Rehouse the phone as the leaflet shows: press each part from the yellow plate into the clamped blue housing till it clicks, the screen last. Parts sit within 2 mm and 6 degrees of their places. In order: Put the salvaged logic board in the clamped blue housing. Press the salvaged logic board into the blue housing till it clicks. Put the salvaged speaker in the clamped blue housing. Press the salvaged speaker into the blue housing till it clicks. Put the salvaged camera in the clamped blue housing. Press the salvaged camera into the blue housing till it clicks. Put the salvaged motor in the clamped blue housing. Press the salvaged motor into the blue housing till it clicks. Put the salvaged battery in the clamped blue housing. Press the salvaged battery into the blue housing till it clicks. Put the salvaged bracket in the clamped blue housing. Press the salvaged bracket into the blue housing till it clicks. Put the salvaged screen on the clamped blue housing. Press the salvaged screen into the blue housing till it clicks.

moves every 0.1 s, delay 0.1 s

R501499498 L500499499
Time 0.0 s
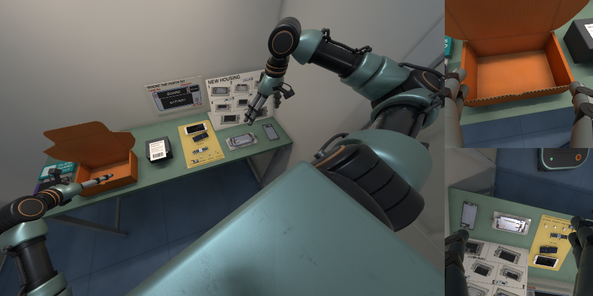C554 R538592359500600500418500442126t500425646i512574647m488574647e607551322 L365639314487568572599503514126t500575645i512426647m488426647e415623209

R501497498 L500497499
R501493498e500494500 L500493499e500493501
R501487498e500486500 L500486499e500486500
R501480498e500480500 L500480498e500480500
R500475498e500481501 L500475498e499478501
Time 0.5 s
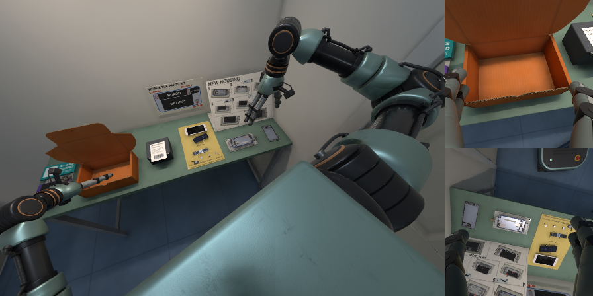C554 R539592359500600500418500442126t500425646i512574647m488574647e607552322 L365639314487568572599503514126t500575645i512426647m488426647e415624209

R501470498e499481501 L500471498e498476502
R501471498e499480501 L500471499e498476502
R501475498e500477500 L500475499e499477501
R500477498e500478500 L500476499e500477501
R500477498e500477500 L500477499e500477501
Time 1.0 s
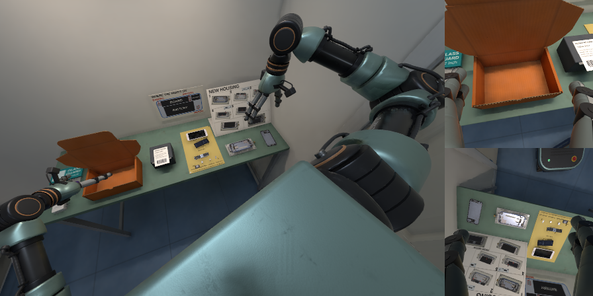C554 R539591359500600500418500442126t500425646i512574647m488574647e606553322 L365637314487568572599503514126t500575645i512426647m488426647e414624209

R501475498e500477500 L500475499e500477501
R501476498e500477500 L500477498e500477501
R501477498e500478500 L500477498e500477501
R501477498e500478500 L500477499e500477501
R501475498e500477500 L500475499e500477501
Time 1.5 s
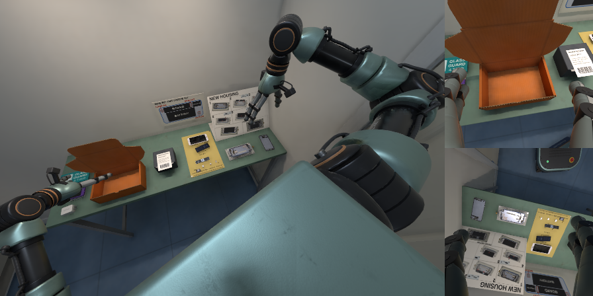C554 R539591359500600500418500442126t500425646i512574647m488574647e606553322 L365638314487568572599503514126t500575645i512426647m488426647e414624209

R500475498e500476500 L500475499e500477501
R500479498e500475500 L500479498e501477500
R501485498e501478499 L500486498e502481500
Re500487500 L500492499e501489501
R501497498 L500497499
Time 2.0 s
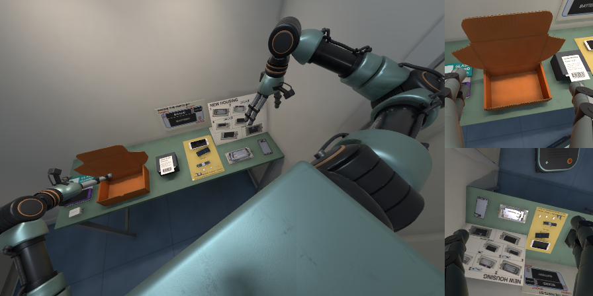C554 R538592359500600500418500442126t500425646i512574647m488574647e606552322 L365639314487568572599503514126t500575645i512426647m488426647e415624209

hold
hold
hold
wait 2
R501499498
hold
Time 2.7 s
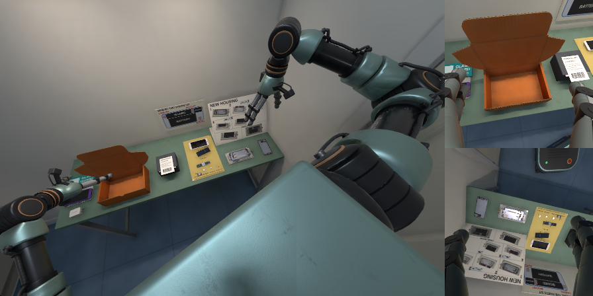C554 R538592359500600500418500442126t500425646i512574647m488574647e607551322 L365639314487568572599503514126t500575645i512426647m488426647e415623209

hold
hold
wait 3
R500501497500501500500t500501500i500499500m500499500 L501498497
R497508496501504500500t500509500i500491500m500491500e502493498 L502493492499500503500
R492519495502508501500t500512500i500488500m500488500e499506500 L505486486498500507500
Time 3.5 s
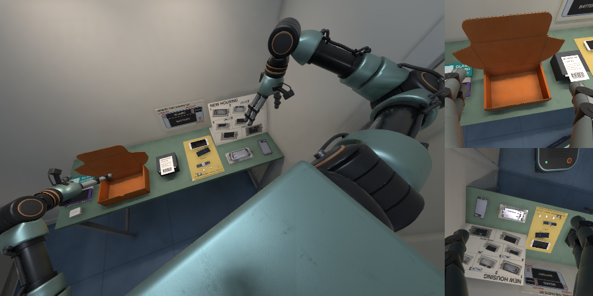C554 R538593359500600500417500444126t500426646i512573647m488573647e607552322 L366639314487568572599504514126t500575645i512426647m488426647e415624209

R487532493504514502500t500511500i500489500m500489500e496523502 L508478478498500511500
R482543491505519503500t500508499i500490499m500490499e495546502 L510471472497499515500
R482546490506522504500t500507500i500489500m500489500e495549497 L511469470496499516500
R482549489506523506500t500506500i500489500m500489500 L511468469496500516500
R484548488506522507500t500506500i500488500m500488500 L510469469496500516500
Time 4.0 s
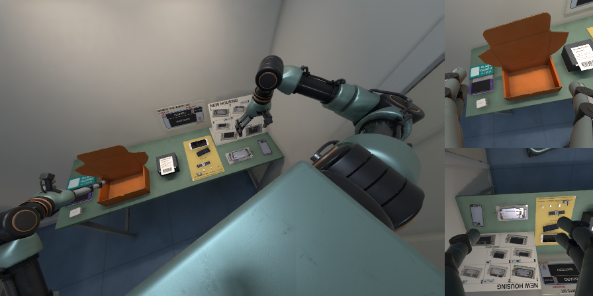C554 R530613356496600508404499471096t500441646i512555647m488555647e605565322 L370626302471567568595527514126t500575645i512426647m488426647e417625200

R484547487507522508500t500507500i500489497m500489497 L510469469496500516500
R486544486507522509500t500508500i500489493m500489493 L508475475497499513500
R488542485506522510500t500508500i500488487m500488487 L506482482498500509500
R490540484506522510500t500508497i500488486m500488486 L503490490498500505500
R492537484506522511500t500509494i500489490m500489490
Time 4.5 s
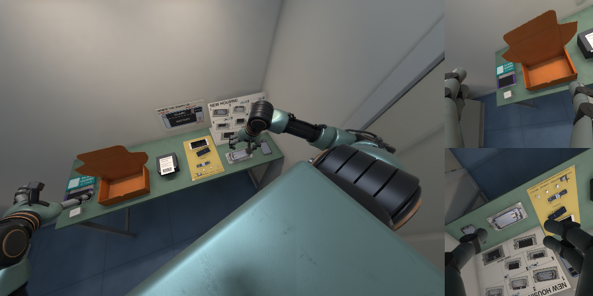C554 R522638350487597522402484510067t500451646i512536638m488536638e603589311 L373613290456562565586549512126t500575645i512426647m488426647e418625191

R494534483506522511500t500509491i500490495m500490495
R497531481506522511500t500511488i500490499m500490499
R500528480506522511500t500511489i500495500m500495500
R502525479506522512500t500509492i500496500m500496500
R503523478505522512500t500507497i500498500m500498500
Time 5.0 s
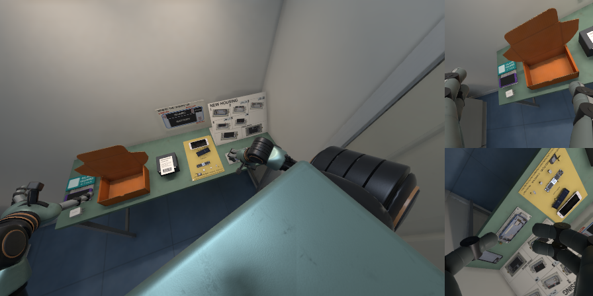C554 R520655342480590539418463545038t500468631i512523631m488523631e600609282 L373613289455562564586550512126t500575645i512426647m488426647e418625192

R505522476505523511500t500506499
R507520475506523510500t500505500
R507516474506522510500t500504500
R507513472506522510500t500505499i500497499m500497499
R506511473506521509500t500501500i500499500m500499500
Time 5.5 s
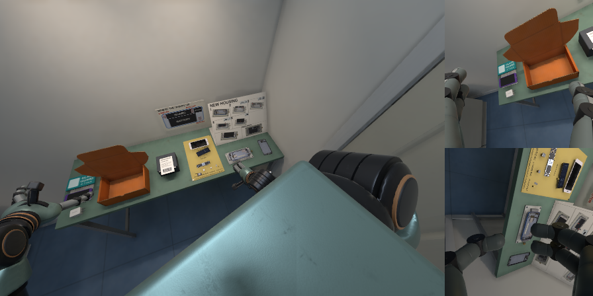C554 R523665330482582555451444567028t500476630i512521631m488521631e589613244 L373613290455562564586550512126t500575645i512426647m488426647e418625192

R504508477505518508500t500504499i500496499m500496499
R501504483504513506500t500500501i500501500m500501500
R500502491502507503500
hold
hold
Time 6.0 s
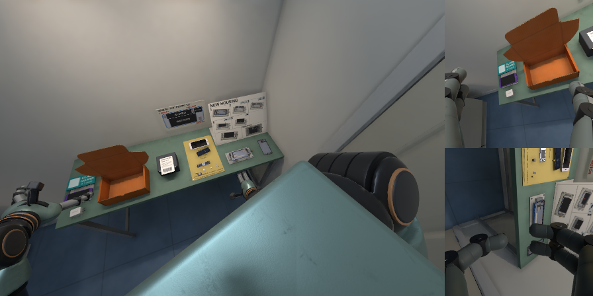C554 R524668322488576564474436572025t500478630i512520630m488520630e570606218 L373613290455562564586550512126t500575645i512426647m488426647e419625193

hold
hold
hold
R501499499 L501499499
R501499499 L501499499
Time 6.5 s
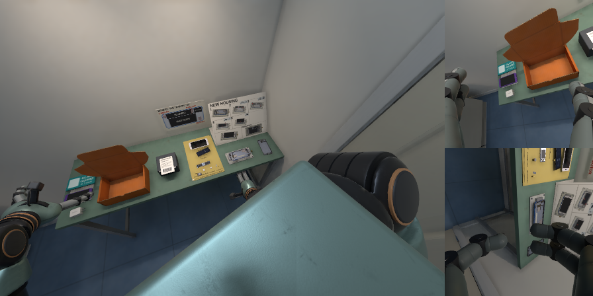C554 R524668322488576564474436572025t500478630i512521630m488521630e570606217 L373613290455562564586550512126t500575645i512426647m488426647e418625192

hold
hold
hold
L501498499 B507501502
B519502506
B533504510
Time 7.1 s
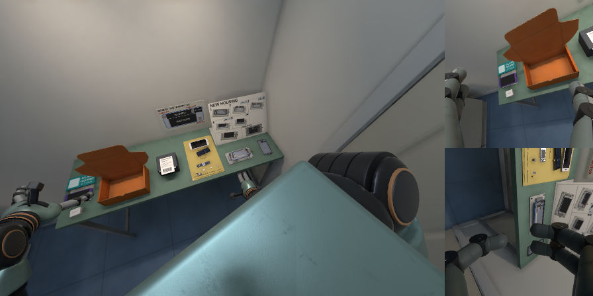C554 R524668322488576564474436572025t500478630i512521630m488521630e569606218 L373613290455562564586550512126t500575645i512426647m488426647e418625192

B545506514
B555508517
B562509519
B565510520
B564509520
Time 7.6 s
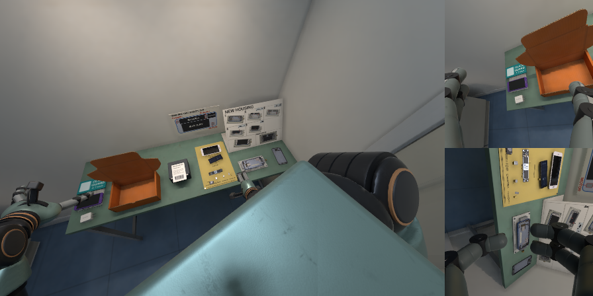C554 R524668322488576564474436572026t500478630i512521630m488521630e569607218 L373613290455562564586550512126t500575645i512426647m488426647e418625192

B560509519
B554508517
B544506513
B535504510
B520502506
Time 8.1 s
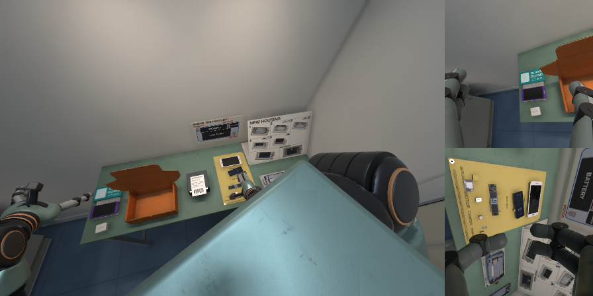C554 R524668321488576563474436572026t500478630i512521630m488521630e571606216 L374613289455562564586549512126t500575645i512426647m488426647e419625191

hold
L505497496
hold
hold
hold
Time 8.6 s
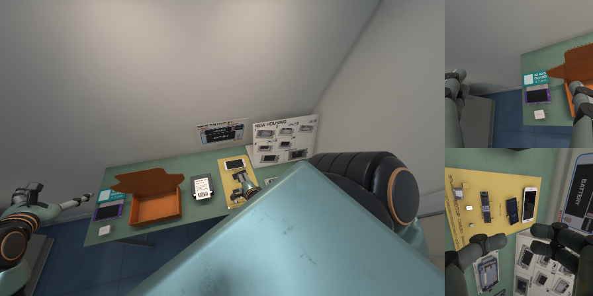C554 R524668321488576564474436572026t500478630i512521630m488521630e570606217 L374612289455562564586550512126t500575645i512426647m488426647e418625192

hold
hold
hold
hold
R506503501494500499500
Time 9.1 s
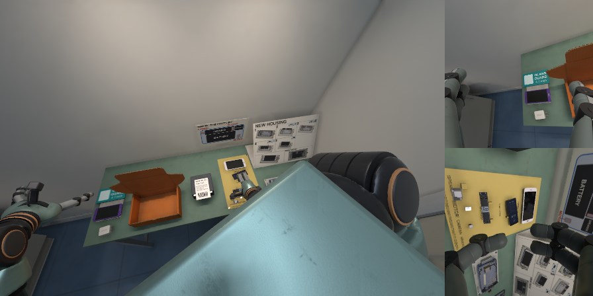C554 R524668321488576563474436572026t500478630i512521630m488521630e570606217 L374613289455562564586550512126t500575645i512426647m488426647e419625191

R509509504488501498500
R510517507483501497500
R510524507481502496500
R510531507480501496500
R510535506480501496500
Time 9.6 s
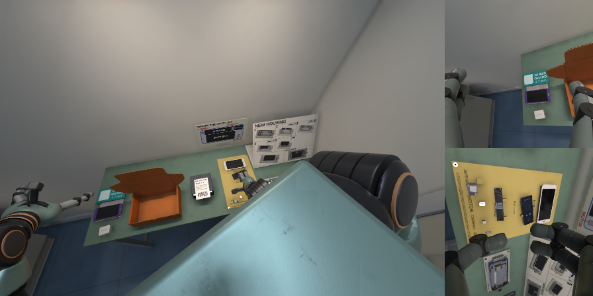C554 R527675323492588546473454584026t500478630i512521630m488521630e582614235 L373613289455562564586550512126t500575645i512426647m488426647e418625192

R510536505481501496500
R510537505481502496500
R510537506481502497500
R510535506481502497500
R511532506480501497500
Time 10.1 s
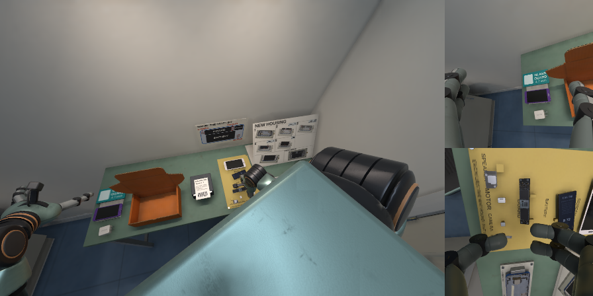C554 R533695325500599513473487596026t500478630i512521630m488521630e584621259 L373613289455562564586550512126t500575645i512426647m488426647e418625192

R510527506481501497500
R508521504487501498500
R506516502493501499500
R504509500498500500500
hold
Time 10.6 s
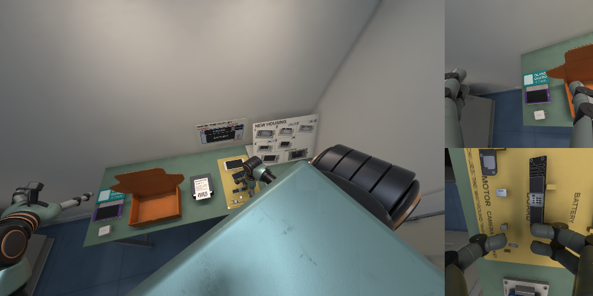C554 R537708327504599486475515596026t500478630i512521630m488521630e578624273 L374613289455562564586550512126t500575645i512426647m488426647e418625191

hold
hold
R498504500500500500500
R496508500
R497508500
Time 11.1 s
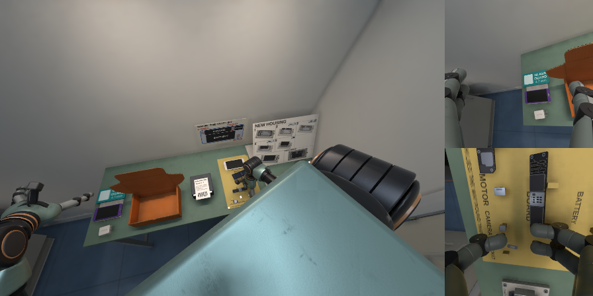C554 R537710328504599486475515596026t500478630i512521630m488521630e577625274 L373613289455562564586550512126t500575645i512426647m488426647e418625192

R499505500
R500502501
R500500503i500501501
R500500504m500501501
R500499506
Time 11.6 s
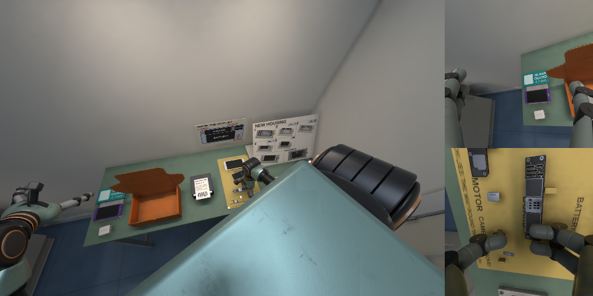C554 R536712329504599486475515596025t500478630i512520629m488520630e574626275 L374613289455562564586550512126t500575645i512426647m488426647e418625192

R500499506i500503502
R499499505i500503502m500502501
R499499505
R500499504m500502501
R500497502i500502501
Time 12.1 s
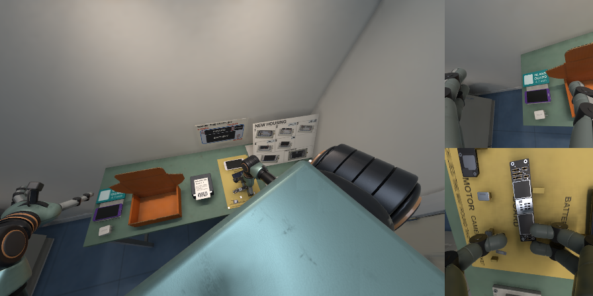C554 R536712331504599486475515596025t500478630i512521631m488521630e574626277 L374613289455562564586550512126t500575645i512426647m488426647e418625192

R499494501
R495491501502500500500i500501500
R490490501504500501500i500499500m500499500
R483494500507500502500i500499499
R478497501510500503500
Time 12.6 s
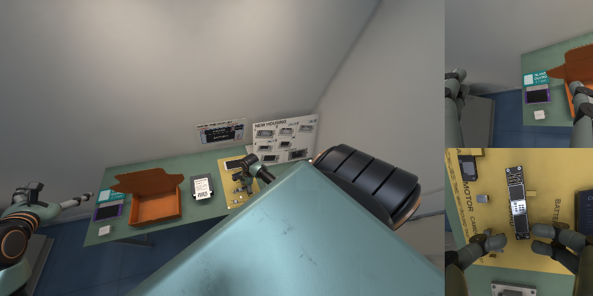C554 R533709333503599488475512596027t500478630i512522631m488522631e573626276 L374613289455562564586550512126t500575645i512426647m488426647e418625191

R480501501509500502500
R487504500505500501500
R494503500
R499501500501500501500
hold
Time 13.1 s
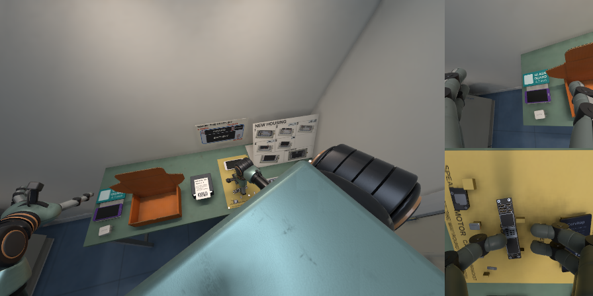C554 R525710334500600499475501597026t500478630i512521631m488521631e568628272 L374613289455562564586550512126t500575645i512426647m488426647e419625192

hold
R505498497501497497500
R510497495501494494500
R511499495501493493500
R510502496501494494500
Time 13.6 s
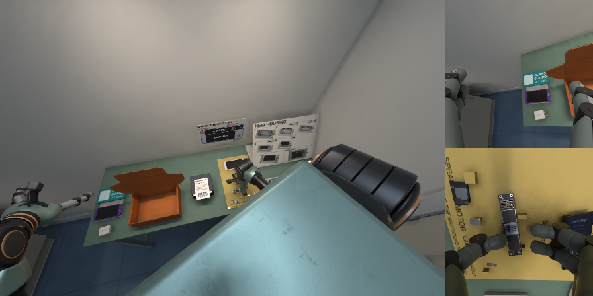C554 R527710333504600501471501596026t500478630i512521631m488521631e568628270 L374613289455562564586550512126t500575645i512426647m488426647e418625192

R507503497501496496500
hold
hold
hold
R498504498
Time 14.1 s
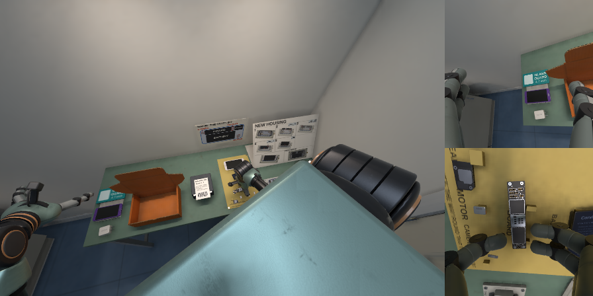C554 R530710332510599502465501594026t500478630i512521631m488521631e568628268 L374613289455562564586550512126t500575645i512426647m488426647e418625192

R496508498501500501500
R497508499
R499505499501500501500
R500503499
hold
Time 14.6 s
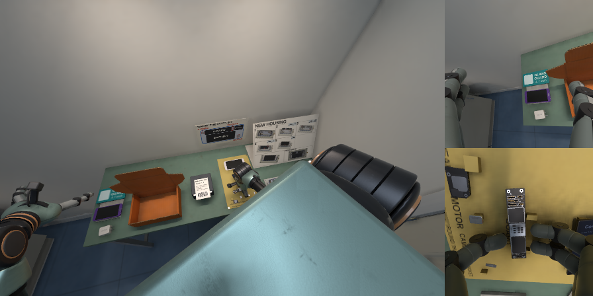C554 R529714332509600503465500594026t500478630i512521631m488521631e566629268 L374613289455562564586550512126t500575645i512426647m488426647e419625192

hold
hold
Rt500505500i500495500m500495500
hold
Ri500495500m500495499
Rt500503500i500495500m500494500
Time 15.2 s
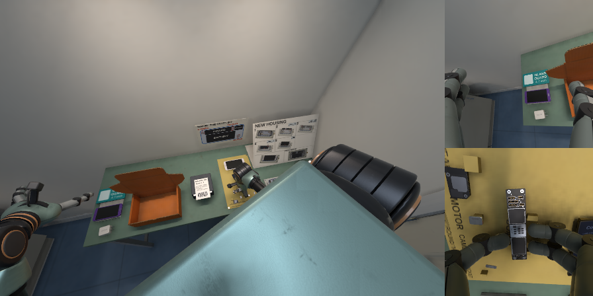C554 R529714332509600503465500594018t500481630i512517631m488517631e566629268 L374613289455562564586550512126t500575645i512426647m488426647e418625192

Rt500503500i500495500m500495500
Ri500495500m500495500
Rt500499499i500499500m500499499
Rt500501498i500499499m500498499
Rt500503497i500498498m500497498
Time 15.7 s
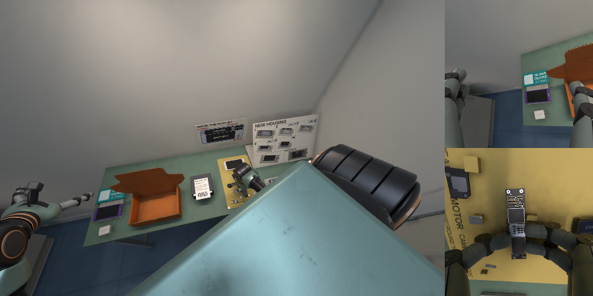C554 R529714332509600503465500594014t500482630i512514631m488514631e566629268 L374613289455562564586550512126t500575645i512426647m488426647e418625192

hold
R500498500i500497499
R500496500
R500491500
R501486499
R501486499
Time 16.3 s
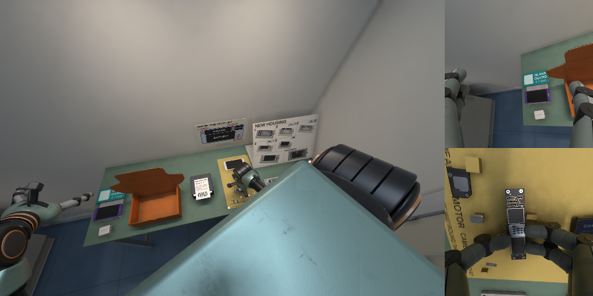C554 R529712332509600503465500594014t500482629i512514631m488514631e566629268 L374613289455562564586550512126t500575645i512426647m488426647e418625192

R501492499
hold
hold
hold
hold
R507493501
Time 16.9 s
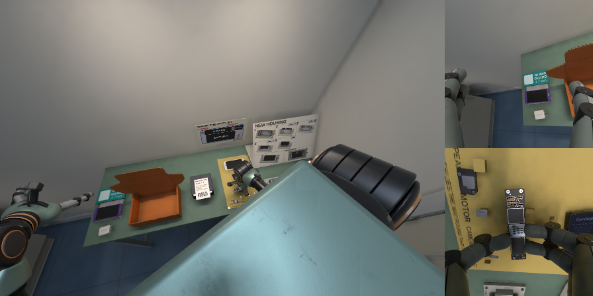C554 R529709332509600503465500594014t500482629i512514631m488513631e568628267 L374613289455562564586550512126t500575645i512426647m488426647e418625192

R516488503500501501500
R530489506499502502500
R543493509499503503500
R551496512499504503500
R555498513499505504500
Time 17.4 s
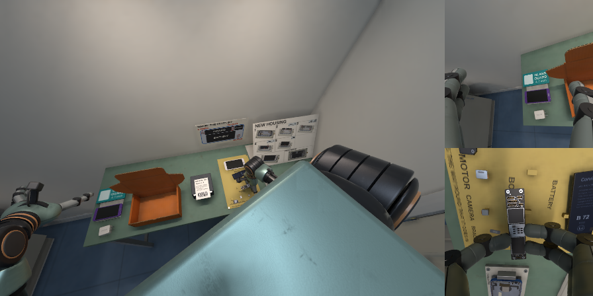C554 R543705335506600502468500595014t500482629i512514631m488513631e581623272 L374613289455562564586550512126t500575645i512426647m488426647e418625192

R554499513500505504500
R553499512500504503500
R554499512500504503500
R553500512500504504500
R549502511500504504500
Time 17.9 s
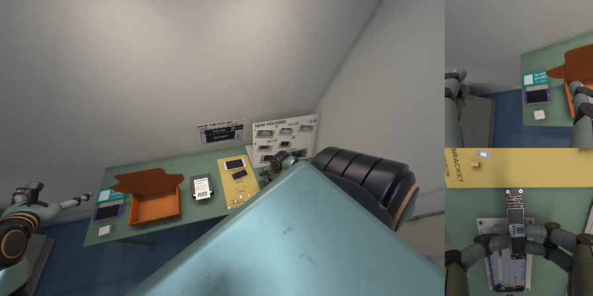C554 R571705342500600501476499597013t500483629i512513631m488513631e604604284 L373613289455562564586550512126t500575645i512426647m488426647e418625192

R540504509500503503500
R529507506
R518509503
R507507500
hold
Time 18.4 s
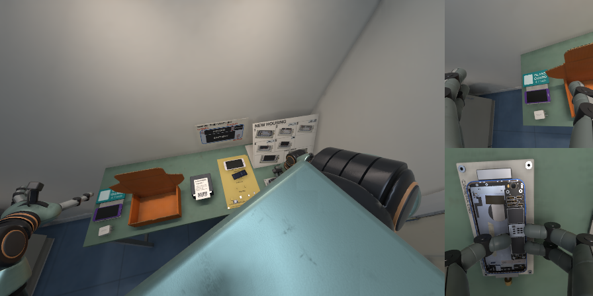C554 R586709346496600501479498598013t500483629i512513631m488513631e608597289 L373613289455562564586550512126t500575645i512426647m488426647e418625191

hold
hold
Rt500503500i500497498
hold
R501500499
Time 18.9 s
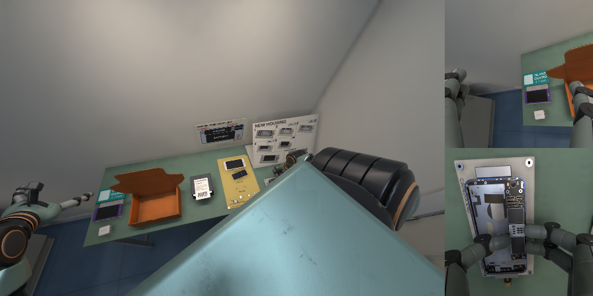C554 R586709346497600501479498598014t500482630i512513631m488513631e608598288 L373613289455562564586550512126t500575645i512426647m488426647e418625192

R501503498501500499500
R501504498
R501503498
R501501499
hold
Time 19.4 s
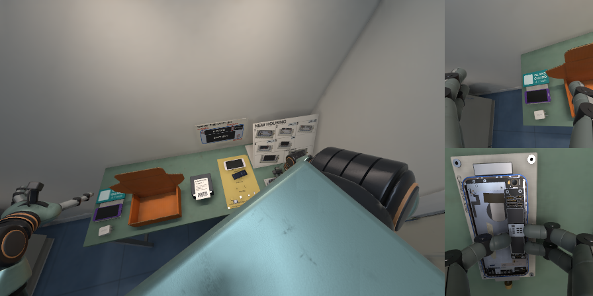C554 R587711345497600502479498598013t500482631i512513630m488513631e607599288 L373613289455562564586550512126t500575645i512426647m488426647e418625192

hold
R500500500
hold
R499499500
hold
hold
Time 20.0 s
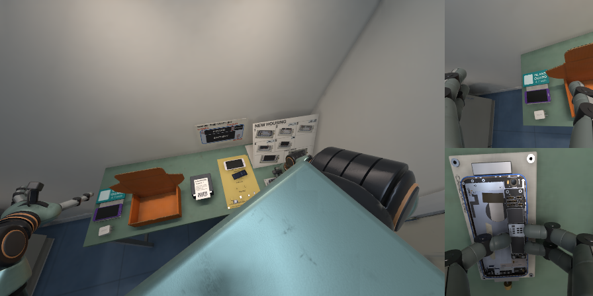C554 R587711346498600502479498598013t500482631i512513630m488513631e607600288 L373613289455562564586550512126t500575645i512426647m488426647e418625192

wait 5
Rt500502499i500499499m500499500
Rt500501500i500499500m500499500
Rt500498500i500502500m500502500
Rt500497500i500503500m500503500
Rt500495500i500505500m500505500
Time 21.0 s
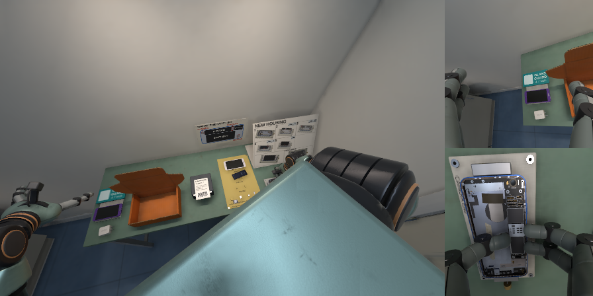C554 R587711346498600502479498598015t500482631i512514630m488513631e607600288 L373613289455562564586550512126t500575645i512426647m488426647e418625192

Rt500491499i500510500m500511500
Rt500486500i500517501m500518501
Rt500488501i500515502
Rt500492501m500510501
Rt500497500
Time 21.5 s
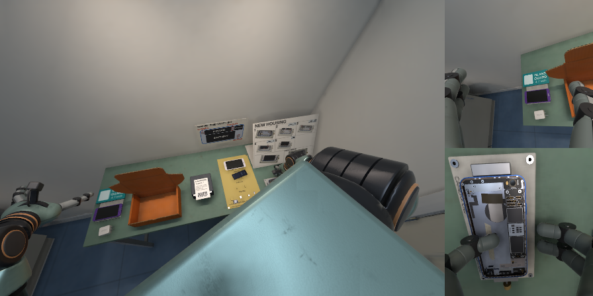C554 R587711346497600502479498598046t500467631i512530632m488531632e607600288 L373613289455562564586550512126t500575645i512426647m488426647e418625192

R500498499i500502500
R500497499
R500493500
R499488500
R497486504503500500500
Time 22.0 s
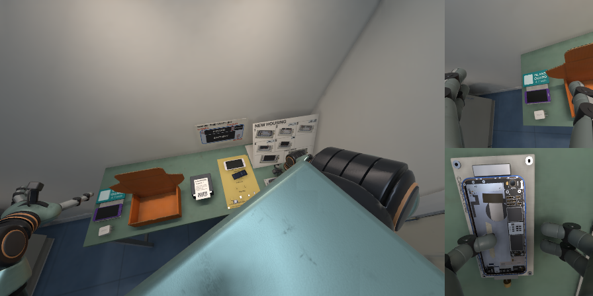C554 R587709346498600502479498598050t500466631i512533632m488533632e607599288 L373613289455562564586550512126t500575645i512426647m488426647e418625192

R493488510506500500500
R491493515508500500500
R491499514508500501500
R494502510506500501500
hold
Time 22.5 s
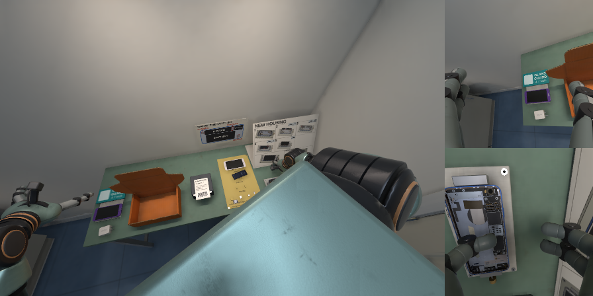C554 R583706352497599513479487597050t500466631i512533632m488533632e609596289 L373613289455562564586550512126t500575645i512426647m488426647e418625192

hold
R500499499
hold
R500502499
R501506499501501500500
R501509499
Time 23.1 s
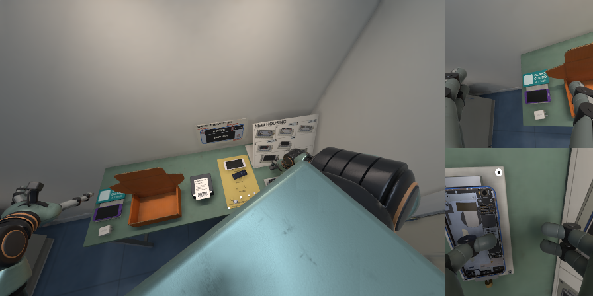C554 R583707353497599514480486597050t500466631i512533632m488533632e608598288 L373613289455562564586550512126t500575645i512426647m488426647e418625192

R500508499
R500508499
R500511499
R500513499t500500502
R500512500501500500500
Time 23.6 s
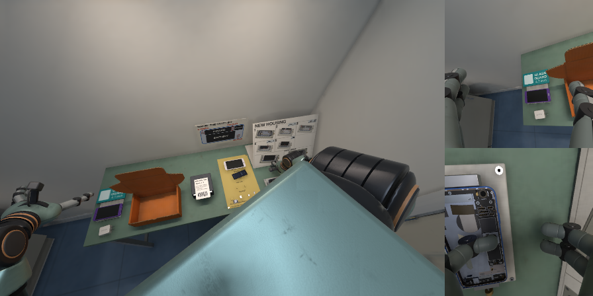C554 R583711354497599514480486597048t500467627i512533632m488533632e605602288 L374613290455562564586550512126t500575645i512426647m488426647e419625193

Rt500498505
R500510502t500496506
Rt500495507
Rt500495508
Rt500494509
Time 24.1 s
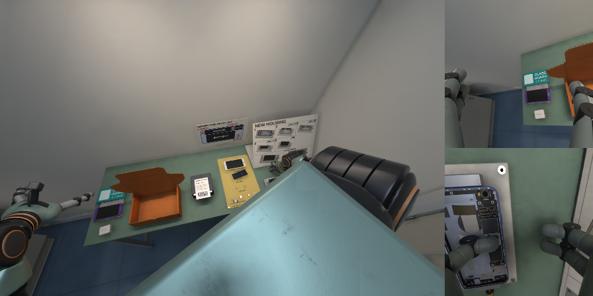C553 R584711354498599513479487597047t500469626i512533632m488533632e604603289 L374613290455562564586550512126t500575645i512426647m488426647e419625193

R500506502t500493509
R500499502t500493509
R500493502t500492509
R500490500t500493507
R500490498t500494504
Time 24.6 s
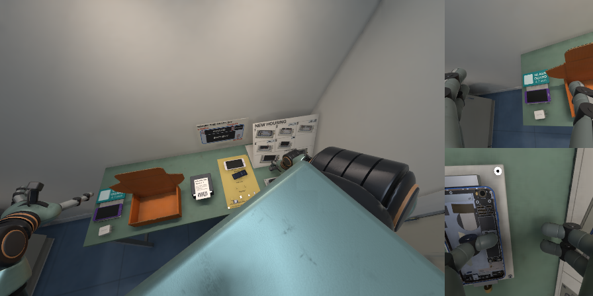C554 R583709353498599514480486597051t500464635i512533632m488533632e606601288 L373613289455562564586550512126t500575645i512426647m488426647e418625191

R500493497t500497501
Rt500504495
Rt500505494
Rt500505495
R496498498t500504498i500499500m500499500
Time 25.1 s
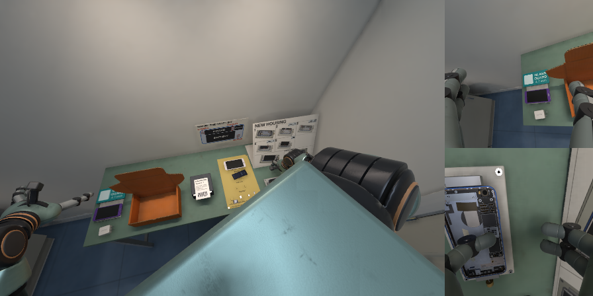C554 R583707353497599515480485597051t500465633i512533632m488533632e608598288 L373613289455562564586550512126t500575645i512426647m488426647e418625192

R489495494t500509498i500493498m500494498
R477494487t500503499i500498499m500498499
R465495481501500500500t500507498i500493498m500493498
R456497477t500498499i500501500m500501500
R452498475501500500500m500501500
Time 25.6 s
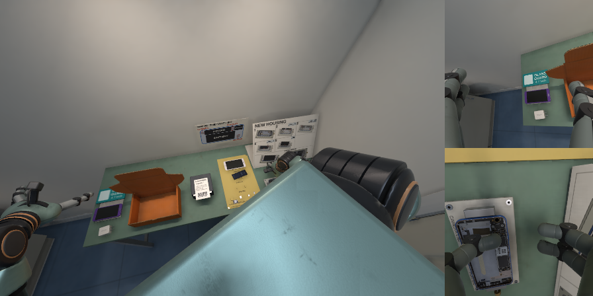C554 R572705348497599516480484597039t500472630i512528631m488528631e608599285 L373613289455562564586550512126t500575645i512426647m488426647e418625192

R449499475501500501500i500502500
R450499475501500501500
R450500475501500500500
R451500475501500500500
R449499474502501501500
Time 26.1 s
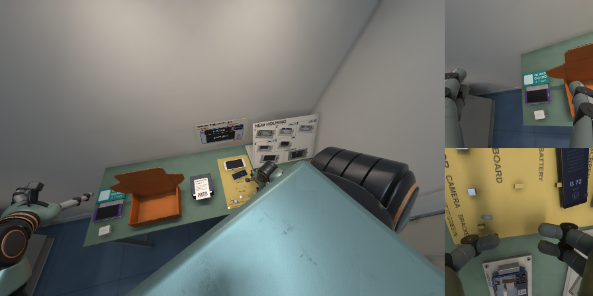C554 R545705335497598517480482596043t500469630i512530631m488530631e595614270 L373613289455562564586550512126t500575645i512426647m488426647e418625192

R450499475
R453500476501500500500
R458502478
R467504483
R478507489
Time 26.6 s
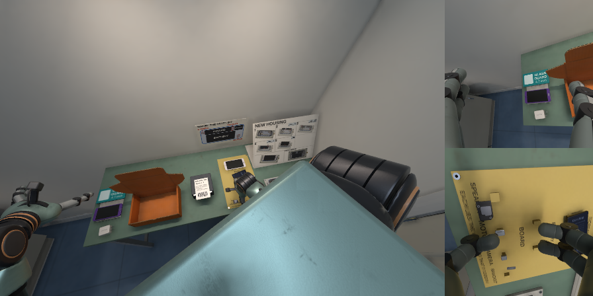C554 R522705324497598519481480596043t500469630i512530631m488530631e571625252 L374613289455562564586550512126t500575645i512426647m488426647e419625192

R488507493
hold
hold
hold
hold
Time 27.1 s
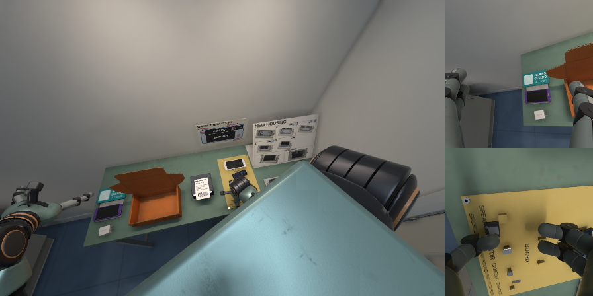C554 R517708321497598519481481596043t500469630i512530631m488530631e563626248 L374613289455562564586550512126t500575645i512426647m488426647e418625192

hold
hold
R502500499
hold
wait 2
R501502500
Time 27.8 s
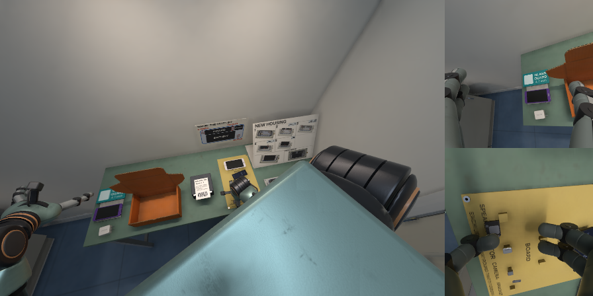C554 R517708321497598519481481596043t500469630i512530631m488530631e563626248 L374613289455562564586550512126t500575645i512426647m488426647e418625192

R501505500501500501500
R501510500
R501513500
R501511500
R501507500
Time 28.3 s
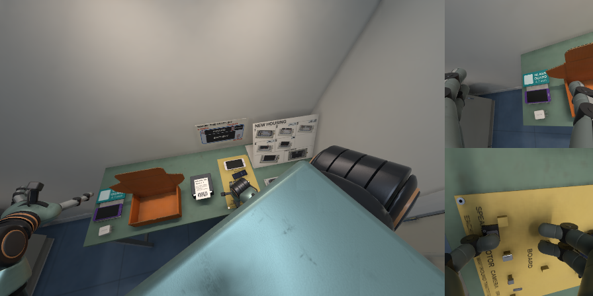C554 R517712322496598520481480596043t500469630i512530631m488530631e563627249 L374613289455562564586550512126t500575645i512426647m488426647e418625192

R502502500
R503501501
R504501503
R504501505
R503501508
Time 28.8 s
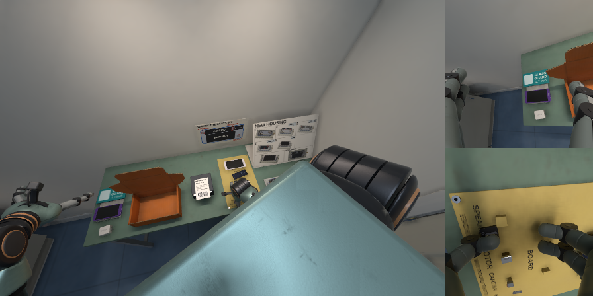C554 R518713323496598520481480596043t500469629i512530631m488530631e563627251 L374613289455562564586550512126t500575645i512426647m488426647e419625192

R502501509t500499501
R501501509
R500500506
R500497503t500499502
R501494501
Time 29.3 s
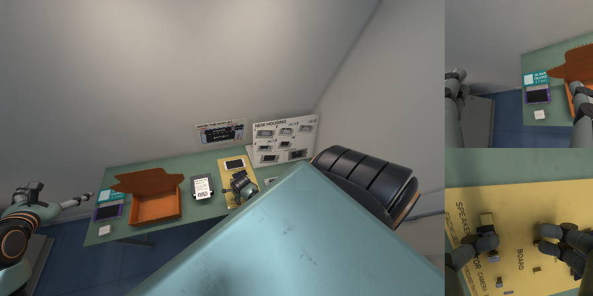C554 R518713326496598520481480596043t500469629i512530631m488530631e564628254 L374613289455562564586550512126t500575645i512426647m488426647e418625192

R501487500
R501483499t500501500
R501488499t500501499
hold
hold
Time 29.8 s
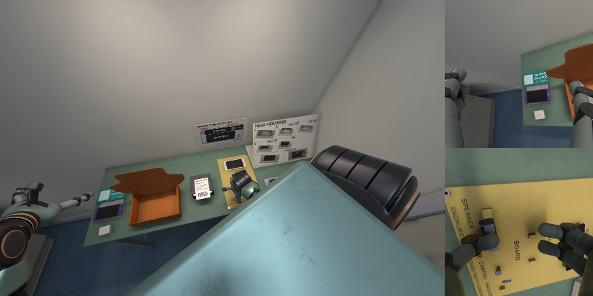C554 R518708326496598520481480596043t500469630i512530631m488530631e565627253 L374613289455562564586550512126t500575645i512426647m488426647e418625192

hold
R502496494496498499500t500506500i500495500m500495500
R503495487492497498500
R503499482488496497500i500495500m500495500
R503505480486496497500t500503500i500495500m500495500
R502511485490497497500i500495500m500495500
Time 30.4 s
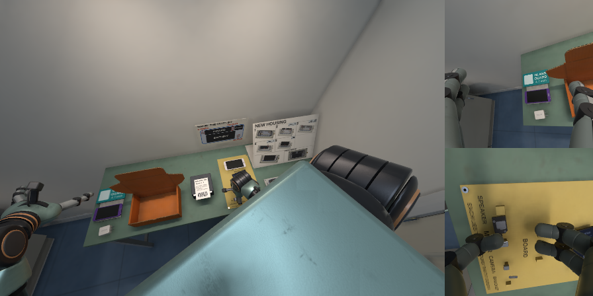C554 R519707322498599510477490597034t500474630i512525631m488526631e565627254 L373613289455562564586550512126t500575645i512426647m488426647e418625192

R502514491495498499500t500502500
R501510496498499500500t500503500
Rt500500499
Rt500504497i500495498m500495498
Rt500500499i500499499m500499499
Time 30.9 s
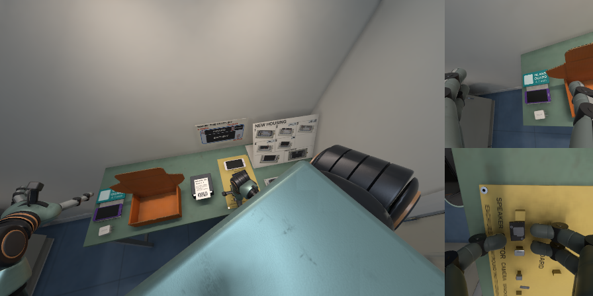C554 R520712317500600500474500596026t500477630i512521631m488521631e564628256 L374613289455562564586550512126t500575645i512426647m488426647e419625192

R501500499t500501500i500501500m500501500
R500503499t500500502i500502501m500502501
R500507499500501500500t500500501
R500507499
R501505499
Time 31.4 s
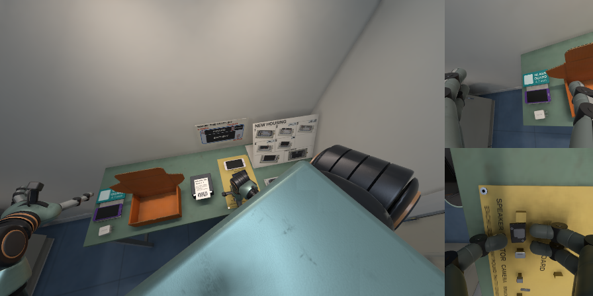C554 R520714317500600500474500597024t500478629i512520630m488520630e563628256 L374613289455562564586550512126t500575645i512426647m488426647e418625192

R501502500 L501499499
hold
hold
hold
Rt500506500i500495500m500495500
hold
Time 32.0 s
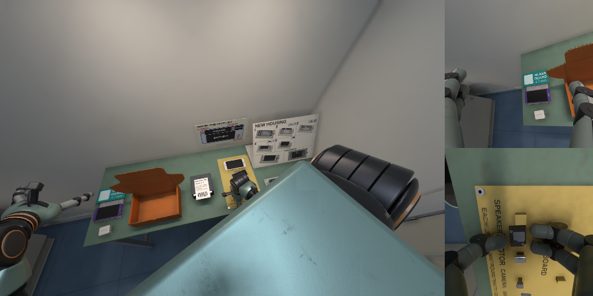C554 R520715317500600500475500597024t500478629i512520630m488520630e563628257 L373613289455562564586550512126t500575645i512426647m488426647e418625192

Ri500495500m500495500
Rt500503500i500495500m500495500
Rt500502500i500495500m500495500
Rt500498500i500501500m500495500
Rt500500499i500499499m500499499
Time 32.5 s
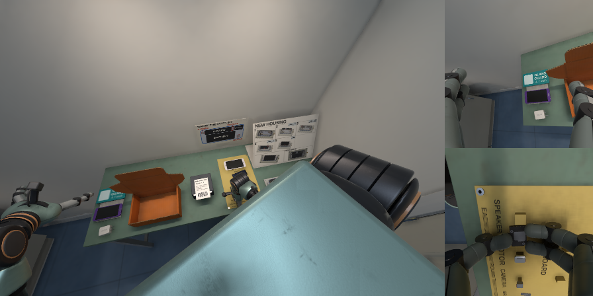C554 R520715317500600500475500597013t500484630i512514631m488514631e563628257 L373613289455562564586550512126t500575645i512426647m488426647e418625192

Rt500502497i500498498m500499498
R501499499
R500496499t500504498i500497499m500498499
R500491499
R501486499
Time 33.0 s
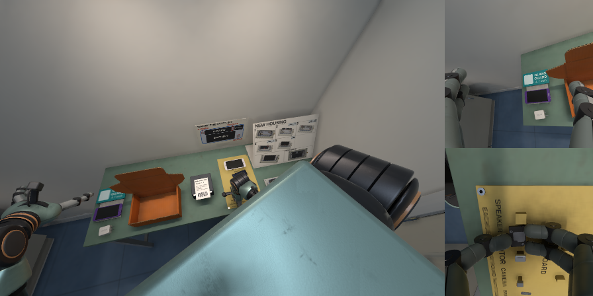C554 R520714317500600500475500597014t500483629i512514630m488514630e563628256 L373613289455562564586550512126t500575645i512426647m488426647e418625192

R501486500t500503499
hold
hold
hold
hold
R507492501
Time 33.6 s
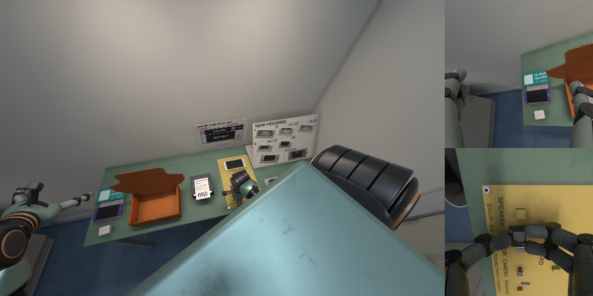C554 R520710317500600500475500597013t500483629i512514630m488514631e564628256 L373613289455562564586550512126t500575645i512426647m488426647e418625192

R515485504
R530485510
R542490516
R551495520500501500500
R552498521
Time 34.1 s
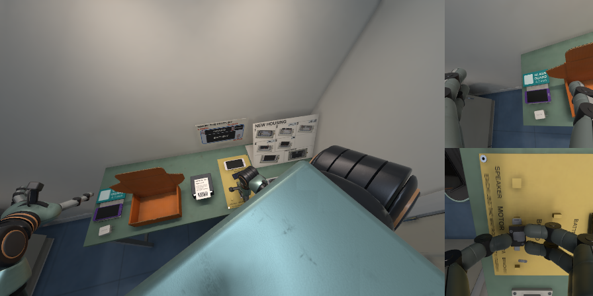C554 R531705321500600500475500597013t500483629i512514630m488514631e578624261 L374613289455562564586550512126t500575645i512426647m488426647e419625192

R555499521500501500500
R554499519500501500500
R554499520501502500500
R553499520
R552499520
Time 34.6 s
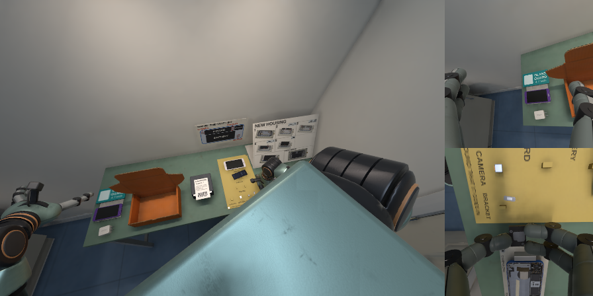C554 R559705332500600500477500597013t500483629i512514630m488514631e601608277 L373613289455562564586550512126t500575645i512426647m488426647e418625192

R553499520500501500500
R554499520
R553499519
R548501517501501500500
R541504515
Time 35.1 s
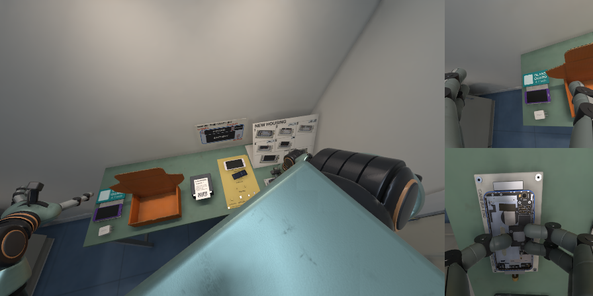C554 R586705343500600500478500598013t500483629i512514630m488514631e611593289 L373613289455562564586550512126t500575645i512426647m488426647e418625191

R529508511
R518509506
R508506502
R502502499
hold
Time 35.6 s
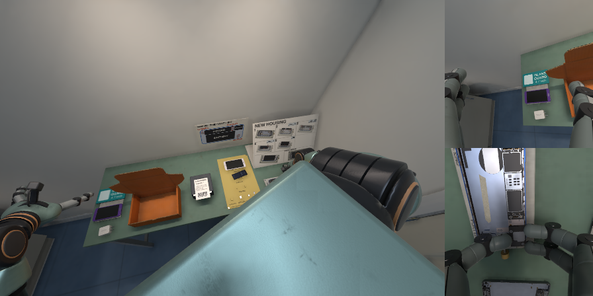C554 R600709348500600500479499598013t500483629i512514630m488514631e609595291 L373613289455562564586550512126t500575645i512426647m488426647e418625191

R500499498
hold
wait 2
R499498498
hold
hold
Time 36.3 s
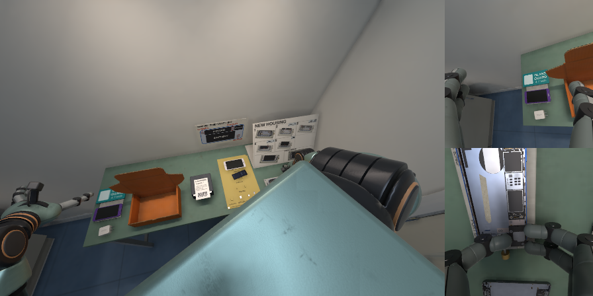C554 R600709348500600501479499598013t500483629i512514630m488514631e609595291 L373613289455562564586550512126t500575645i512426647m488426647e418625191

hold
R500502499499501500500
R501506499
R500506499
R500503499
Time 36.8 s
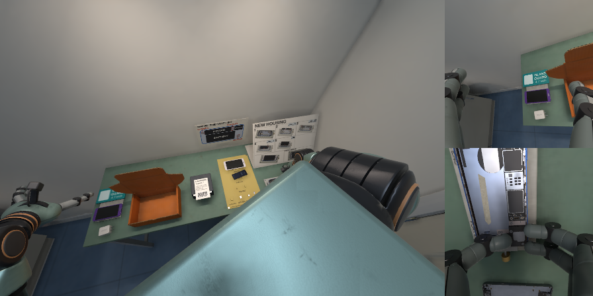C554 R600710348500600499480501598013t500483629i512514630m488514631e608597291 L373613289455562564586550512126t500575645i512426647m488426647e418625192

hold
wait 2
Rt500502499i500498499m500499499
Rt500501500i500499500m500499500
Rt500498500i500502500m500502500
Rt500497500i500503500m500503500
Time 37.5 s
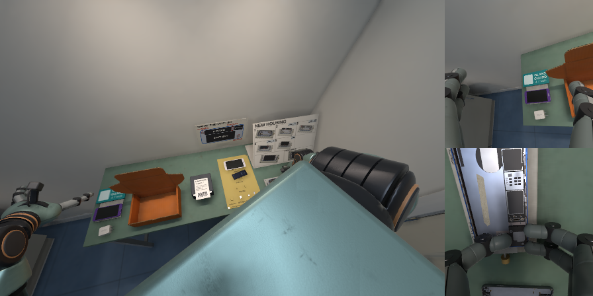C554 R600711348500600500480500598013t500483630i512514630m488514630e607598291 L373613289455562564586550512126t500575645i512426647m488426647e418625192

Rt500495500i500505500m500505500
Rt500492500i500509500m500509500
Rt500486501i500516501m500516501
Rt500487502i500515502m500515502
Rt500491501
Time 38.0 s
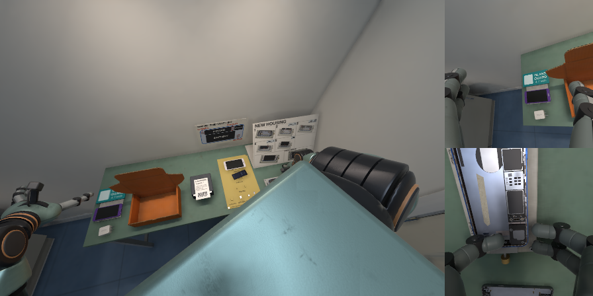C554 R600711348500600500480500598036t500472630i512525631m488525631e607598291 L373613289455562564586550512126t500575645i512426647m488426647e418625192

hold
Rt500499500
hold
R500498499
R500497499
R500494499
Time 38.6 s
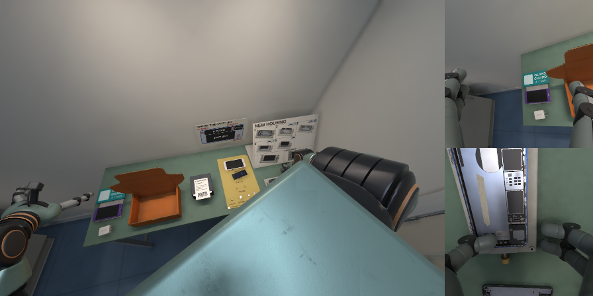C554 R600711348500600500480500598050t500466631i512533632m488533632e607598291 L373613289455562564586550512126t500575645i512426647m488426647e418625192

R499489500
R498486504503500501500
R497485512507500502500
R496489515509500502500
R495493516510500502500
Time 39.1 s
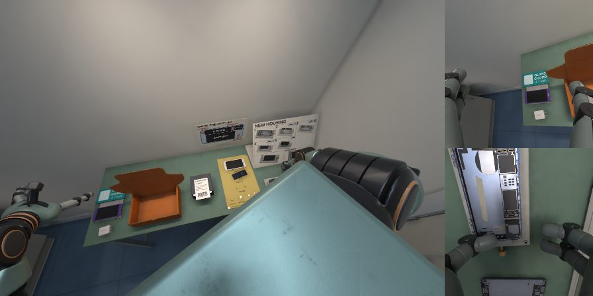C554 R599706351499600504480496598050t500466631i512533632m488533632e611592292 L373613289455562564586550512126t500575645i512426647m488426647e418625192

R496497512508500502500
R498498506
hold
hold
hold
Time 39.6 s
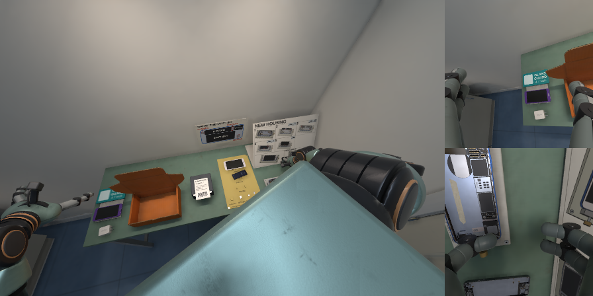C554 R598704356497599514480485597050t500466631i512533632m488533632e611591292 L373613289455562564586550512126t500575645i512426647m488426647e418625192

R501507498
R501515498500500499500
R500515498
R499510499
R500509499
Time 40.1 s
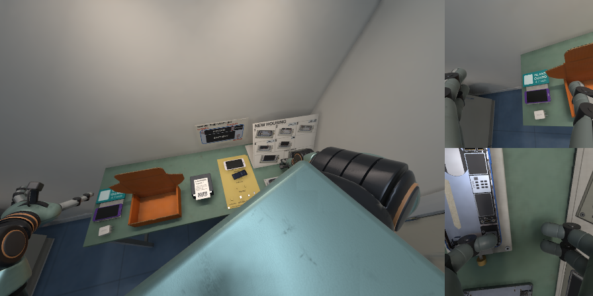C554 R598710356497599514480486597050t500466631i512533632m488533632e608596291 L373613289455562564586550512126t500575645i512426647m488426647e418625192

R500510498501500500500
R500510499
R499509501t500498504
R499509501
Rt500496506
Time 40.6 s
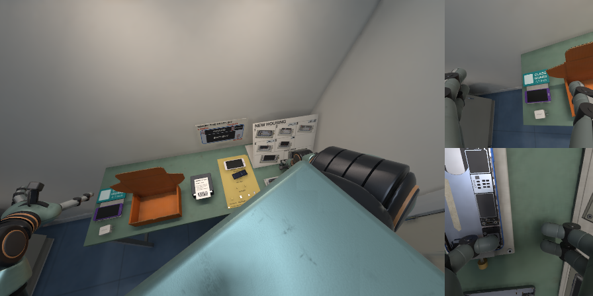C553 R599711357498599513480487597047t500468627i512533632m488533632e607600292 L374613290455562564586550512126t500575645i512426647m488426647e419625193

hold
Rt500495507
R499507501
R499502501t500494508
R499495501t500494508
R500487501t500493507
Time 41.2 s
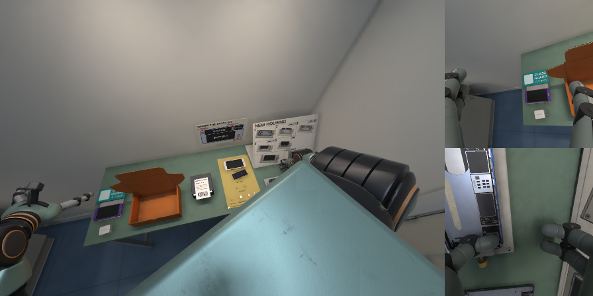C554 R598710357498599513479487597048t500467631i512533632m488533632e607599292 L373613289455562564586550512126t500575645i512426647m488426647e418625192

R500481499t500494504
R499484498t500500499
Rt500503496
R499497498t500504495
hold
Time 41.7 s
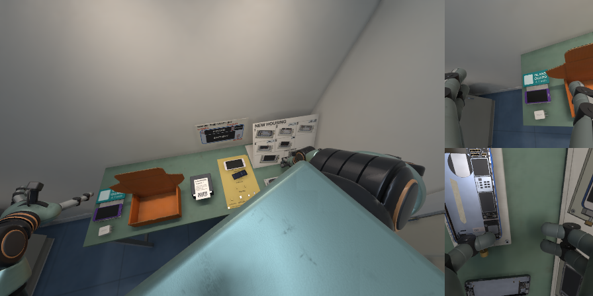C554 R598705356498599515480485597052t500464634i512533632m488533632e612591292 L373613289455562564586550512126t500575645i512426647m488426647e418625192

R499499499t500504496i500496498m500496498
R492499495t500511497i500488498m500488498
R484499489499500500500t500511499
R472499482498500500500t500509500i500488500m500488500
R464499478497500500500t500506500i500493500m500495500
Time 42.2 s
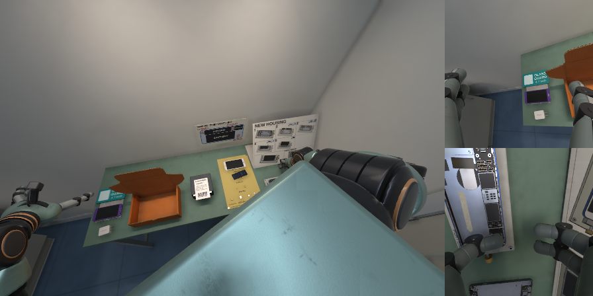C554 R593704353498599514480486597031t500475629i512523631m488523631e612591291 L373613289455562564586550512126t500575645i512426647m488426647e418625191

R458499474497500499500t500506500i500495500m500495500
R456499473497500499500t500499500i500499500m500499500
R454499472496500500500t500502498i500495498m500494498
R455500473496500500500t500501500i500497500m500497500
R455500473496500499500t500504500
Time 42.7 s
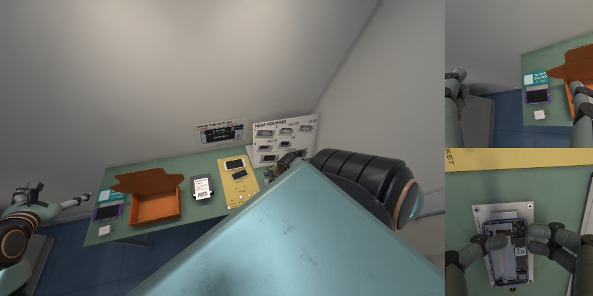C554 R571704340498600508480492598020t500479629i512516630m488517630e609598284 L373613289455562564586550512126t500575645i512426647m488426647e418625192

R454500472496500499500t500504501
R454499472496500500500t500507496i500494497m500494497
R456501473497500500500t500502500i500500501m500499500
R461504477497499499500t500503498i500497498m500496498
R467507480t500498502i500503501m500503501
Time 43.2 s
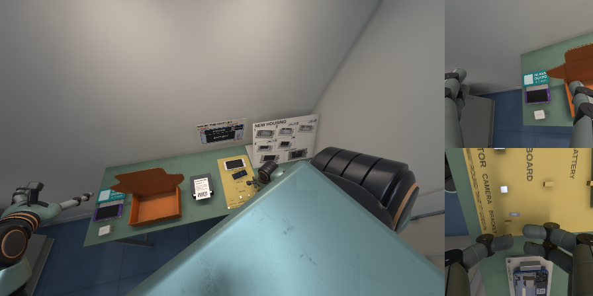C554 R548705327500600502480498598010t500485628i512513630m488513629e596613271 L373613289455562564586550512126t500575645i512426647m488426647e418625192

R478510486499500500500m500502501
R488512491
R495507496i500501501
hold
R501500500
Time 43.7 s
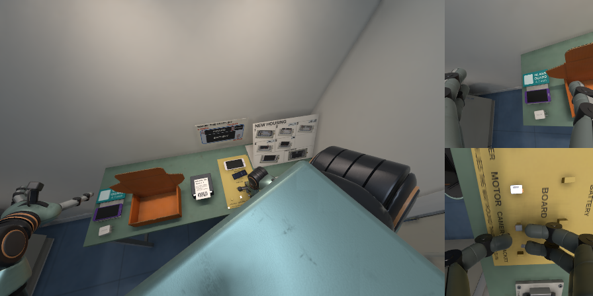C554 R540710322500600500480500598014t500484629i512515630m488514630e584621263 L373613289455562564586550512126t500575645i512426647m488426647e418625192

hold
hold
R501504500
R501508500499500500500
R501509500
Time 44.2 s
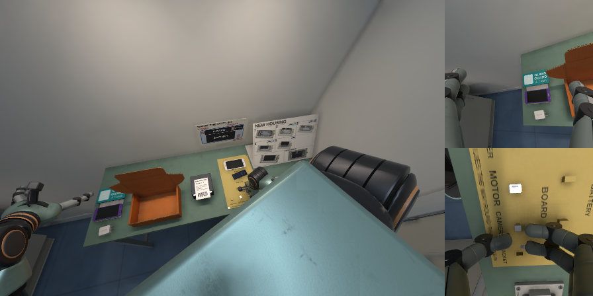C554 R540711322500600500479500598014t500484629i512515631m488514630e584621263 L373613289455562564586550512126t500575645i512426647m488426647e418625192

R501506499
hold
hold
hold
Rt500506500i500495500m500495500
R500499500
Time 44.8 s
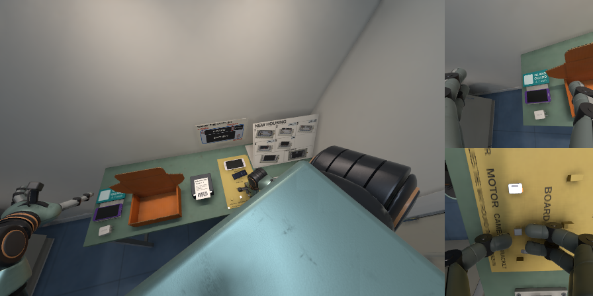C554 R540713322500600499480501598014t500484629i512515631m488514630e582622264 L373613289455562564586550512126t500575645i512426647m488426647e418625192

Ri500495500
Rt500504500i500495500m500495500
Rt500503500i500495500m500495500
Rt500499500i500499500m500495500
Rt500500499i500499499m500500499
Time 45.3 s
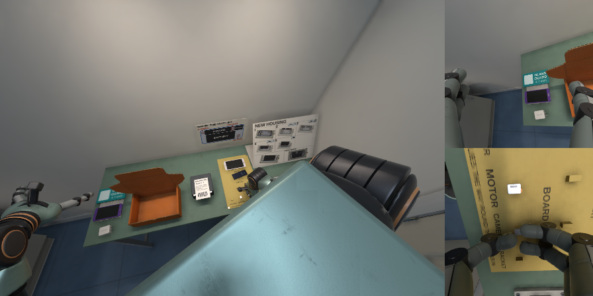C554 R540713322500600499480501598001t500489630i512510632m488507631e582622264 L373613289455562564586550512126t500575645i512426647m488426647e418625192

Rt500501498i500498498m500501499
R501499499
R501496499t500503499i500497499m500499500
R500493499m500499500
R500490499
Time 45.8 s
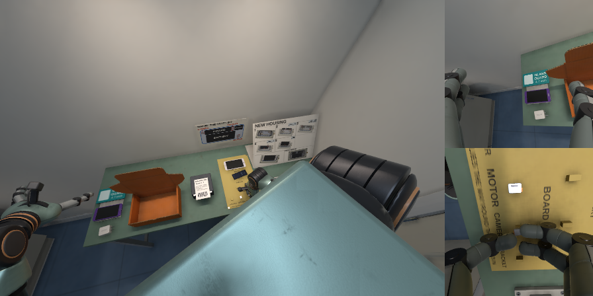C554 R540712322500600499479501598001t500489629i512509631m488507630e583622264 L373613289455562564586550512126t500575645i512426647m488426647e418625192

R501492499t500502499
R501495499
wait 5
R501500500
hold
hold
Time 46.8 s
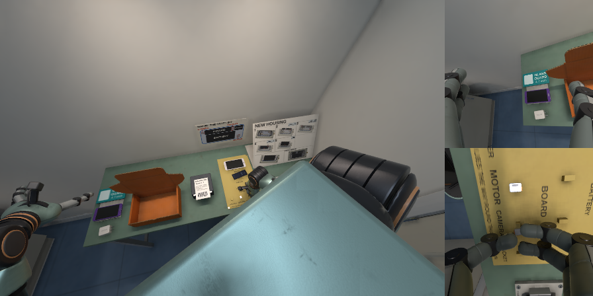C554 R540710322500600499480501598001t500490630i512510631m488506630e584621264 L373613289455562564586550512126t500575645i512426647m488426647e418625192

R500499500
hold
R501498500
R505494501
R510489504500501500500
R520488511501502500500
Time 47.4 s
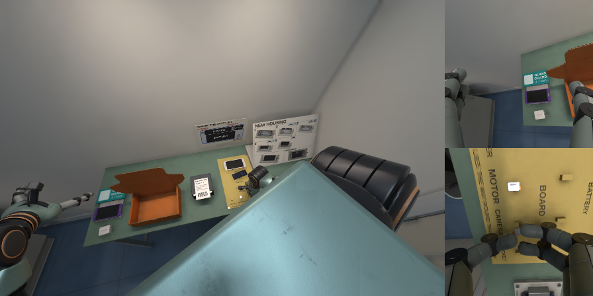C554 R541709323500600499480501598001t500490630i512510631m488506630e585621265 L373613289455562564586550512126t500575645i512426647m488426647e418625192

R530490517501503500500
R539494521500504500500
R542497523500504501500
R542499524500504501500
R540500522500504500500
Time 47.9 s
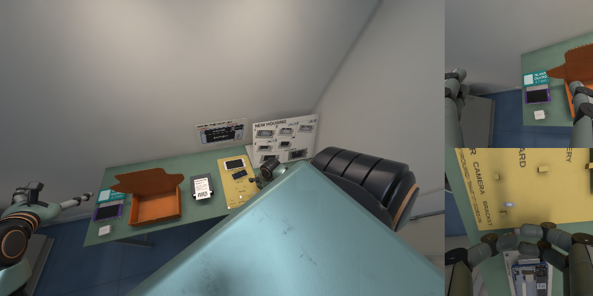C554 R556705332500600500485500599001t500490630i512510631m488506630e600610276 L373613289455562564586550512126t500575645i512426647m488426647e418625192

R535502520501504500500
R529505517501503500500
R521508511
R512508506
R505505502
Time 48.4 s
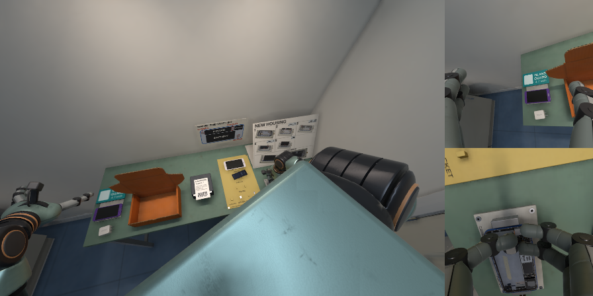C554 R573707342499600500491500600001t500490630i512510631m488506630e605603285 L373613289455562564586550512126t500575645i512426647m488426647e418625191

hold
hold
hold
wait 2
R500499498
hold
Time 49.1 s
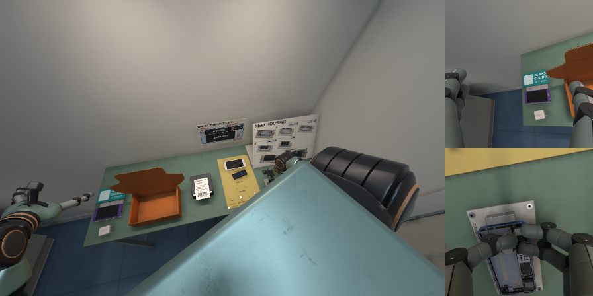C554 R574709342500600500490500600001t500490630i512510631m488506630e604604285 L373613289455562564586550512126t500575645i512426647m488426647e418625192

hold
Ri500496497
hold
hold
R500502499
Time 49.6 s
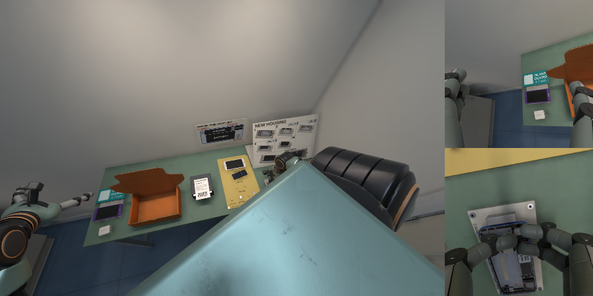C554 R574709342500600500490500600001t500489630i512509631m488506630e604604285 L373613289455562564586550512126t500575645i512426647m488426647e418625192

R500504499500501499500
R500504499
R500503500
hold
hold
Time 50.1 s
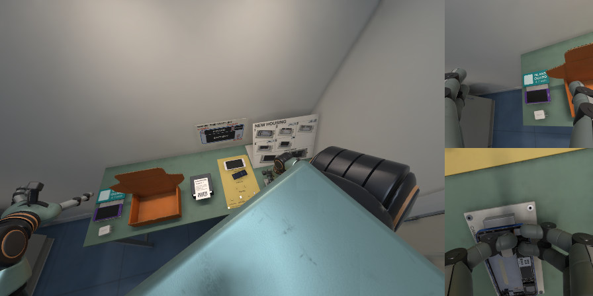C554 R574711342501600500491500600001t500489630i512509631m488506630e602606284 L373613289455562564586550512126t500575645i512426647m488426647e418625192

hold
Rt500501499i500498499
Rt500500499i500499500
Rt500498500i500502500m500502500
Rt500497500i500503500m500503500
Rt500495500i500505500m500505500
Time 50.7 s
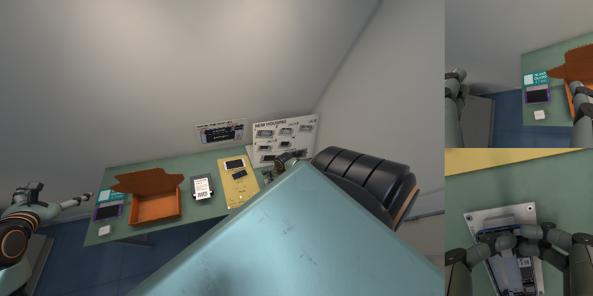C554 R574711342501600500491500600003t500488629i512510630m488507630e602606284 L373613289455562564586550512126t500575645i512426647m488426647e418625192

Rt500492500i500508500m500510500
Rt500485500i500516500m500517501
Rt500481503i500520502m500522503
Rm500517502
Rt500492501i500509501
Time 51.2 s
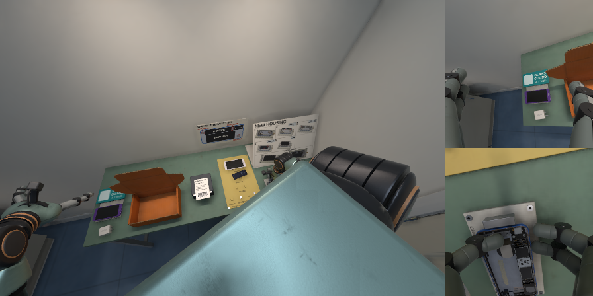C554 R574711342501600500491500600038t500471631i512527632m488526631e602606284 L373613289455562564586550512126t500575645i512426647m488426647e418625192

R501499498t500496501
Rt500498500m500502500
R500498499t500499499
R500497499t500500499
R500494500
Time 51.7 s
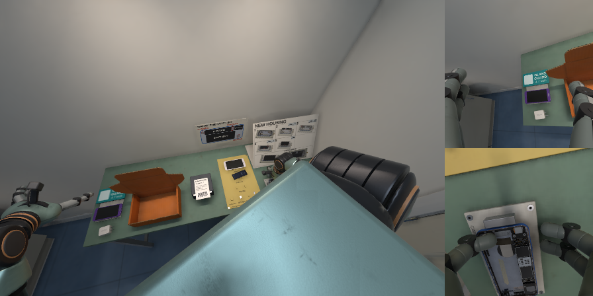C554 R574711342501600500491500600050t500465631i512533632m488533632e602606284 L373613289455562564586550512126t500575645i512426647m488426647e418625192

R500489500
R499486505503500501500
R497485513507500501500
R495489517510500501500
R495494517510500501500
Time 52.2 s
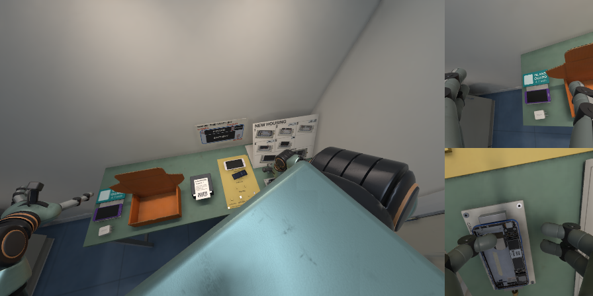C554 R573705346500600506491494599050t500466631i512533632m488533632e606602286 L373613289455562564586550512126t500575645i512426647m488426647e418625192

R496497513507500501500
hold
R500499501502500500500
hold
R500499499500500500500
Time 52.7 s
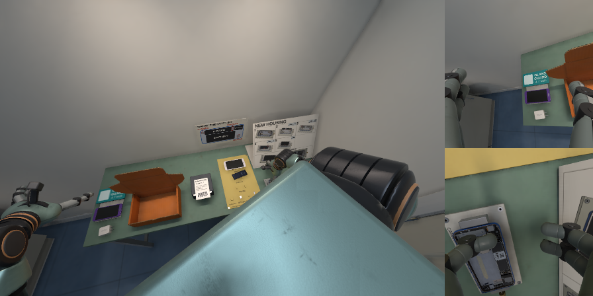C554 R572704351499599515491485598050t500466631i512533632m488533632e606601286 L373613289455562564586550512126t500575645i512426647m488426647e418625191

hold
hold
R500507498
R501515498
R501515498
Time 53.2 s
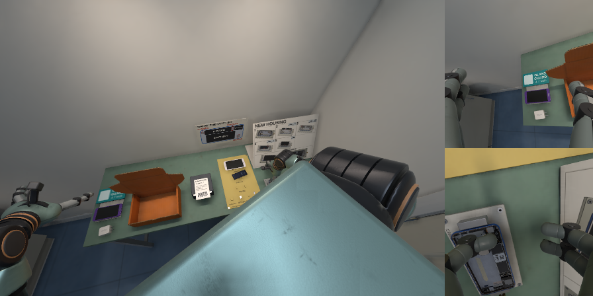C554 R572707351499599514492485599050t500466631i512533632m488533632e605602286 L373613289455562564586550512126t500575645i512426647m488426647e418625192

R500510499
R500507499
R500508499t500500501
R500508500t500499502
hold
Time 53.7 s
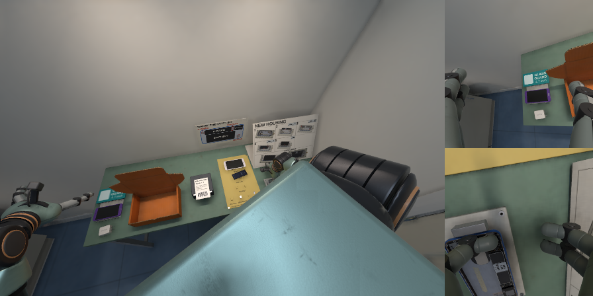C554 R572711351499599514491486599048t500468628i512533632m488533632e601607285 L373613290455562564586550512126t500575645i512426647m488426647e418625192

R500507501t500498504
R500506501t500497505
R500501501t500496506
R500495501
R500486501t500496505
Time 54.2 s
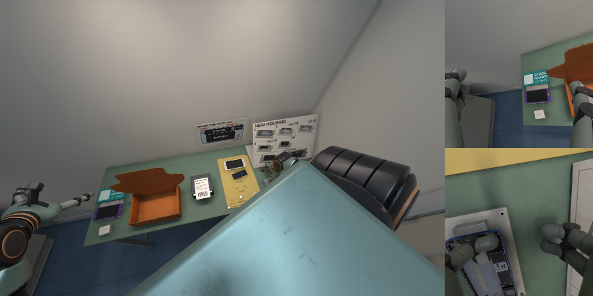C554 R572710351499599513491487599048t500467630i512533632m488533632e601607285 L373613289455562564586550512126t500575645i512426647m488426647e418625192

R500480500
R500483499t500500499
Rt500502498
Rt500502497
hold
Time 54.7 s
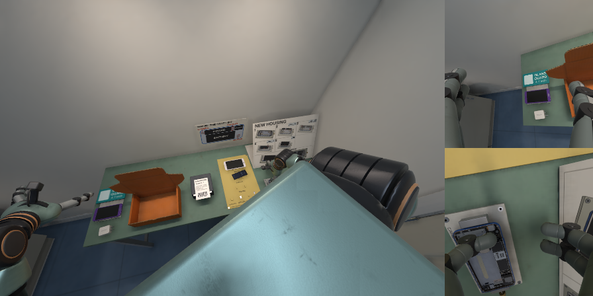C554 R572704351499599515491485599050t500465632i512533632m488533632e606601286 L373613289455562564586550512126t500575645i512426647m488426647e418625192

R499499498t500504498i500496499m500496499
R493499494t500511499i500488499m500488499
R485499488499499500500t500511499
R476499481498498500500i500489499m500488499
R467499476497497500500t500504499m500494499
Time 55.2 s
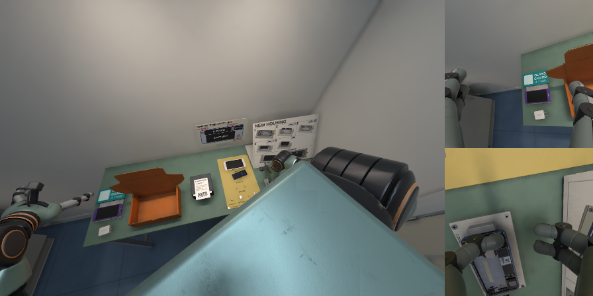C554 R568704348499599514491486599030t500475630i512523631m488523631e605603284 L373613289455562564586550512126t500575645i512426647m488426647e418625191

R462500472496497499500i500495500m500495500
R460500471496497499500i500497500
R460500470496496499500t500502500
R458500470495496500500t500504500
R460500470495497500500t500501499i500498499m500498499
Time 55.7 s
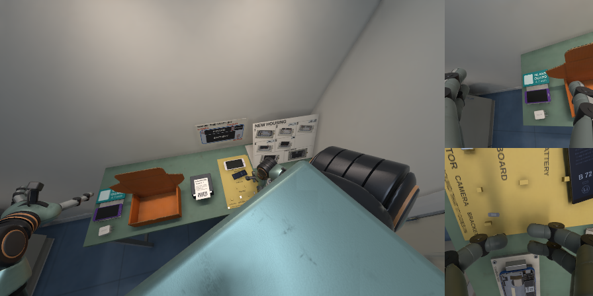C554 R548705333499600507484493599021t500479629i512517631m488517631e595614273 L373613289455562564586550512126t500575645i512426647m488426647e418625192

R461501471496497499500t500504498i500496498m500496498
R464505473497497499500t500501500i500500499m500501500
R470508478497498499500i500501501m500501501
R481510485498499500500i500502501m500502501
R490511492
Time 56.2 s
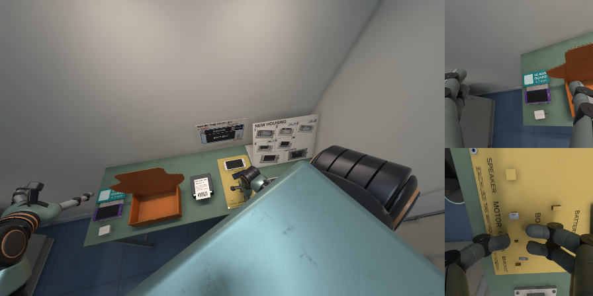C554 R529707321500600500480500598017t500482629i512516630m488516631e576625261 L373613289455562564586550512126t500575645i512426647m488426647e419625192

R497508497
hold
hold
hold
hold
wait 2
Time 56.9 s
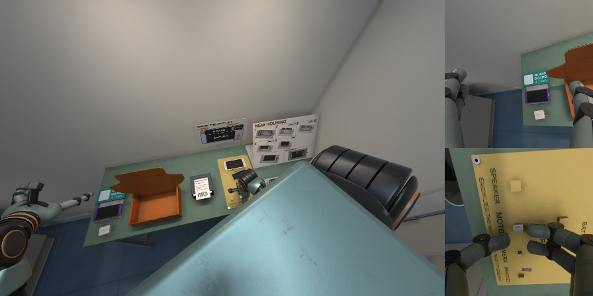C554 R528710319500600500480500598018t500482629i512517631m488517631e572626259 L373613289455562564586550512126t500575645i512426647m488426647e418625192

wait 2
R502503499
R502507500
R501508500500499500500
R500505500
R501502499
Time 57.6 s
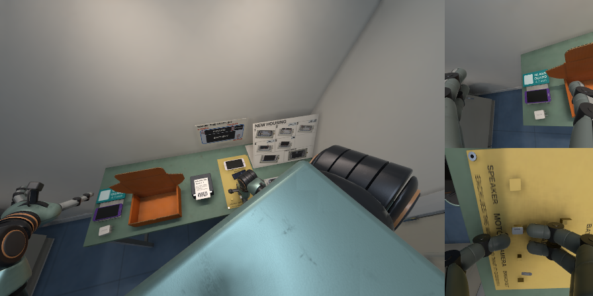C554 R528713320500600500479500598018t500482629i512517631m488517631e572626259 L373613289455562564586550512126t500575645i512426647m488426647e418625192

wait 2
Rt500506500i500495500m500495500
hold
Ri500495500m500495500
Rt500504500i500495500m500495500
Ri500495500m500495500
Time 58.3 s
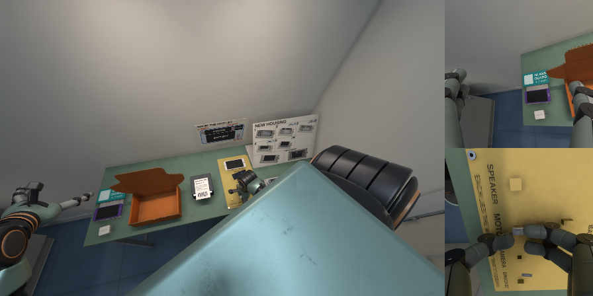C554 R528713320500600500479500598008t500487629i512512631m488512631e571626259 L373613289455562564586550512126t500575645i512426647m488426647e418625192

Rt500498500i500500499m500495500
Ri500500499m500495499
Rt500501499i500498499m500499500
R500500499t500503498i500497499m500500499
Rt500503499
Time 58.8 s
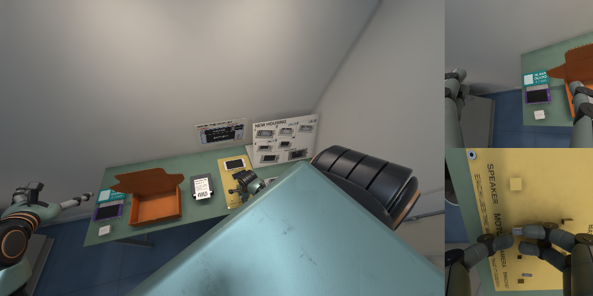C554 R528713320500600500479500598006t500486630i512511630m488506630e571626259 L373613289455562564586550512126t500575645i512426647m488426647e418625192

Rt500501500i500499500m500499500
Rt500502499i500498499m500498500
R501498500
R501496500
R501493499
R500491499
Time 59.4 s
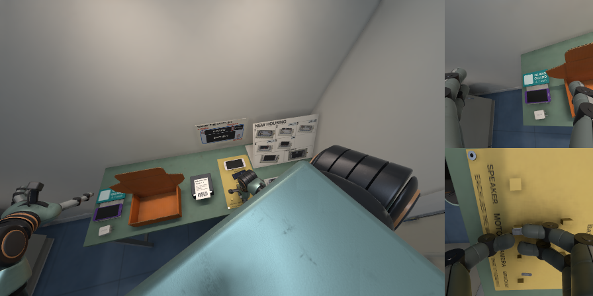C554 R528712320500600500479500598004t500487630i512511631m488505630e572626259 L373613289455562564586550512126t500575645i512426647m488426647e418625192

R500491499
hold
hold
hold
R507493501
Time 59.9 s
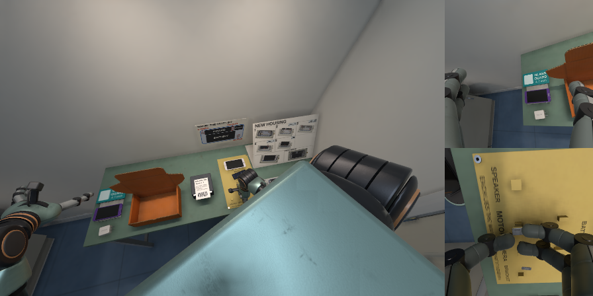C554 R528710320500600500479500598004t500487629i512511631m488505630e573626259 L373613289455562564586550512126t500575645i512426647m488426647e418625192

R515488503
R528488506500501500500
R539491509
R547495512500501500500
R551498512
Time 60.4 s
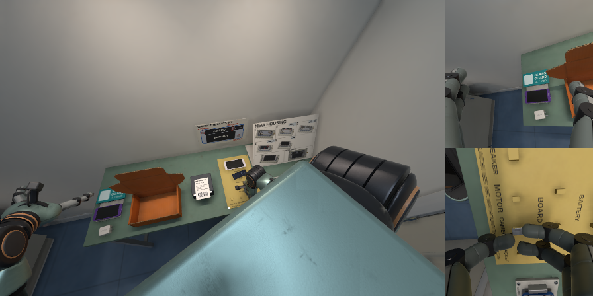C554 R539705322500600500480500598004t500487629i512511631m488505630e585621264 L374613289455562564586550512126t500575645i512426647m488426647e419625192

R552499512500501500500
R553499512500501500500
R552499513
R551499512500501500500
R552499512
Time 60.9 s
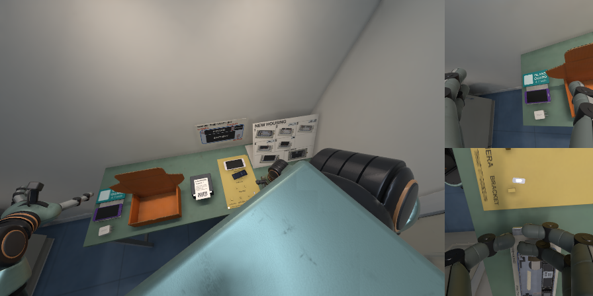C554 R565705329500600500481500598004t500487629i512511631m488505630e606603277 L373613289455562564586550512126t500575645i512426647m488426647e418625192

R552499512500501500500
R552499512501501500500
R551500512501501500500
R546502511500501500500
R539505509
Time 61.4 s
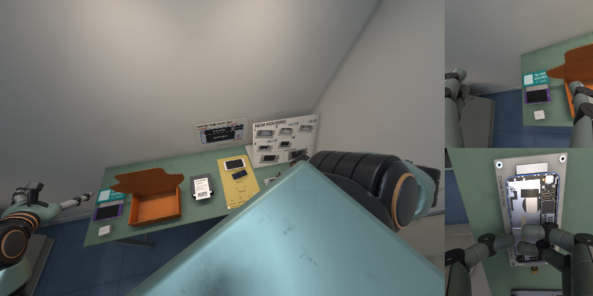C554 R592705335500600500483500599004t500487629i512511631m488505630e615587288 L373613289455562564586550512126t500575645i512426647m488426647e418625191

R527508505
R515509502
R506506500
hold
hold
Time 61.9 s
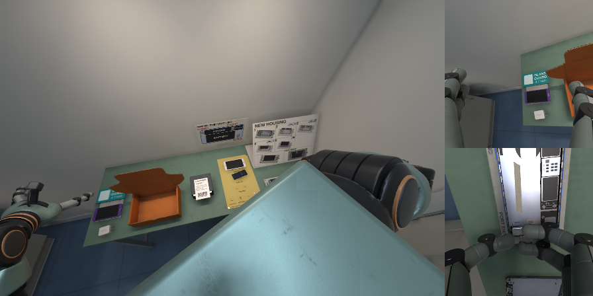C554 R604709339500600500484500599004t500487629i512511631m488505630e613590288 L373613289455562564586550512126t500575645i512426647m488426647e418625192

hold
R500499499
hold
R500501499
R499504499501501500500
R499504499
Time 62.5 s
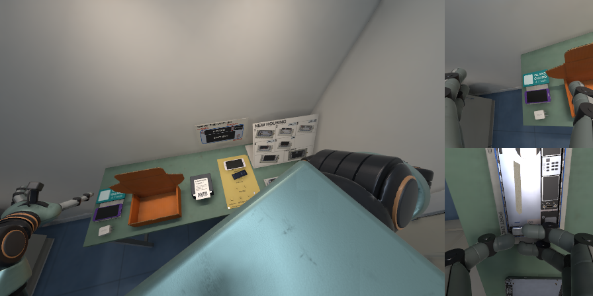C554 R604710339500600500484500599004t500487629i512511631m488505630e613590288 L373613289455562564586550512126t500575645i512426647m488426647e418625192

R500502499
hold
R500500499
hold
hold
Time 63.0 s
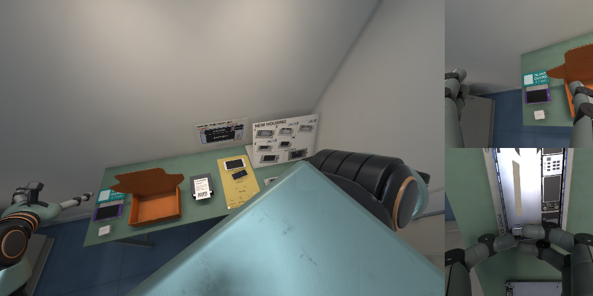C554 R604711339500600500484500599004t500487629i512511631m488505630e612592287 L373613289455562564586550512126t500575645i512426647m488426647e418625192

hold
hold
hold
R499499499
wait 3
R500499498
R500499498500499500500
Rt500502500i500497498
hold
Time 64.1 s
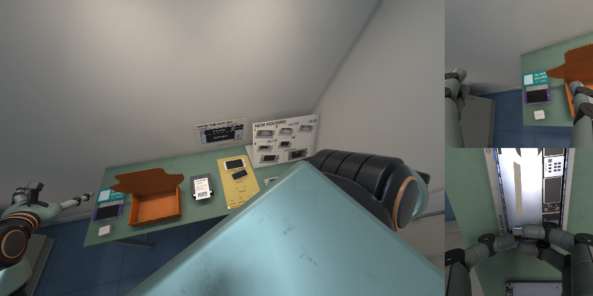C554 R604711338500600500484500599004t500487629i512511631m488505630e612592287 L373613289455562564586550512126t500575645i512426647m488426647e418625192

hold
Rt500501499i500498499
R501499499t500500499i500500501
Rt500498499i500502500m500502500
Rt500497500i500503500m500503500
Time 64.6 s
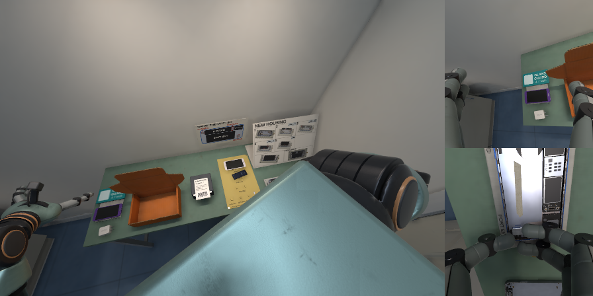C554 R604711339500600500484500599004t500487630i512512631m488505630e612592287 L373613289455562564586550512126t500575645i512426647m488426647e418625192

Rt500495500i500505500m500507500
Rt500488500i500513500m500517500
Rt500482501i500520502m500522501
Ri500516501m500521502
Rt500490501m500514502
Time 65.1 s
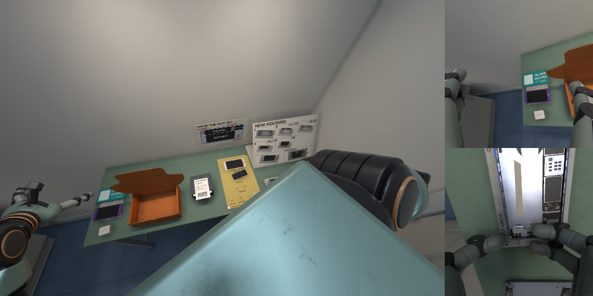C554 R604711339500600500484500599035t500472630i512526632m488523631e612592287 L373613289455562564586550512126t500575645i512426647m488426647e418625192

Rt500496501i500504500
hold
hold
R499498498
R499497498
R500493500
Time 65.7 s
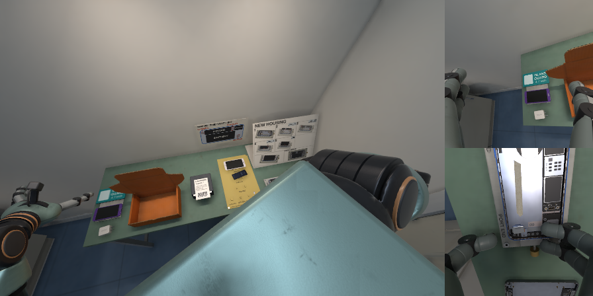C554 R604711338500600500484500599049t500466631i512533632m488532632e612592287 L373613289455562564586550512126t500575645i512426647m488426647e418625192

R500488501
R498485506503500500500
R494486513507500501500
R492490517510500502500
R492494517510500502500
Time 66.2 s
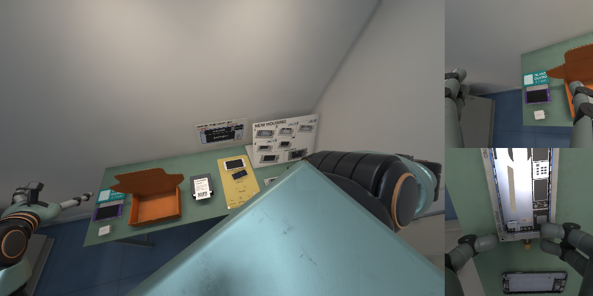C554 R603706341500600505484495599049t500466631i512533632m488533632e615585290 L373613289455562564586550512126t500575645i512426647m488426647e418625192

R494497513507500501500
hold
hold
hold
R500508499
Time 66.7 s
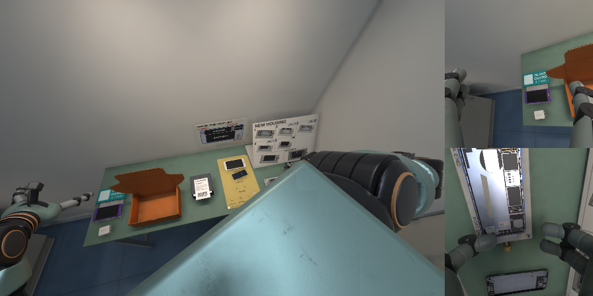C554 R601704347498599515484485598049t500466631i512533632m488533632e615584291 L373613289455562564586550512126t500575645i512426647m488426647e418625192

R500515499501500501500
R500515498
R500510498500500500500
R500507499
R500507499
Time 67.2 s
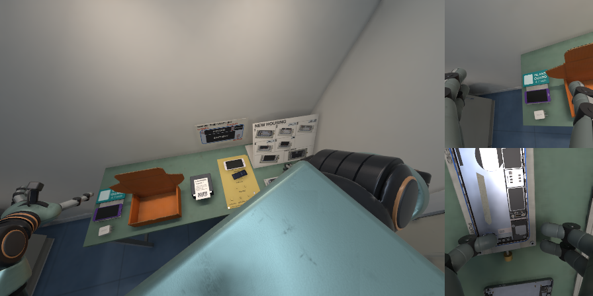C554 R601710347497599515484485598049t500466630i512533632m488533632e612592287 L373613289455562564586550512126t500575645i512426647m488426647e418625192

R500507500
R500507501
Rt500497503
R500505501t500497504
R500501501t500497505
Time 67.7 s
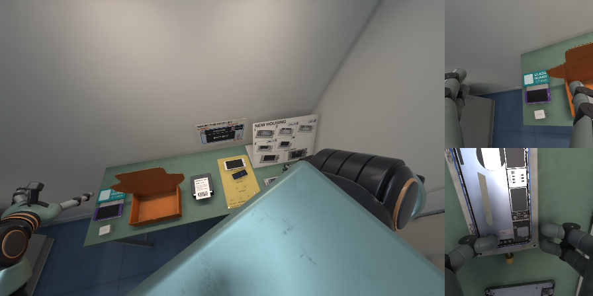C554 R601711348498599513483487598048t500468628i512533632m488533632e611594288 L374613290455562564586550512126t500575645i512426647m488426647e419625193

R500495501t500496505
R500486500t500497505
R500480499t500497503
R500483498t500501499
Rt500502497
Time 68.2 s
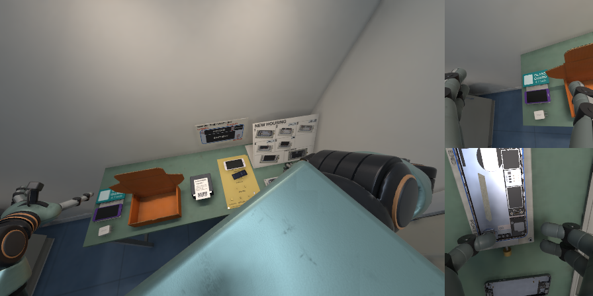C554 R601706347498599514484485598051t500464634i512533632m488533632e614587289 L373613289455562564586550512126t500575645i512426647m488426647e418625191

hold
hold
R491499498t500503498i500497498m500497498
R480499496t500504499i500497499m500497499
R467499494500499500500t500503499m500498499
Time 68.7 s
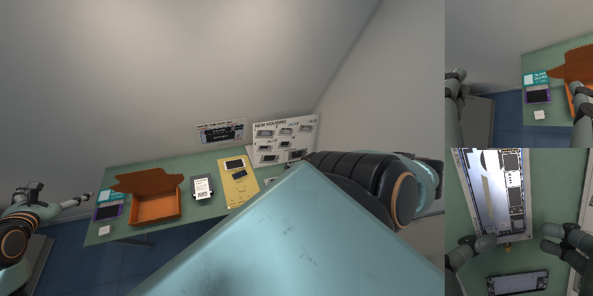C554 R600704347497599515484485598049t500466631i512532632m488532632e615585290 L373613289455562564586550512126t500575645i512426647m488426647e418625192

R459499493499498500500t500505498i500496498m500496498
R453499493498497499500t500500499i500500499m500500499
R449499493498496499500t500499500
R449499495498496499500i500501501m500501501
R448499496497496500500i500501501m500501501
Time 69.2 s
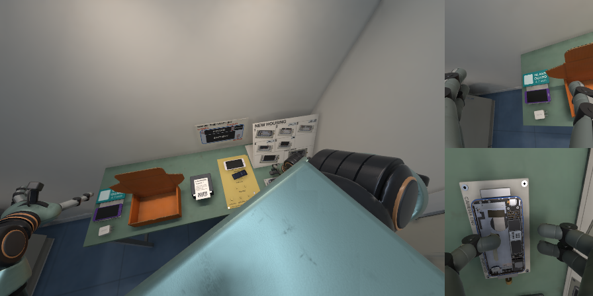C554 R578704344498599513480487597042t500470629i512529630m488529630e611595285 L373613289455562564586550512126t500575645i512426647m488426647e418625192

R447499498497495500500
R448500499497495499500
R449500502497495499500
R449500505497495499500
R450500510496494499500
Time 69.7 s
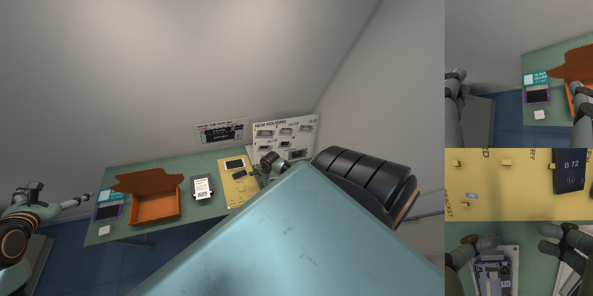C554 R551705344498600507472493596044t500469629i512530631m488530631e594614280 L373613289455562564586550512126t500575645i512426647m488426647e418625192

R454500515496493499500
R461503519497494499500
R470507520497495499500
R483510515498497499500
R493511508
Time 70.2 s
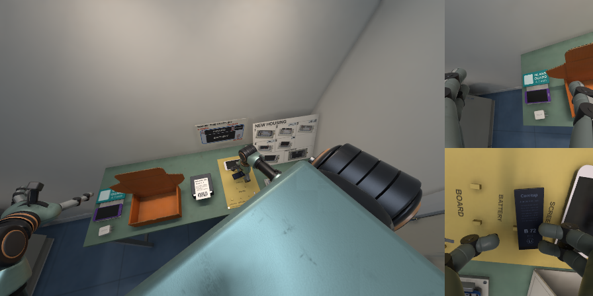C554 R529707352500600500461499592044t500469629i512530631m488530631e569626286 L374613289455562564586550512126t500575645i512426647m488426647e419625191

R499508502
hold
hold
hold
hold
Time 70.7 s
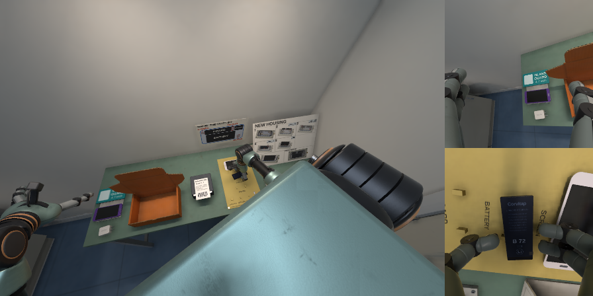C554 R527710354500600500460500592044t500469629i512530631m488530631e564627289 L374613289455562564586550512126t500575645i512426647m488426647e418625191

hold
R501500500
R501500501
R501499500
hold
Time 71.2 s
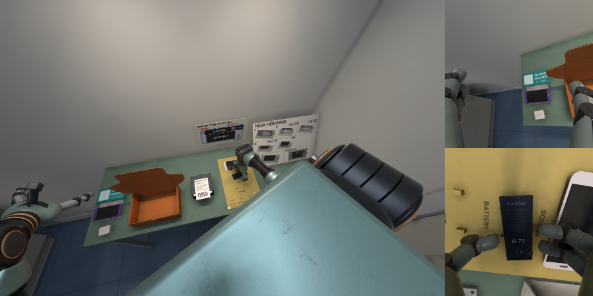C554 R527710355500600500461500592044t500469629i512530631m488530631e564627289 L374613289455562564586550512126t500575645i512426647m488426647e418625191

hold
hold
R501503499
R501507499
R500508499
R500505499
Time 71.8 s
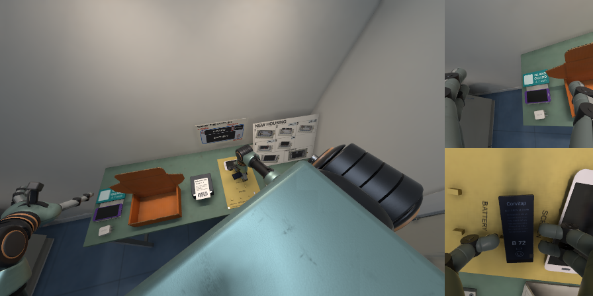C554 R527712355500600500461500592044t500469629i512530631m488530631e564627289 L374613289455562564586550512126t500575645i512426647m488426647e418625191

hold
hold
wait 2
Rt500505500i500496500m500496500
Rt500506500i500495500m500495500
Ri500495500m500495500
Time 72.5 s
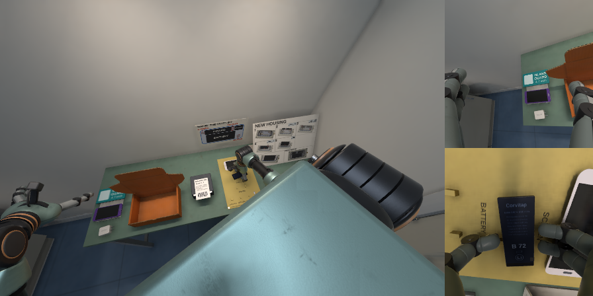C554 R527713355500600500461500592041t500471629i512529631m488529631e563627289 L374613289455562564586550512126t500575645i512426647m488426647e418625191

Rt500504500i500495500m500495500
Ri500495500m500495500
Rt500499500i500495500m500495500
Rt500499499i500499499m500499499
Rt500501498i500499499m500499499
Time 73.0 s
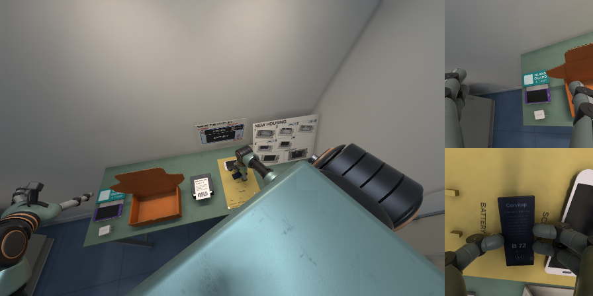C554 R527713355500600500461500592032t500474630i512523631m488523631e563627289 L374613289455562564586550512126t500575645i512426647m488426647e418625191

hold
R500497500t500504499i500498500m500498500
R500494500
R501491500
R501490499t500504499i500496499m500496499
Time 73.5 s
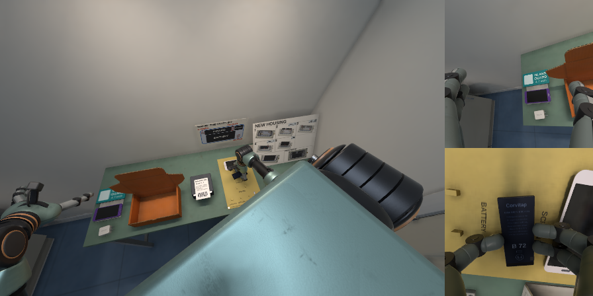C554 R527712355500600500461500592032t500474629i512523631m488523631e564627289 L374613289455562564586550512126t500575645i512426647m488426647e418625191

hold
R500496499
hold
hold
R506493495
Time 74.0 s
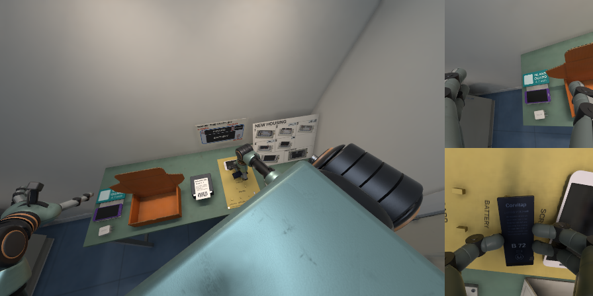C554 R527710355500600500461500592032t500474630i512523631m488523631e565627289 L374613289455562564586550512126t500575645i512426647m488426647e418625191

R513486490501501500500
R528487482501503500500
R541492477500505500500
R550496476500506500500
R553498478501506501500
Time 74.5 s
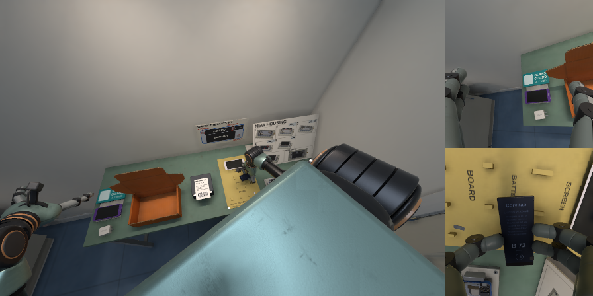C554 R540705347500600501465499594032t500474630i512523631m488523631e579623284 L374613289455562564586550512126t500575645i512426647m488426647e418625191

R556499482501506501500
R556499485500506500500
R556500489500505500500
R557501491500505500500
R551502494501504500500
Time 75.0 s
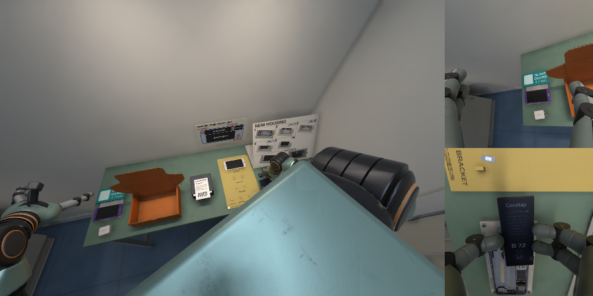C554 R569705339500600502475498597032t500474630i512523631m488523631e604604283 L373613289455562564586550512126t500575645i512426647m488426647e418625192

R545504496501504500500
R533507497
R521508498
R510505499
hold
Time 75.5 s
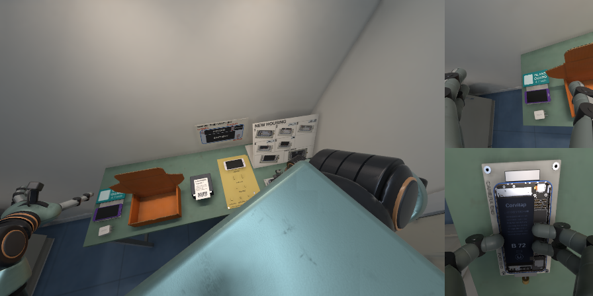C554 R587709338500600502480498598032t500474630i512523631m488523631e611594285 L373613289455562564586550512126t500575645i512426647m488426647e418625192

hold
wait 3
R499499498
hold
hold
hold
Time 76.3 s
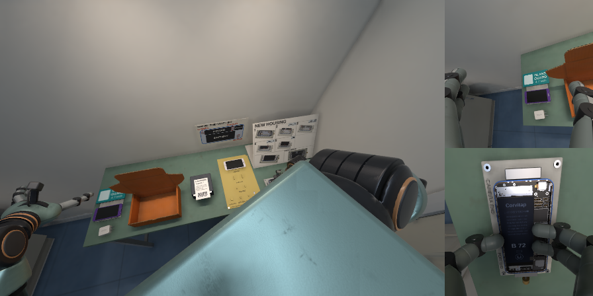C554 R587709338500600502479498598032t500474630i512523631m488523631e611595285 L373613289455562564586550512126t500575645i512426647m488426647e418625192

R500502498
R501505498499500500500
R501504499
R500502499
hold
R500500499
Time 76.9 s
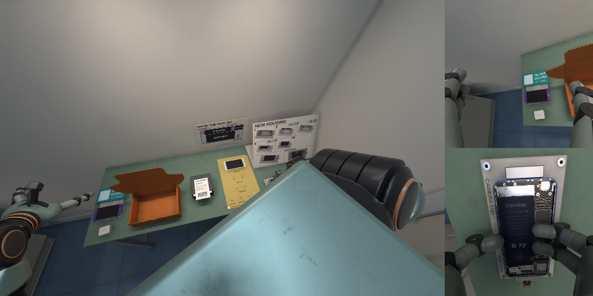C554 R587711338500600501479499598032t500474630i512523631m488523631e610597284 L373613289455562564586550512126t500575645i512426647m488426647e418625192

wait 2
Rt500503499i500497499m500497499
Rt500501500i500499500m500499500
R500499499t500499500i500501500m500501500
Rt500498500i500502500m500502500
Rt500496500i500504500m500504500
Rt500494501i500505500m500505500
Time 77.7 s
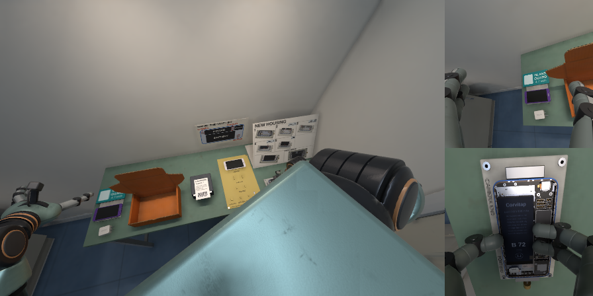C554 R587711338500600501479499598033t500473630i512524631m488524631e610597284 L373613289455562564586550512126t500575645i512426647m488426647e418625192

Rt500490503i500509501m500509501
Rt500491503
Rt500495501
Rt500501499i500502500m500502500
hold
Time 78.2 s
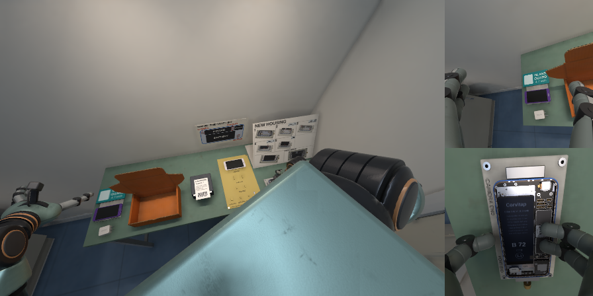C554 R587711338500600502479498598051t500464631i512533632m488533632e610597284 L373613289455562564586550512126t500575645i512426647m488426647e418625192

R500498499
R500496499
R500491501
R499487503502500500500
R497487509505500501500
R496490515508500502500
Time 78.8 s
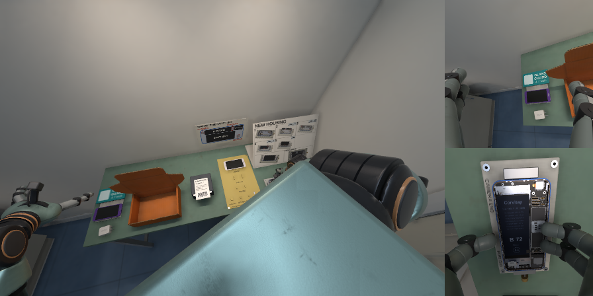C554 R587707339500600503479497598050t500465631i512533632m488533632e612594285 L373613289455562564586550512126t500575645i512426647m488426647e418625192

R496497518509500502500
R497502515507500502500
R498503508504500501500
hold
hold
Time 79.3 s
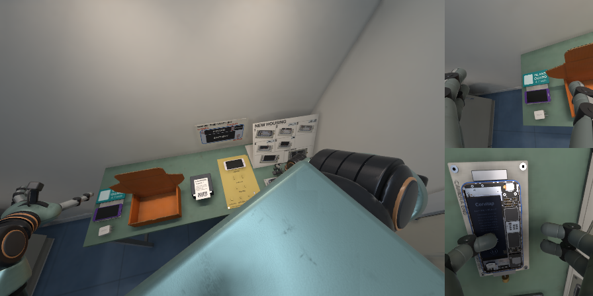C554 R586707346497599514480485597050t500466631i512533632m488533632e612593286 L373613289455562564586550512126t500575645i512426647m488426647e418625192

hold
R500502498
R500506498
R500507499
R501507500
R501509499
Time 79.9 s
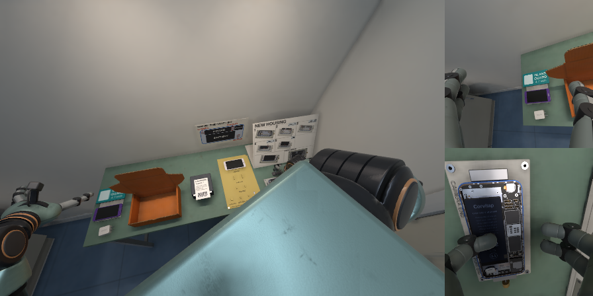C554 R586709346497599514480485597050t500466631i512533632m488533632e610596285 L373613289455562564586550512126t500575645i512426647m488426647e418625192

R500511499
R500511500
R500510501t500498504
Rt500497505
Rt500496506
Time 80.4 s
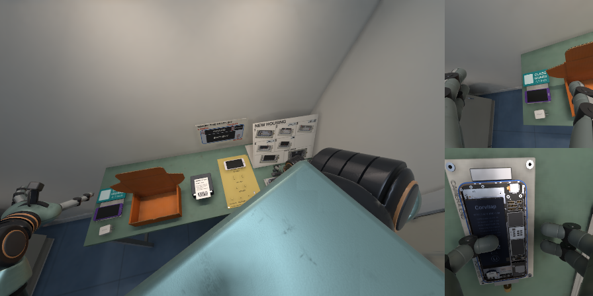C553 R586711347498599512479487597047t500468627i512533632m488533632e608599286 L374613290455562564586550512126t500575645i512426647m488426647e419625193

R500501502t500496507
R500494501t500496507
R500490501t500495506
R500487499
R500490498t500500499
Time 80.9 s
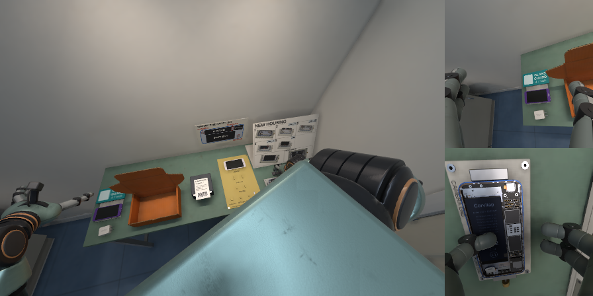C554 R586708346497599514480486597052t500464634i512533632m488533632e610596285 L373613289455562564586550512126t500575645i512426647m488426647e418625191

Rt500502497
hold
hold
R491496497501501501500t500504498i500497499m500497499
R481494494501502501500t500504499
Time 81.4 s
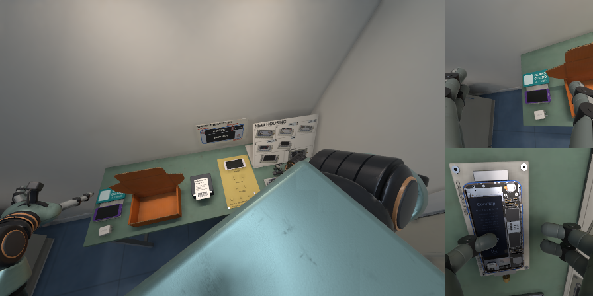C554 R585707346497599515480485597050t500466632i512533632m488533632e612593286 L373613289455562564586550512126t500575645i512426647m488426647e418625192

R467495489501504500500t500503498
R454497485502506500500t500503499i500497499m500497499
R447498482503507500500t500509496i500492497m500492497
R445498482502507500500t500499500i500500499m500500499
R449500484502507500500t500498500i500502500m500502500
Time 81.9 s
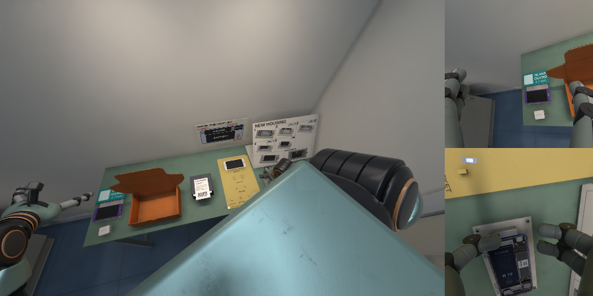C554 R564705339498598518489482598036t500473628i512527630m488527630e607601278 L373613289455562564586550512126t500575645i512426647m488426647e418625192

R456503486502506501500
R469507490i500502501m500502501
R481509493500501500500
R491507496
hold
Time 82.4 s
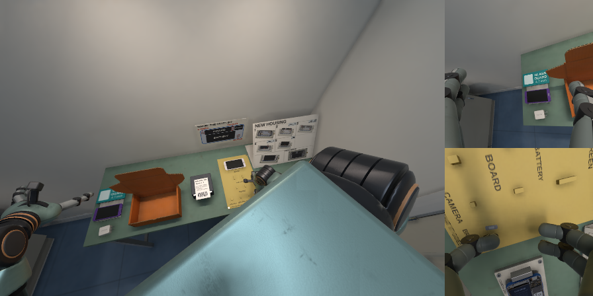C554 R547708334499598520496480598043t500469629i512530630m488530630e592616266 L373613289455562564586550512126t500575645i512426647m488426647e418625192

hold
hold
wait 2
R501499499
R502500499
hold
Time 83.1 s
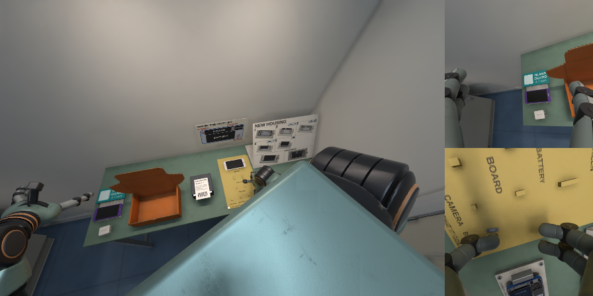C554 R547708334499598520496480598043t500469629i512530630m488530631e591617266 L373613289455562564586550512126t500575645i512426647m488426647e418625192

hold
hold
R500501499
R500504499
R500510499
R500514499501499500500
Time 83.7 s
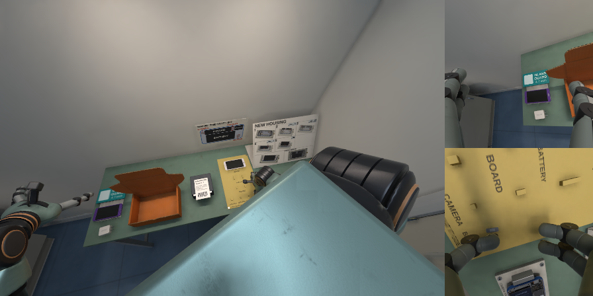C554 R547709334499598520496480598043t500469629i512530631m488530631e591617266 L373613289455562564586550512126t500575645i512426647m488426647e418625192

R499511500
R500506500
R499502501
R497501502
R496500503
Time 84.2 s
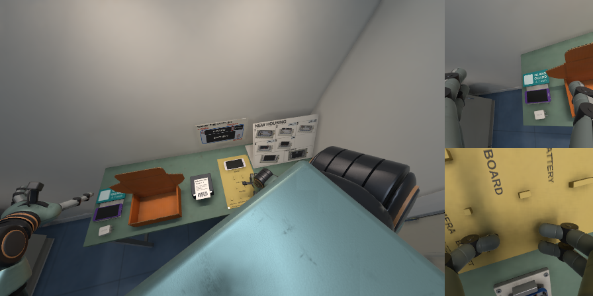C554 R547714335499598520495480598043t500469629i512530631m488530631e588619265 L373613289455562564586550512126t500575645i512426647m488426647e418625192

R496499503t500499501
R497497502
R499493500t500499501
R501487499
R501483499
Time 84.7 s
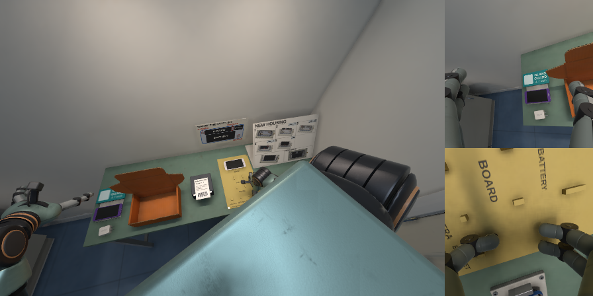C554 R545713336499598520495480598044t500469630i512530631m488530631e587620266 L373613289455562564586550512126t500575645i512426647m488426647e418625192

R500488499
hold
R501499499
hold
R501499499499500500500t500506500i500496500m500496500
R502497494495502500500t500512500i500489500m500489500
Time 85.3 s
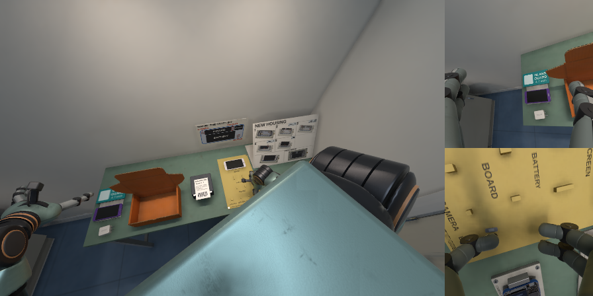C554 R545708336499598520495480598044t500468630i512530631m488530631e589618266 L373613289455562564586550512126t500575645i512426647m488426647e418625192

R503495488491503499500t500507498i500496499m500496499
R505500483487504499500t500501500i500498500m500498500
R505506482486505500500t500500499i500495500m500495500
R504512486490503500500t500500501i500496501m500496501
R502515492495501500500t500503500i500495500m500495500
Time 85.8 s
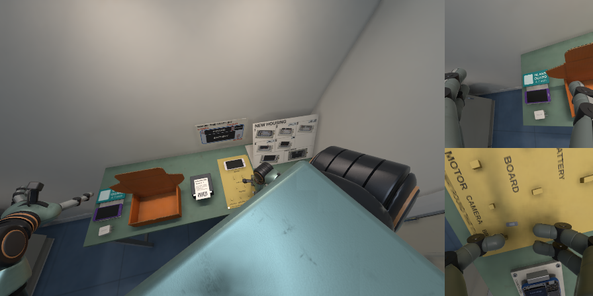C554 R547710329500600502501498600029t500476629i512522630m488522631e590618269 L373613289455562564586550512126t500575645i512426647m488426647e418625192

R501511496t500504500
Rt500505498i500495498m500495498
R500499499500500500500t500512494i500490495m500490495
Rt500500499i500499500m500499500
R501500499t500498502i500503502m500503502
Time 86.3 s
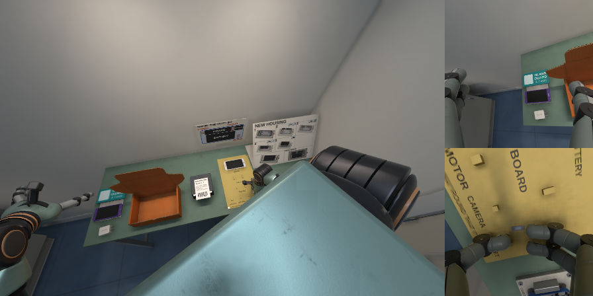C554 R547713327500600499502501600012t500484626i512514628m488514628e587619269 L373613289455562564586550512126t500575645i512426647m488426647e418625192

R501503499
R500506499
R500506499m500501500
R500506499
hold
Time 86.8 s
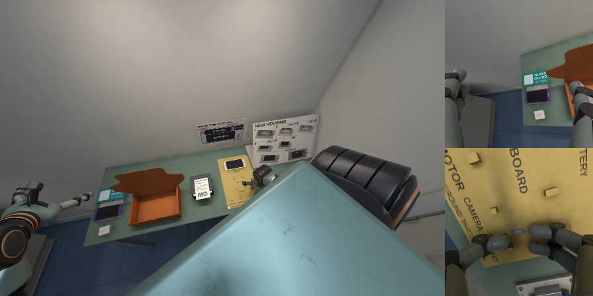C554 R547716327500600499501501600021t500480629i512518630m488518630e586620269 L373613289455562564586550512126t500575645i512426647m488426647e418625192

hold
Rm500501501
hold
Rt500504501i500497501m500497501
Rt500505501i500496501m500496501
hold
Rt500503500i500496500m500496500
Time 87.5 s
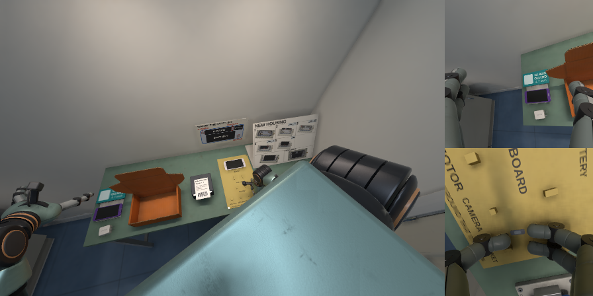C554 R547716328500600500501500600016t500483629i512516630m488516630e586620270 L373613289455562564586550512126t500575645i512426647m488426647e418625192

Rt500503500i500496500m500495500
Ri500496501
Rt500498501i500500501m500496501
Rm500496500
Rm500495500
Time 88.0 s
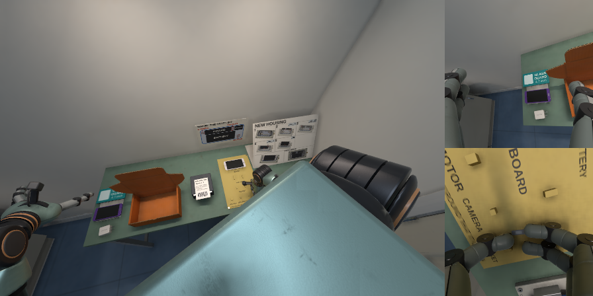C554 R547716328500600500501500600009t500485629i512514630m488510630e586620270 L373613289455562564586550512126t500575645i512426647m488426647e418625192

Rt500498500
Rt500500501m500501500
Rt500501500i500499500m500501500
Rt500502500
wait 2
R502501498
R502500498
R502499498
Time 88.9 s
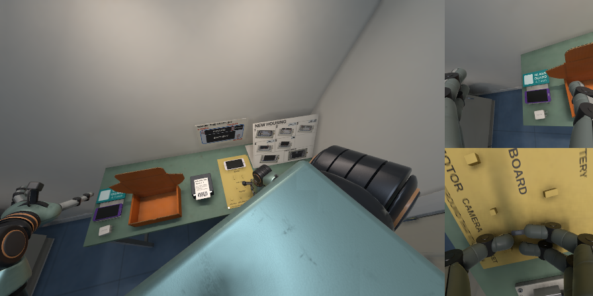C554 R547716328500600499501501600008t500485629i512514630m488507630e586620269 L373613289455562564586550512126t500575645i512426647m488426647e418625192

R501497499
R501494499
R501492499
R501490499
R500489499500500501500
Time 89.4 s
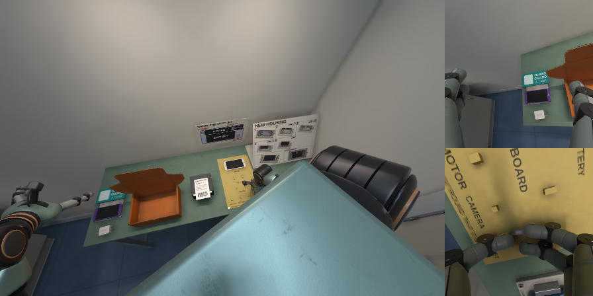C554 R547714327500600499502501600008t500486629i512514630m488507630e587620269 L373613289455562564586550512126t500575645i512426647m488426647e418625192

R500492499
hold
hold
hold
R504492501
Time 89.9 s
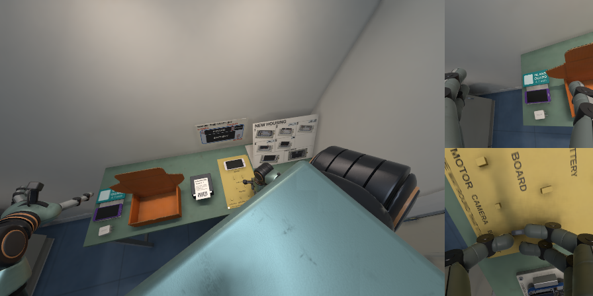C554 R547711327500600499502501600008t500486629i512514630m488507630e589618270 L373613289455562564586550512126t500575645i512426647m488426647e418625192

R511486504
R523485508500499500500
R534488513500497500500
R543493516500496500500
R547497518500496500500
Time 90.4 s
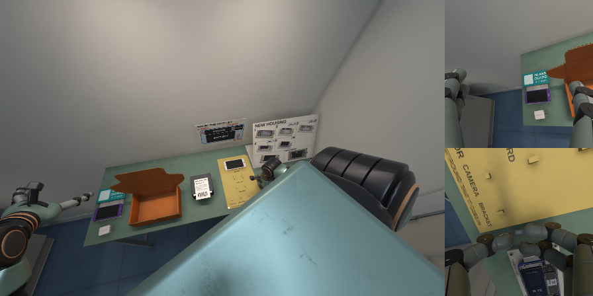C554 R558705332500600499499501600008t500486629i512514630m488507630e599611275 L373613289455562564586550512126t500575645i512426647m488426647e418625192

R548498518500496500500
R548499518500496500500
R548499518500496500500
R546500518501496500500
R541502516501496499500
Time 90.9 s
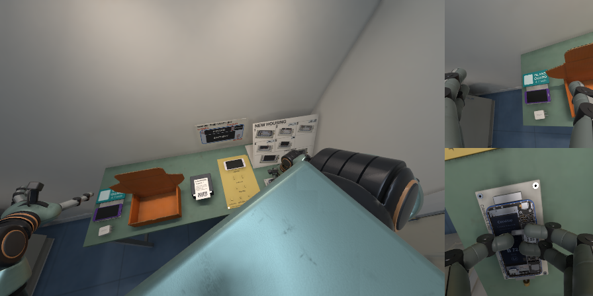C554 R583705341500600499492501600008t500486629i512514630m488507630e610596287 L373613289455562564586550512126t500575645i512426647m488426647e418625192

R534505512
R523507508500499500500
R514508504500499500500
R507506501
hold
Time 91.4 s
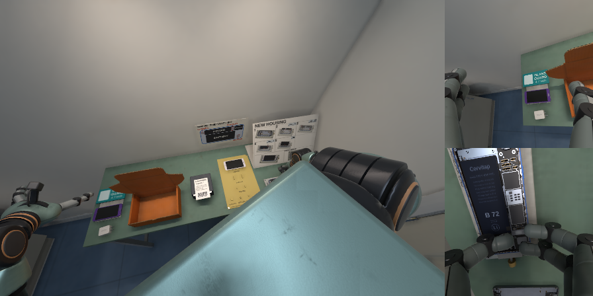C554 R596709347500600499488501599008t500486629i512514630m488507630e609596291 L373613289455562564586550512126t500575645i512426647m488426647e418625191

hold
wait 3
R499499498
hold
hold
hold
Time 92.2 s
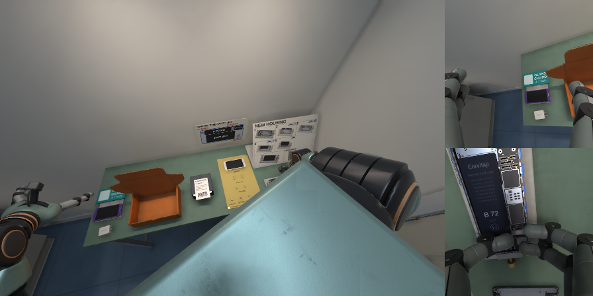C554 R596709347501600499488501599008t500486629i512514630m488507630e608596290 L373613289455562564586550512126t500575645i512426647m488426647e418625192

R500501499
R500504499501500500500
R500504499
R500502500
R500500500
R500500499
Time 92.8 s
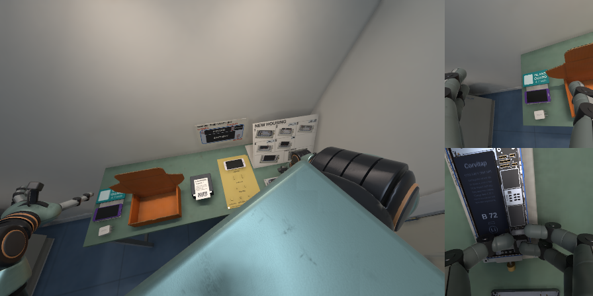C554 R596711347500600500488501599008t500486629i512514630m488507630e607598290 L373613289455562564586550512126t500575645i512426647m488426647e418625192

hold
hold
Ri500498499
Ri500499500
Rt500499500i500501500m500501500
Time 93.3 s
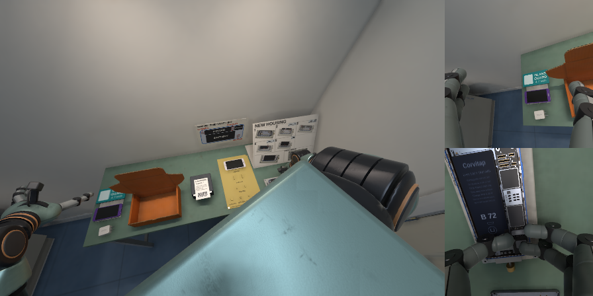C554 R596711347501600500488501599008t500485629i512514630m488507630e607598290 L373613289455562564586550512126t500575645i512426647m488426647e418625192

Rt500498500i500503500m500503500
Rt500496500i500504500m500504500
Rt500490500i500510500m500514500
Rt500483500i500517501m500521500
Rt500484503i500515502m500521502
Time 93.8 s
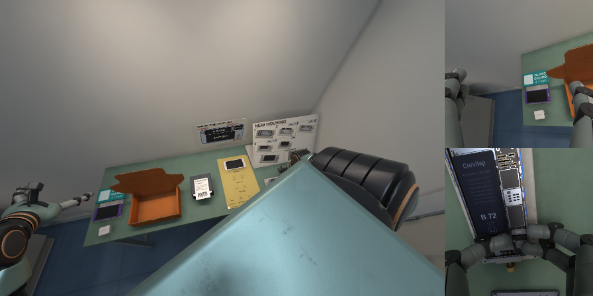C554 R596711347501600500488501599016t500481629i512518631m488512630e607598290 L373613289455562564586550512126t500575645i512426647m488426647e418625192

Rt500489502
hold
Ri500502500m500503501
R500498499
R500495499
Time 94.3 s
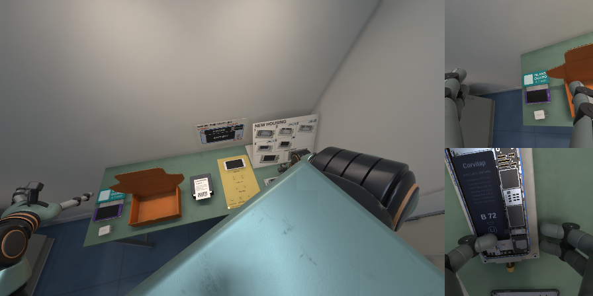C554 R596711347501600499488501599049t500466631i512533632m488532632e607598290 L373613289455562564586550512126t500575645i512426647m488426647e418625192

R500490500
R499486502501500501500
R497486509505500501500t500501500
R495488515510500501500
R494492517511500501500
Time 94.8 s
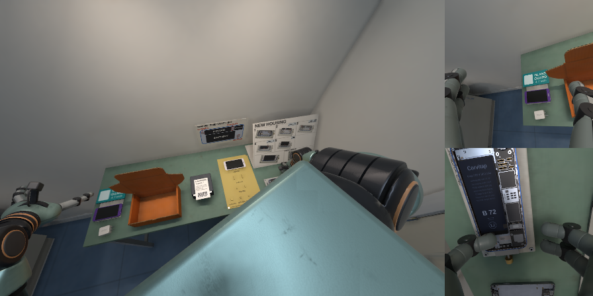C554 R596706349500600502488498599050t500465631i512533632m488533632e610593291 L373613289455562564586550512126t500575645i512426647m488426647e418625192

R495495516509500502500
R497498509505500501500
R499499503
hold
hold
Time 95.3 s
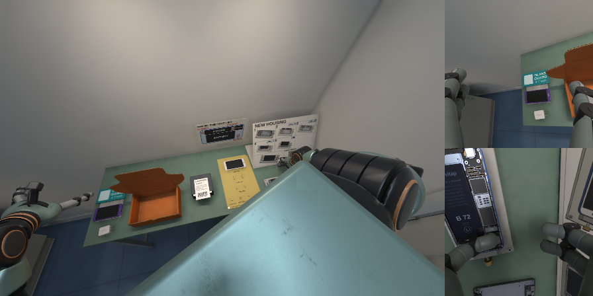C554 R594704356498599515488485598049t500466631i512533632m488533632e611592292 L373613289455562564586550512126t500575645i512426647m488426647e418625192

R500507498501500500500
R500515498
R500515499
R500509499
R500504499
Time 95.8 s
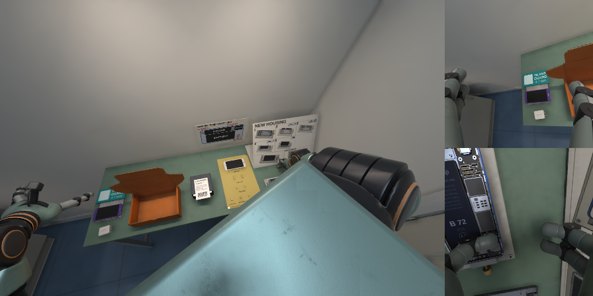C554 R594709356498599515488485598049t500466631i512533632m488533632e608597290 L373613289455562564586550512126t500575645i512426647m488426647e418625192

R500503499
R500504499
Rt500499501
R500504500t500498502
R500503500
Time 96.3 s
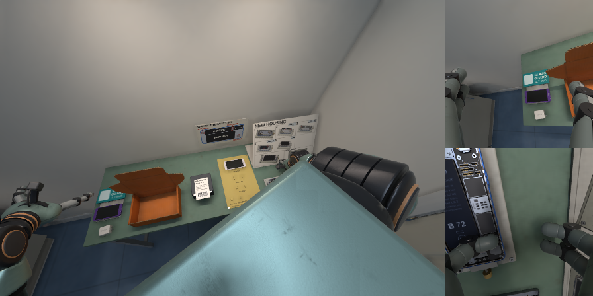C554 R594710356499599515488485598048t500468629i512533632m488533632e607599290 L373613289455562564586550512126t500575645i512426647m488426647e418625192

R500500500501500501500t500497503
R500497500
R500492500t500497503
R500487499500500500500
R500484500494500499500t500499500
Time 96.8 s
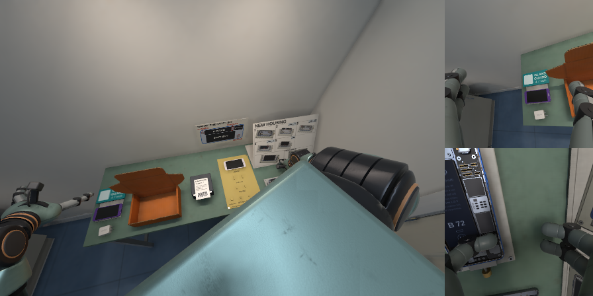C554 R594709355498599515488485598050t500465632i512533632m488533632e608597290 L373613289455562564586550512126t500575645i512426647m488426647e418625191

R500486499488500498500t500501499
R499490501490500499500
hold
R501498499499500500500
hold
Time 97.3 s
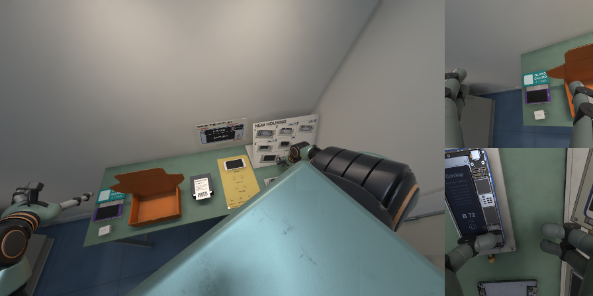C554 R594704356499600503488497599050t500465631i512533632m488533632e608595294 L373613289455562564586550512126t500575645i512426647m488426647e418625191

hold
Rt500496505i500505505m500505505
R499499499t500485511i500518512m500518512
Rt500473514i500527514m500527514
Rt500468510i500530510m500531510
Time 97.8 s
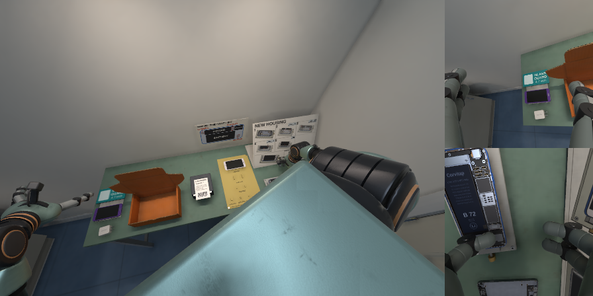C554 R594704356500600502488498599061t500461636i512539637m488539637e608595295 L373613289455562564586550512126t500575645i512426647m488426647e418625192

hold
Rt500484500i500513501m500513501
Ri500507499m500507499
hold
R498499499t500504500i500496500m500496500
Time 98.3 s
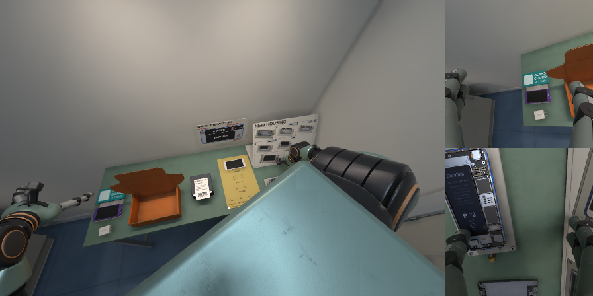C554 R594704356499600502488498599126t500426646i512572647m488572647e608595294 L373613289455562564586550512126t500575645i512426647m488426647e418625192

R490499496t500512500i500488500m500488500
R478499493i500488500m500488500
R464499489t500510499i500489499m500489499
R454499488500499500500t500507499i500490499m500489499
R446499487t500506500i500489500m500488500
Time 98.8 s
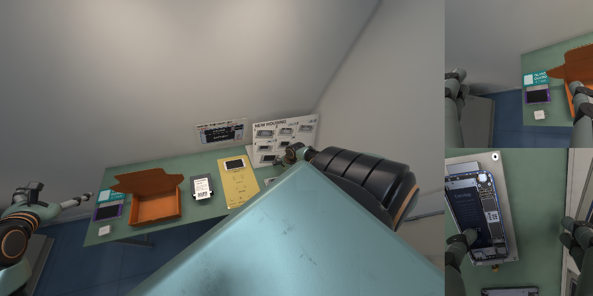C554 R585704353499600502488498599106t500437646i512560647m488560647e607597292 L373613289455562564586550512126t500575645i512426647m488426647e418625191

R444499488500499500500t500506500i500495500m500494500
R443499491500499500500t500507500i500494500m500494500
R443500493499498500500t500508500i500495500m500496500
R442500496t500502500i500499500m500498500
R443500500500498500500t500507500i500491500m500490500
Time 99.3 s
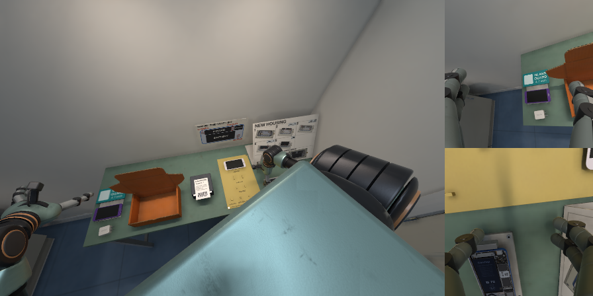C554 R556704349500600502485498599085t500447646i512549646m488549646e594613286 L373613289455562564586550512126t500575645i512426647m488426647e418625192

R443500507500498500500t500500499i500499500m500499500
R446500514499498499500t500503500i500499500
R451500526499498500500t500501500
R461501535499498500500
R473502542500498500500
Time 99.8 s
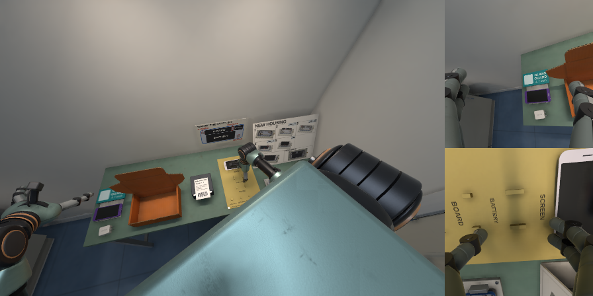C554 R528705355500600500482500598078t500451646i512546647m488546646e568626289 L374613289455562564586550512126t500575645i512426647m488426647e419625192

R486504541500498500500
R496507530
R500509518
R501506507
hold
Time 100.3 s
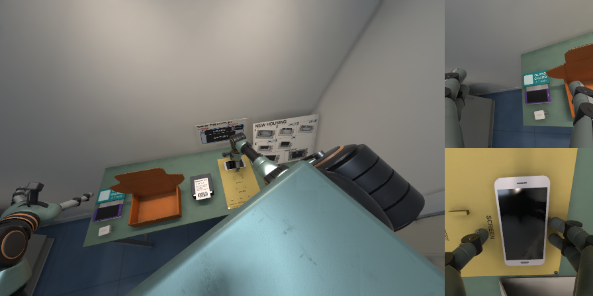C554 R520708372500600499479501598078t500452646i512547647m488547646e552623304 L374613289455562564586550512126t500575645i512426647m488426647e419625191

hold
hold
R501503501
R501507502
R500507501
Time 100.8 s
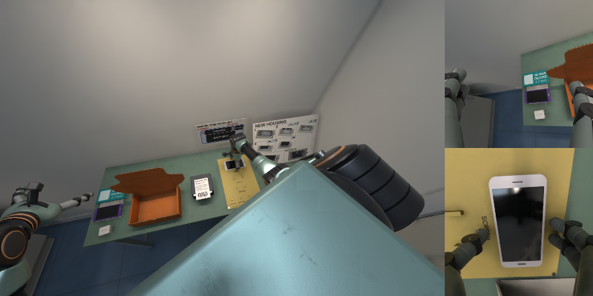C554 R520709373500600500479500598078t500452646i512547647m488547646e551623305 L374613289455562564586550512126t500575645i512426647m488426647e418625191

R500505500
R501502499
hold
hold
hold
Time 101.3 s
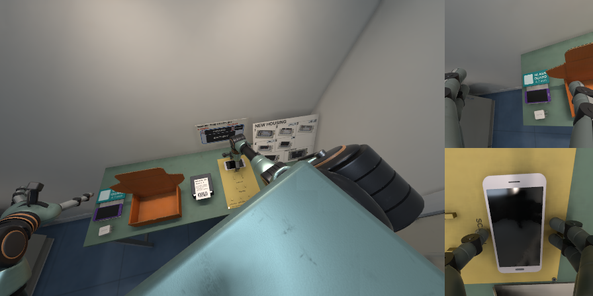C554 R520711374500600500479500598078t500452646i512547646m488547646e550623306 L374613289455562564586550512126t500575645i512426647m488426647e419625191

Rt500504500i500496501m500495501
Rt500505500i500495500m500494500
Rt500505500i500495500
Ri500495500m500495500
Rt500504500i500495500m500495500
Rt500504500i500495500m500495500
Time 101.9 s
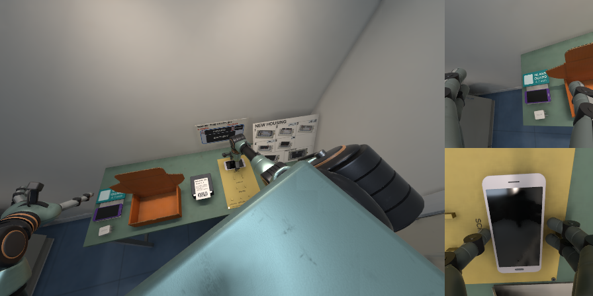C554 R520711374500600501479499598070t500455646i512543646m488543646e550623306 L374613289455562564586550512126t500575645i512426647m488426647e419625191

Rt500505500i500495500m500495500
Rt500505500i500495500m500495500
Rt500500499i500495500m500499500
Rt500502500i500498500m500498500
Rt500505499i500496500m500496500
Rt500507500
Rm500495500
R502499498i500495500
R501496498
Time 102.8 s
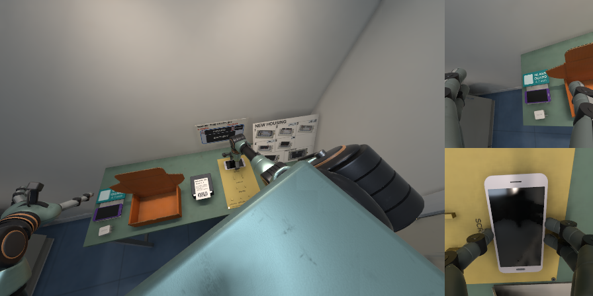C554 R520711374500600501479499598063t500459645i512540646m488540646e550623306 L374613289455562564586550512126t500575645i512426647m488426647e418625191

R501492499
R501490499
R501492499
hold
hold
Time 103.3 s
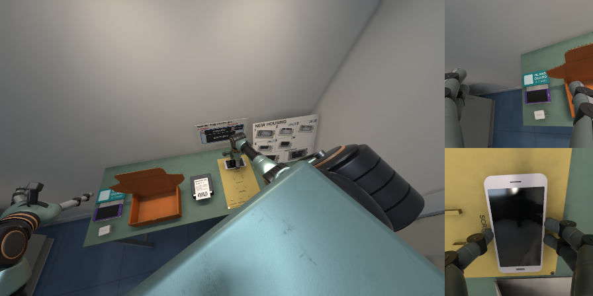C554 R520708373500600500479500598063t500459646i512539646m488539646e551623305 L374613289455562564586550512126t500575645i512426647m488426647e418625191

hold
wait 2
R503494492
R506490483
R513490469
R519493460
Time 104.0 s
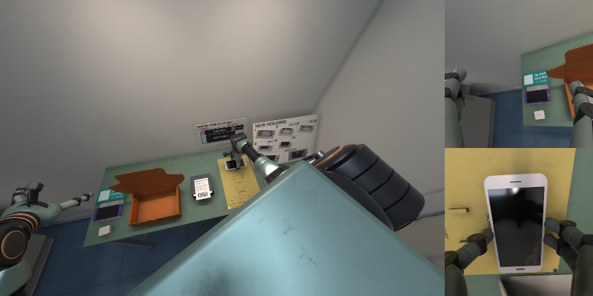C554 R522706370500600500479500598063t500459646i512539646m488539646e555624301 L374613289455562564586550512126t500575645i512426647m488426647e419625191

R527497454
R532499456
R540500460500500500500
R544500465
R548499473
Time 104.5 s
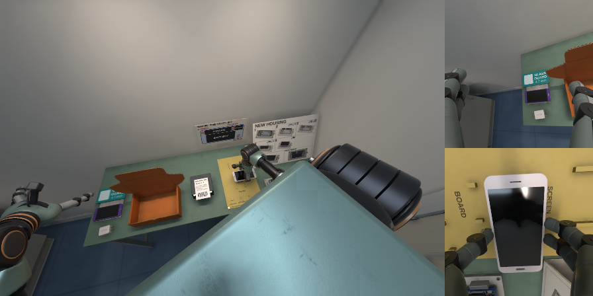C554 R536705349500600501479500598063t500459646i512539646m488539646e576624285 L374613289455562564586550512126t500575645i512426647m488426647e418625191

R550499479
R554499485
R555500490
R556500495
R554500498
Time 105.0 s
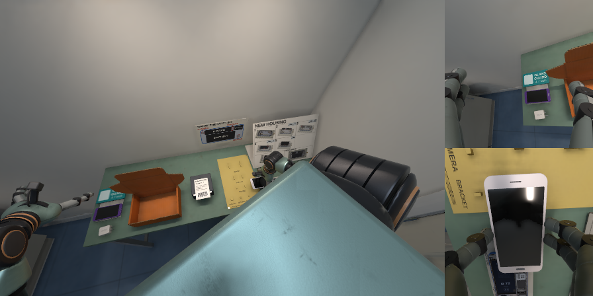C554 R562705339500600500479500598063t500459646i512539646m488539646e601607282 L373613289455562564586550512126t500575645i512426647m488426647e418625192

R550499501501499500500
R543500503
R531502503
R521503502
R510502500
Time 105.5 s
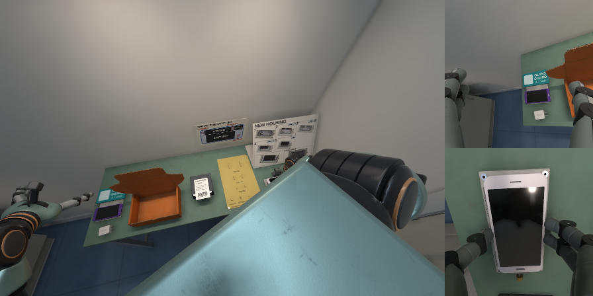C554 R586706340500600501479499598063t500459646i512539646m488539646e611593287 L373613289455562564586550512126t500575645i512426647m488426647e418625192

hold
R500499499
hold
hold
R499501498500501500500
R498504498
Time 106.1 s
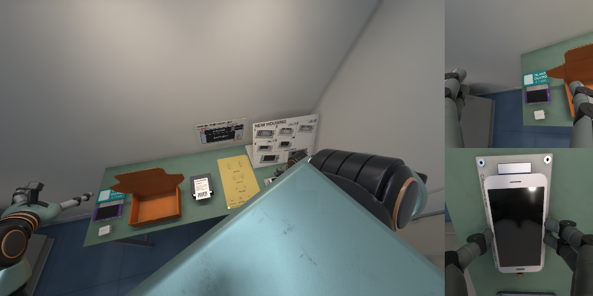C554 R588707341500600501479499598063t500459646i512539646m488539646e612593288 L373613289455562564586550512126t500575645i512426647m488426647e418625192

R499504498
R500502499
R500501499500500501500
R500500499
hold
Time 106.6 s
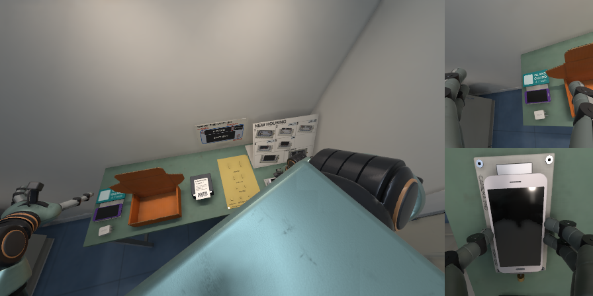C554 R588708340499600501480499598063t500459646i512539647m488539646e610595287 L373613289455562564586550512126t500575645i512426647m488426647e418625192

hold
Rt500505500i500497500m500497500
Rt500502500i500499500m500499500
Rt500499500i500501500m500501500
Rt500498500i500502500m500502500
Rt500496500i500504500m500504500
Rt500496500i500505500m500505500
Rt500495500i500505500m500506500
Rt500497500i500504500m500504500
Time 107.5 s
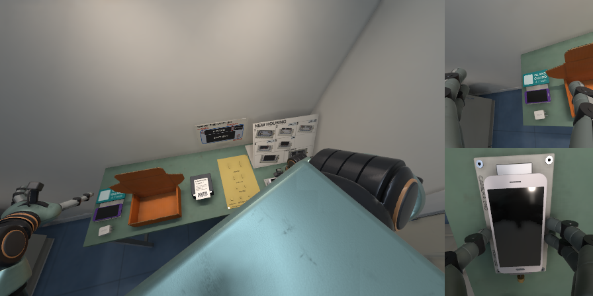C554 R588708340499600501480499598070t500455646i512543647m488543647e610595287 L373613289455562564586550512126t500575645i512426647m488426647e418625192

hold
hold
hold
R500497499
R500494499
R500491499
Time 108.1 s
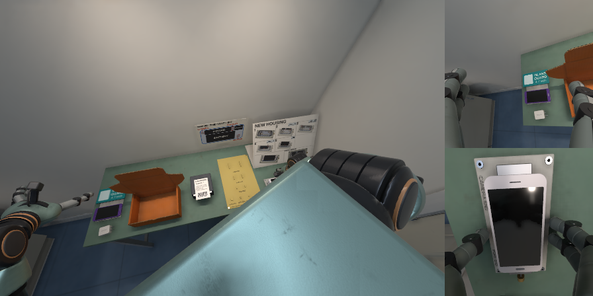C554 R588708340499600501480499598076t500452646i512546647m488546647e611595287 L373613289455562564586550512126t500575645i512426647m488426647e418625192

R500490498
R501492494
R503496487
R504497481499500500500
R505496477
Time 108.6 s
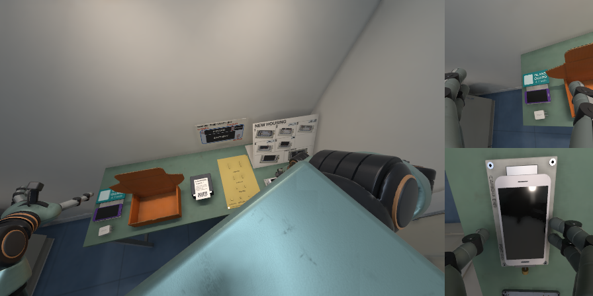C554 R589705337499600501480499598076t500452646i512546647m488546647e614589288 L373613289455562564586550512126t500575645i512426647m488426647e418625191

R505496478
R504497481500500499500
R502499489
R500499496
hold
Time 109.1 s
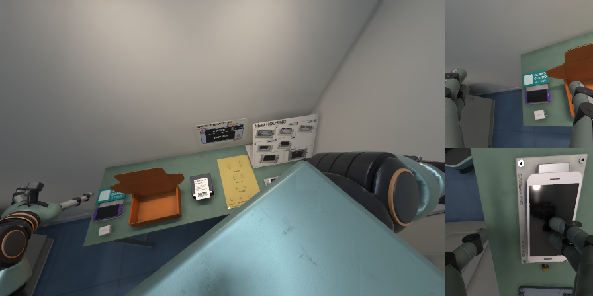C554 R590704329500600500480500598077t500452646i512546647m488546647e617583287 L373613289455562564586550512126t500575645i512426647m488426647e418625192

R500499499
hold
R501502499
R501505499
R500507499
R500507499
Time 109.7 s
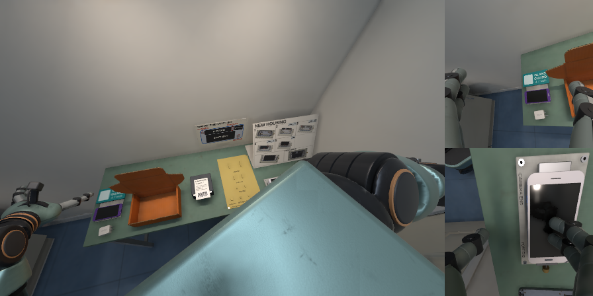C554 R591705329500600500480500598077t500452646i512546647m488546647e616585286 L373613289455562564586550512126t500575645i512426647m488426647e418625192

R500508499
R500511498
R500511498
R500511499
Rm500501502
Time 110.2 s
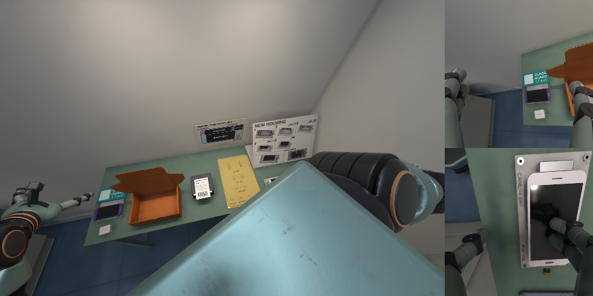C553 R591707330500600503480497598077t500452646i512547645m488546645e616588285 L373613290455562564586550512126t500575645i512426647m488426647e419625193

R500509499i500501502
R500504499i500501503
R501498500
R501493501m500500502
R500491501
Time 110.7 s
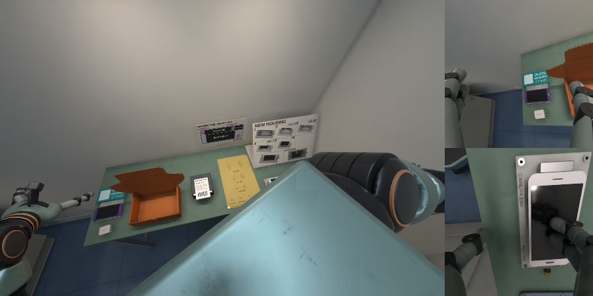C554 R591706329499600503480497598077t500452646i512547647m488547647e616586285 L373613290455562564586550512126t500575645i512426647m488426647e418625192

R499492499i500499500m500499500
Ri500499499m500499499
hold
hold
R497497494501498499500t500495500i500505500m500505500
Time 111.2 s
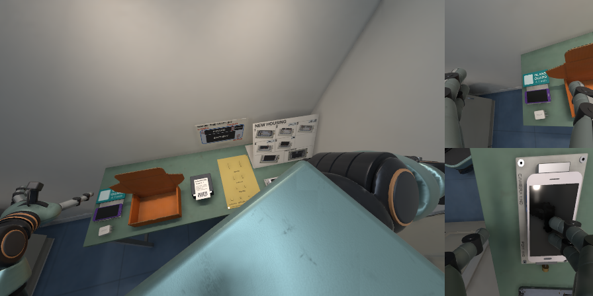C554 R591704329500600500480500598077t500452646i512546647m488546647e617583287 L373613289455562564586550512126t500575645i512426647m488426647e418625192

R493496490502496498500t500486500i500514500m500514500
R488494486504494496500t500484500i500516500m500516500
R484494484506493495500
R481493487508493495500i500506499
R481493491510494495500
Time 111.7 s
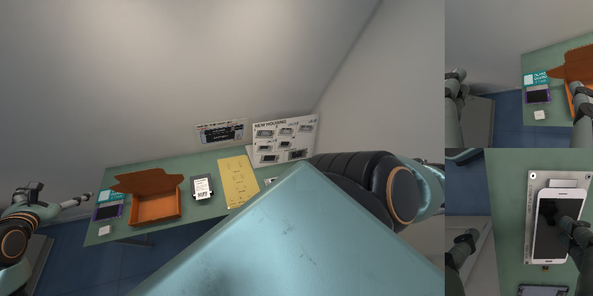C554 R586702324505600505472496596106t500438646i512561647m488561647e618583283 L373613289455562564586550512126t500575645i512426647m488426647e418625191

R481491496512495494500
R481488501514496495500
R480483506516497496500
R481479508516499496500
R482476510516500496500
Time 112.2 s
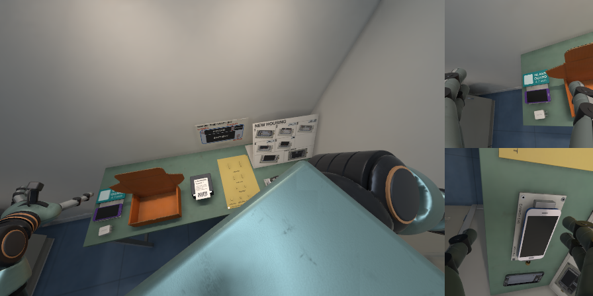C554 R576697324513595528463478590110t500436646i512563647m488563647e616589271 L373613289455562564586550512126t500575645i512426647m488426647e418625192

R484474511517501497500
R486472511517502497500
R488473511516503498500
R491481509513502499500
R494492506510502499500
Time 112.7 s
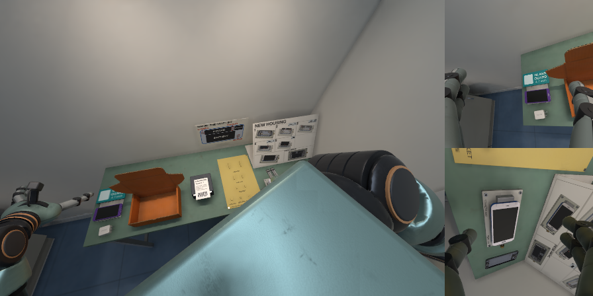C554 R568683331519582554463455581110t500436646i512563646m488563647e612594259 L373613289455562564586550512126t500575645i512426647m488426647e418625192

R497498503
hold
hold
hold
hold
R501500499
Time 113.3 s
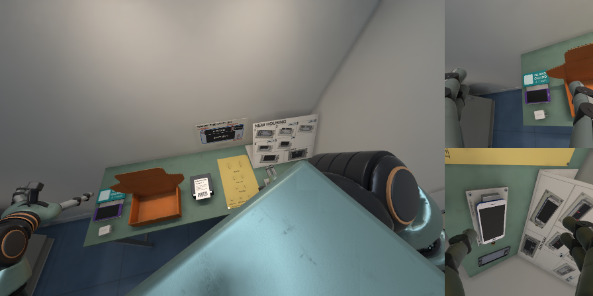C554 R567681333520577560464448578110t500436646i512563646m488563647e609597254 L373613289455562564586550512126t500575645i512426647m488426647e418625192

hold
hold
R500500499
hold
R500500500501500500500
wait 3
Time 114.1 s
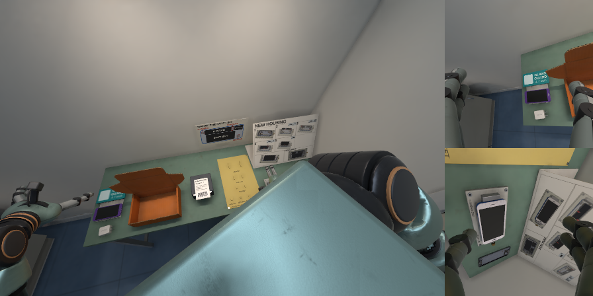C554 R567681333521577561464448578110t500436646i512563646m488563647e609597253 L373613289455562564586550512126t500575645i512426647m488426647e418625192

hold
hold
hold
hold
hold
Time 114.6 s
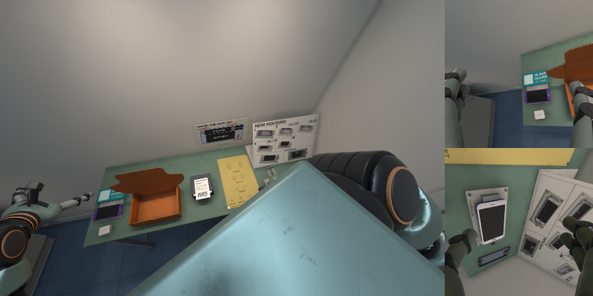C554 R567681333521577561464448578110t500436646i512563646m488563647e609597253 L373613289455562564586550512126t500575645i512426647m488426647e418625192

hold
hold
hold
hold
hold
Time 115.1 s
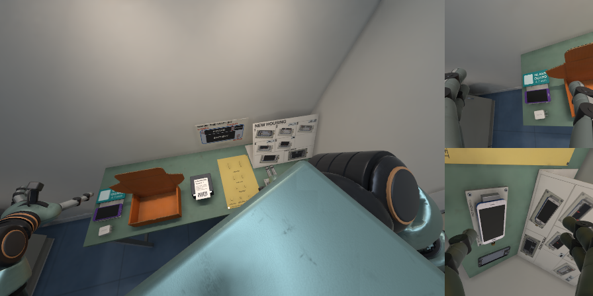C554 R567681333521577561464448578110t500436646i512563646m488563647e609597253 L373613289455562564586550512126t500575645i512426647m488426647e418625192

done
